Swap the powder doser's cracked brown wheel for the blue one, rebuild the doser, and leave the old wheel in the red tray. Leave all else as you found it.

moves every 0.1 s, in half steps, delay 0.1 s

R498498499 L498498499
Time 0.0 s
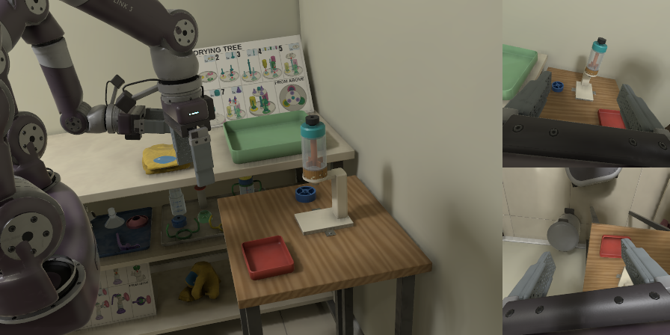C525 R469583426501600501456500590094e425493383 L449588507598518507509493401094e385511487

R498494499 L498494499
R501484498e500484500 L501482498e500484500
R501468498e502466501 L501468498e500468503
R498456499e500456500 L498456499e500456500
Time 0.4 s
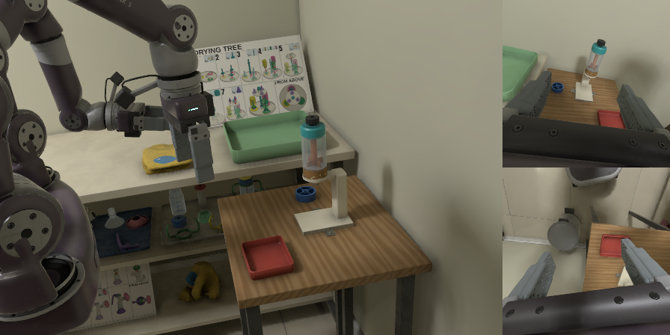C525 R469581426501600501456500590094e425492383 L449585507598518507509493401094e385509486

R498448499e497454498 L498446499e496450492
R500448497e497456498 L498448499e497452493
R500452497e500456500 L500454497e498456499
R500456500e500456500 L500456497e502458501
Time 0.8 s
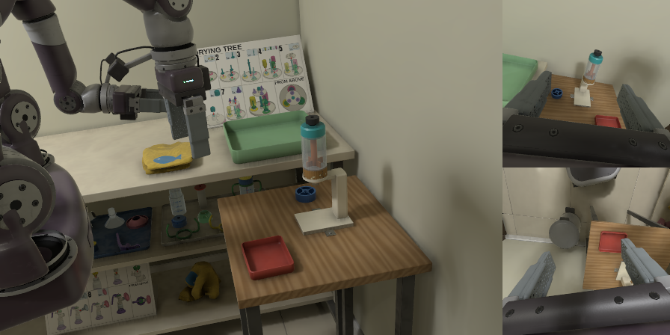C525 R469570426501600501456500590094e425482382 L449574507598518507509493401094e385499485

R500456500e502456501 L501454498e500456500
R498456499e500456500 L500454500e500456500
R500458497e500458500 L498458499e500458503
R500466497e502462501 L498466499e503466510
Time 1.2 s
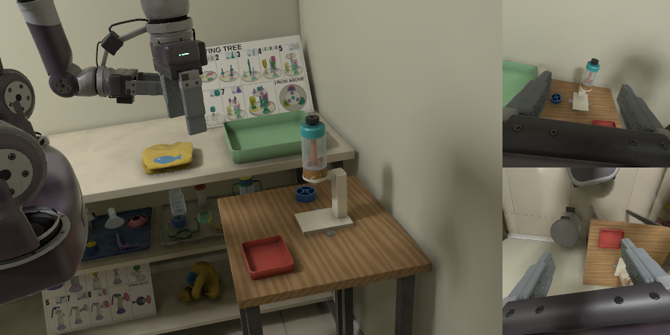C525 R469560426500600501456500590094e425472383 L449565507598518507509493401094e385489485

R498482499e505472503 L500480497e504478512
hold
hold
L500498500
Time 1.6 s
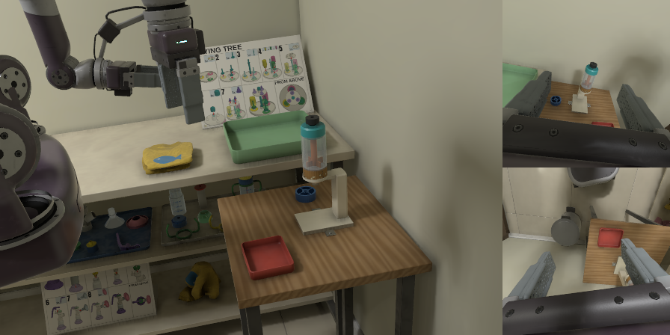C525 R469557426500600500456500590094e426466383 L449561507598518507509493401094e385484487

hold
hold
B502503497
B509510488
B519520476
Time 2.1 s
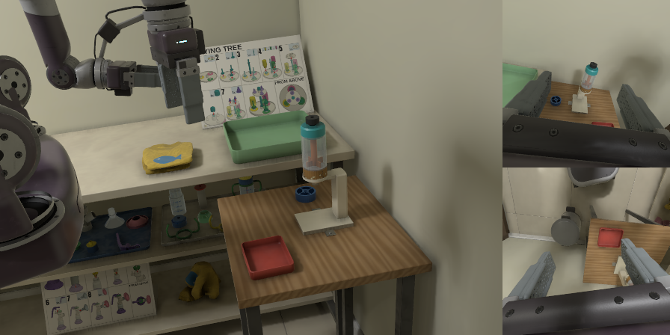C525 R469557426501600501456500590094e425466383 L449561507598518507508493401094e386484487

R504500508 B528530465
B535537457
B540541452
B541542450
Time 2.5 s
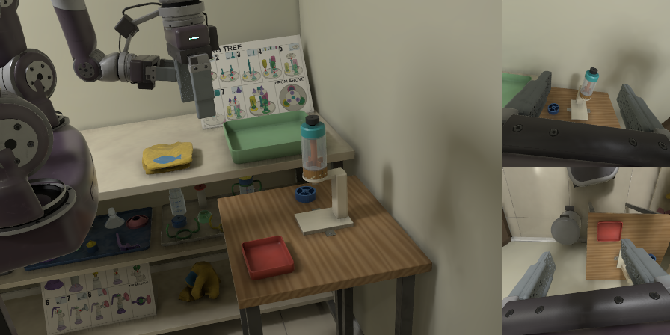C525 R475557433501600501465499594094e428466395 L464561515598518497498493400094e399484502

B539540452
B534535458
B527528466
B518520476
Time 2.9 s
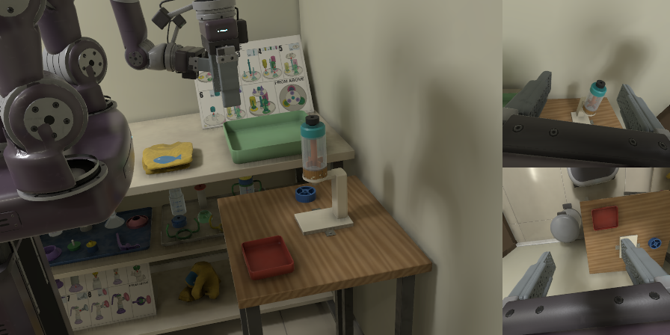C525 R486557444500600500479500598094e433466411 L487562527597518483484492402094e420484522

B508509489
hold
hold
hold
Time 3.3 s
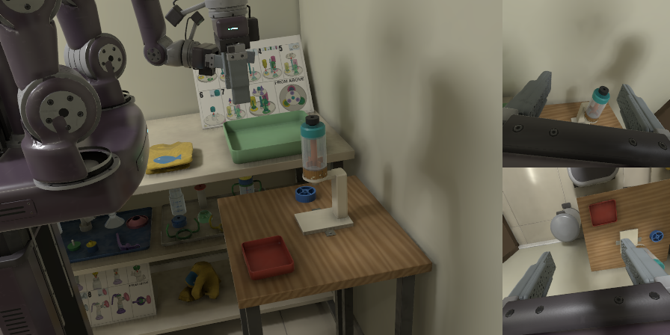C525 R490557445501600500484500599094e435466416 L494561528596518479480493402094e426484527

hold
hold
hold
hold
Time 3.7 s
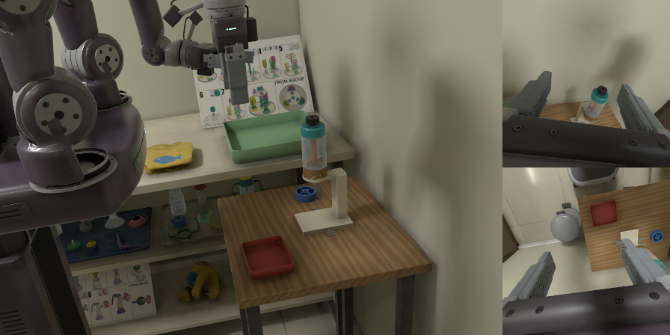C525 R489557445501600500483500599094e435466416 L493561528596518479480493402094e427484527

hold
L508502515497492503462
L519506538494482506500
L529512563490472509500
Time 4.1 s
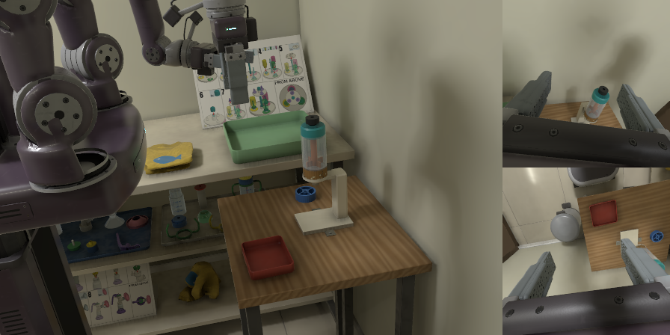C525 R489557445501600500483500599094e435466416 L494562529596518481482492402092e427484527

L536514580487462513500
L541516596478448514500
L544518606470438513500
L545520598462436512500
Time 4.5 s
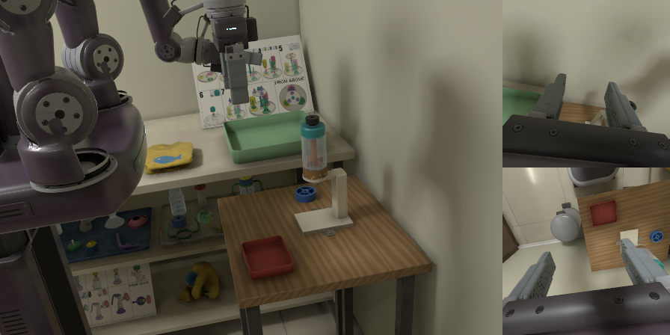C525 R489557445501600500483500599094e435466416 L502565547596526505511480403056e431484527

L546524583456436512500
L545524549453444514500
L547524512455456514500
L549524472459472516500
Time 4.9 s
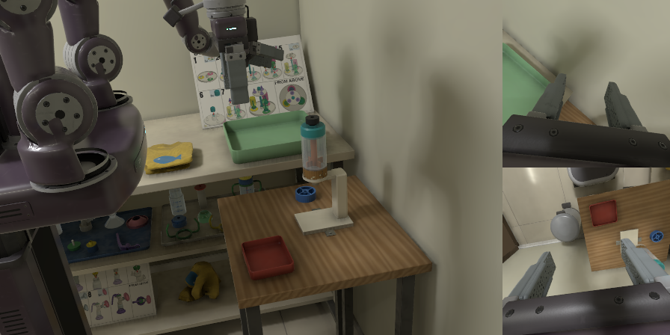C525 R489557445501600500483500599094e435466416 L511570563585540534549459423056e439484525

L553526442461486521500
L552524414469502528500
L548522396478516533500
L537518386483524537500
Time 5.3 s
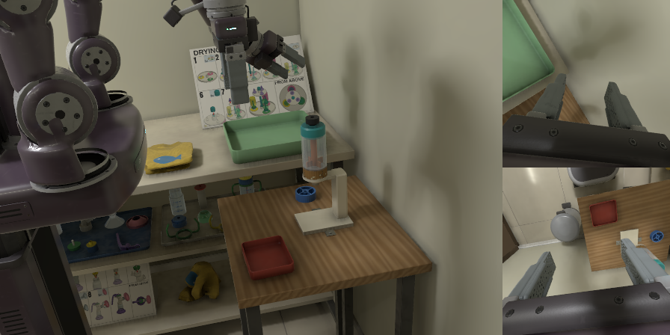C525 R489557445501600500483500599094e435466416 L524577553570564530569449448056e446484519

L523514381487528538500
L508508376493532540500
L498502375499538542500
L488494380505552540500
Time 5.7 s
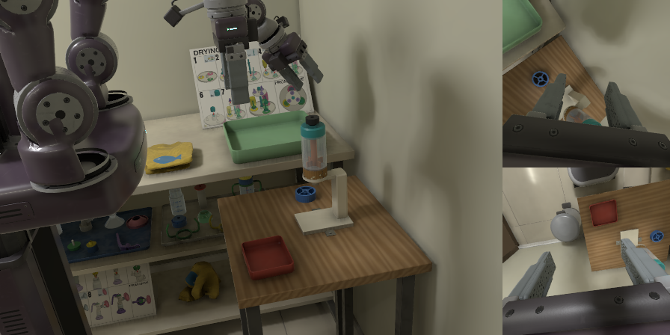C525 R490557445501600500483500599094e435466416 L530581529553584511570465438056e451483512

L478490389512566538500
L475488411514568532500
L478488435511560523500
L481490458508544515500
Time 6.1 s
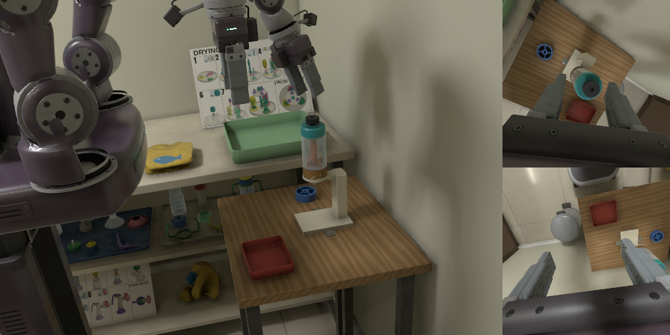C525 R489557445501600500483500599094e435466416 L526579506529596501544488411056e453482504

L486492474505532510500
L492494487503518505500
L497498497
hold
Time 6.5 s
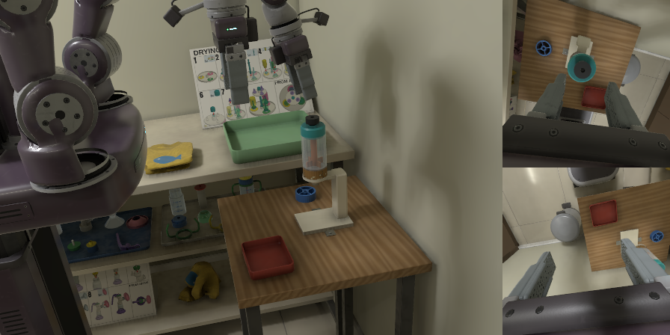C525 R489557445501600500483500599094e435466416 L524578499521598499522495403056e454482502

hold
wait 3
L496496501
hold
hold
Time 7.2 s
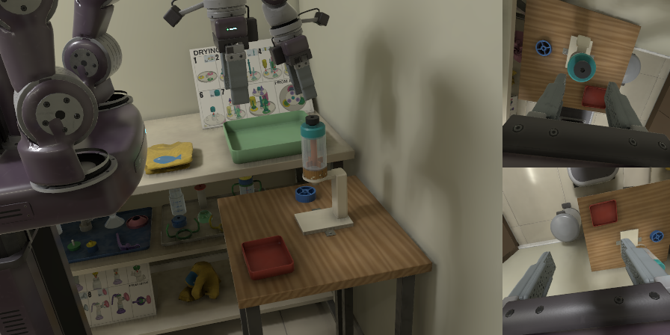C525 R489557445501600500483500599094e435466416 L523578499521598499521494402056e454482502

hold
L502512501501500509500
L507528504502500518500
L511544506501502523500
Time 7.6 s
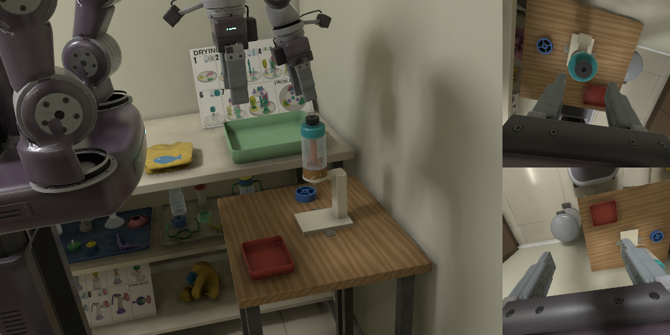C525 R489557445501600500483500599094e435466416 L524579499517599500522496402056e455483502

L510554508500502525500
L506552506501500517500
L503546503501500509500
L500534500
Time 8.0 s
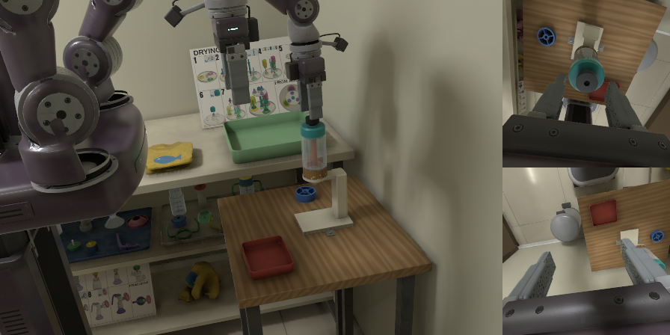C525 R490557445501600500483500599094e435466416 L526591501501600500521500402056e467493502

L498522499
L498510499
L498502499500500500500
hold
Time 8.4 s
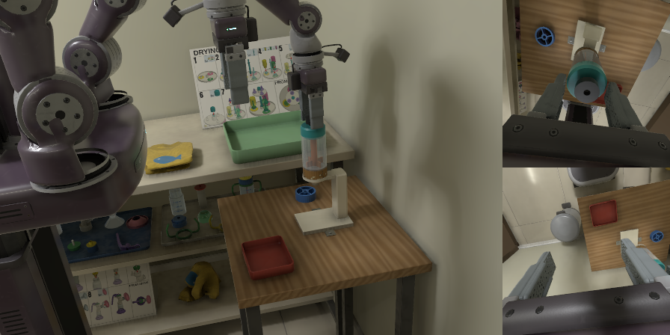C525 R489557445501600500483500599094e435466416 L526595501500600500521500402056e470497502

hold
L500496500500500500484
L500494500500500500464
hold
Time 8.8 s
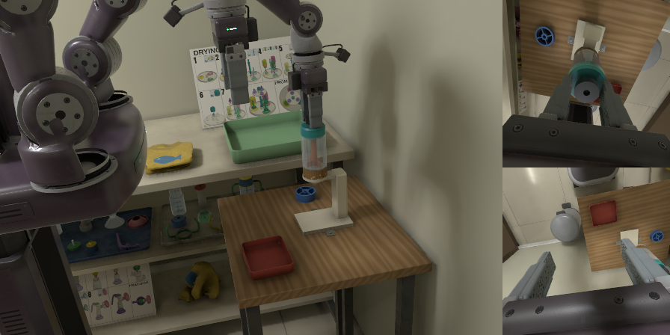C525 R489557445501600500483500599094e435466416 L526595501500600500521500402031e470497502

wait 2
L497496501500492500500
L497496501500454500500
L497496501498412499500
L497496501498392499500
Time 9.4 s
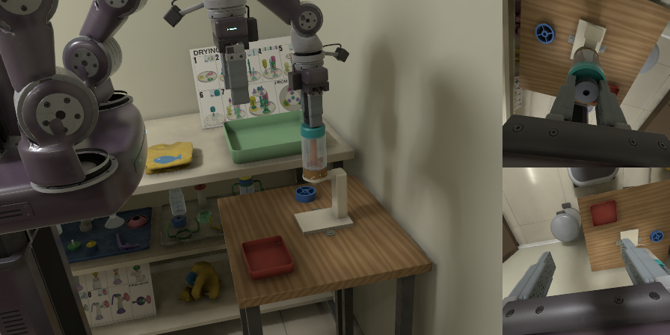C525 R490557445501600501483500599094e435466416 L526595501500600500534500406031e470497502

L497496501498388499500
L498496499498390499500
L498496499498392499500
L497496501498390499500
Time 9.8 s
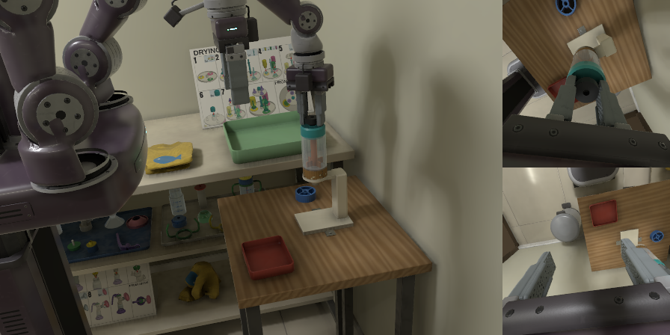C525 R490557445501600501483500599094e435466416 L526595501500600501592501461031e470497502

L497496501498390499500
L497496501499390497500
L497496501499390497500
L497496501499390497500
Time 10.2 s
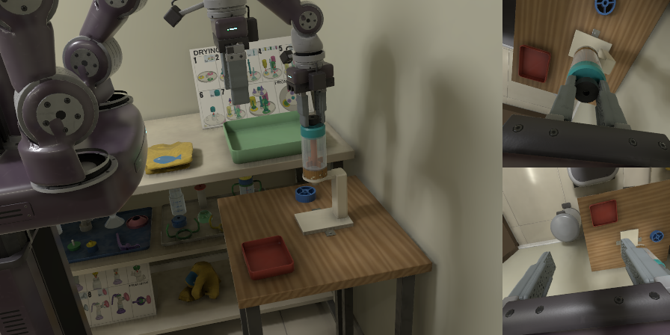C525 R490557445501600501483500599094e435466416 L526595501499600501591500542031e470497502

L497496501499392497500
L497496501498390499500
L497496501498390499500
L497496501498390499500
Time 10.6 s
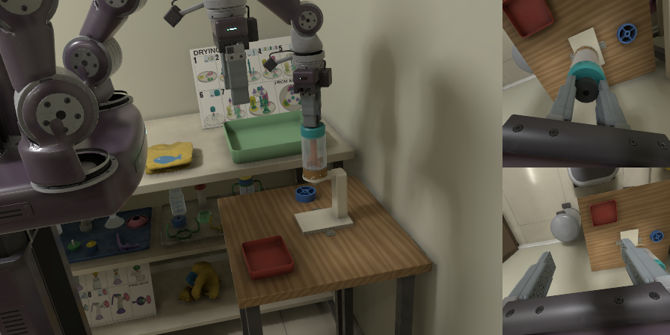C525 R490557445501600501483500599094e435466416 L526595501499600501530500595031e470497502

L497496501498392499500
L498496499498392499500
L498496499497390497500
L497496501497392497500
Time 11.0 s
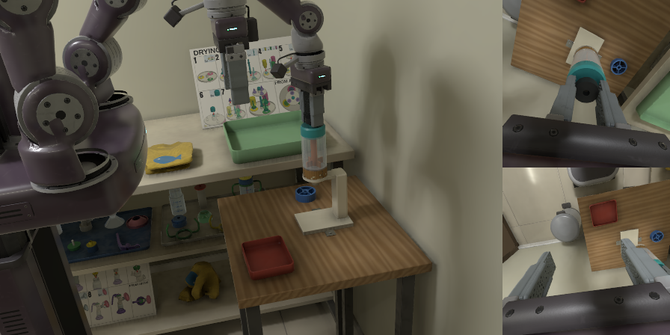C525 R490557445501600501483500599094e435466416 L526595501499600501449499586031e470497502

L497496501496390499500
L497496501498390499500
L497496501498390499500
L498496499499390497500
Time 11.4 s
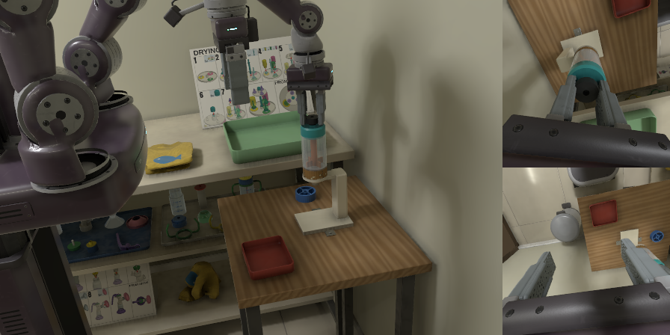C525 R490557445501600501483500599094e435466416 L526595501499600501402499521031e470497502

L498496499499390497500
L497496501499392497500
L497496501499392497500
L497496501499392497500
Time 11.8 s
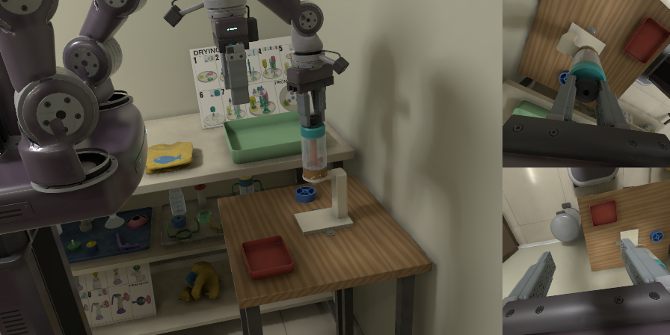C525 R490557445501600500483500599094e435466416 L526595501499600500419500442031e470497502

L497496501498398499500
L497496501498436499500
hold
hold
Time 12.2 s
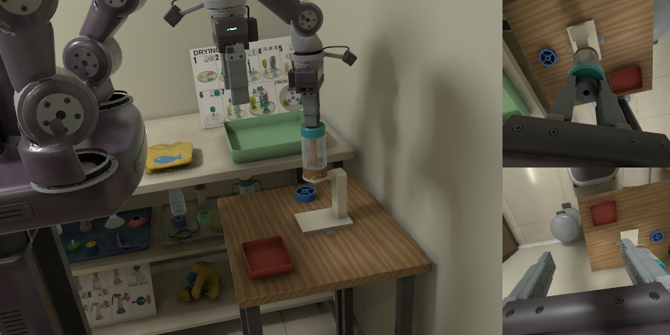C525 R489557445501600501483500599094e435466416 L526595501500600500474500403031e470497502

hold
L498496499500524500510
L497496501500550500508
L497496501501578498500
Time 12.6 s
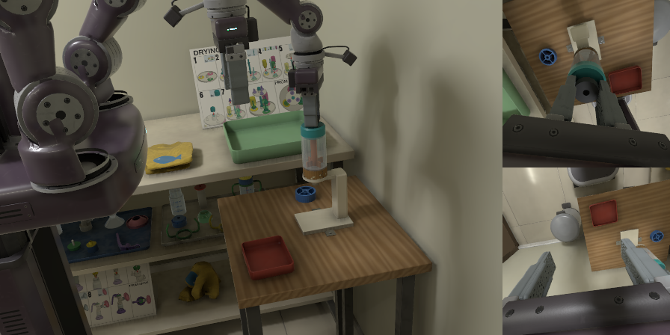C525 R490557445501600500483500599094e435466416 L526595501500600500469500405036e470497502

L498498499500598500500
L499498497500608500500
L498500499500610500500
L497498501503608499500
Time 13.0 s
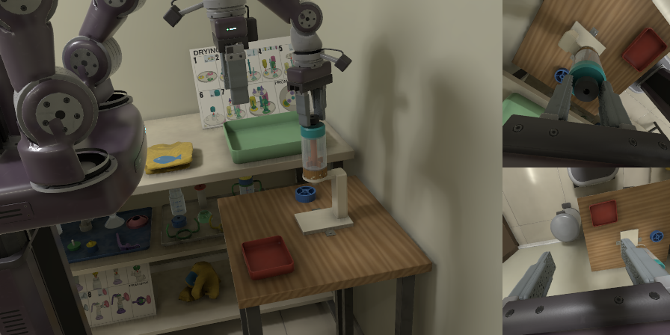C525 R489557445501600500483500599094e435466416 L526594501500600500415500447039e469497502

L498498499503610499500
L498498499502610501500
L498500499502610501500
L498498499500610500500
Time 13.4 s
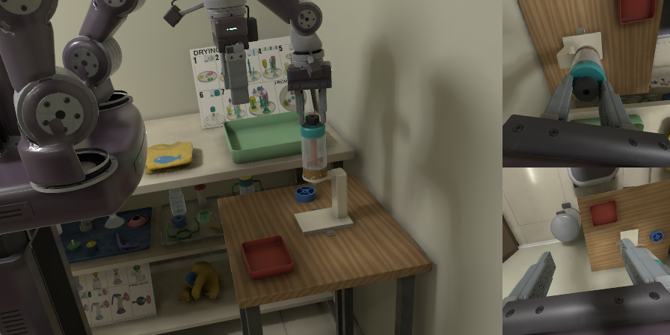C525 R489557445501600500483500599094e435466416 L526594501500600500404500526039e469497502

L498498499500610500500
L497498501502610501500
L497498501503610499500
L498498499501610498500
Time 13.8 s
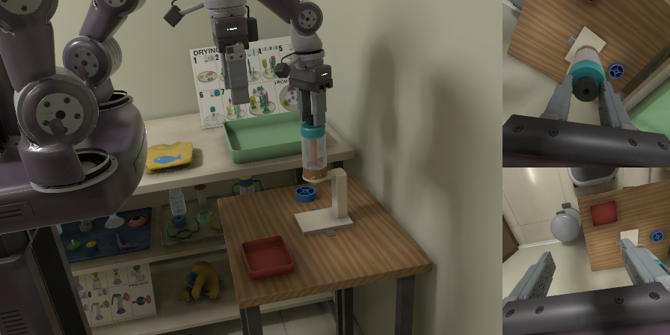C525 R489557445501600500483500599094e435466416 L526595501500600500454500589039e469497502

L498498499502608501500
L498498499502608501500
L498498499502610501500
L498498499503610499500
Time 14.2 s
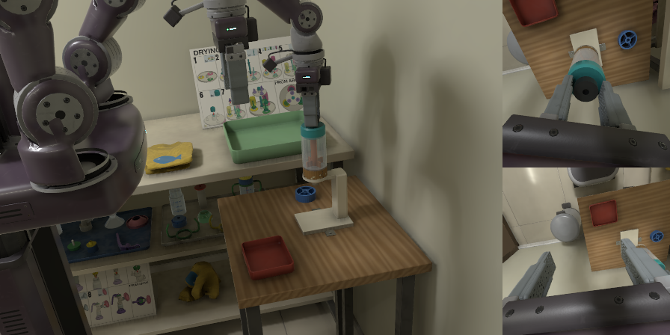C525 R489557445501600500483500599094e435466416 L526594501500600500535500594039e469497502

L498498499501608498500
L496498501500608500500
L497498501502608501500
L498498499503608499500
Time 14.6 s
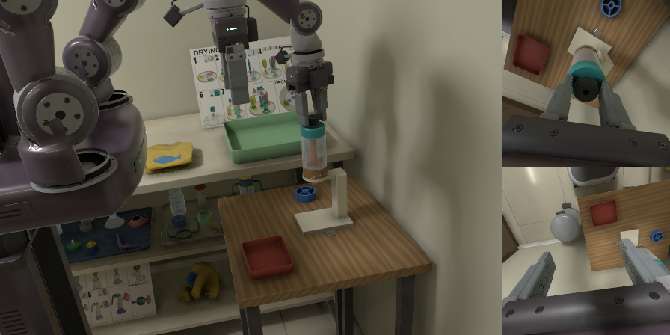C525 R489557445501600500483500599094e435466416 L526594501500600500593500537039e469497502

L498498499503610499500
L498498499502610501500
L498500499500608500500
L498500499501610498500
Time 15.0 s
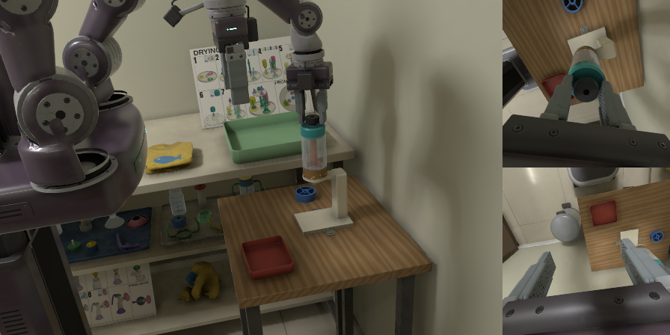C525 R489557445501600500483500599094e435466416 L526594501500600500590500456039e469497502

L497498501503604499500
L498496499502586501500
L498498499500554500484
L498498499498488499500
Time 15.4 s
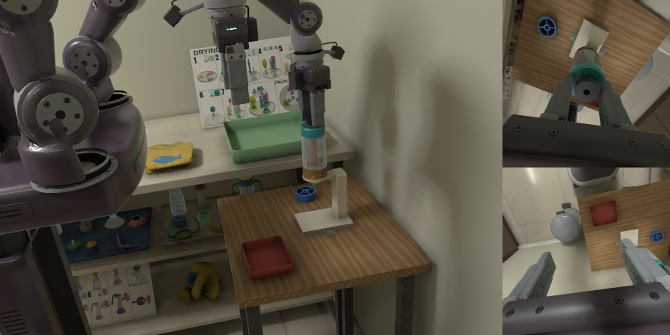C525 R489557445501600500483500599094e435466416 L526594501500600500535500406039e469497502

L497498501498424499500
L497498501498394499500
L497498501498388499500
L498498499498390499500
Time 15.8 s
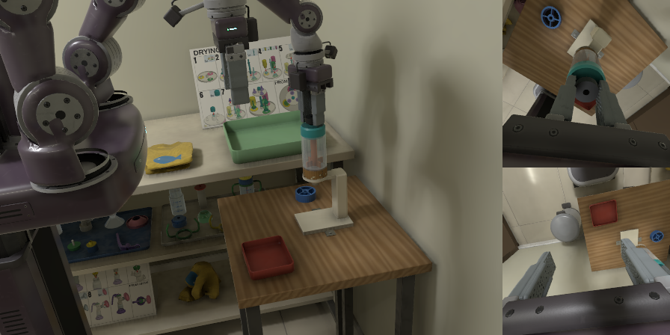C525 R489557445501600501483500599094e435466416 L526594501500600500568500427031e469497502

L498498499498390499490
L498498499498392499500
L498498499496392499500
L498498499496392499500
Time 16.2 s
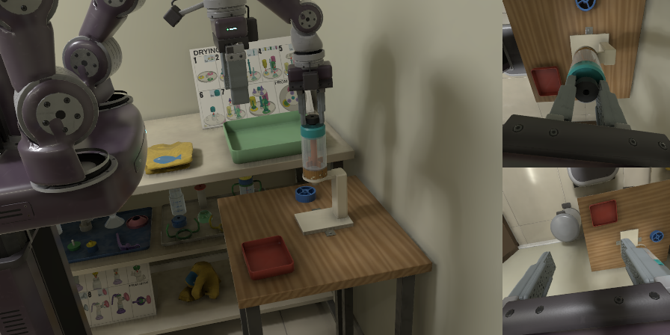C525 R489557445501600500483500599094e435466416 L526594501500600501600500502031e469497502

L498498499498390499500
L498498499498390499500
L498498499498390499500
L498498499498390499500
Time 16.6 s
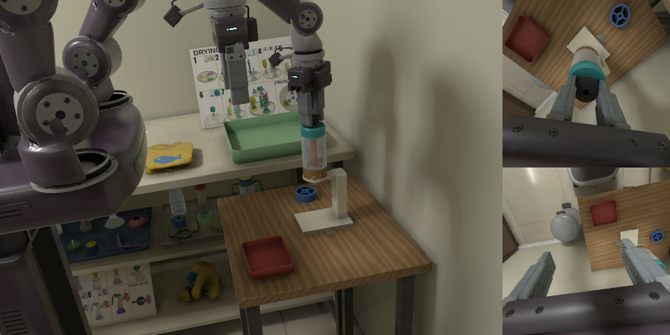C525 R489557445501600500483500599094e435466416 L526594501500600500566500575031e469497502

L498498499498392499500
L498498499498390499500
L498498499498390499500
L497498501498392499500
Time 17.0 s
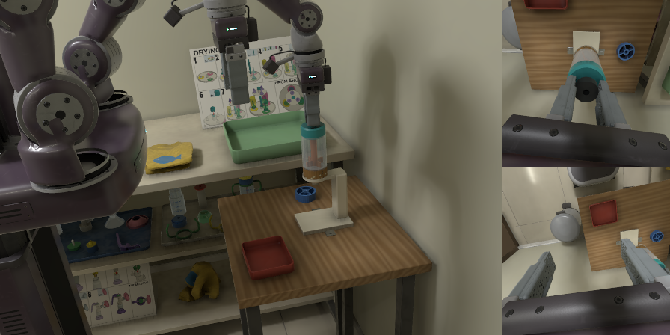C525 R489557445501600500483500599094e435466416 L526594501500600501488499599030e469497502

L497498501496392499500
L497498501496390499500
L497498501498390499500
L497498501499390497500
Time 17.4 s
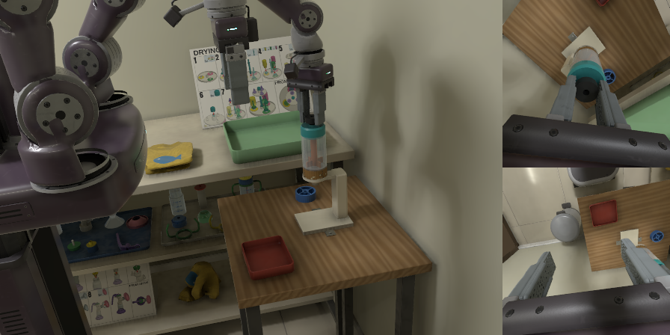C525 R490557445501600501483500599094e435466416 L526594501499600501419499559030e469497502

L497498501499392497500
L497498501497390497500
L497498501497392497500
L497498501499392497500
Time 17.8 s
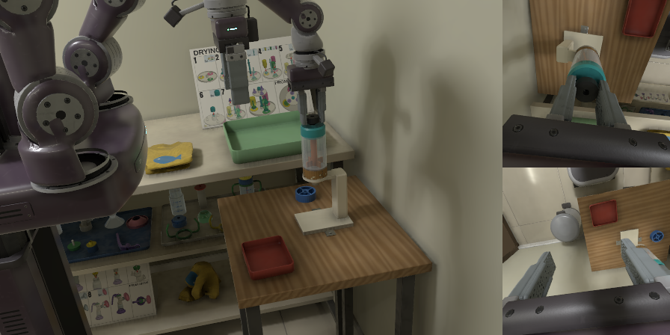C525 R490557445501600501483500599094e435466416 L526594501499600500402499479030e469497502

L497498501498390499500
L497498501498392499500
L497498501500400500500
L497498501500436500500
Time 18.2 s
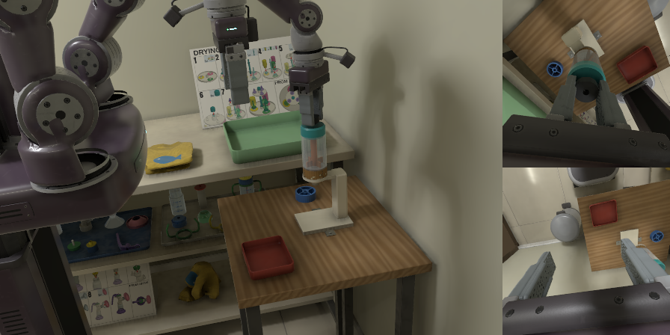C525 R489557445501600501483500599094e435466416 L526594501500600500449500414030e469497502

hold
hold
hold
L497498501500522500510
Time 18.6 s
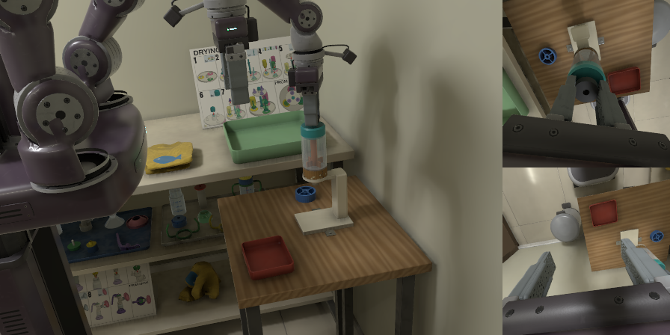C525 R489557445501600501483500599094e435466416 L526594501500600500475500403030e469497502

L497498501500550500509
L497498501500578500500
Re502502501 L498498499503598499500e504494499
L498498499503608499500
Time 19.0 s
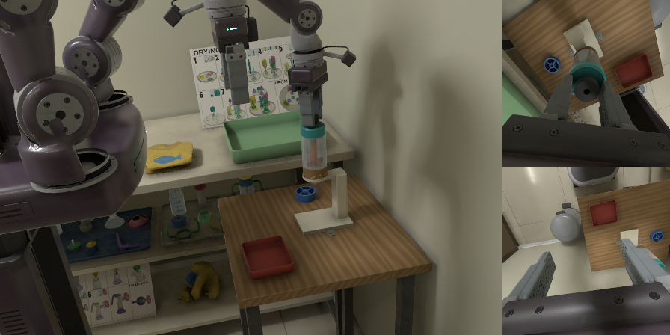C525 R489557445501600500483500599094e435466416 L526594501500600500444500417039e469497502

L498498499500608500500
L498498499500610500500
L498498499502610501500
L498498499502610501500
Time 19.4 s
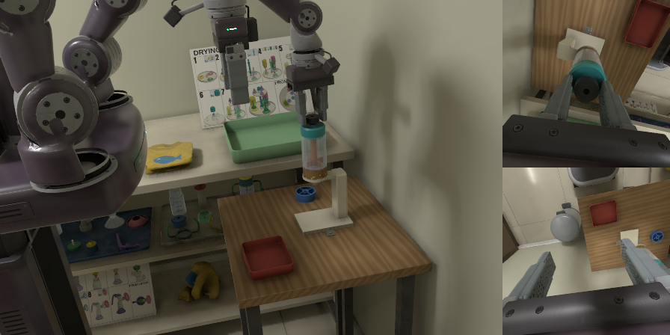C525 R489557445501600500483500599094e435467416 L526594501500600500401500485039e470496502

L498498499500608500500
L497498501501608498500
L497498501503610499500
L498498499502610501500
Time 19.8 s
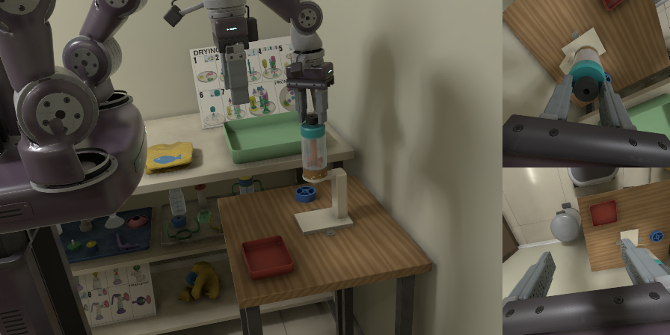C525 R489557445501600500483500599094e435467416 L526594501500600500422500563039e470496502

L498498499502610501500
L498498499500610500500
L498498499500608500500
L498498499503608499500
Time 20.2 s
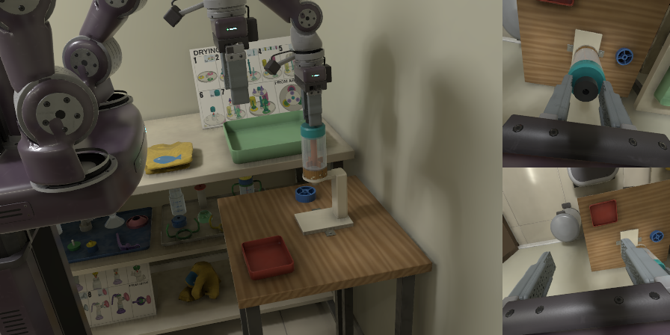C525 R489557445501600500483500599094e435467416 L526594501500600500495500600039e470496502

L498500499503608499500
L498498499503608499500
L497498501502610501500
L498498499500610500500
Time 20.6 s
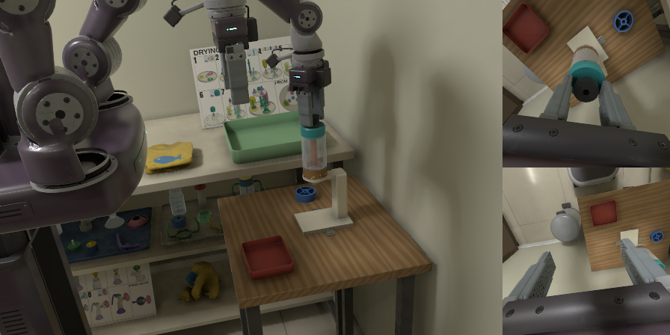C525 R489557445501600500483500599094e435467416 L526594501500600500570500571039e470496502

L498498499500608500500
L497498501503608499500
L498498499503608499500
L498498499501610498500
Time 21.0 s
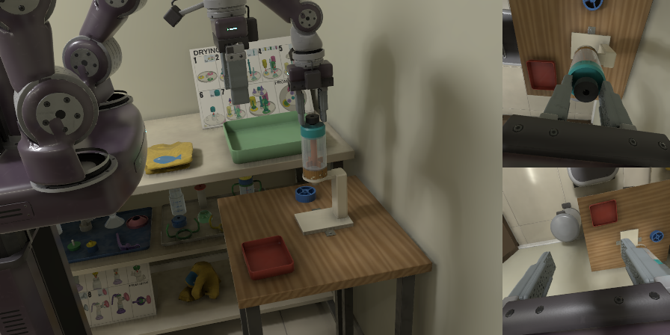C525 R489557445501600500483500599094e435467416 L526594501500600500600500497039e470496502

L498498499500610500500
L497498501502610501500
L498498499503606499500
L498498499501586498500
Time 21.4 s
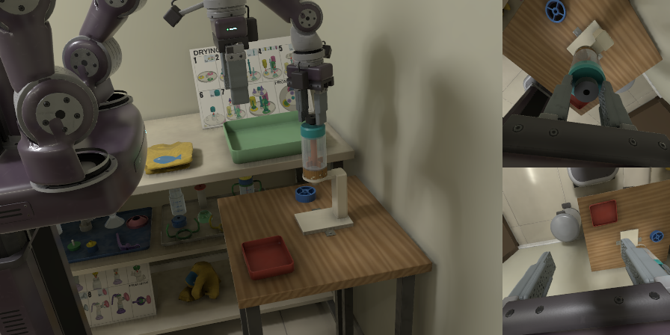C525 R489557445501600500483500599094e435467416 L526594501500600500564500423039e470496502

L498498499500552500484
L498498499500486500500
L498498499500424500500
L497498501498394499500
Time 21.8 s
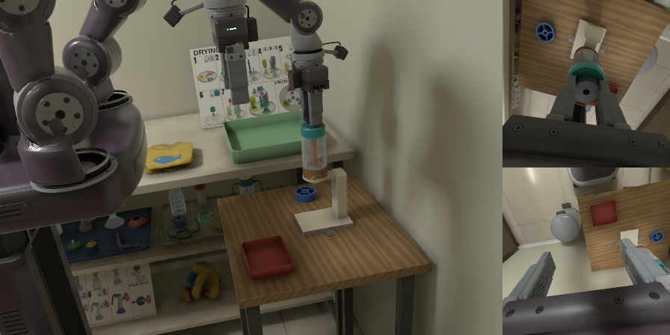C525 R489557445501600500483500599094e435467416 L526594501500600500535500406030e470496502

L497498501498390499500
L497498501498390499490
L497498501498390499500
L498498499498392499500
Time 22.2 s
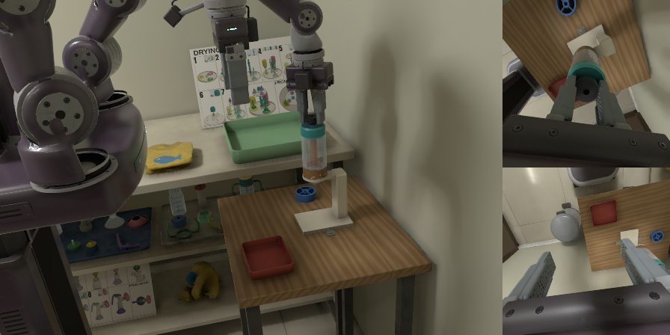C525 R490557445501600501483500599094e435467416 L526594501500600501593500462030e469496502

L498498499496390499500
L498498499496392499500
L497498501498390499500
L497498501498390499500
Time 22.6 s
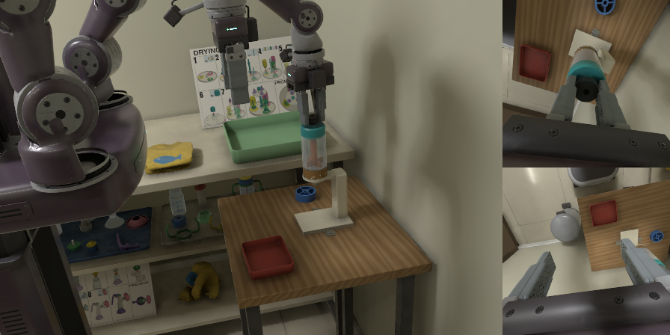C525 R489557445501600500483500599094e435467416 L526594501499600500591500542030e470496502

L497498501498392499500
L497498501498390499500
L497498501499390497500
L497498501499390497500
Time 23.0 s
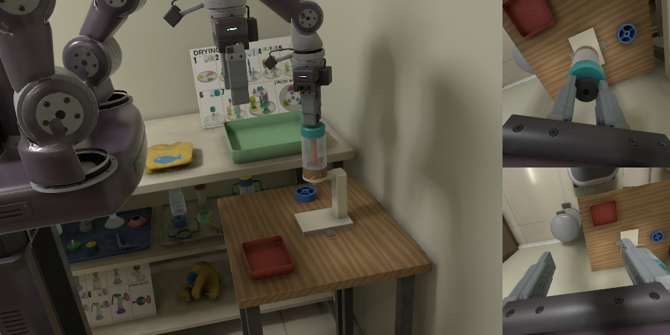C525 R489557445501600501483500599094e435467416 L526594501499600501530500595030e470496502

L497498501498390499500
L497498501498390499500
L498498499498392499500
L498498499496392499500
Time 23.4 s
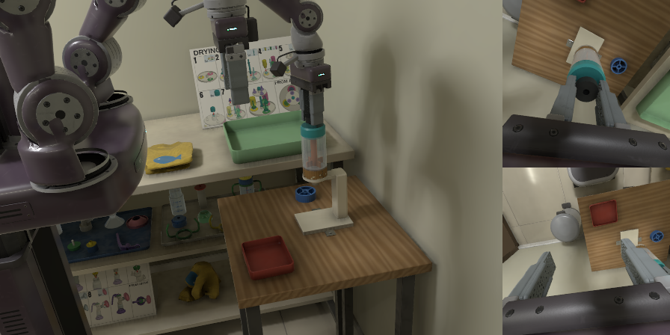C525 R489557445501600501483500599094e435467416 L526594501499600501459499591030e470496502

L498498499497390497500
L497498501497390497500
L497498501497392497500
L497498501497390497500
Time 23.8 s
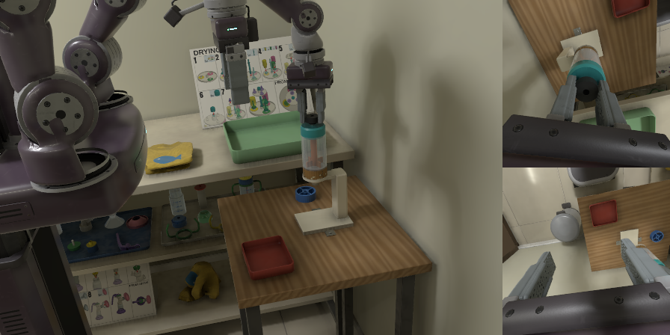C525 R490557445501600500483500599094e435467416 L526594501499600501402499521030e470496502

L497498501499390497500
L497498501499390497500
L498498499499392497500
L497498501499390497500
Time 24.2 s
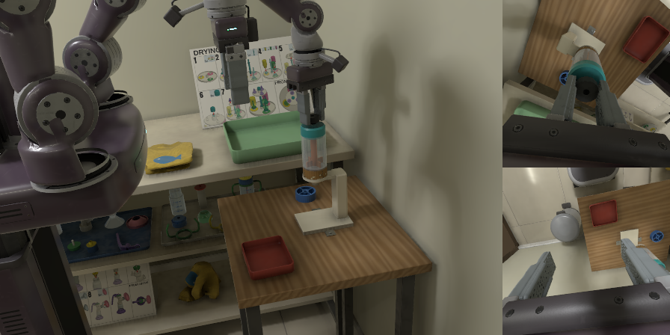C525 R490557445501600501483500599094e435467416 L526594501499600500418500442030e469496502

L497498501499398497500
L497498501499434497500
hold
hold
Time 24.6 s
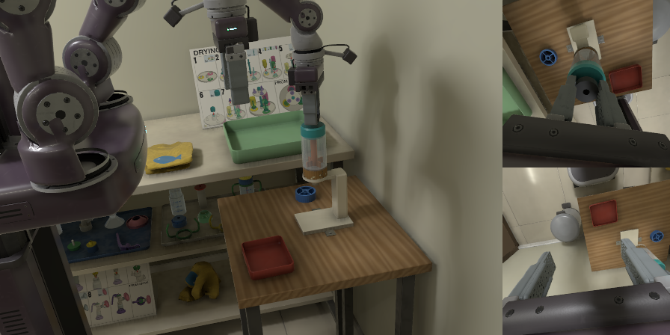C525 R489557445501600501483500599094e435467416 L526594501500600500474500403030e469496502

hold
L497498501500524500510
L497498501500550500509
L497498501501578498500
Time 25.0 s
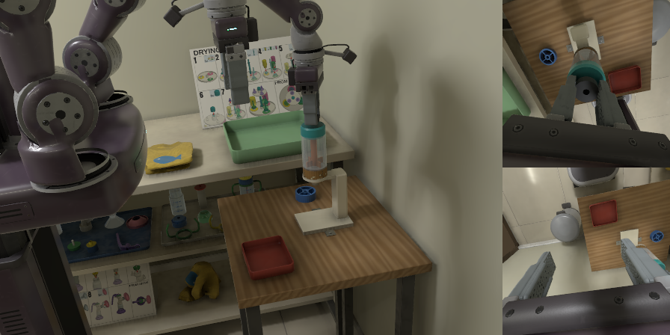C525 R489557445501600501483500599094e435467416 L526594501500600500468500405030e469496502

L498498499501600498500
L499498497503608499500
L498498499502608501500
L498498499502608501500
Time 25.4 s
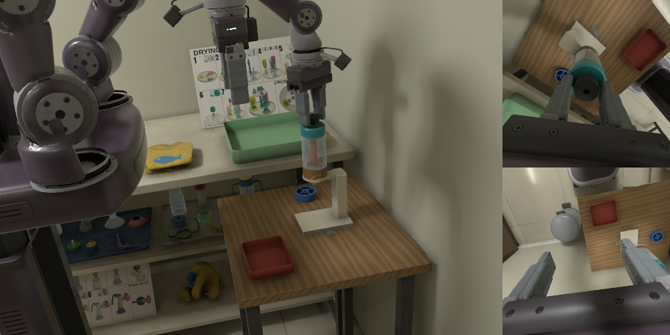C525 R489557445501600500483500599094e435467416 L526594501500600500415500447039e469496502

L500498500500610500500
L498498499500610500500
L497498501501610498500
L498498499503610499500
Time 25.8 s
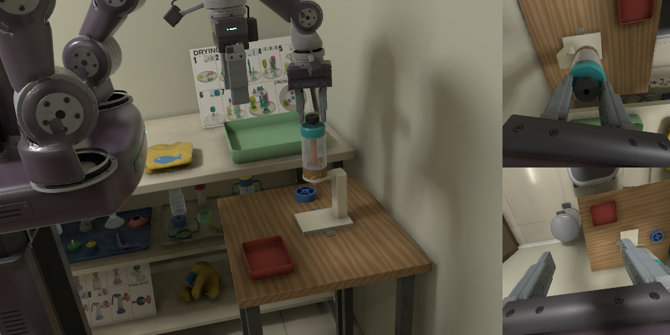C525 R489557445501600500483500599094e435467416 L526594501500600500404500526039e469496502

L498498499502608501500
L498498499502610501500
L497498501500608500500
L498498499500610500500
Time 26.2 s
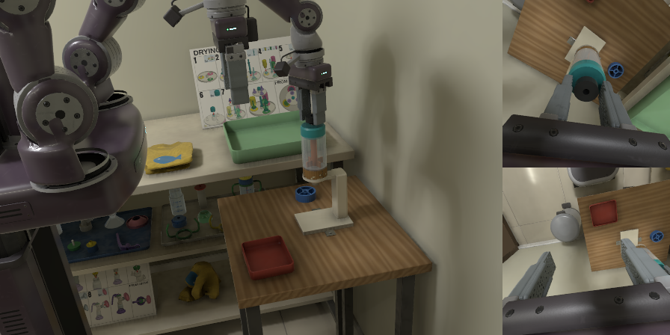C525 R489557445501600500483500599094e435467416 L526594501500600500455500589039e469496502

L498498499503608499500
L498498499503608499500
L498498499502608501500
L497498501502610501500
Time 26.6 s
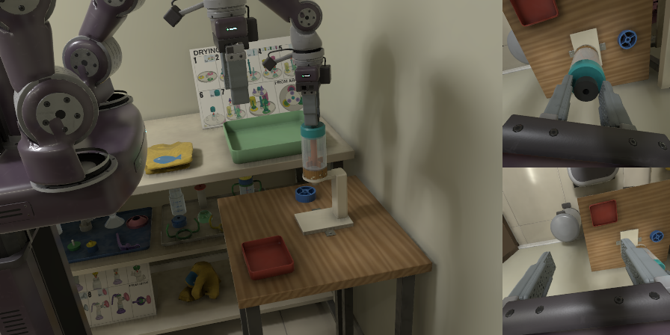C525 R489557445501600500483500599094e435467416 L526594501500600500535500594039e469496502

L497498501501608498500
L498498499501608498500
L498498499502608501500
L498500499502610501500
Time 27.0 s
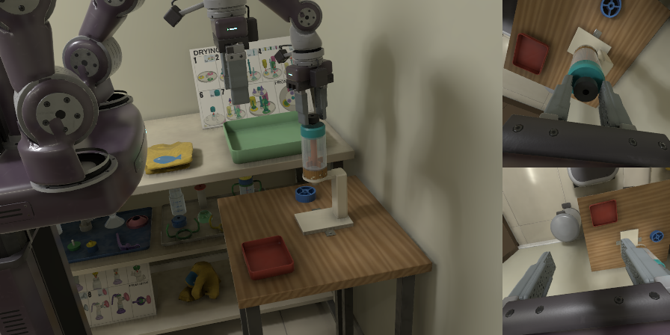C525 R489557445501600500483500599094e435467416 L526594501500600500588500547039e469496502

L498500499503608499500
L498498499501610498500
L498498499500610500500
L497498501503610499500
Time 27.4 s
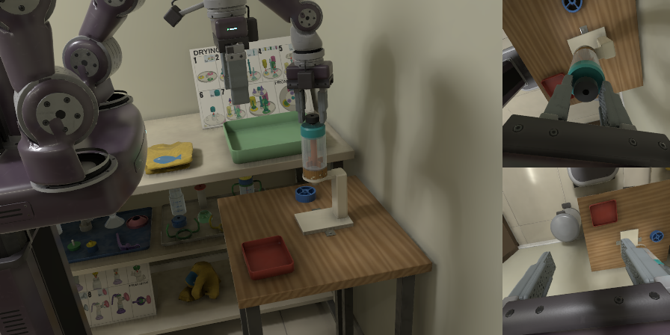C525 R489557445501600500483500599094e435467416 L526594501500600500590500456039e469496502

L497498501503604499500
L498498499500586500500
L498498499500554500484
L498498499500486500500
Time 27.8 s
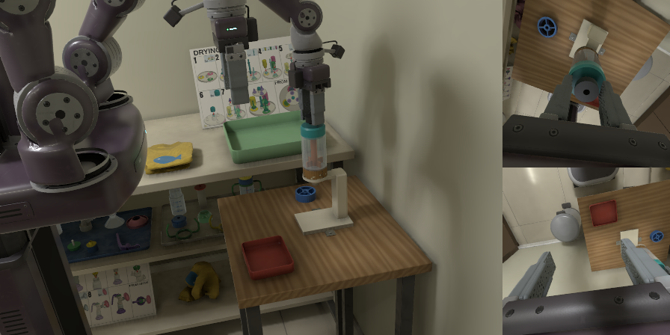C525 R489557445501600500483500599094e435467416 L526594501500600500535500406039e469496502

L497498501500422500500
L497498501498396499500
L498498499498390499500
L498498499498392499490
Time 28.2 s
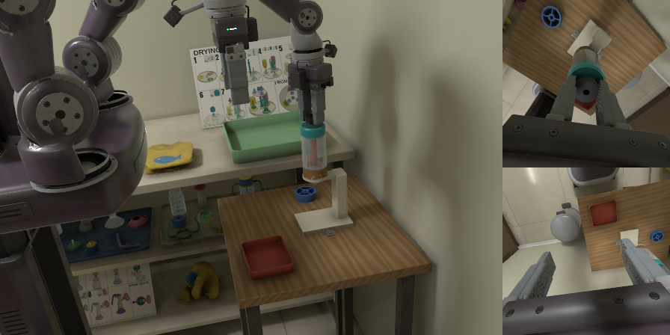C525 R489557445501600500483500599094e435467416 L526594501500600500569500428030e469496502

L498498499498392499500
L498498499498392499500
L498498499498390499500
L498498499498392499500
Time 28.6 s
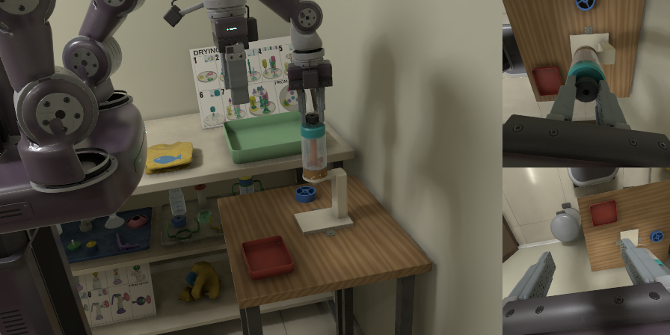C525 R489557445501600500483500599094e435467416 L526594501500600501600500502030e469496502

L498498499498390499500
L498498499498390499500
L498498499496390499500
L498498499496392499500
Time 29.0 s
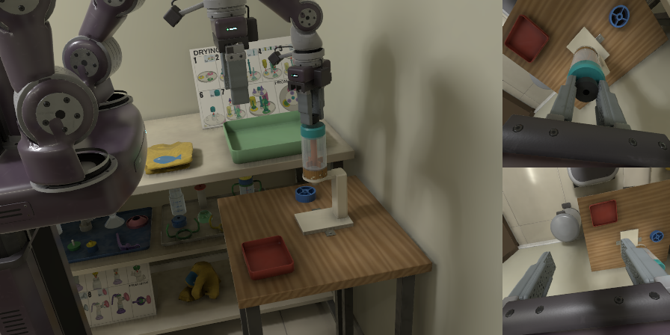C525 R489557445501600500483500599094e435467416 L526594501499600501565500576030e469497502

L500498500498392499500
L500498500498392499500
L500498500496390499500
L500498500496390499500
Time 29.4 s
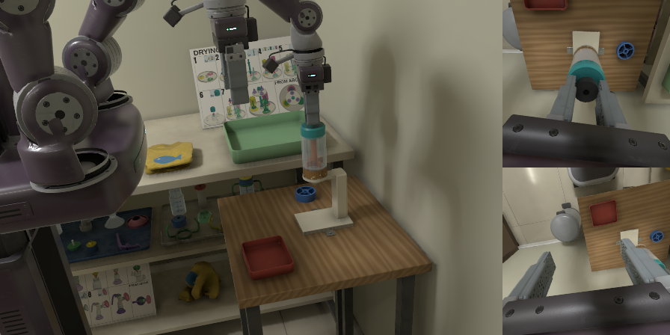C525 R489557445501600500483500599094e435467416 L526594501500600501490499599030e469497502

L500498500496390499500
L499498502497390497500
L499498502497392497500
L499498502497392497500
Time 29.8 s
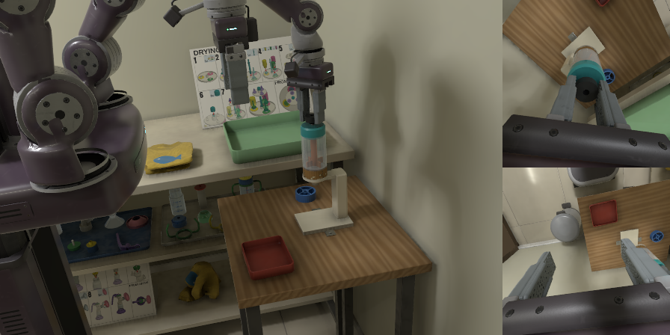C525 R489557445501600501483500599094e435467416 L526594501499600501419499558030e469497502

L499498502499390497500
L497498501499390497500
L497498501499390497500
L497498501499390497500
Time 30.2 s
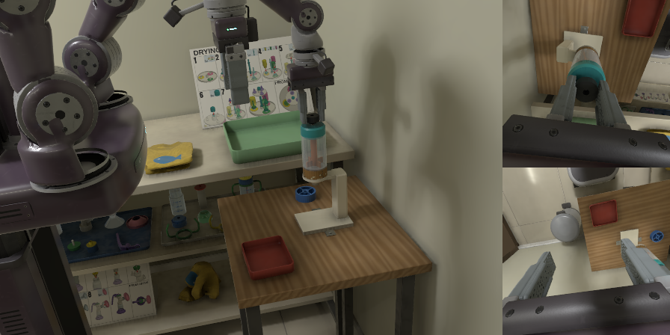C525 R489557445501600501483500599094e435467416 L526594501499600500402499480030e469497502

L497498501499390497500
L497498501498390499500
L497498501498398499500
L497498501498436499500
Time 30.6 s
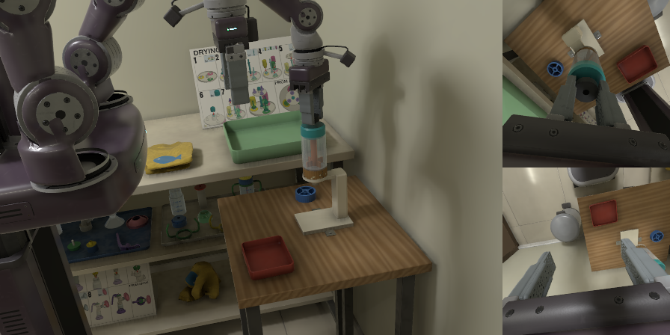C525 R489557445501600501483500599094e435467416 L526594501500600500449500414030e469496502

hold
hold
hold
L497498501500522500510
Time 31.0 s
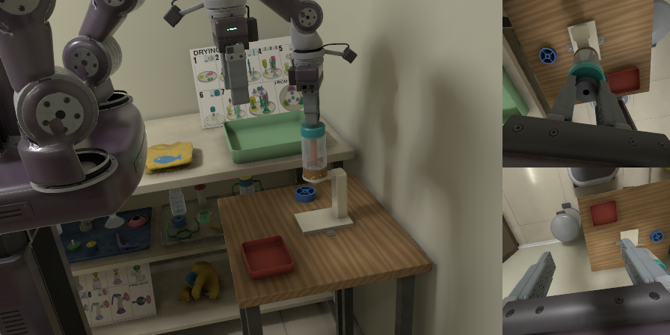C525 R489557445501600501483500599094e435467416 L527594501500600500475500403030e469496502

L497498501500546500509
L497498501500572500500
L498498499501592498500
L498498499501600498500
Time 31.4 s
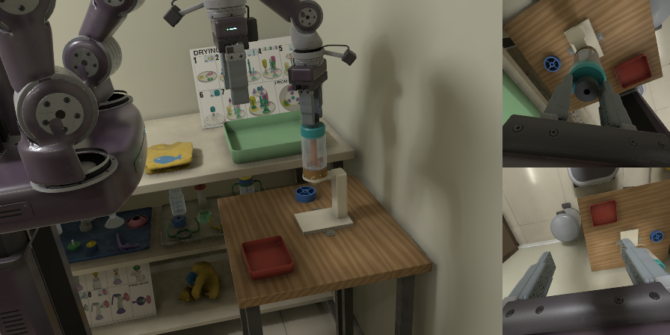C525 R489557445501600500483500599094e435467416 L526594501500600500446500416039e469496502

L498498499500600500500
L498498499502602501500
L498498499502602501500
L498498499500600500500
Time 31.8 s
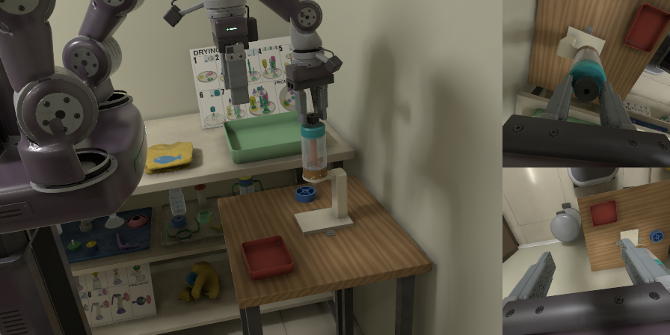C525 R489557445501600500483500599094e435467416 L526594501500600500403500477039e469496502

L498498499500600500500
L498498499502602501500
L498498499503602499500
L498498499501602498500
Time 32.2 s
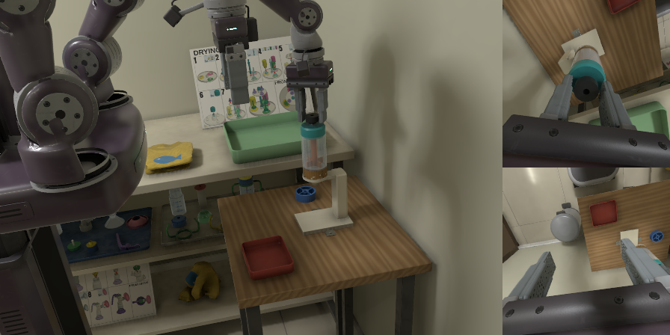C525 R489557445501600500483500599094e435467416 L526593501500600500414500551039e469497502

L496498501500602500500
L497498501502602501500
L498498499502602501500
L498498499502600501500
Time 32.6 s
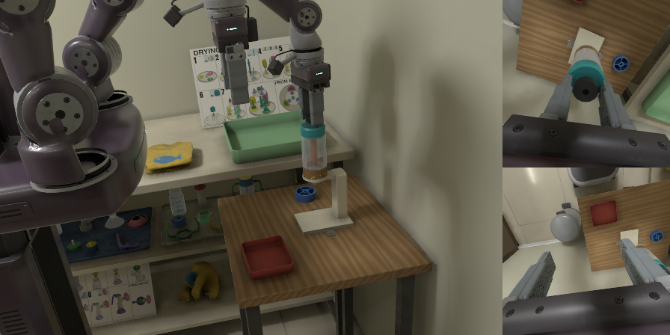C525 R489557445501600500483500599094e435467416 L526594501500600500475500597039e469496502

L498498499501598498500
L498498499501580498500
L497498501502550501484
L498498499500488500500
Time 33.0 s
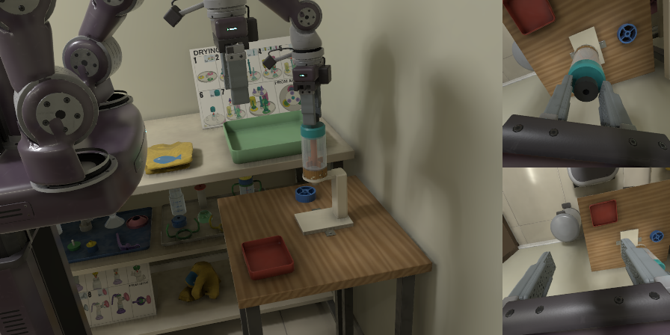C525 R489557445501600500483500599094e435467416 L526594501500600500543500590039e469496502

L498498499498428499500
L500498500498402499500
L500498500497398501500
L500496500497400501490
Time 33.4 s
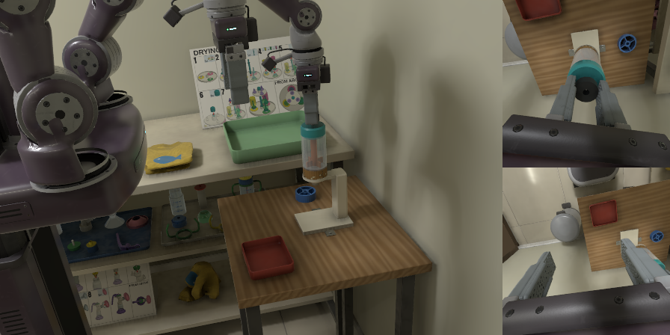C525 R489557445501600500483500599094e435467416 L526593501500600500507500600031e469496502

L500496500498400499500
L499494502498398499500
Re500502500 L499492502498396499500e504490501
L499492502498400499500
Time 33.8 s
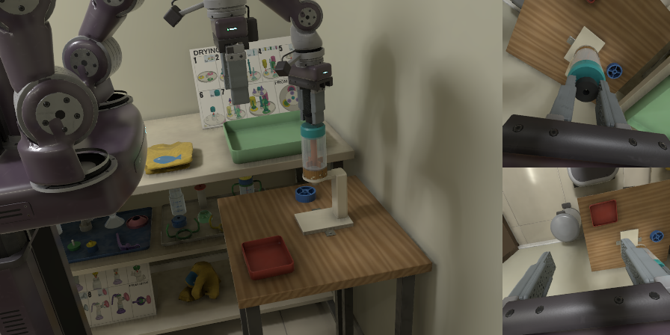C525 R490557445501600500483500599094e435467416 L526593501499600501435499576031e469497502

L499490502499398497500
L499490502499398497500
L497490501499398497500
L497490501499398497500
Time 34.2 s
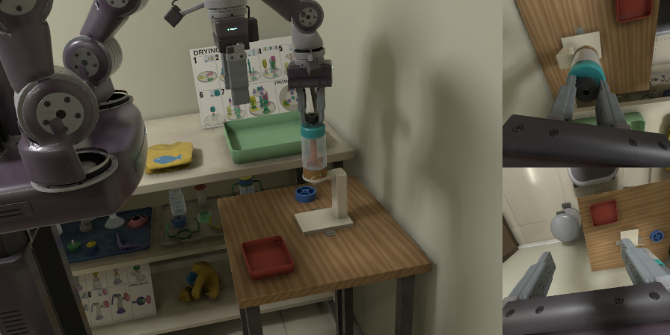C525 R490557445501600501483500599094e435467416 L526593501499600501401499510031e470496502

L497490501499400497500
L497490501499398497500
L497496501498398499500
L499500502498398499500
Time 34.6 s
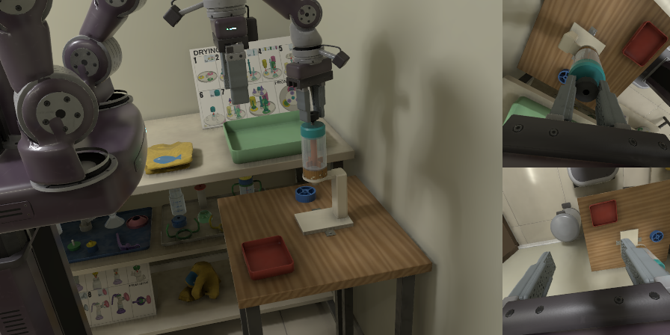C525 R489557445501600500483500599094e435467416 L526592501500600500422500438031e469495502

L498500499499406502500
L498498499500442500500
L498498499500480500500
hold
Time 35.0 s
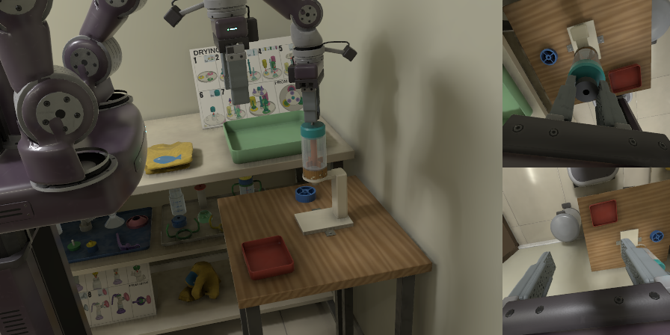C525 R490557445501600500483500599094e435467416 L527592501500600500474500404031e469495502

hold
R504506508492486497488 L497478501
R509512516485470493500 L497458503501500498500
R515518524477454488500 L497448514497500495500
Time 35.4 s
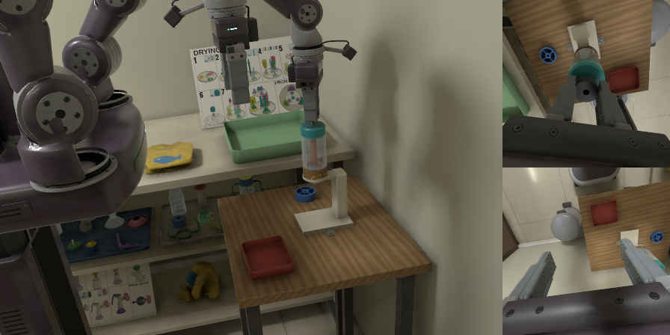C525 R490557445501600498480502598082e436467417 L526591501500600500475500403031e469494502

R521524532469442485500 L498450531497500490500
R526528541465430484500 L502460558495500484500
R531532546461420485500 L504470582493500477500
R532532549461416485500 L503474596491500470500
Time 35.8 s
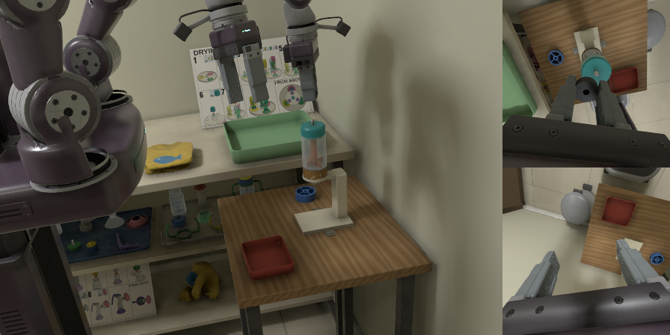C525 R495563452516597480442526578082e442470426 L527581508508600498475500403031e462488506

R532530549462416487500 L503472602490500467500
R530530548461416489500 L503470604492500468500
R529530550461414489500 L503468604492500468500
R529530552463414492500 L503470602492500468500
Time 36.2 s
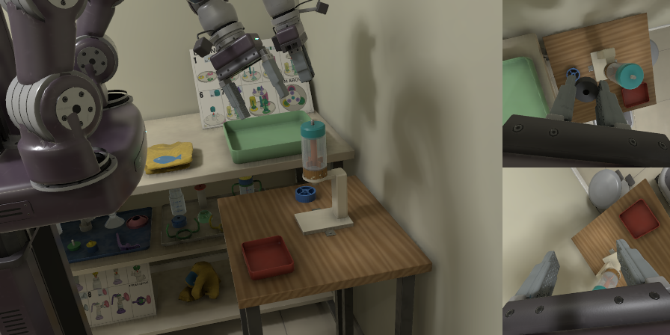C525 R502570463541586470414548518082e446476439 L528575530531595490475498403031e454483518

R529530552462414493500 L504470601492500468500
R529530552461414495500 L503472592493500470500
R527530551461416495500 L501474578494500475500
R524530553463416496500e516520529 L502480558494500479500e494510523
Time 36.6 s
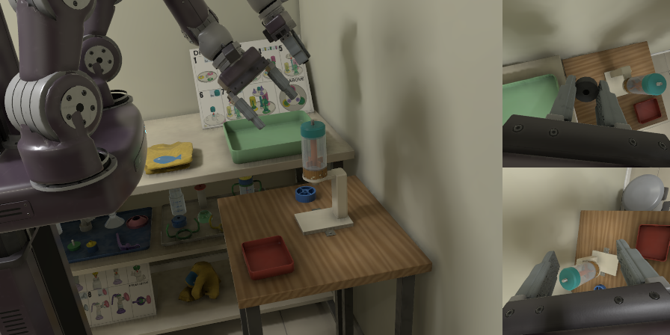C525 R509577475562576480427546449082e448482448 L529569552552584483474497403031e449484529

R524532553461414497500 L502486539496500486500
R522532552461414497500 L500490519499500491500
R521530551463416498500
R517526544467426497500
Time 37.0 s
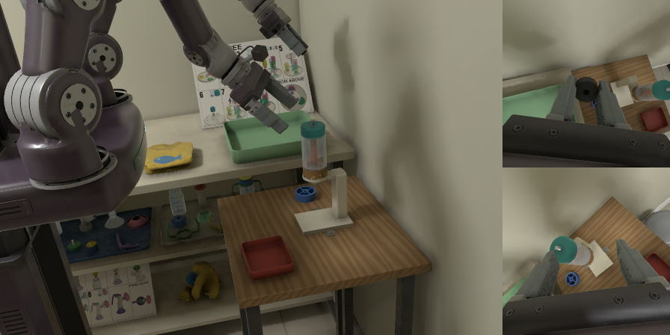C525 R514585488570571501477525406082e452487454 L530566562561577480474496404031e447486535

R514524539472436497500
R509516529480452497500 L499498497
R506510515487468500500
R503502505494484500500
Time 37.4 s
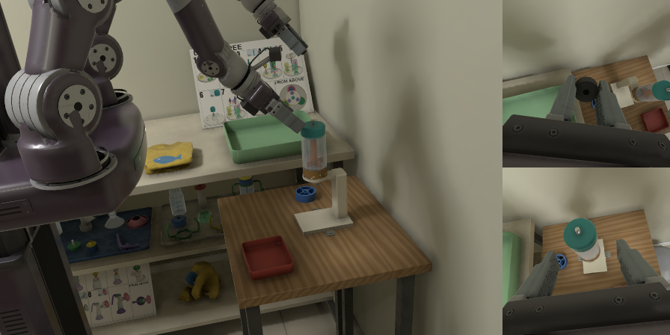C525 R517590497567572518523503403082e456491455 L530566562562576481474497404031e447486535

R500498500
hold
hold
hold
hold
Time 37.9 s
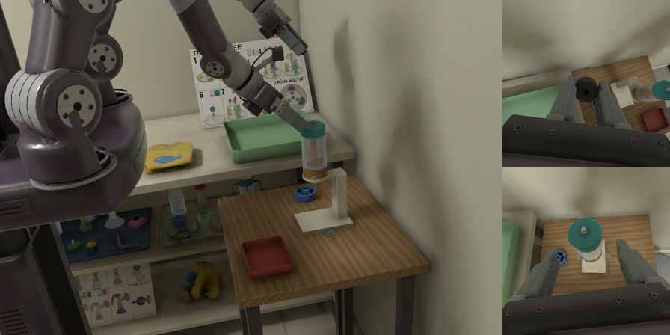C525 R518591498566572521530500405082e457491455 L530566562562576481474496404031e447486535

R497498495
R497496495 L497496495
hold
L499498496
hold
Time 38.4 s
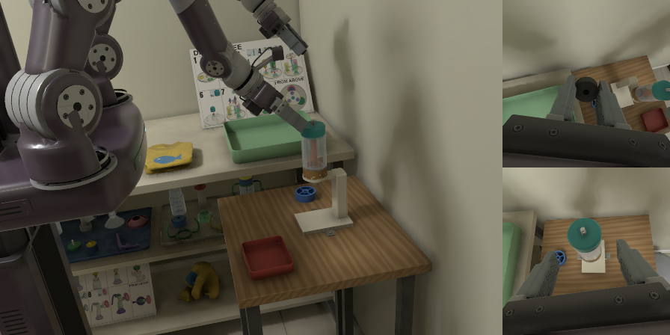C525 R518590498566572521530500405082e457491454 L530566561562576481474497404031e447486535

hold
R508516501
R518536504
R529554508
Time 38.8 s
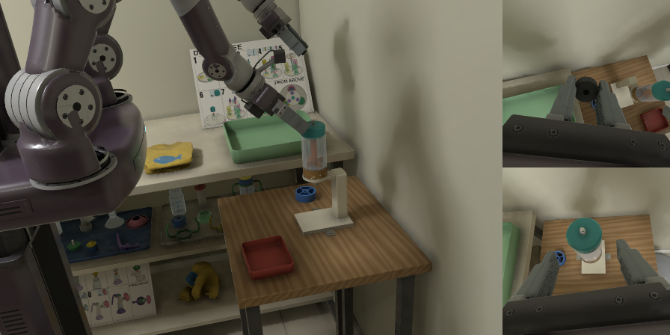C525 R519592498566572521530500405082e458492455 L530566561562576481474497404031e447486535

R536564512
R534560512
R527548507
R521536505
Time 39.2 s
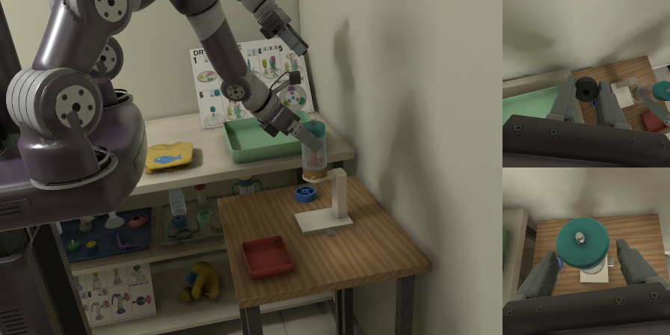C525 R527606501566573520530500405082e465504460 L530566561562576481474496404031e447486535

R518526504
R510512501
hold
R500498500
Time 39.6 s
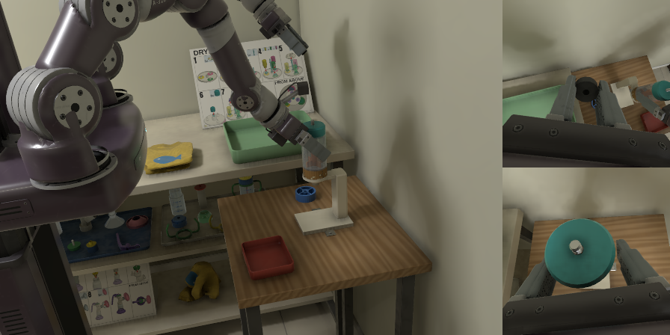C525 R530611502566573521530500405082e468510462 L530566561562576481474496404031e447486535

hold
hold
R497496497
R495494496500500500473
hold
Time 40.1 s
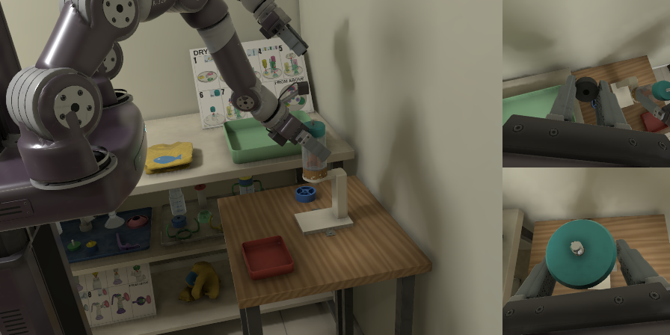C525 R530611502566572521530500405082e468510462 L530566561562576481474496404031e447486535

hold
hold
R499496497
R499480497500500500493
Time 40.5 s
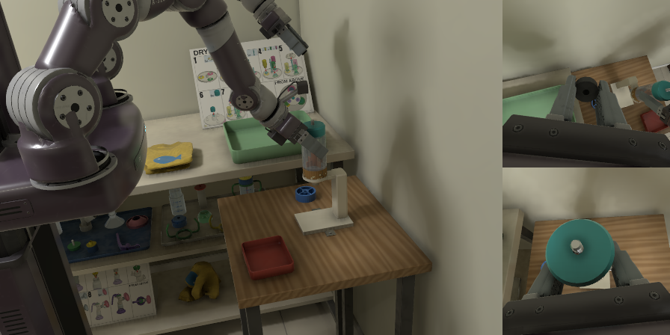C525 R530611502566573521530500405061e468510462 L530566561562576481474496404031e447486535

R499456497500500500504
R497434497 L497496497
R497416497
R499404497
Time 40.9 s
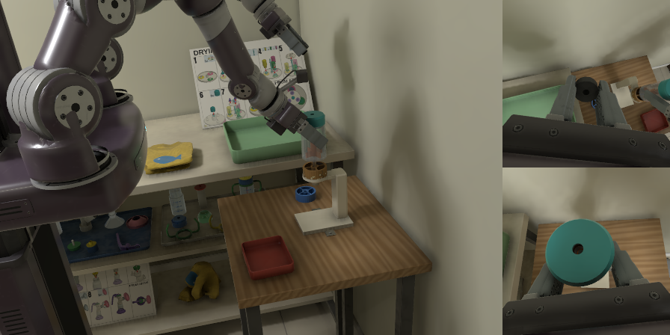C525 R530603502566573521530500405060e466503459 L530566561561576481474496404031e447486535

R499398497
R499404496
R499420491
R498444474500502500500
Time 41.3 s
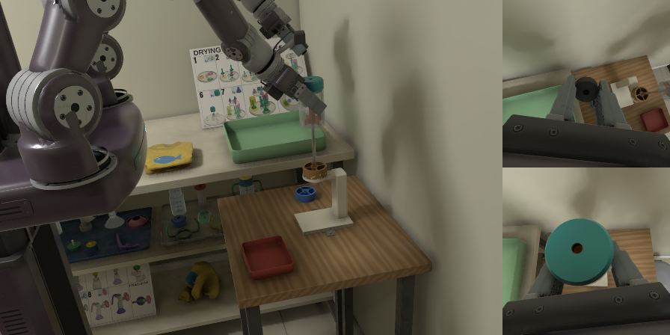C525 R530582502566573521530500405060e461489453 L530566561561576481474496404031e447486535

R498466455500506500500
R497488434500508500500
R495506414500510500500
R494526405501512498500
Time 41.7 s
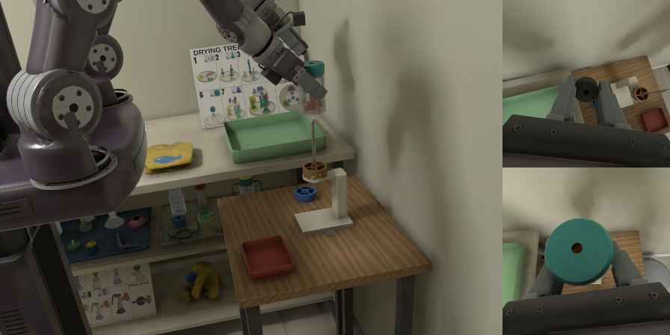C525 R530574493566573519527500404060e458482446 L530566561561576480474496404031e447486535

R494546405500512500500
R497568423500510500500e523530493
R496584444500508500500e537546510
R497598465
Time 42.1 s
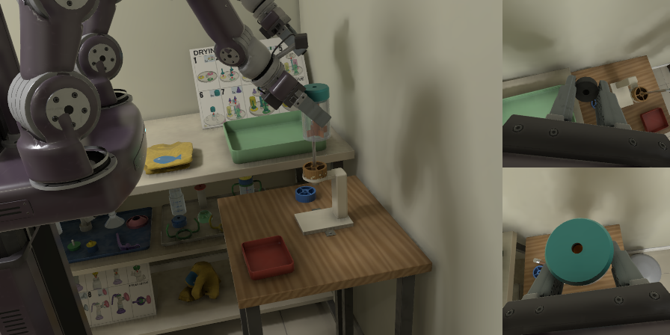C525 R529584474568572514520501402060e460485441 L530566561562576481474497404031e447487535

R497602484500502500500
R496602494
R497602497
R498604499
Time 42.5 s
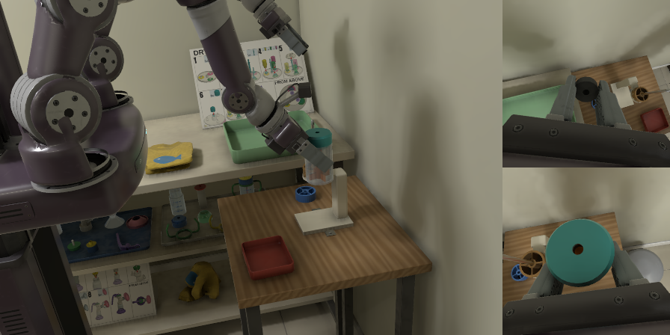C525 R529607470568573512517500401060e469500446 L530566561562576481474497404031e447487535

R496604499
R496604499
R498600499
R498590499
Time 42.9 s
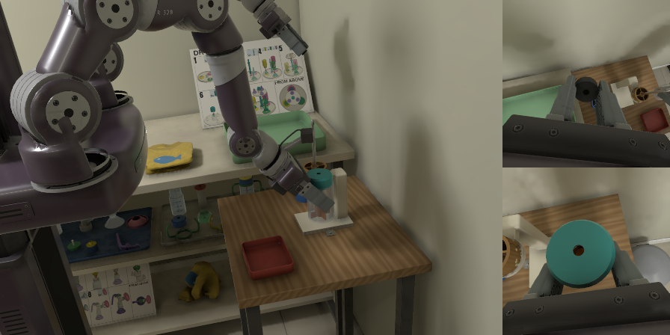C525 R529630470568573512517500401060e476521452 L530566561562576481474497403031e447487534

R498574499
R496552499
R497536497
R499526497
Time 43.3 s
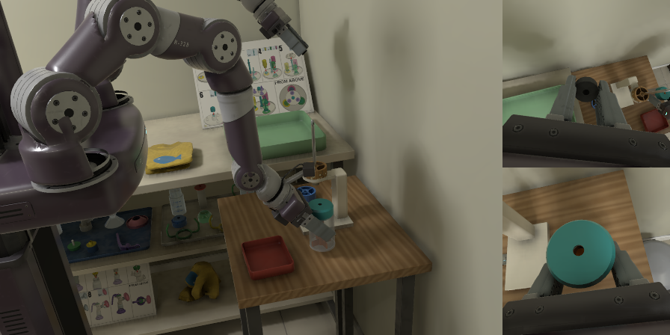C525 R529647470568573512517500401060e479537454 L530566561562576481474496404031e447487534

R500520500
R498512499
hold
hold
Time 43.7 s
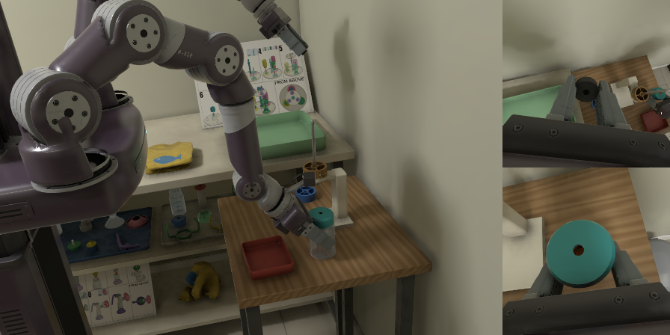C525 R529652470568572512517500401060e479542455 L530566561562576481474496404031e447487534

hold
R499498497500500500500
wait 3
R498498499500500500522
hold
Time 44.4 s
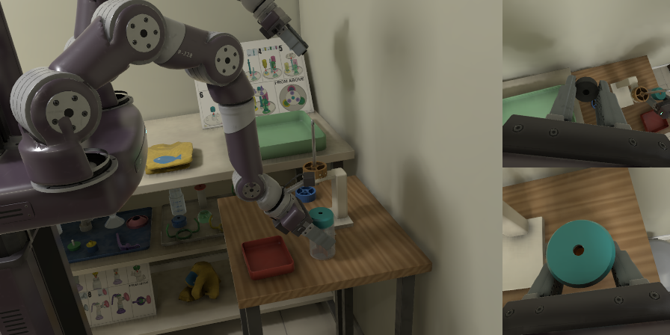C525 R529652470568572512517500402061e479542454 L530566561562576481474496404031e447487535

hold
hold
R499492497
R497474497
R493454496
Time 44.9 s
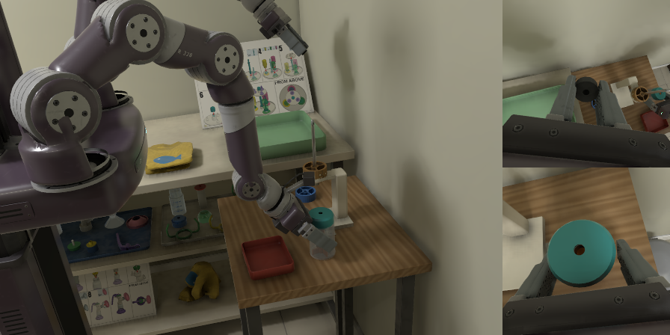C525 R529651470568572512517500402082e479541455 L530566561561576481474496404031e447487535

R491430497
R491414497
R491408497
R489412501
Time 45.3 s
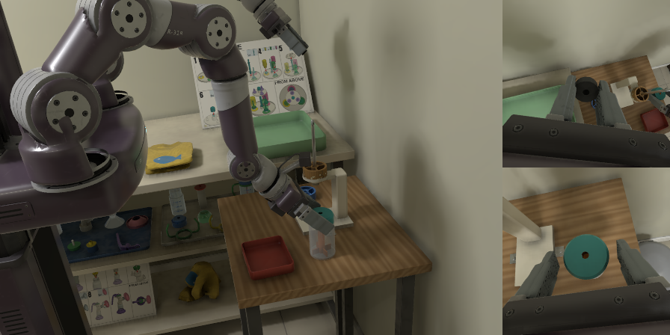C525 R527637469568572512517500402082e477528453 L530566561561576480474496404031e447487535

R490428509
R490440522499498502500
R488444540499494502500
R486450561499490502500
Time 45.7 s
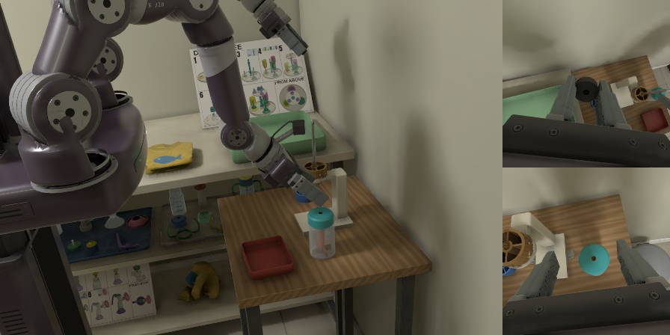C525 R525621472567573513518500402082e471512452 L530566561561576481474496404031e447487535

R482460578499488502500
R481472582499488504500
R482486572499490504500
R490498556501492503500
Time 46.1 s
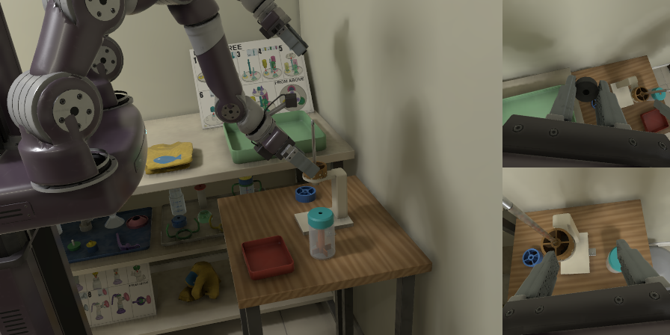C525 R521613488565574517526500403082e465506457 L530566561562576481474497404031e447487535

R505512542502494501500
R519526530
R531536521500498500500
R535540514
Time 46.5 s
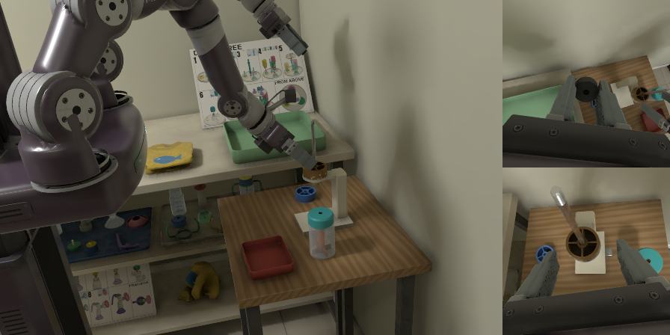C525 R522615498563575520530500405082e465510462 L530566561562576481474497404031e447487534

R531530508
R520518503
R509506499
hold
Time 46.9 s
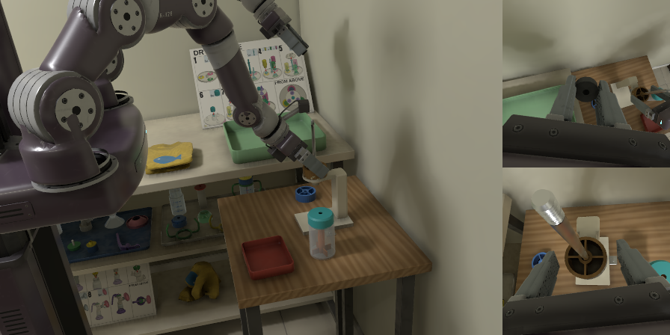C525 R529622501563575520530500405082e470518464 L530566561561576481474496404031e447487534

hold
hold
R497498501
R499498504500500500469
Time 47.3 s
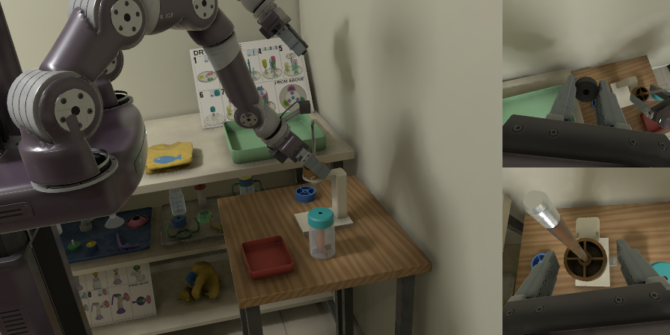C525 R529623501563575520531500405082e470519463 L530566561562576481474496404031e447487534

hold
hold
hold
R496494499
R497476497500500500493
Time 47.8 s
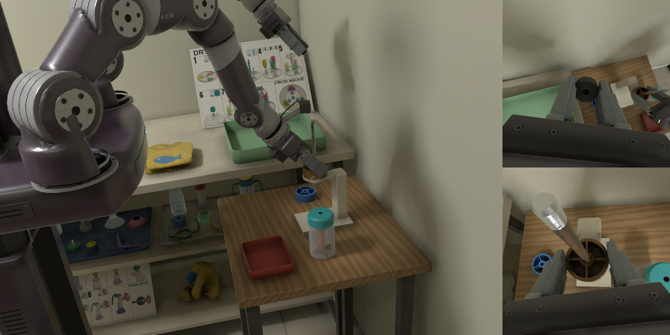C525 R529623502563575520531500405057e470519464 L530566561561576481474496404031e447487534

R499456497502500501504
R499432497
R499414497500500500500
R499404497
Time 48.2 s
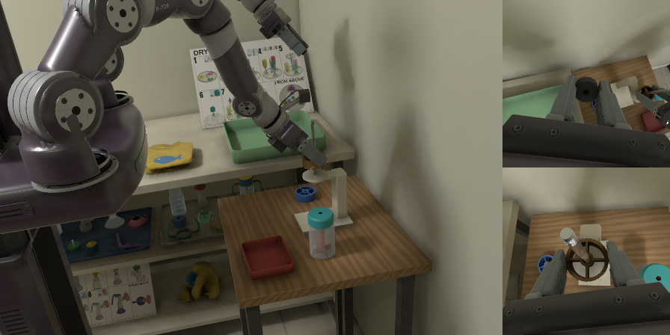C525 R529614502563575521531501405056e468511462 L530566561561576481474496404031e447487534

R499396497
R499398497
R497406495
R493424489
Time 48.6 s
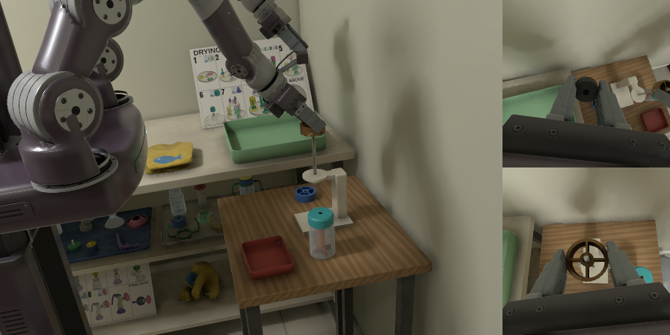C525 R529592502563575521531500405056e464495456 L530566561561576481474496404031e447487534

R483446482
R469472466
R456492449
R442510434
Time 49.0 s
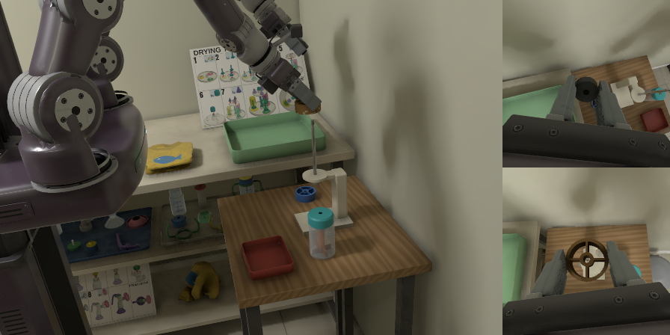C525 R526580498563575521531501405056e458486450 L530566561561576480474496404031e447487535

R433522424500502500500
R432540426
R438558433499504502500e492516497
R448576442499506502500
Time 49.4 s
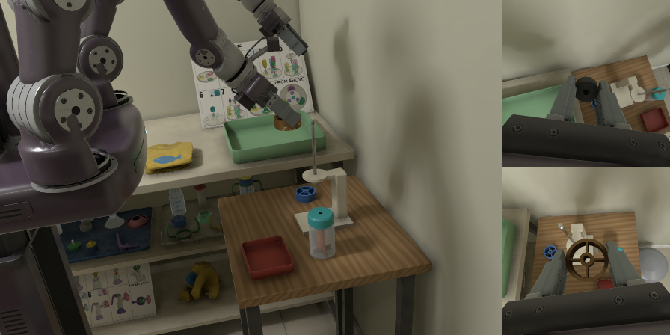C525 R512585483563575521530501405056e452483443 L530566561561576480474496404031e447487535

R459588454500506500500
R470594464500506500500
R474598470500506500500
R475600475500506500500
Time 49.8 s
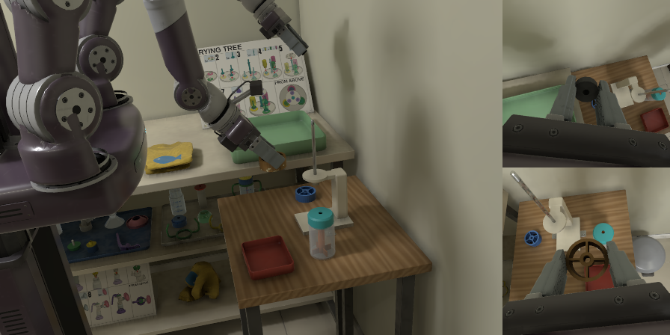C525 R504604473564575517526500403056e454494448 L530566561561576481474496404031e447487535

R477600475500506500500
R479600476500506500500
R481598476500506500500
R483592482500506500500e503594516 Le502498501
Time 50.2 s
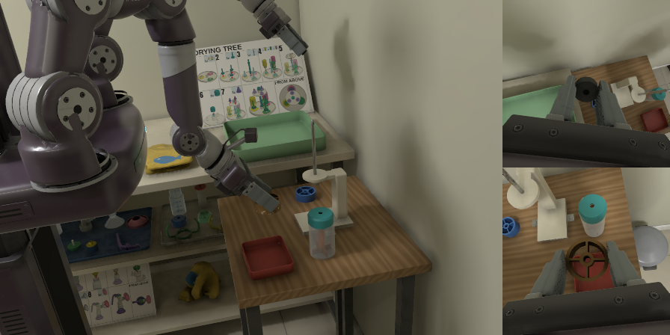C525 R499627468565575514521500402056e459514457 L530566561562576481474497403031e447487535

R487580487e495582503 Le502496501
R492560493e494562494 Le502496501
R495540496e494542492 Le502496501
R499520497e497520495
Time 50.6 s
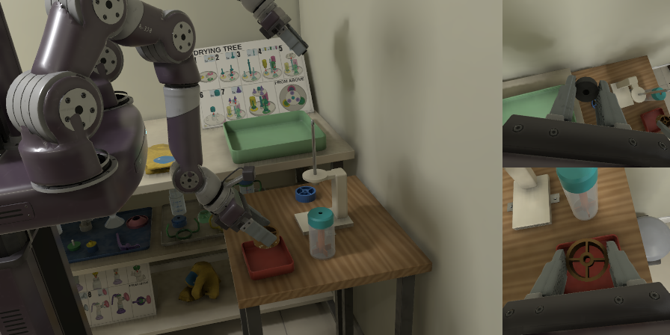C525 R497645465565575512518500402056e459532459 L530566561562576481474497404031e447486535

hold
hold
hold
hold
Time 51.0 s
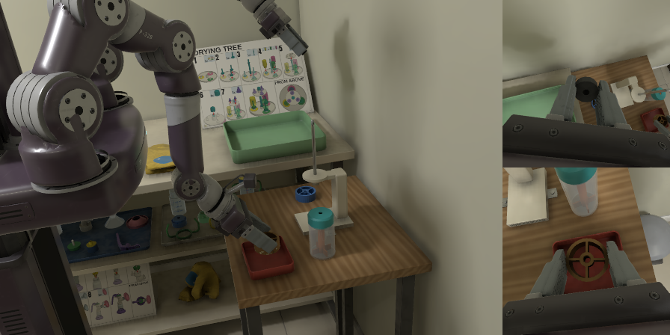C525 R496648465565575512518500402056e458535458 L530566561561576481474496404031e447486535

hold
hold
R498500499
hold
R498498499
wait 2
R501512498
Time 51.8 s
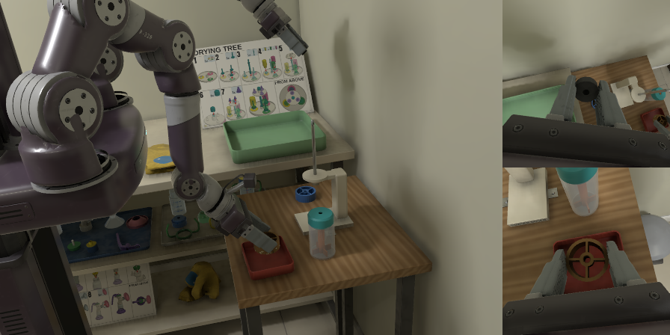C525 R496648466565575512518500402056e458535458 L530566561562576481474496404031e447486535

R502528501
R500534500
R498532499
R497524497
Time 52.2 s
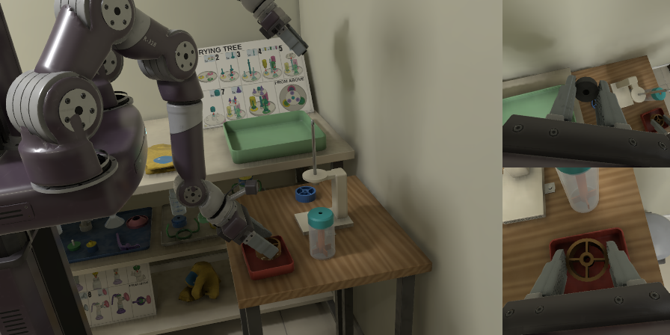C525 R497653466565575512518500402056e459540459 L530566561562576481474497404031e447486535

R497518497
hold
hold
R499502497
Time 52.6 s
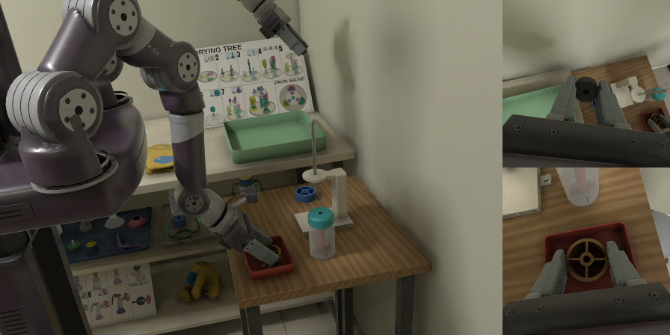C525 R497657466565575512518500402056e459544459 L530566561562576481474497404031e447486535

hold
R499498497500500500500
hold
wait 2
R498498499500500500510
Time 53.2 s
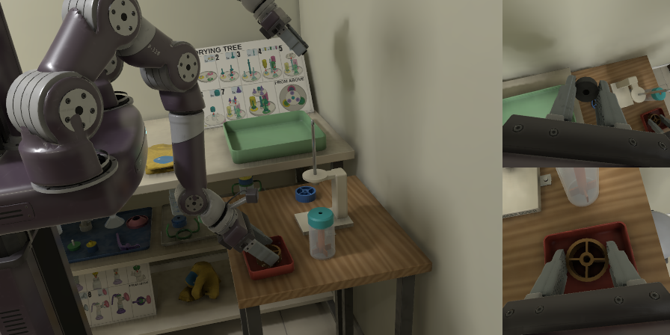C525 R497657466565575512518500402056e459544459 L530566561561576481474496404031e447486535

R498498499500500500508
hold
R499486497
R499468497
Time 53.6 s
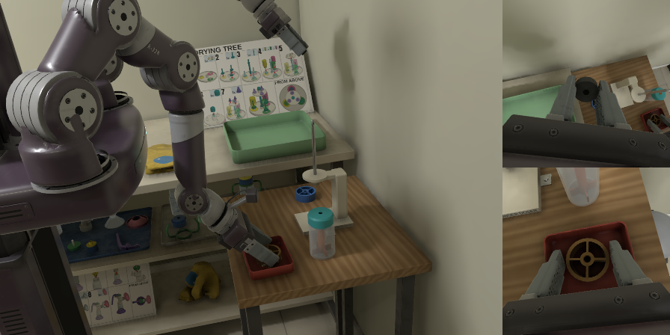C525 R497657466565575512518500402064e459544460 L530566561562576481474496404031e447486535

R501452504
R502448513500498500500
R503460535501494498500
R505478559501490496516
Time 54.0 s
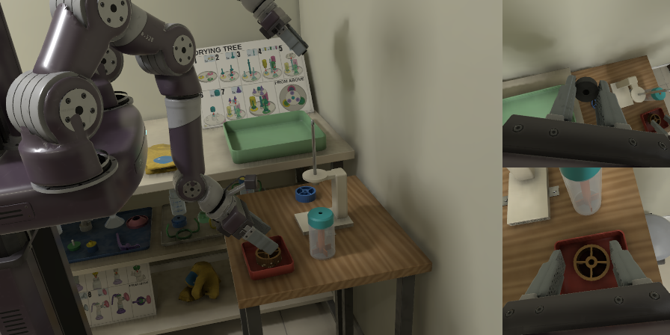C525 R497648467565575512519500402064e458535459 L530566561562576481474496404031e447486535

R509490579501486496500
R513494597503482497500
R516496603503480497500
R518496603503480497500
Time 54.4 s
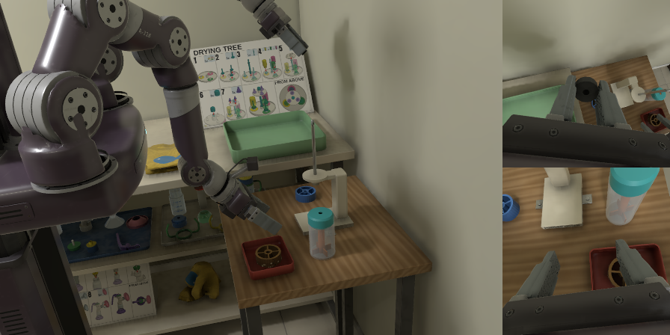C525 R499645485565573520529500404080e455534464 L530566561562576481474497404031e447486535

R523496605503480497500
R529496603501480496500
R535494603502478494500
R541494598504480495500
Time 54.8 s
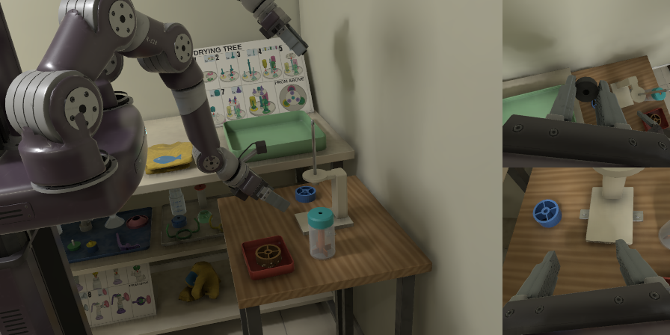C525 R504645508564571530542500409080e456538469 L530566561562576481474497403031e447486535

R546496583503482497500
R546496569503482497500
R542494550503486497500
R532496530503492499500
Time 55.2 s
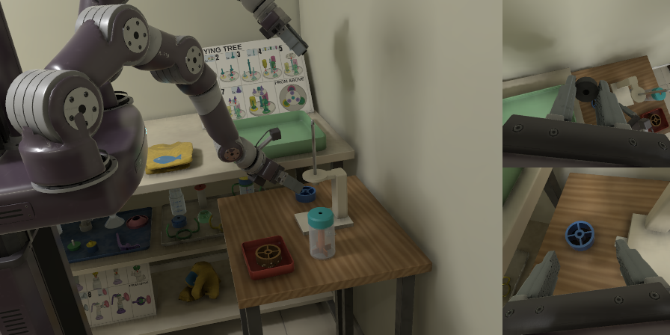C525 R513644525561569538553500415080e460545472 L530566561562576481474497404031e447486535

R519496513
R506498502
hold
R499498497
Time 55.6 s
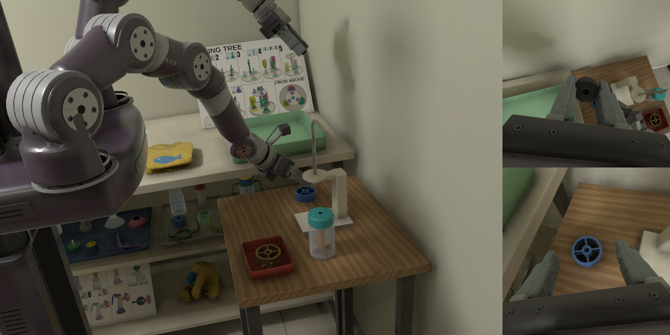C525 R519644531560568542557500418080e463548472 L530566561562576481474496404031e447486535

hold
hold
R504512501
R508526507
R513536511
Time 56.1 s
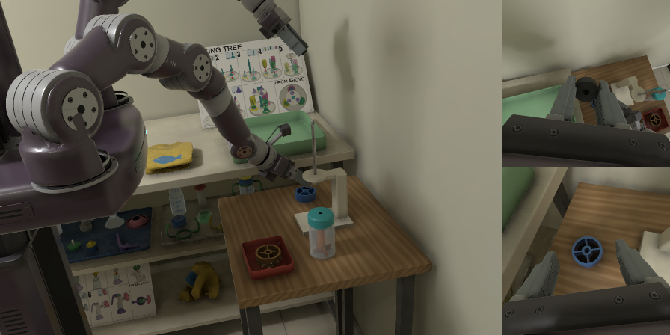C525 R519645532560568542557500418080e463549472 L530566561562576481474497404031e447486535

R516542514
R514538513
R511530510
R510524508
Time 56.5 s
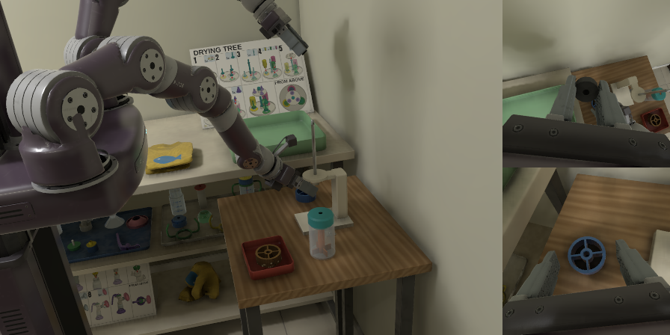C525 R523654535560568542557500418080e464561473 L530566561562576481474497404031e447486535

R509518505
R504508501
hold
hold
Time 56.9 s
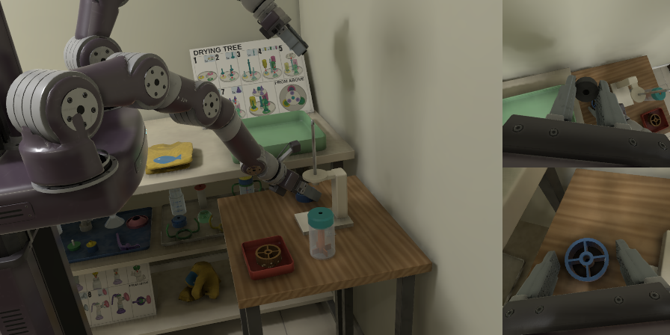C525 R525658536560568542557500418080e465567473 L530566561562576481474496404031e447486535

hold
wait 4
R497496497
R495494496500498500471
hold
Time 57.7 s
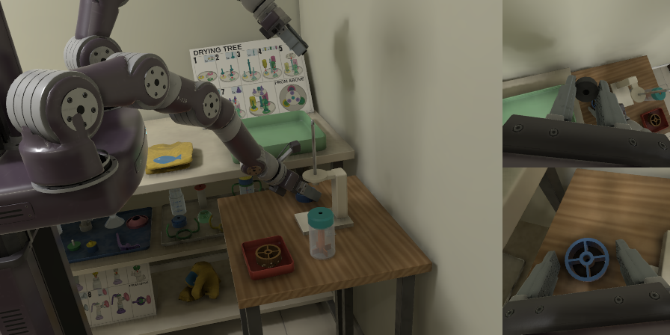C525 R525658536560568542557500418080e465567473 L530566561562576481474496404031e447486535

hold
hold
R499494496
R499476496500500500492
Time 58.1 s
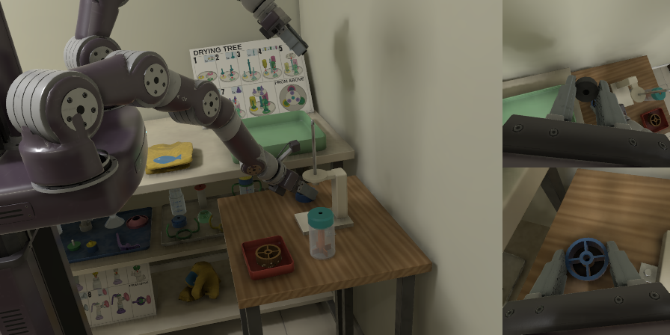C525 R524658536559568543558500419057e465566473 L530566561562576481474496404031e447486535

R499454497
R497428495500502500500
R499408491500504500500
R501396485500508500500
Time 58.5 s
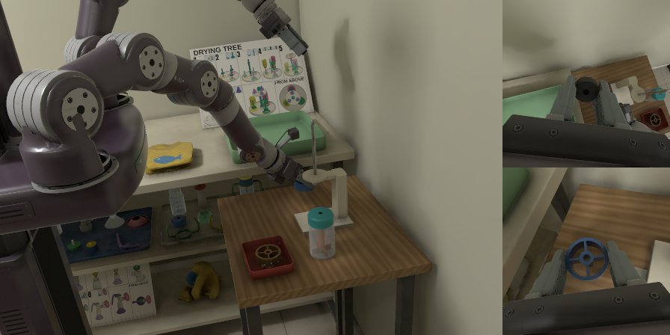C525 R525646536560568543558501418057e465557473 L530566561561576480474496404031e447486535

R503390480500512500500
R502388475498514499500
R501388471498516499500
R502388469498518499500
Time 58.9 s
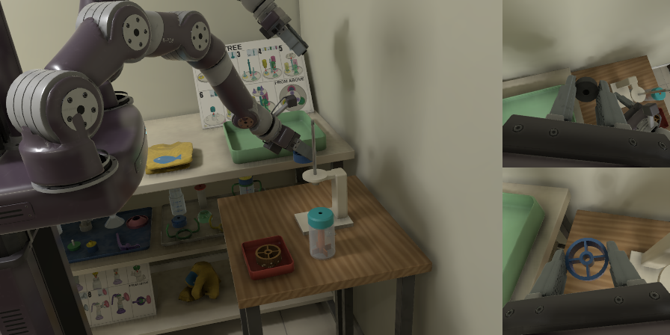C525 R525623532563568538551500414057e464534472 L530566561561576480474496404031e447486535

R504388470500518500500
R501390471499516502500
R502390469497516501500
R503398459498516499500
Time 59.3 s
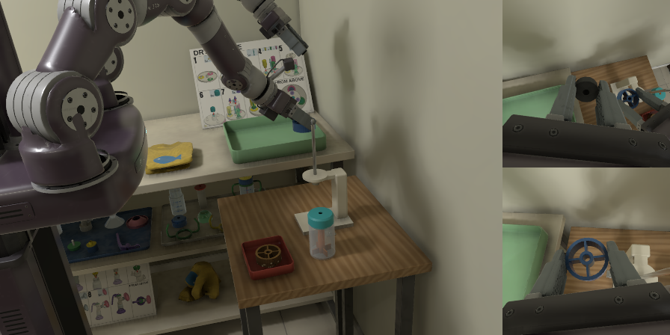C525 R526599526567568530540501408057e461512468 L530566561561576480474496404031e447486535

R505410447500516500500
R507436429500512500500
R508462414
R507488418
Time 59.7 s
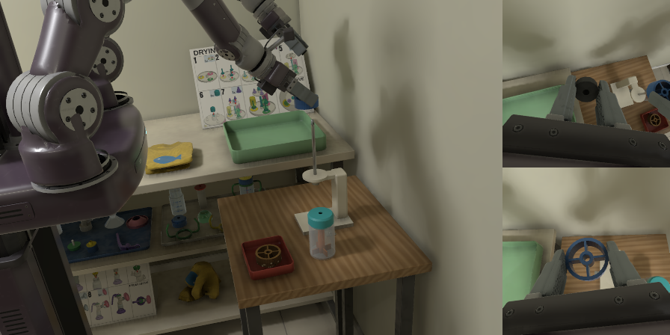C525 R527582513570568524532501405057e458496460 L530566561561576480474496404031e447486535

R506504432
R504518457
R501526479
R499518491500502500500
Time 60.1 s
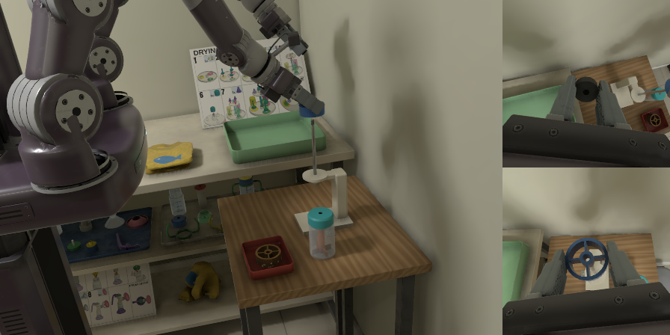C525 R529585502570568523531500405057e459493452 L530566561562576481474497404031e447486535

hold
hold
hold
R499498497
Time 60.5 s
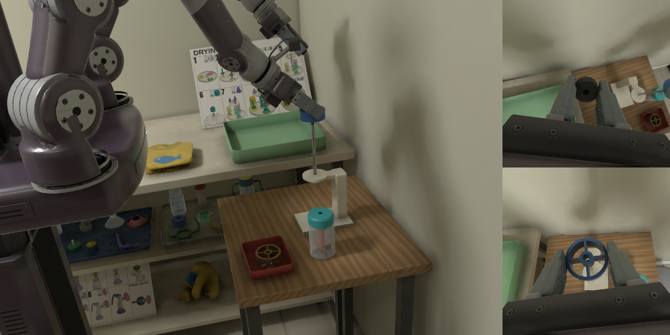C525 R529586501570568523530500405057e459495453 L530566561562576481474496404031e447486535

R498502499
R498506499
R498508499
R499506497
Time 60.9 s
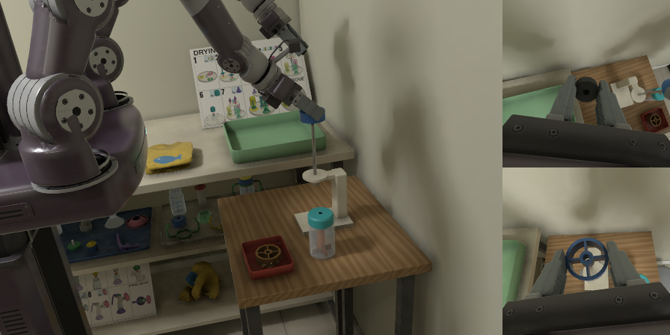C525 R529587501570568523530500405057e459495453 L530566561562576481474496404031e447486535

R499506497e508502509 Le502504501
R499508497
R499508497
hold
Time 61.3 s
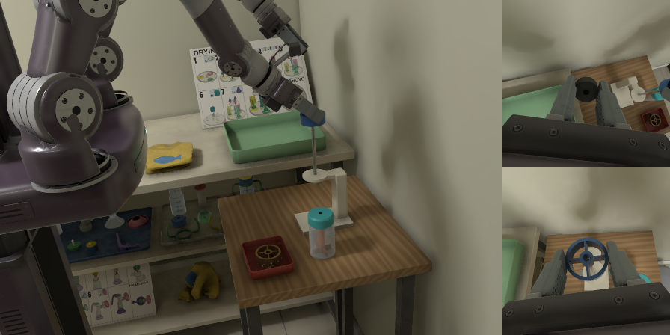C525 R529589501570568522530500405057e460496454 L530566561562576481474496404031e447486535

R497500497
hold
hold
hold
R499520497
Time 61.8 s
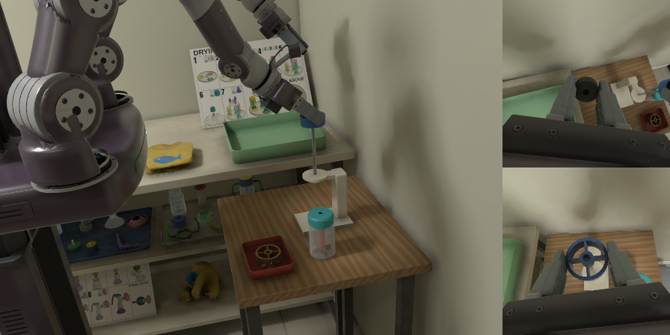C525 R529590501570568523530500405057e461496454 L530566561562576481474496404031e447486535

R498544499
R498566499
R499582497
R498588499
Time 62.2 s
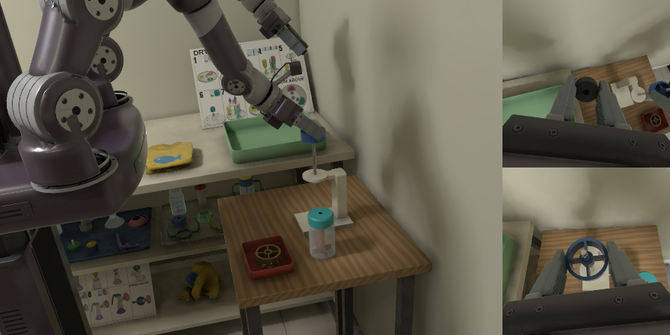C525 R529599502570568522530500405057e463503457 L530566561562576481474497404031e447486535

R498586499
R498570499
R496552499
R496536499
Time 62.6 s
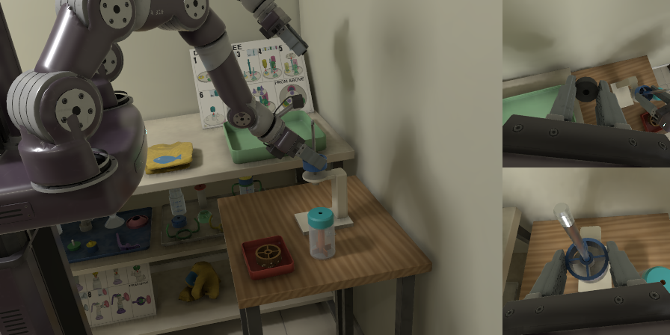C525 R529619502570568522530500405057e466518462 L530566561562576481474497404031e447486535

R497526497
R499512497
hold
hold
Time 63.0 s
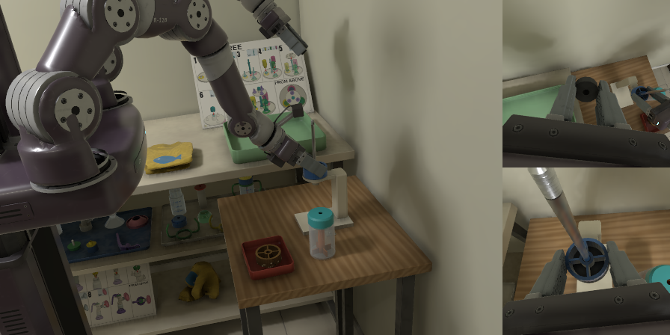C525 R529623502570567522530500405057e467523463 L529566561562576481474497404031e447486535

hold
R501498498500500500500
hold
hold
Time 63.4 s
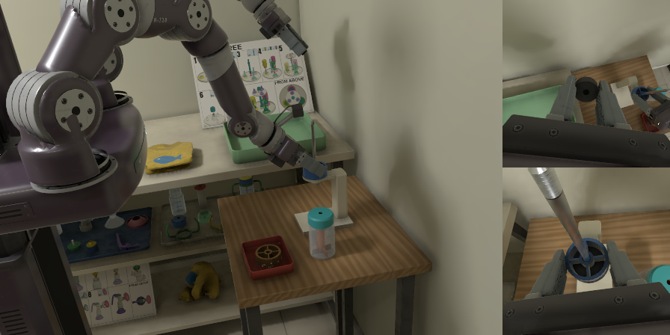C525 R529623502570567523530500405057e467523463 L530566561561576481474496404031e447487535

hold
R499498497
hold
hold
hold
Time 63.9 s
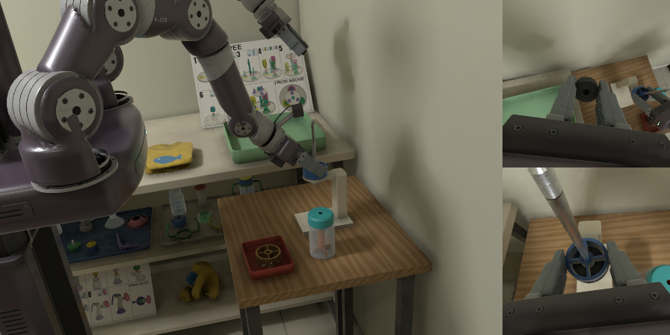C525 R529623502570567523530500405057e467523463 L530566561561576481474496404031e447486535

R499498497500500500523
hold
hold
R487494494
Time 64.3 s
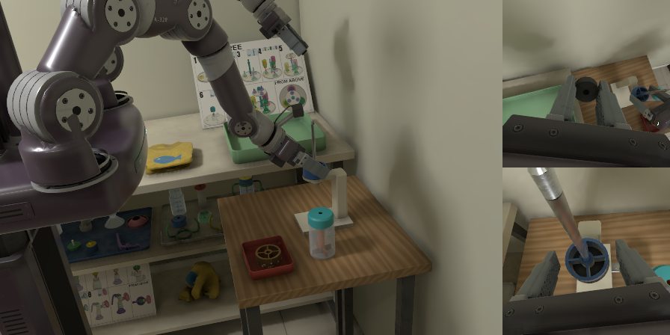C525 R529623502570567522530500405080e467523463 L530566561562576481474496404031e447486535

R472486490499500502500
R459476484
R451468475
R458474462499502502503
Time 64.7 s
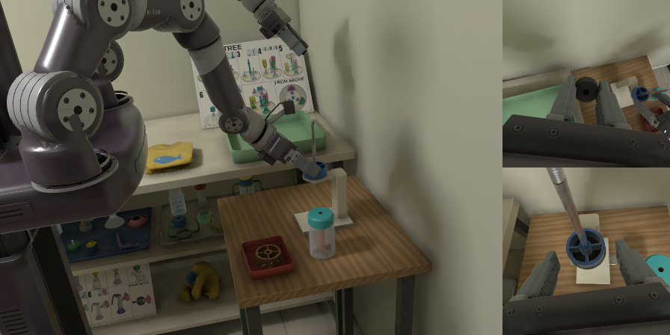C525 R523619499570568522530500405080e464519462 L530566561561576480474496404031e447486535

R476494447499506502500
R492516430499510504500
R504534413498512506500
R510540408499512504500
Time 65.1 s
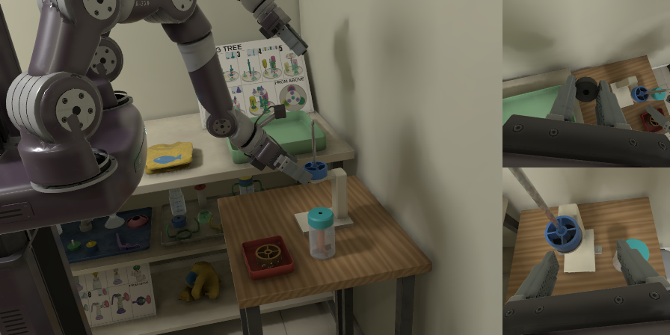C525 R518619489569569519527500404083e462514458 L530566561562576481474496404031e447486535

R508536414499512504500
R506528432499510504500
R504520451499506504500
R500512468499504502500
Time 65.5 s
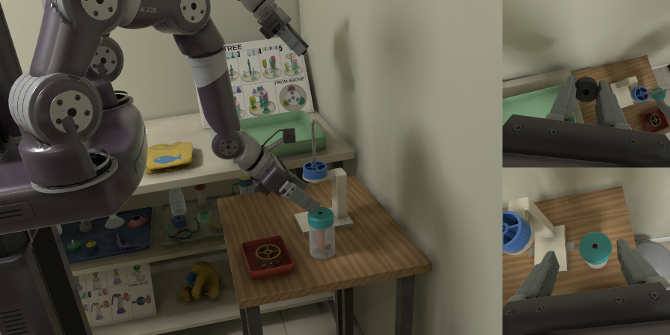C525 R521627470568572513518500402083e468518452 L530566561562576481474497404031e447486535

hold
R499500497
hold
hold
hold
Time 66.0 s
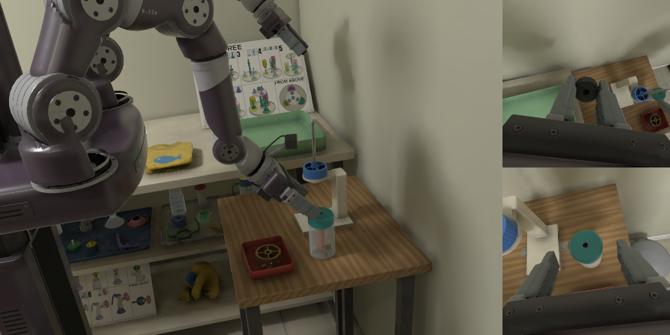C525 R521629468568573512517500401083e469519450 L530566561562576481474496404031e447486535

R504518499
R512540502
R518560502
R522570503
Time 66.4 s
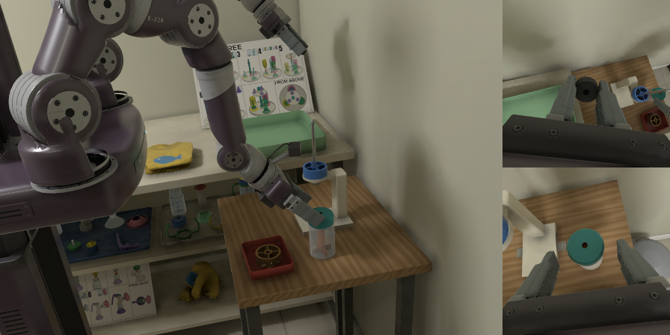C525 R523635468568573512517500401083e471524451 L530566561562576481474497404031e447486535

R520570503
R516558501
R514542503
R512528502
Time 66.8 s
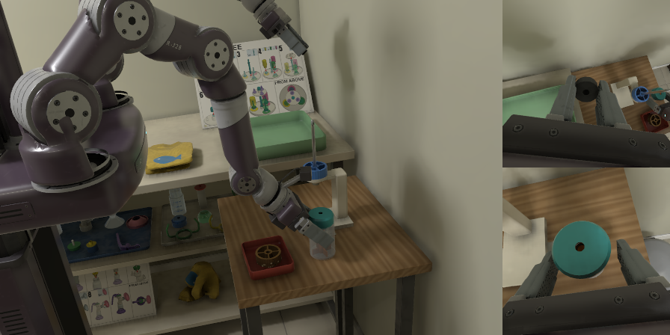C525 R527649469568573511517500401083e475539452 L530566561562576481474497404031e447486535

R506514500
R501502498
hold
hold
R499496497
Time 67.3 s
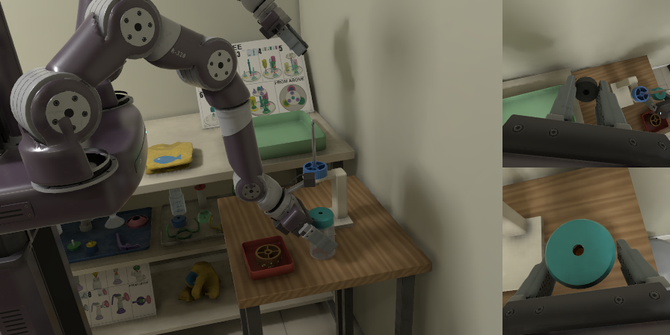C525 R529652470568572512517500401083e476543452 L530566561562576481474496404031e447486535

R497494497500500500472
hold
hold
hold
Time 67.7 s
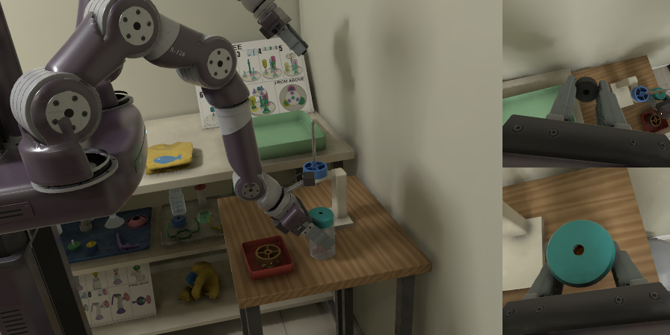C525 R529651469568572512517500401061e476542452 L530566561562576481474496404031e447486535

R498496499
R499478497500500500493
R499454497502500501504
R498428499
R499410502500498500500
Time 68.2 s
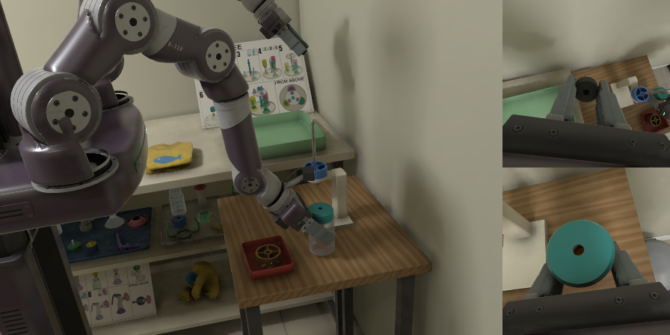C525 R529647469568573512517500401060e476538451 L530566561561576481474496404031e447486535

R499396508
R500390513500496500500
R501386515501494498500
R502386518500494500500
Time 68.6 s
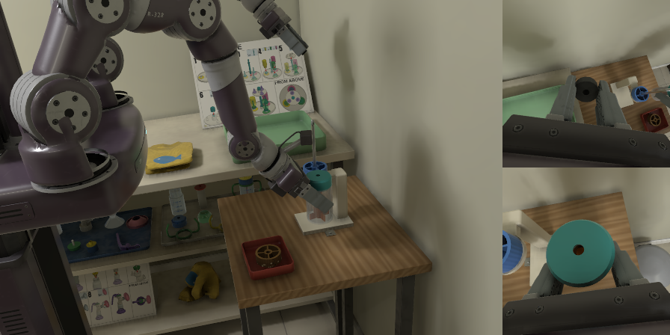C525 R528626471567573514519501402060e471518449 L530566561561576480474496404031e447486535

R502388520500494500500
R499390521500494500500
R499388521500492500500
R501388523500492500500
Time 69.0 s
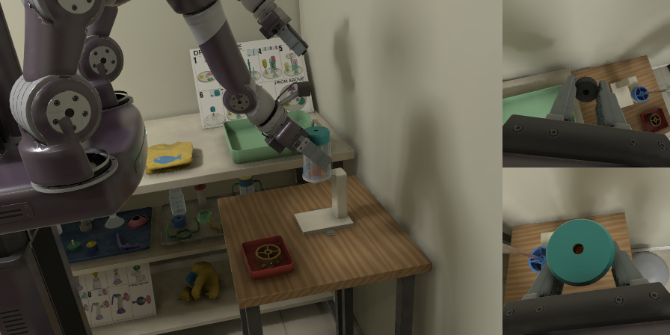C525 R529601476567573517524501403060e464499444 L530566561561576481474496404031e447486535

R502396530500494500500
R502410543500494500500
R503436565
R503462579
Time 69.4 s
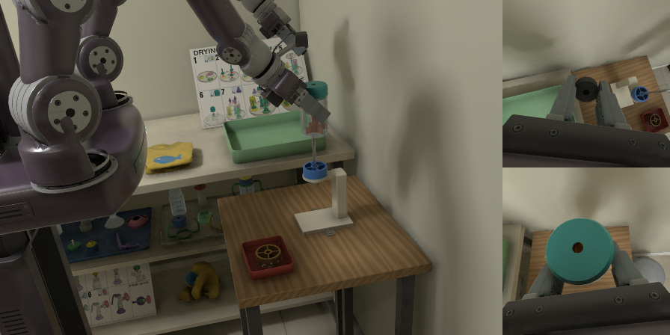C525 R529579483566573520529500404060e458484441 L530566561562576481474497404031e447486535

R503486579501498498500
R502502564
R500514538
R499522515
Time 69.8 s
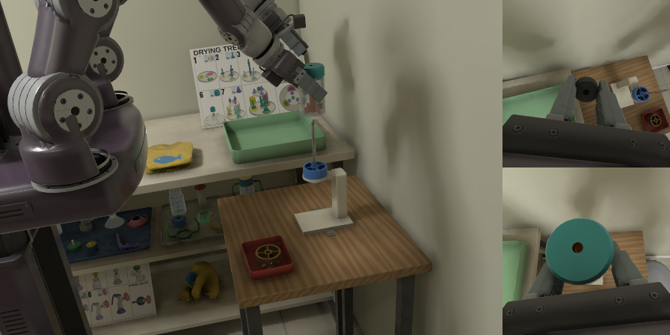C525 R530576499566573521530500405060e458486449 L530566562562576481474496404031e447486535

R499516504
hold
R497498497
hold
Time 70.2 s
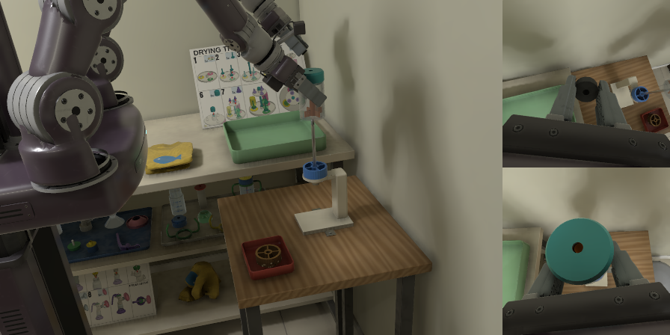C525 R530579502566572521530500405060e460489452 L530566561561576481474496404031e447486535

hold
R499502496
R497508495
R497510497
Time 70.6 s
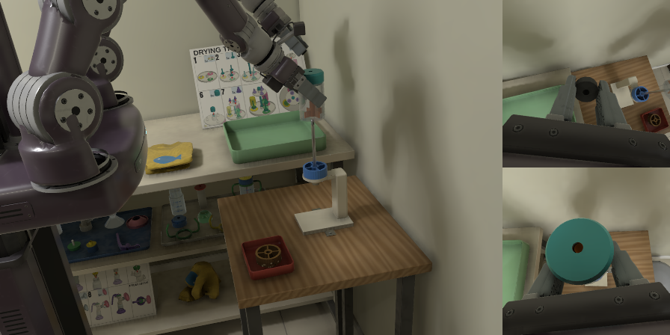C525 R530580502566572521531500405060e460489452 L530566561562576481474496404031e447486535

R499508497
R499508497
R497508497
R497508497
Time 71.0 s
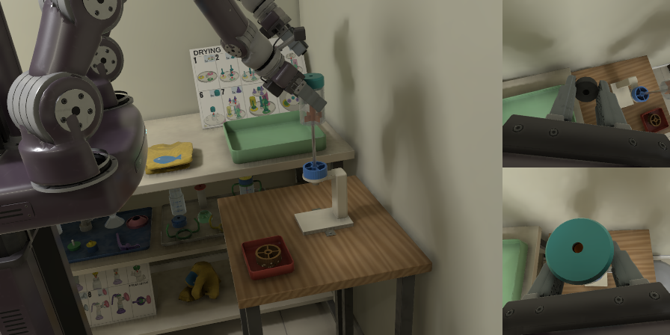C525 R530582502566572521530500405060e460490452 L530566561562576481474496404031e447486535

R499508497
hold
hold
R497498497
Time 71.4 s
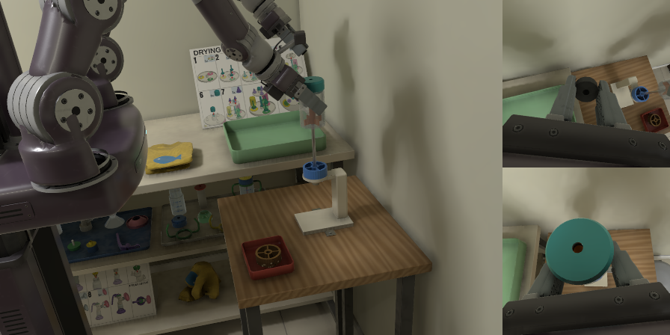C525 R530584502566572521530500405060e461491453 L530566561562576481474496404031e447486535

hold
R497502497
R498518499
R498536499
R498558499
R496572499
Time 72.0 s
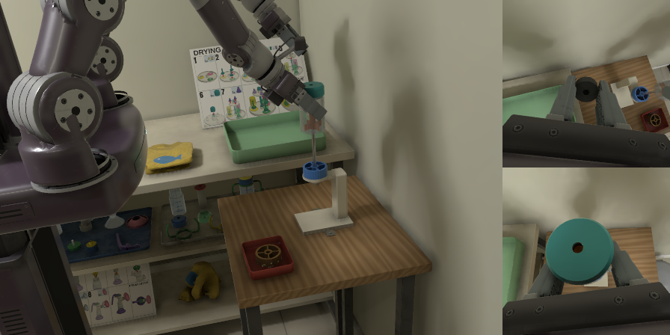C525 R530589502566572521530500405060e462494455 L530566561562576481474497404031e447486535

R497570497
R497560497
R497546497
R496532499
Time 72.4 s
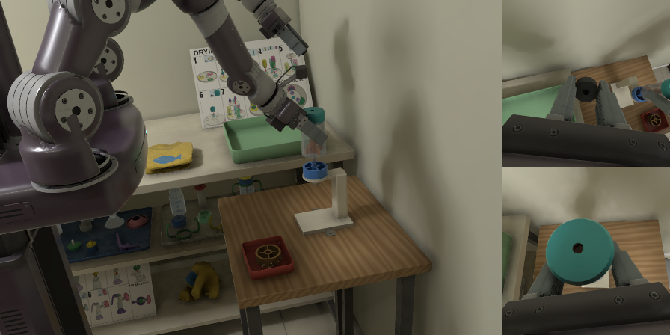C525 R530604502566572521530500405060e465505459 L530566561562576481474496404031e447486535

R496526499
R497524497
hold
R497502497
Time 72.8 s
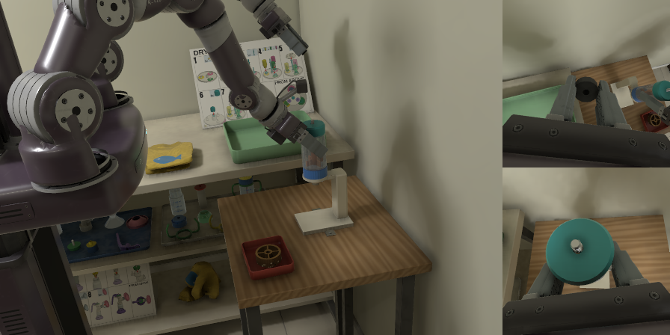C525 R530611502566572521530500405061e467511460 L530566561562576481474497404031e447486535

hold
hold
R499498497500500500500
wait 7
R499498497500500500522
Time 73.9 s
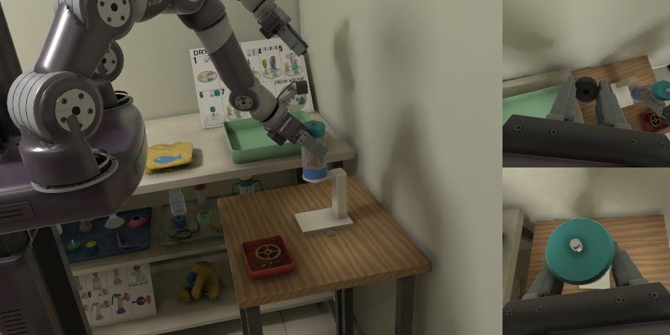C525 R530611502566572521530500405060e467511460 L530566561562576481474496404031e447486535

hold
hold
hold
R495496496
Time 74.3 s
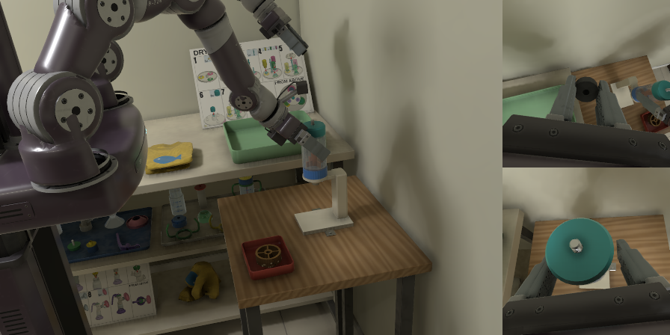C525 R530611502566572521530500405082e467511460 L530566561562576481474496404031e447486535

R479490493
R462480487 L498498493499500502500
R443468481 L497502478502500507500
R428458476500498500500 L495510458504500512500
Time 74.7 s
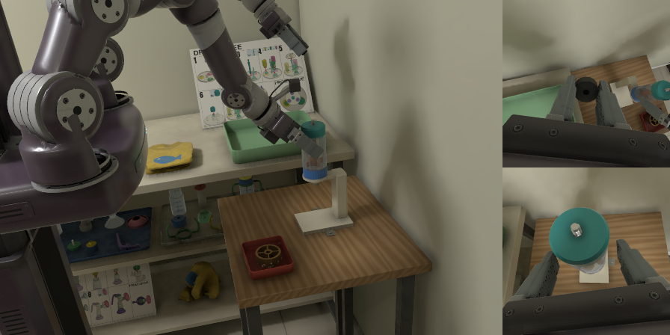C525 R524608500566572521530500405082e464508460 L530566561560577480474496404031e447486535

R417460472499492502500 L495516435507500517500
R407462468499488502500 L495522416509500524500
R403468469500484500500 L495526408509500529500
R402472471500482500500 L495528401509500530500
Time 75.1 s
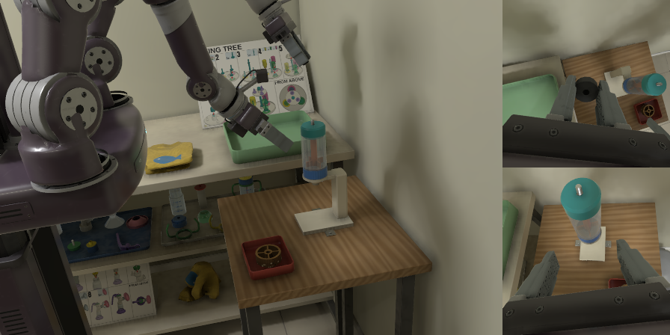C525 R505600494564572526537500407082e453497454 L529571546548587485475497403031e449484527

R410476474500484500500 L494528399509500530500
R424480476499486502500 L492526400509500530500
R443486483499488502500 L494526401509500530500
R462490487 L495526401509500530500
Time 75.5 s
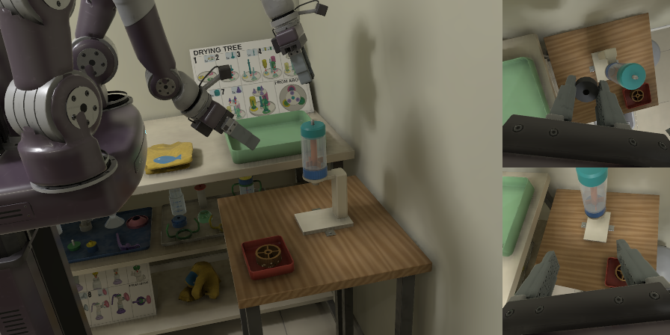C525 R487595489561572533547500412082e442489447 L528578524526596492475499403031e455483516

R481494494500496500500 L492526404509500530500
L493524415506498525500
L493526432504498520500
L495528454504500514500
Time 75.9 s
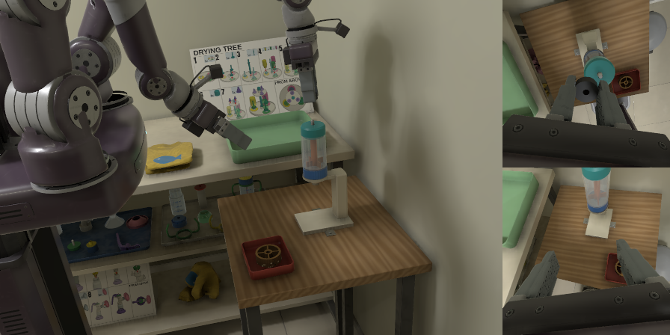C525 R484594488560572535550500413082e439488445 L527583505505600499475500403031e464489505

R496498499 L498528476502500507500
L499524491499500502500
L497516497
hold
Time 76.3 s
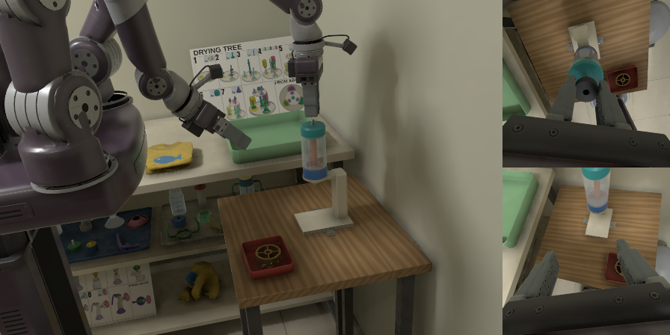C525 R484594488560572535550500413082e439488445 L527590501500600500475500403031e468493502

hold
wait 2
R498500499
R497500501 L497498501
hold
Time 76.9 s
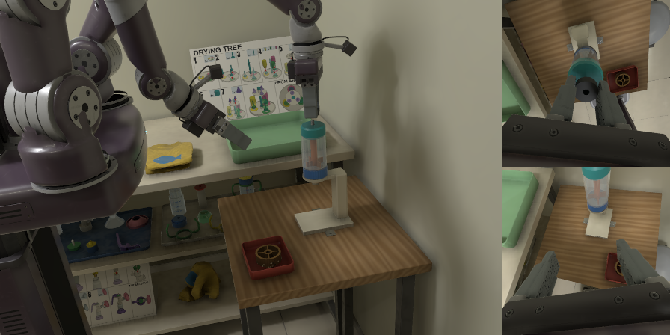C525 R484594488560572535550500413082e439488445 L526590501500600500475500403031e468494502

hold
hold
L498504499
L500510500
L500512500
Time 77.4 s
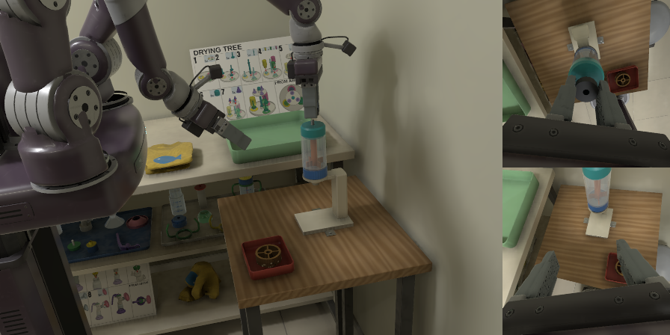C525 R484594488560572535550500413082e439488445 L526590501500600500475500403031e468494502

L499512497
L499510497
L498514499500508500500
L498506499500546500500
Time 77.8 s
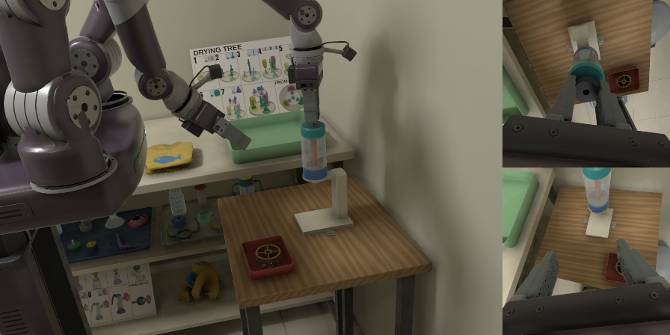C525 R484594488560572535550500413082e439488445 L526593501500600500475500403031e470495502

L498504499503588499500
L498504499503606499500
L498504499503610499500
L498504499503610499500
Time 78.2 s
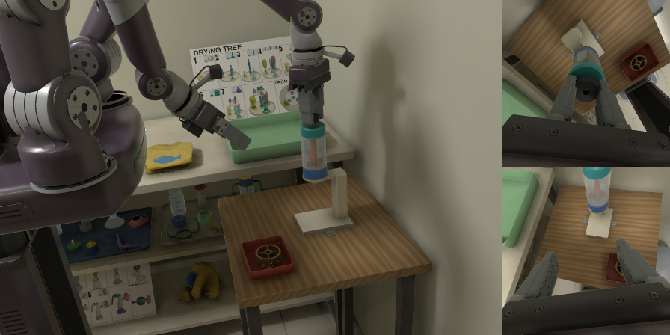C525 R484594488560572535550500413082e439488445 L526593501500600500429500430030e470496502

L499504502503610499500
L499504502503610499500
L499504502503610499500
L500504500503610499500
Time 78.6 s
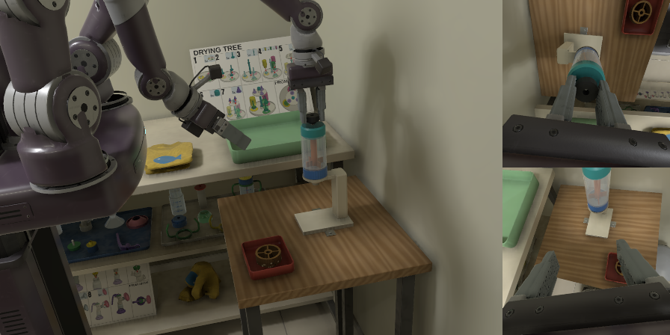C525 R484594488560572535550500413082e439488445 L526593501500600500400500505030e470496502

L500504500503612499500
L500504500503612499500
L500504500503610499500
L500504500503610499500
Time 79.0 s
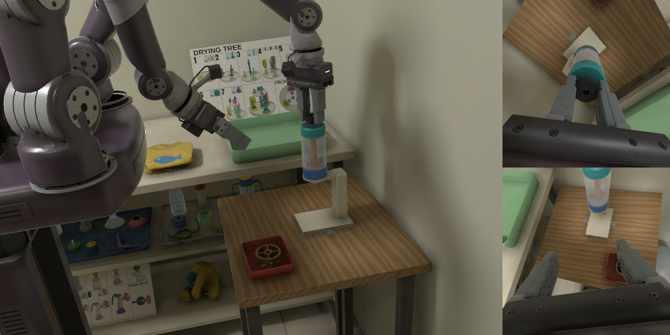C525 R484594488560572535550500413082e439488445 L526593501500600500437500578030e470496502

L500504500503610499500
L500504500503610499500
L500504500503612499500
L500504500503610499500
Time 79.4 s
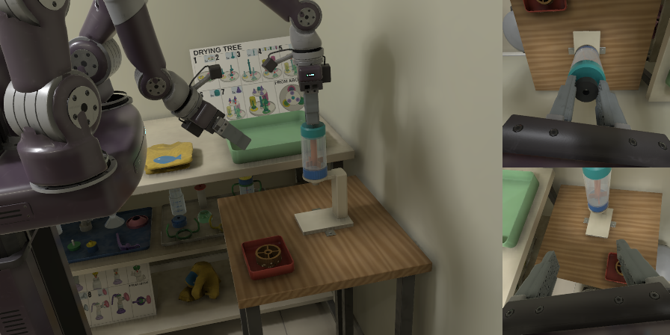C525 R484594488560572535550500413082e439488445 L526594501500600500515500599030e470496502

L500504500503612499500
L500504500503610499500
L500504500503610497500
L500504500503610497500
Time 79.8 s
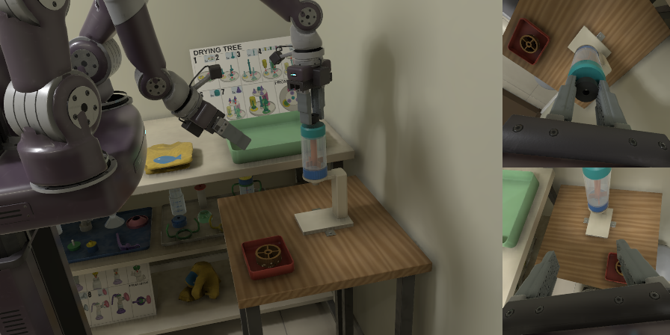C525 R484594488560572535550500413082e439488445 L526594501499600499583501556030e470496502

L500504500503610497500
L500504500503612497500
L501504498503610497500
L500504500503610499500
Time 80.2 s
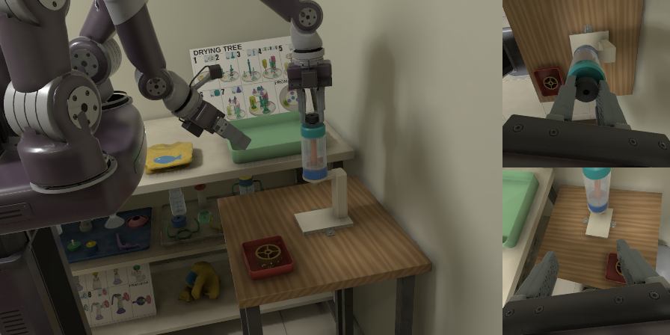C525 R484594488560572535550500413082e439488445 L526594501500600500597500476030e470496502

L498504499503612499500
L498504499503612499500
L498504499503604499500
L498504499500566500500
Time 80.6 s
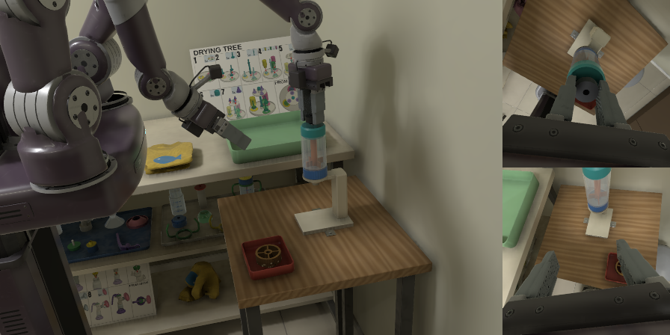C525 R484594488560572535550500413082e439488445 L527594501500600500548500412030e470496502

hold
hold
hold
L498498499
hold
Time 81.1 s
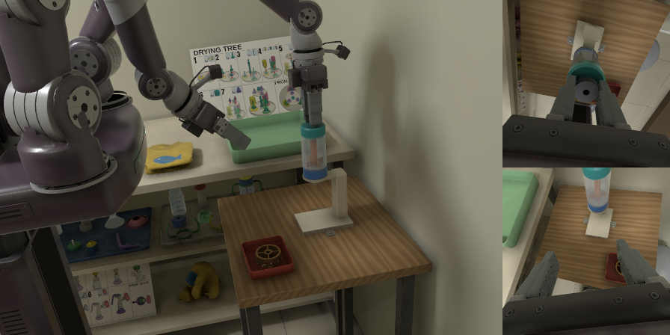C525 R484594488560572535550500413082e439488445 L527594501500600500521500402030e470496502

hold
hold
L498500499500478500510
L498502499500452500509
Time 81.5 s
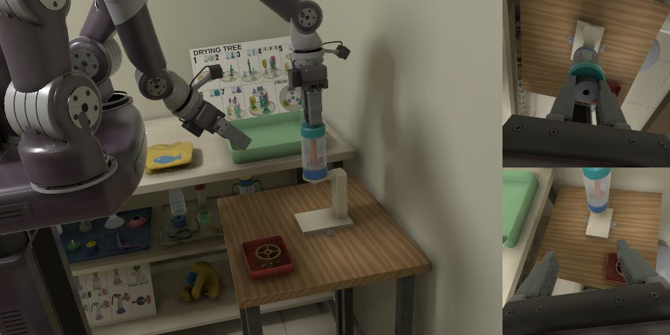C525 R484594488560572535550500413082e439488445 L527594501500600500524500403030e470496502

L498504499500424500500
L498500499500402500500
L498498499498394499500
L498498499498390499500
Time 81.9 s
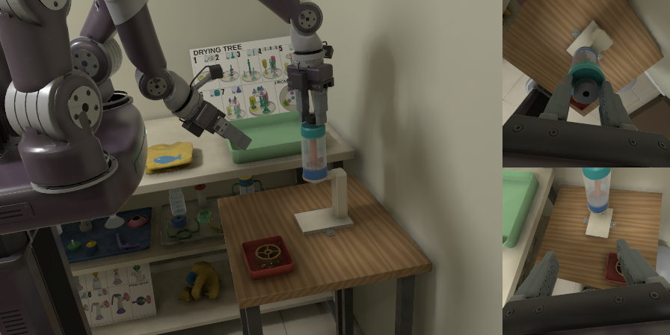C525 R484594488560572535550500413082e439488445 L527594501500600500576500435039e470496502

L498498499497390501500
L499498497497390501500
L498498499500392500500
L498498499500390500500
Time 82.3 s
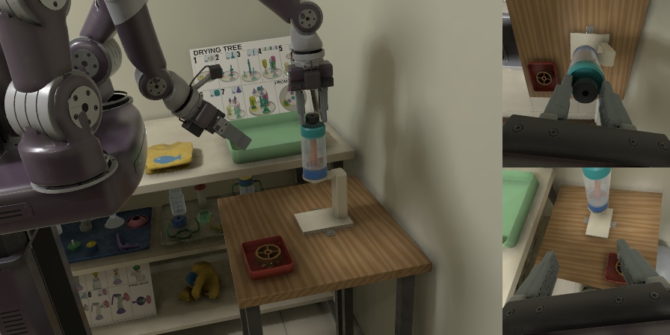C525 R484594488560572535550500413082e439488445 L527594501500600500599500512039e470496502

L496498499498390499500
L498498499497392501500
L498498499497390501500
L499498497498390499500
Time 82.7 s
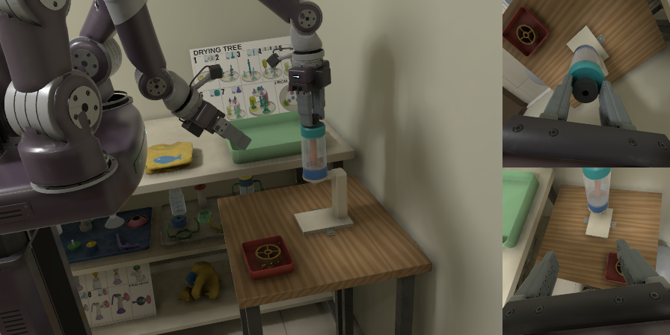C525 R484594488560572535550500413082e439488445 L527594501500600500558500582039e470496502

L499498497500392500500
L498498499499390502500
L498498499498390499500
L498498499498390499500
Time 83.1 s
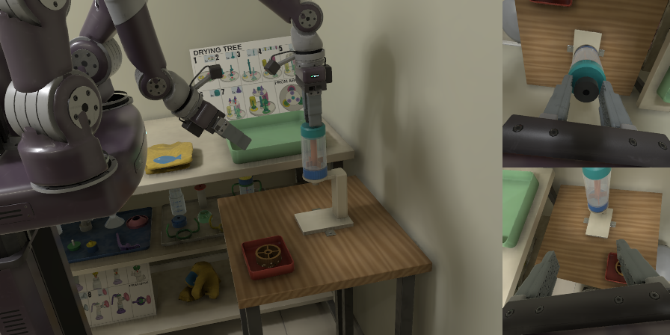C525 R484594488560572535550500413082e439488445 L527594501500600500478500598039e470497502

L498498499498392499500
L498496499498392499500
L498496499498390499500
L498498499498392499500
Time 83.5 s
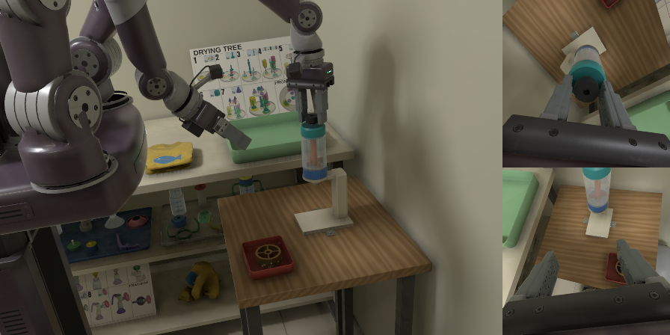C525 R484594488560572535550500413082e439488445 L527594501500600500413500550039e469496502

L499498497498390499500
L499498497497392501500
L498498499497392501500
L498498499500390500500
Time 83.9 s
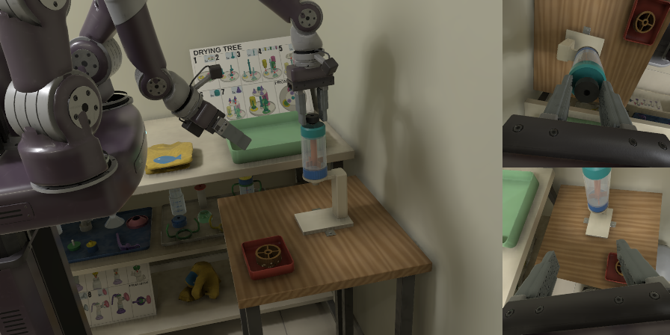C525 R484594488560572535550500413082e439488445 L527594501500600500405500470039e470496502

L498498499500390500500
L498498499500394500500
L498498499500414500500
L499498497500446500484
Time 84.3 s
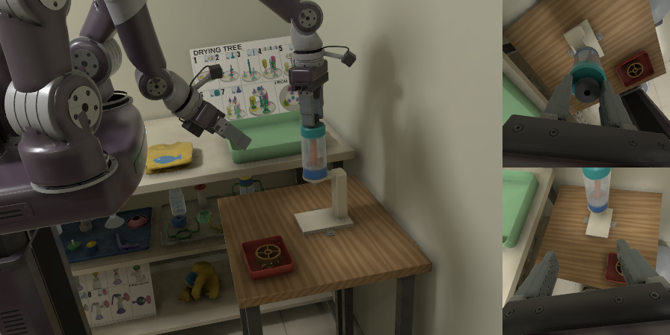C525 R484594488560572535550500413082e439488445 L527594501500600500455500411039e470497502

L499498497500512500500
L498498499501576498500
L497498501501606498500
L497498501502610501500
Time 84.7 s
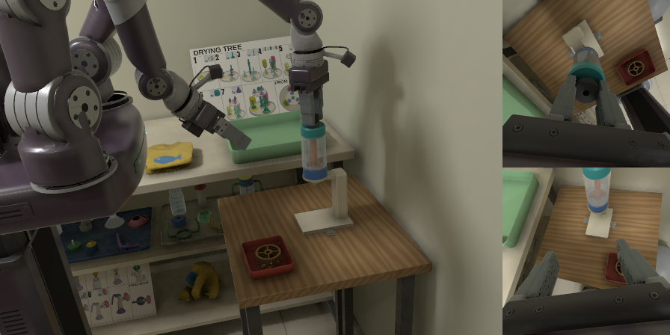C525 R484594488560572535550500413082e439488445 L527594501500600500436500423031e469496502

L497498501503610499490
L499498502503608499500
L499500502503610499500
L499500502503610499500
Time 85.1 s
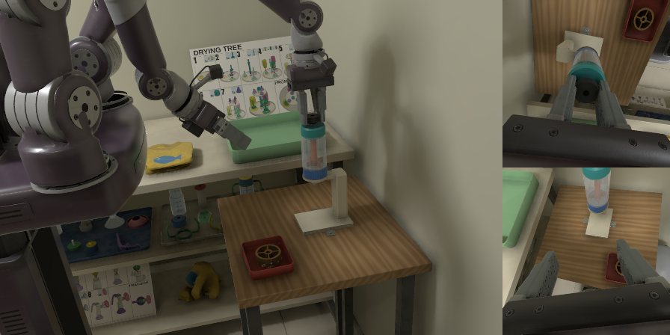C525 R484594488560572535550500413082e439488445 L526594500499600500400499495031e470497502

L499500502503610499500
L499500502503608497500
L499500502503610497500
L500500500501610498500
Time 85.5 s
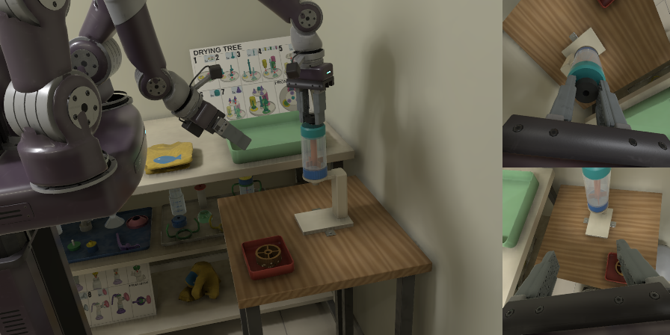C525 R484594488560572535550500413082e439488445 L526594501500600500429500571031e470497502

L500500500501610498500
L502500501503610499500
L502500501503610499500
L502500501503608499500
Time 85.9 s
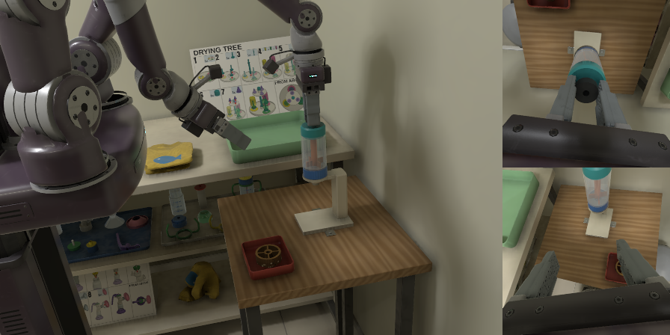C525 R484594488560572535550500413082e439488445 L526594501500600500495500600031e470497502

L500500500503608499500
L500500500503610499500
L500500500503610497500
L501500498503608497500
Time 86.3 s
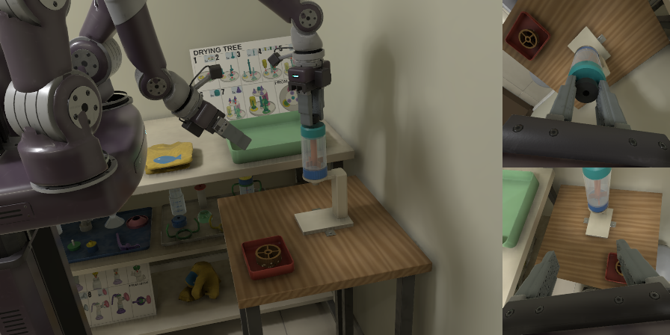C525 R484594488560572535550500413082e439488445 L526594501499600499577501564031e470497502

L501500498503610497500
L501500498501608496500
L501500498501608496500
L501500498501612496500
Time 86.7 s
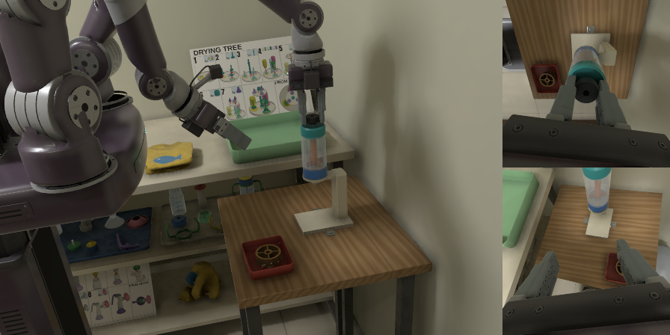C525 R484594488560572535550500413082e439488445 L526594501499600500599501487031e470497502

L499500497501610496500
L499500497501608496500
L498500499501608498500
L498500499501602498500
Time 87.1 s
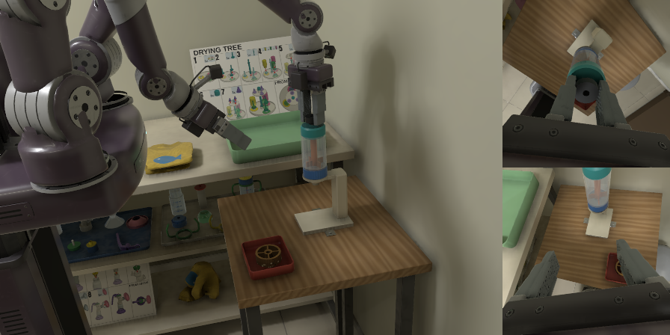C525 R484594488560572535550500413082e439488445 L527594501500600500556500417031e470497502

L498500499501564498500
hold
hold
hold
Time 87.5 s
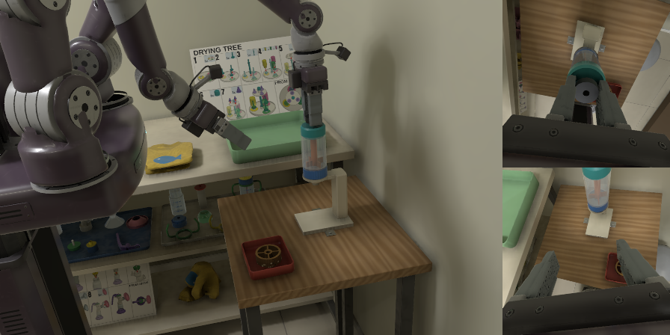C525 R484594488560572535550500413082e439488445 L527594501500600500521500402031e470497502

L498500499500476500510
L498500499500450500508
L498498499500422500500
L498498499498402499500
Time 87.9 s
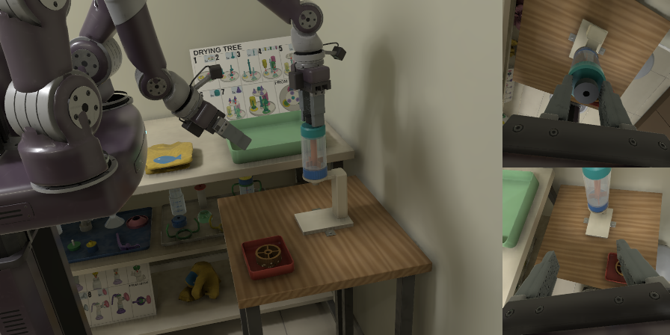C525 R484594488560572535550500413082e439488445 L527595501500600500545500411039e470497502

L498498499498392499500
L498498499500392500500
L499496497500392500500
L499498497498390499500
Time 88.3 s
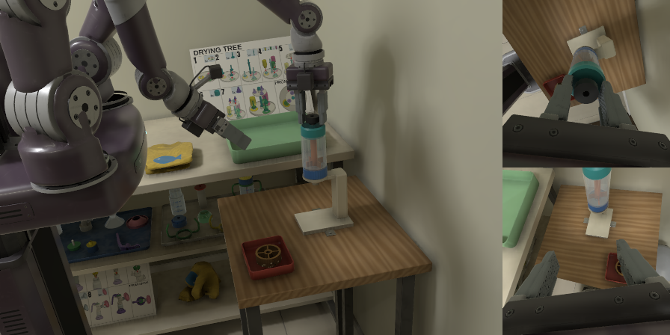C525 R484594488560572535550500413082e439488445 L527595501500600500596500471039e469497502

L498498499498390499500
L498498499497390501500
L498498499497392501500
L498498499500392500500
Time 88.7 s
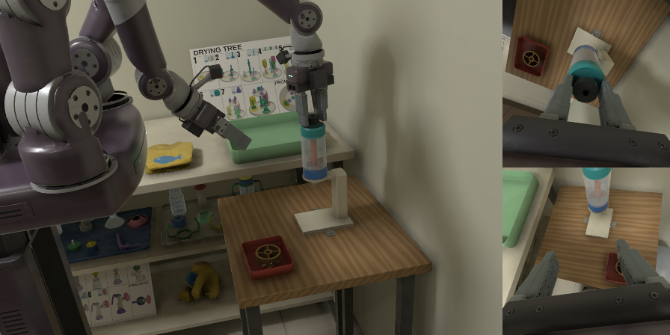C525 R484594488560572535550500413082e439488445 L527595501500600500586500551039e469497502

L498498499500390500500
L499498497498390499500
L498498499497392501500
L498498499497392501500
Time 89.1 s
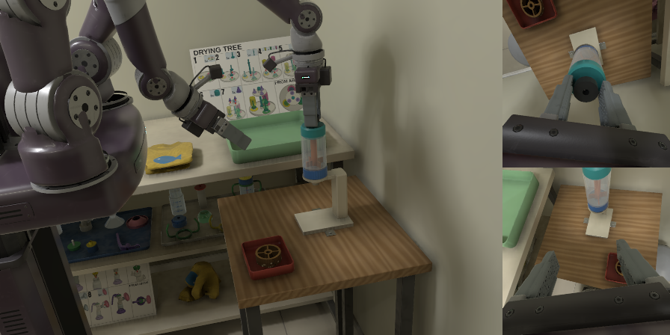C525 R484594488560572535550500413082e439488445 L527594501500600500519500598039e469497502

L498498499498392499500
L498498499500392500500
L496498499500392500500
L499498497498390499500
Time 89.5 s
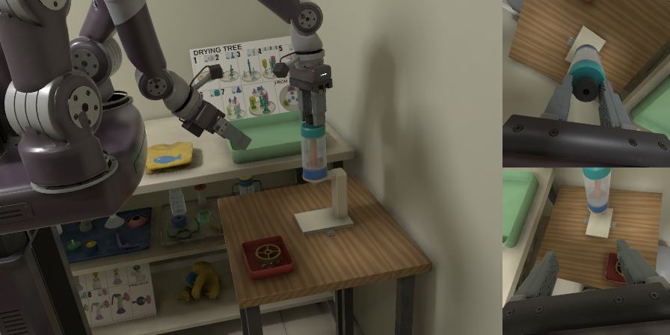C525 R484594488560572535550500413082e439488445 L527594501500600500441500581039e469497502

L499498497498390499500
L498498499498390499500
L498498499498392499500
L498498499498390499500
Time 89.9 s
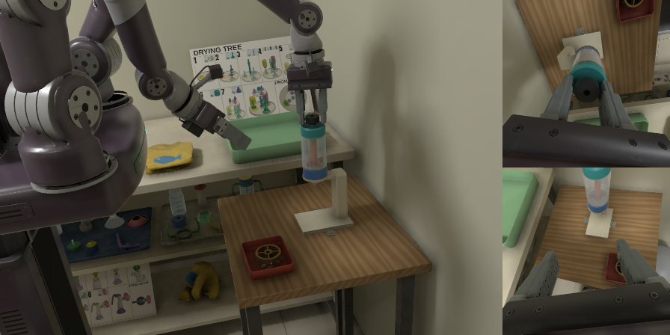C525 R484594488560572535550500413082e439488445 L527594501500600500401500510039e469497502

L498498499498392499500
L498498499498392499500
L498498499497390501500
L498498499499394502500
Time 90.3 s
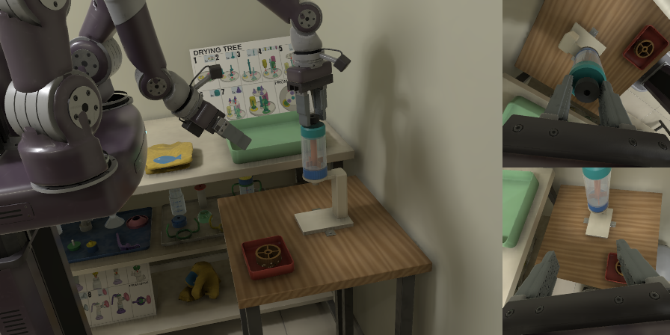C525 R484594488560572535550500413082e439488445 L527594501500600500425500434039e469497502

L498498499500414500500
L499498497500446500484
L497498497500512500500
L498498499501576498500
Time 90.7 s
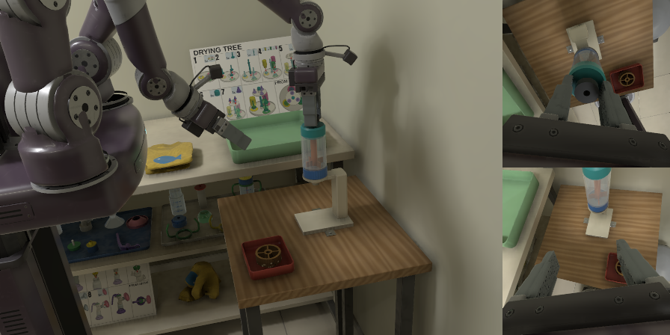C525 R484594488560572535550500413082e439488445 L527594501500600500467500406031e469497502

L497498501501606498500
L497498501503610499500
L497498501503612499500
L499498502503612499500
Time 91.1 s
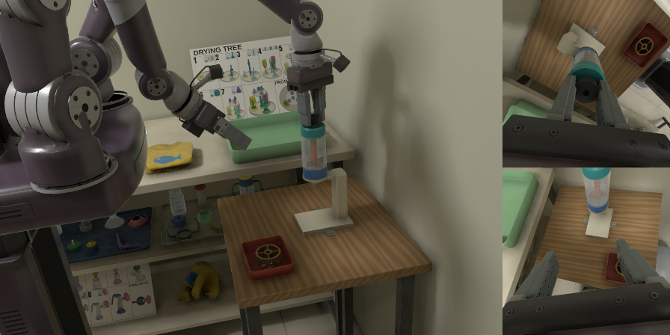C525 R484594488560572535550500413082e439488445 L526594501500600500411499455031e469497502

L499498502503610499500
L499500502503610497500
L499500502503610497500
L499500502503610499500
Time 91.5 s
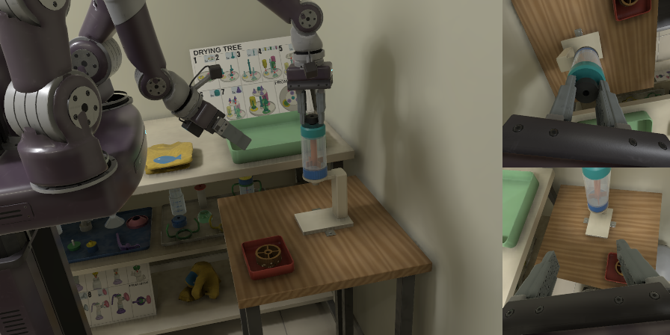C525 R484594488560572535550500413082e439488445 L526594501500600500407500536031e469497502

L499500502501610498500
L500500500501610498500
L502500501503608499500
L502500501503608499500
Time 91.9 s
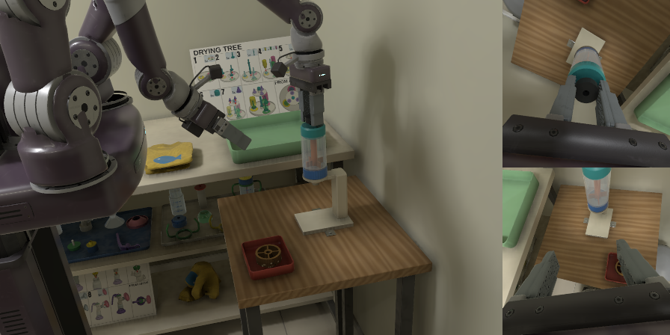C525 R484594488560572535550500413082e439488445 L526594501499600500455500589031e469497502

L502500501501610496500
L502500501501610496500
L500500500503610499500
L500500500503612499500
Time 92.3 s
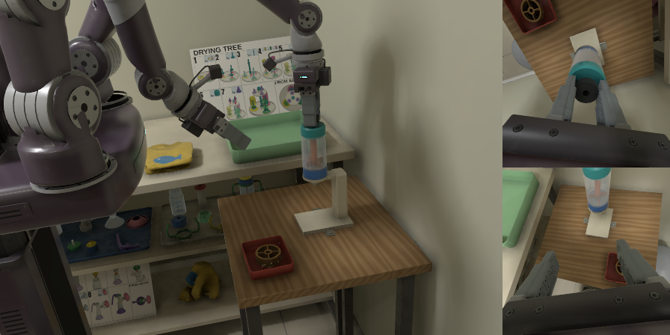C525 R484594488560572535550500413082e439488445 L526595501500600499544501590031e469497502

L500500500503610497500
L501500498503610497500
L501500498503610497500
L501500498503610497500
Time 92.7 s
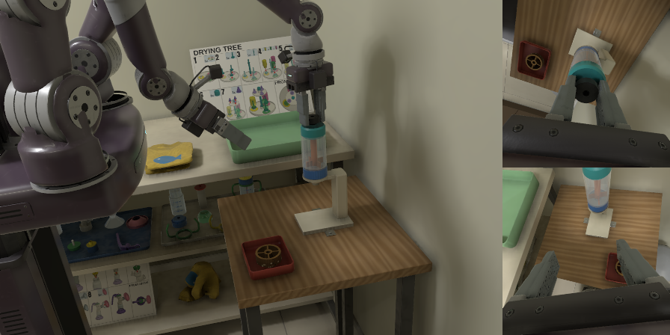C525 R484594488560572535550500413082e439488445 L526595501499600499596501527031e470497502

L501500498503610497500
L501500498501610496500
L499500497501608498500
L499500497501610498500
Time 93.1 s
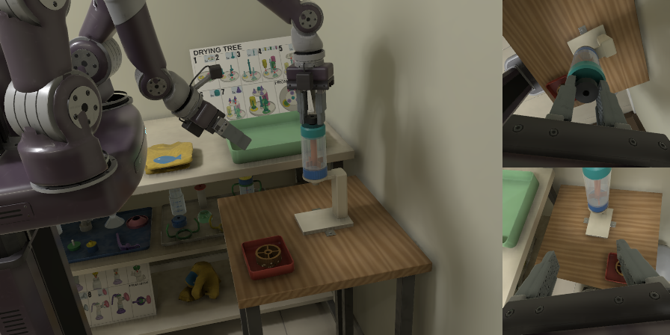C525 R484594488560572535550500413082e439488445 L526595501499600500585501447031e470497502

L498500499501610498500
L498500499501602498500
L498500499501562498500
L498500499501522498500
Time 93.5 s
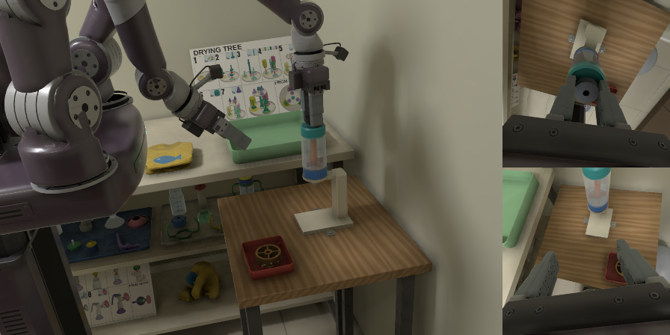C525 R484594488560572535550500413082e439488445 L527595501499600500525500403031e470497502

hold
hold
L498500499500478500510
L498500499500450500508
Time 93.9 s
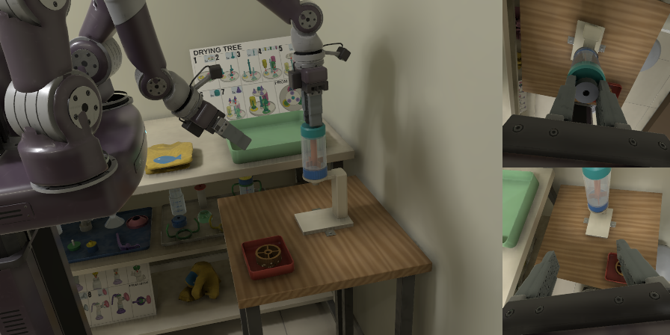C525 R484594488560572535550500413082e439488445 L527595501500600500523500403036e469497502

L498498499498422499500
L498496499498402499500
L498498499500394500500
L499498497500392500500
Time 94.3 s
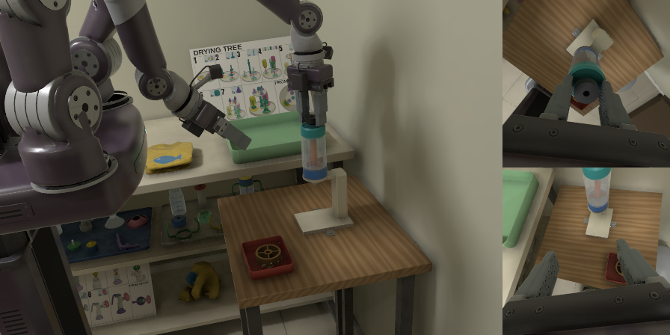C525 R484594488560572535550500413082e439488445 L526595501500600500576500435039e469497502

L499498497500390500500
L498498499498390499500
L498498499498392499500
L498498499497392501500
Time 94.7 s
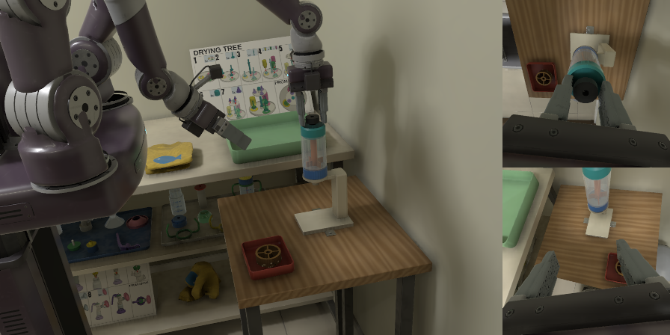C525 R484594488560572535550500413082e439488445 L527595501500600500599500513039e469497502

L498498499497392501500
L498498499500392500500
L498498499500392500500
L499496497498392499500
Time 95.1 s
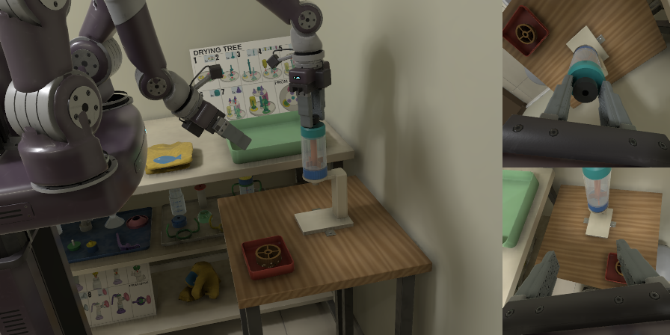C525 R484594488560572535550500413082e439488445 L527595501500600500558500581039e469497502

L498496499498390499500
L498498499497390501500
L498498499497390501500
L498498499498392499500
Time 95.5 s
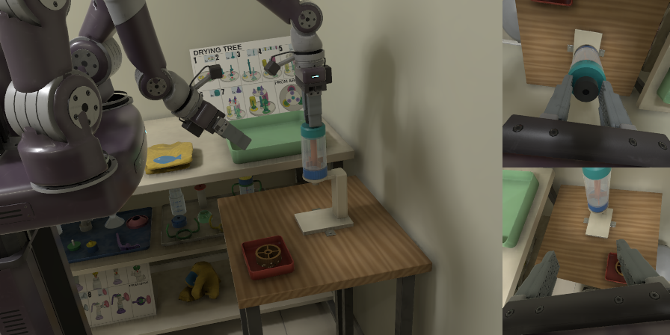C525 R484594488560572535550500413082e439488445 L527595501500600500478500598039e469497502

L498498499500392500500
L496498499500390500500
L499498497498392499500
L499498497498390499500
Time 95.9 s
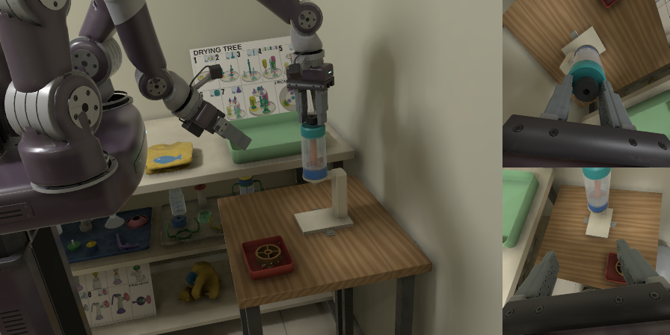C525 R484594488560572535550500413082e439488445 L526595501500600501413500550039e469497502

L498498499498390499500
L498498499498390499500
L498498499498392499500
L498498499498390499500
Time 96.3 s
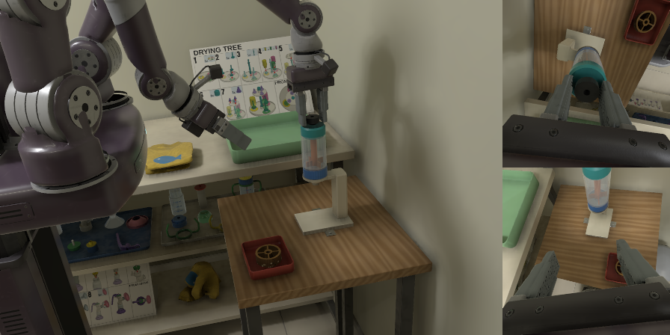C525 R484594488560572535550500413082e439488445 L527595501500600500405500469039e469497502

L498498499498392499500
L498498499499396502500
L498498499499414502500
Re501500498 L499498497500446500484e504494499
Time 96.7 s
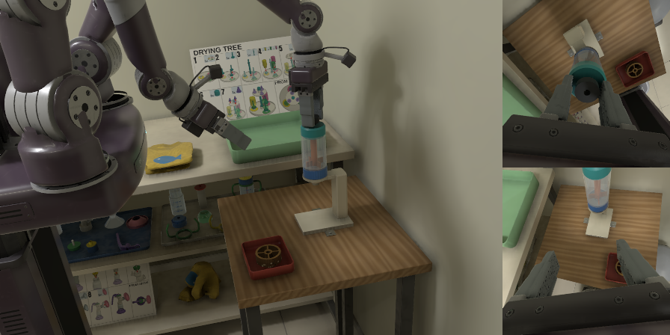C525 R484594488560572535550500413082e439488445 L527595501499600500456500410039e469497502

L499498497501514498500
L496500499501578498500
L497500501503604499500
L497500501503610499500
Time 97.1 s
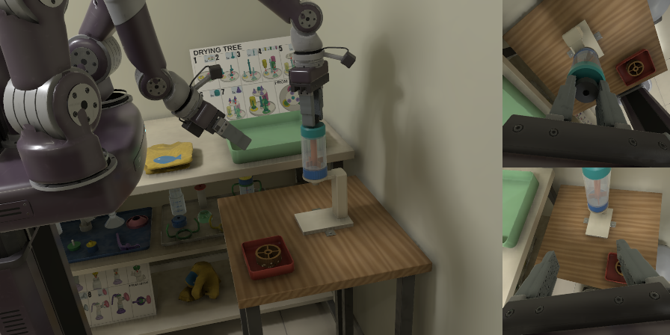C525 R484594488560572535550500413082e439488445 L527594501500600500436500423031e470496502

L497500501503612499500
L499500502503610499500
L499500502503610499500
L499500502503610499500
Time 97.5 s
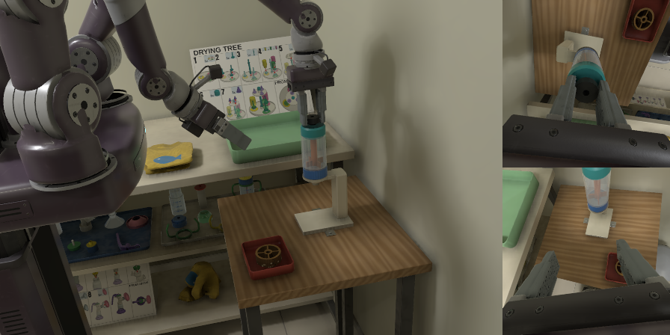C525 R484594488560572535550500413082e439488445 L526595500500600499400499495031e470497502

L499500502503612499500
L499500502503610497500
L499500502503610497500
L500500500503612499500
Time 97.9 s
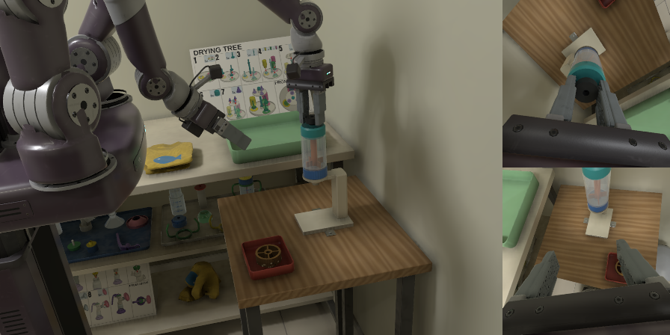C525 R484594488560572535550500413082e439488445 L526595501500600500429500570031e470497502

L502500501503612499500
L502500501501612498500
L502500501503610499500
L502500501503610499500
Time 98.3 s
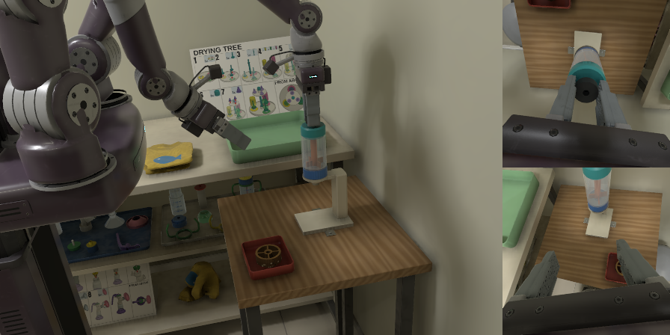C525 R484594488560572535550500413082e439488445 L526595501500600500505500600031e470497502

L502500501503610499500
L500500500503610497500
L501500498503610497500
L501500498503608499500
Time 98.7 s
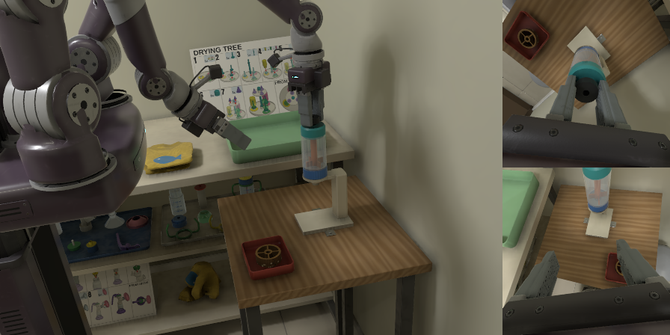C525 R484594488560572535550500413082e439488445 L526595501500600499577501563031e470497502

L501500498503608499500
L501500498503610497500
L501500498503612497500
L501500498501610498500
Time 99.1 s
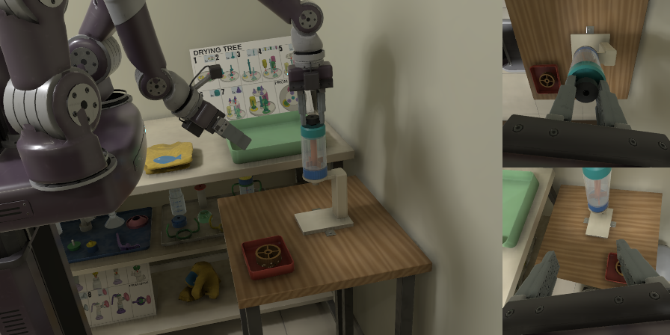C525 R484594488560572535550500413082e439488445 L526595501499600500599501485031e470497502

L499500497501608498500
L499500497501610498500
L498500499501608498500
L498500499501602498500
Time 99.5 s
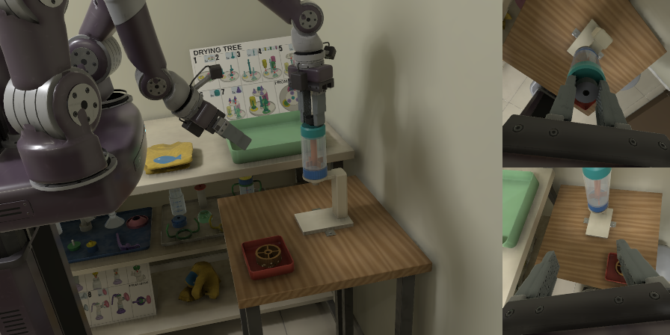C525 R484594488560572535550500413082e439488445 L527595501499600500556500417031e470497502

L498500499501562498500
hold
hold
hold
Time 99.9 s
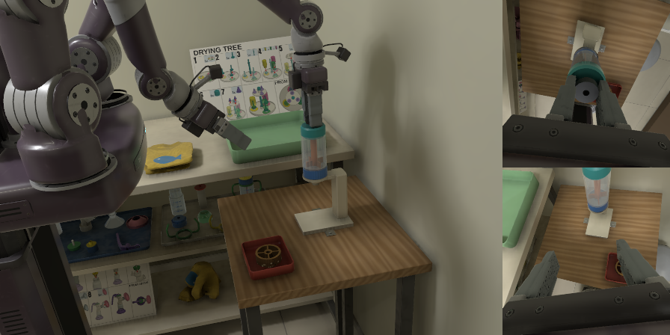C525 R484594488560572535550500413082e439488445 L527595501500600500521500402031e470497502

L498500499500478500510
L498500499500452500508
L498500499500426500500
L498498499498406499500
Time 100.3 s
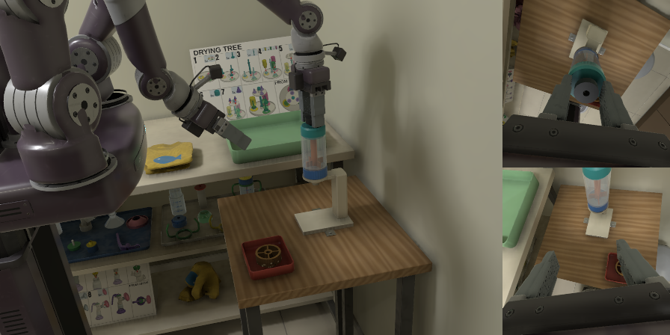C525 R484594488560572535550500413082e439488445 L527595501500600500544500410041e470497502

L498498499498398499500
L498498499500396500500
L499498497500396500500
L499498497500394500500
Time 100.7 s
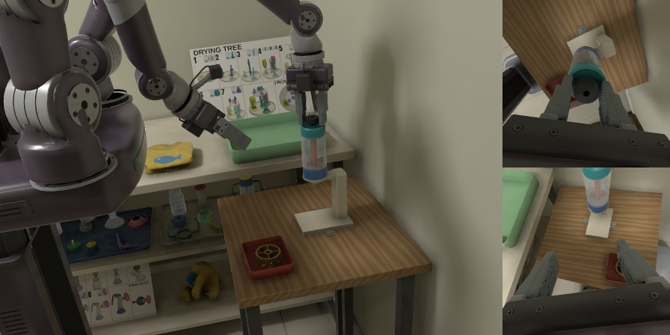C525 R484594488560572535550500413082e439488445 L526595501500600500594500467039e470497502

L498498499498394499500
L498498499498396499500
L498498499498394499500
L498498499497396501500
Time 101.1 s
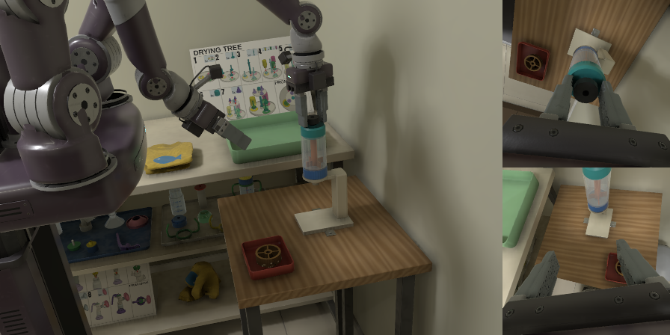C525 R484594488560572535550500413082e439488445 L526595501500600500590500545039e470497502

L498498499497394501500
L499498497500396500500
L499498497500396500500
L498496499498396499500
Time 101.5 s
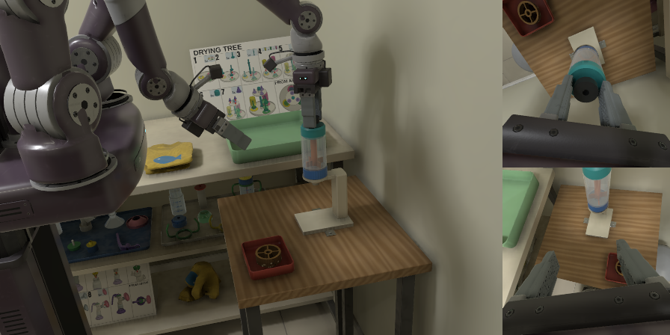C525 R484594488560572535550500413082e439488445 L527595501500600500531500595039e470497502

L498498499498394499500
L498498499497400501500
L498498499497416501500
L498498499500448500481
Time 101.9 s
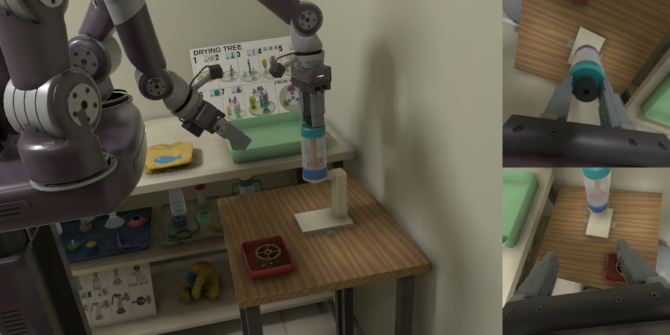C525 R484594488560572535550500413082e439488445 L527595501500600500456500590039e470497502

L498498499500514500500
L498498499500574500500
L498498499503600499500
L498498499503604499500
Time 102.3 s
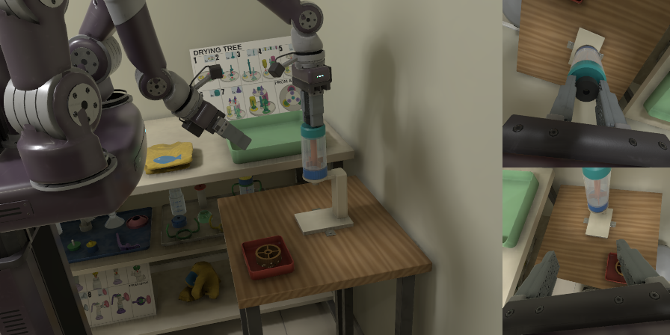C525 R484594488560572535550500413082e439488445 L527595501500600500477500597030e470497502

L498500499503604499500
L498500499503604499500
L497500501503606499500
L497500501503602499500
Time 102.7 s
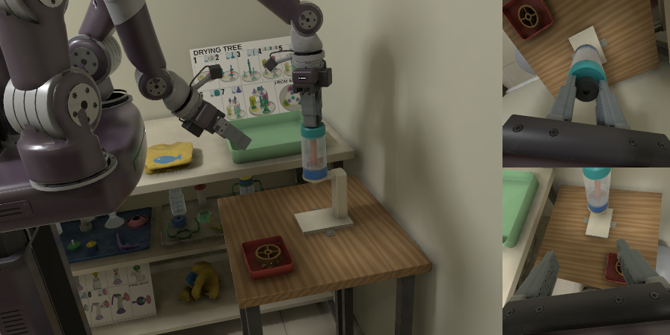C525 R484594488560572535550500413082e439488445 L527595501500600499553501585030e470497502

L497500501503588499500
L497500501503574499500
L499500502503566497500
L499500502503566497500
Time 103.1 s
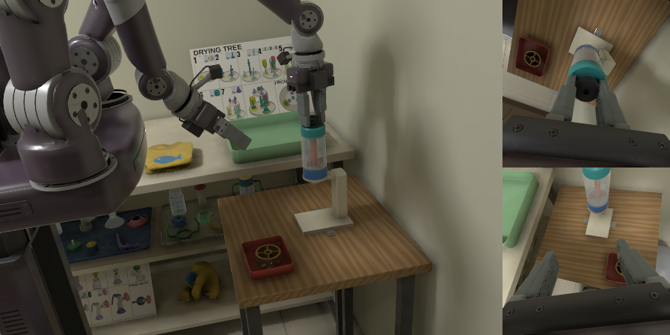C525 R484594488560572535550500413082e439488445 L526595500499600499591501542030e470497502

L499500502503566499500
L499500502503564499500
L499498502503548499500
L498498499500484500500
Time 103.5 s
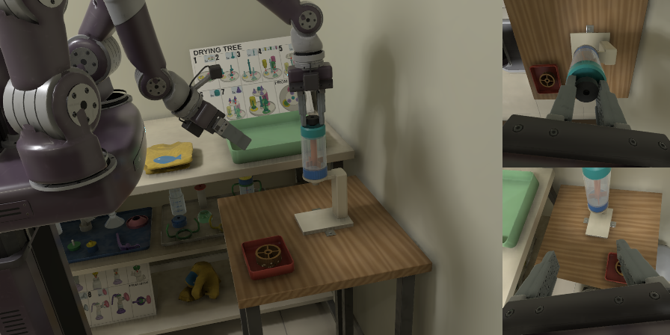C525 R484594488560572535550500413082e439488445 L526595501499600499600501491030e470497502

hold
hold
hold
hold
L498498499500510500500
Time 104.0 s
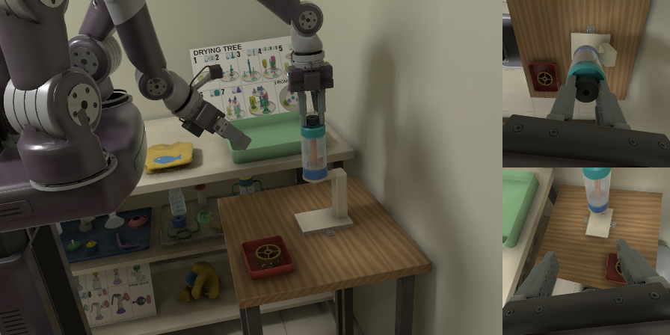C525 R484594488560572535550500413082e439488445 L526595501499600500600501501030e470497502

L498498499500522500500
L498498499500528500500
L498498499500528500500
L498498499500522500500
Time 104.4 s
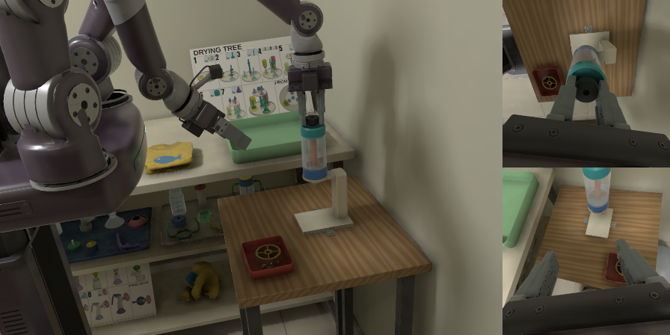C525 R484594488560572535550500413082e439488445 L526595501499600499599500487030e470497502

L499498497500518500500
L498498499500498500500
hold
hold
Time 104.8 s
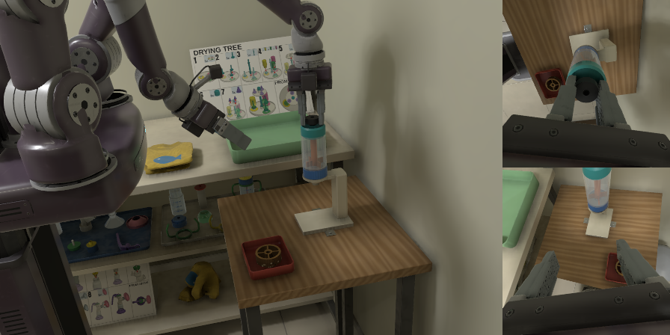C525 R484594488560572535550500413082e439488445 L526595501499600499598501482030e470497502

hold
hold
L498498499500498500540
hold
hold
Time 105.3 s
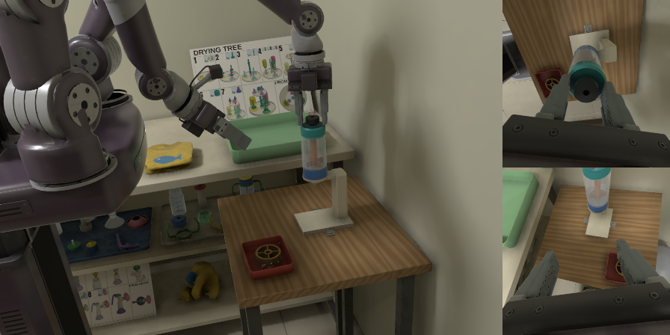C525 R484594488560572535550500413082e439488445 L526595501499600499598501483060e470497502

hold
L498494499
L498478499
L496460499501500498500
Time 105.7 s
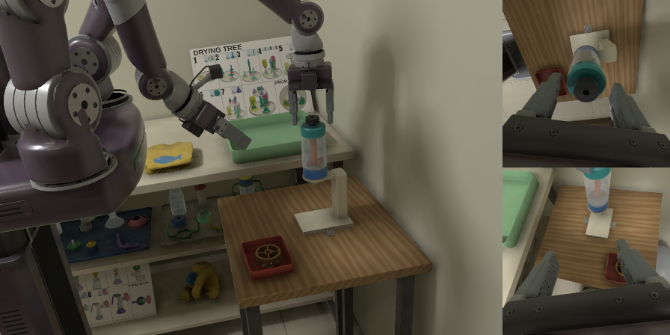C525 R484594488560572535550500413082e439488445 L526594501499600499599501483070e470497502

L493450508504500495500
L489448520507500492524
L485464539514500484500
L478478558522498478500
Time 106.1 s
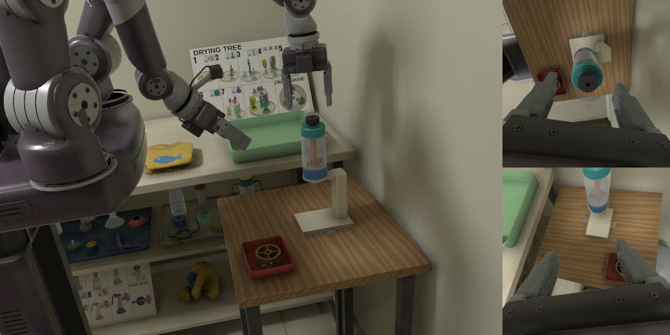C525 R484594488560572535550500413082e439488445 L525584504505600503598496483092e465491503

L475484568525498475500
L474486569526500473500
L474488569526500473500
L474486569526500473500
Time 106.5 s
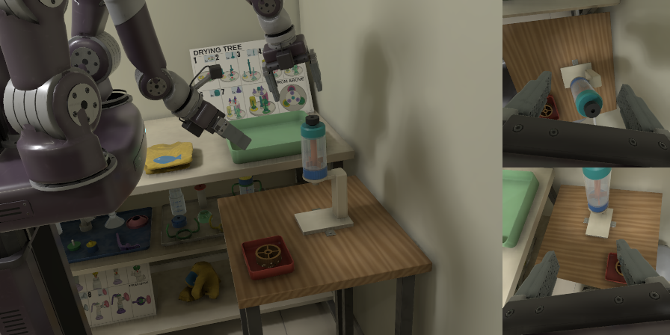C525 R484594488560572535550500413082e439488445 L520581519524595521596480481094e454483504

L472486569526500473500
L474486563524500472500
L478488552520500477500
L483492537516498484500
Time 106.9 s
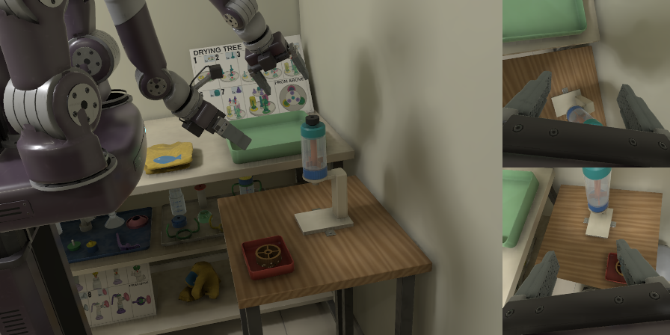C525 R484594488560572535550500413082e439488445 L515579533542583536590465476094e442482506

L492494518
L498496506503500497500
hold
hold
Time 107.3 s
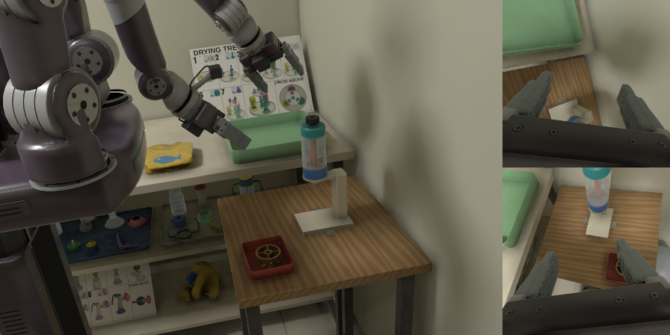C525 R484594488560572535550500413082e439488445 L514578537547578541588461474094e437484507

hold
hold
hold
hold
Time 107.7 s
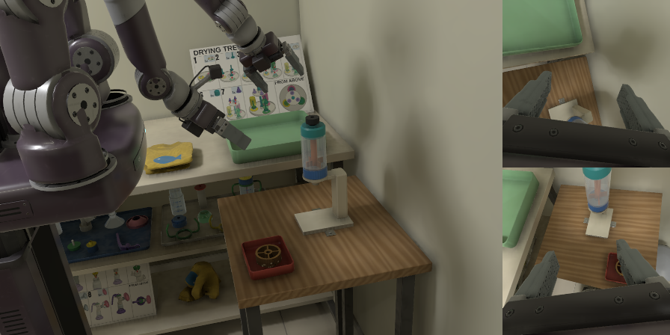C525 R484594488560572535550500413082e439488445 L514578537547578541588461474094e437484507

hold
hold
hold
hold
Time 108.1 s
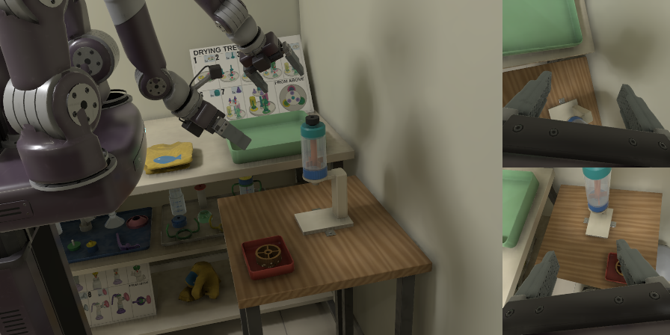C525 R484594488560572535550500413082e439488445 L514578537547578541588461474094e437484507

done
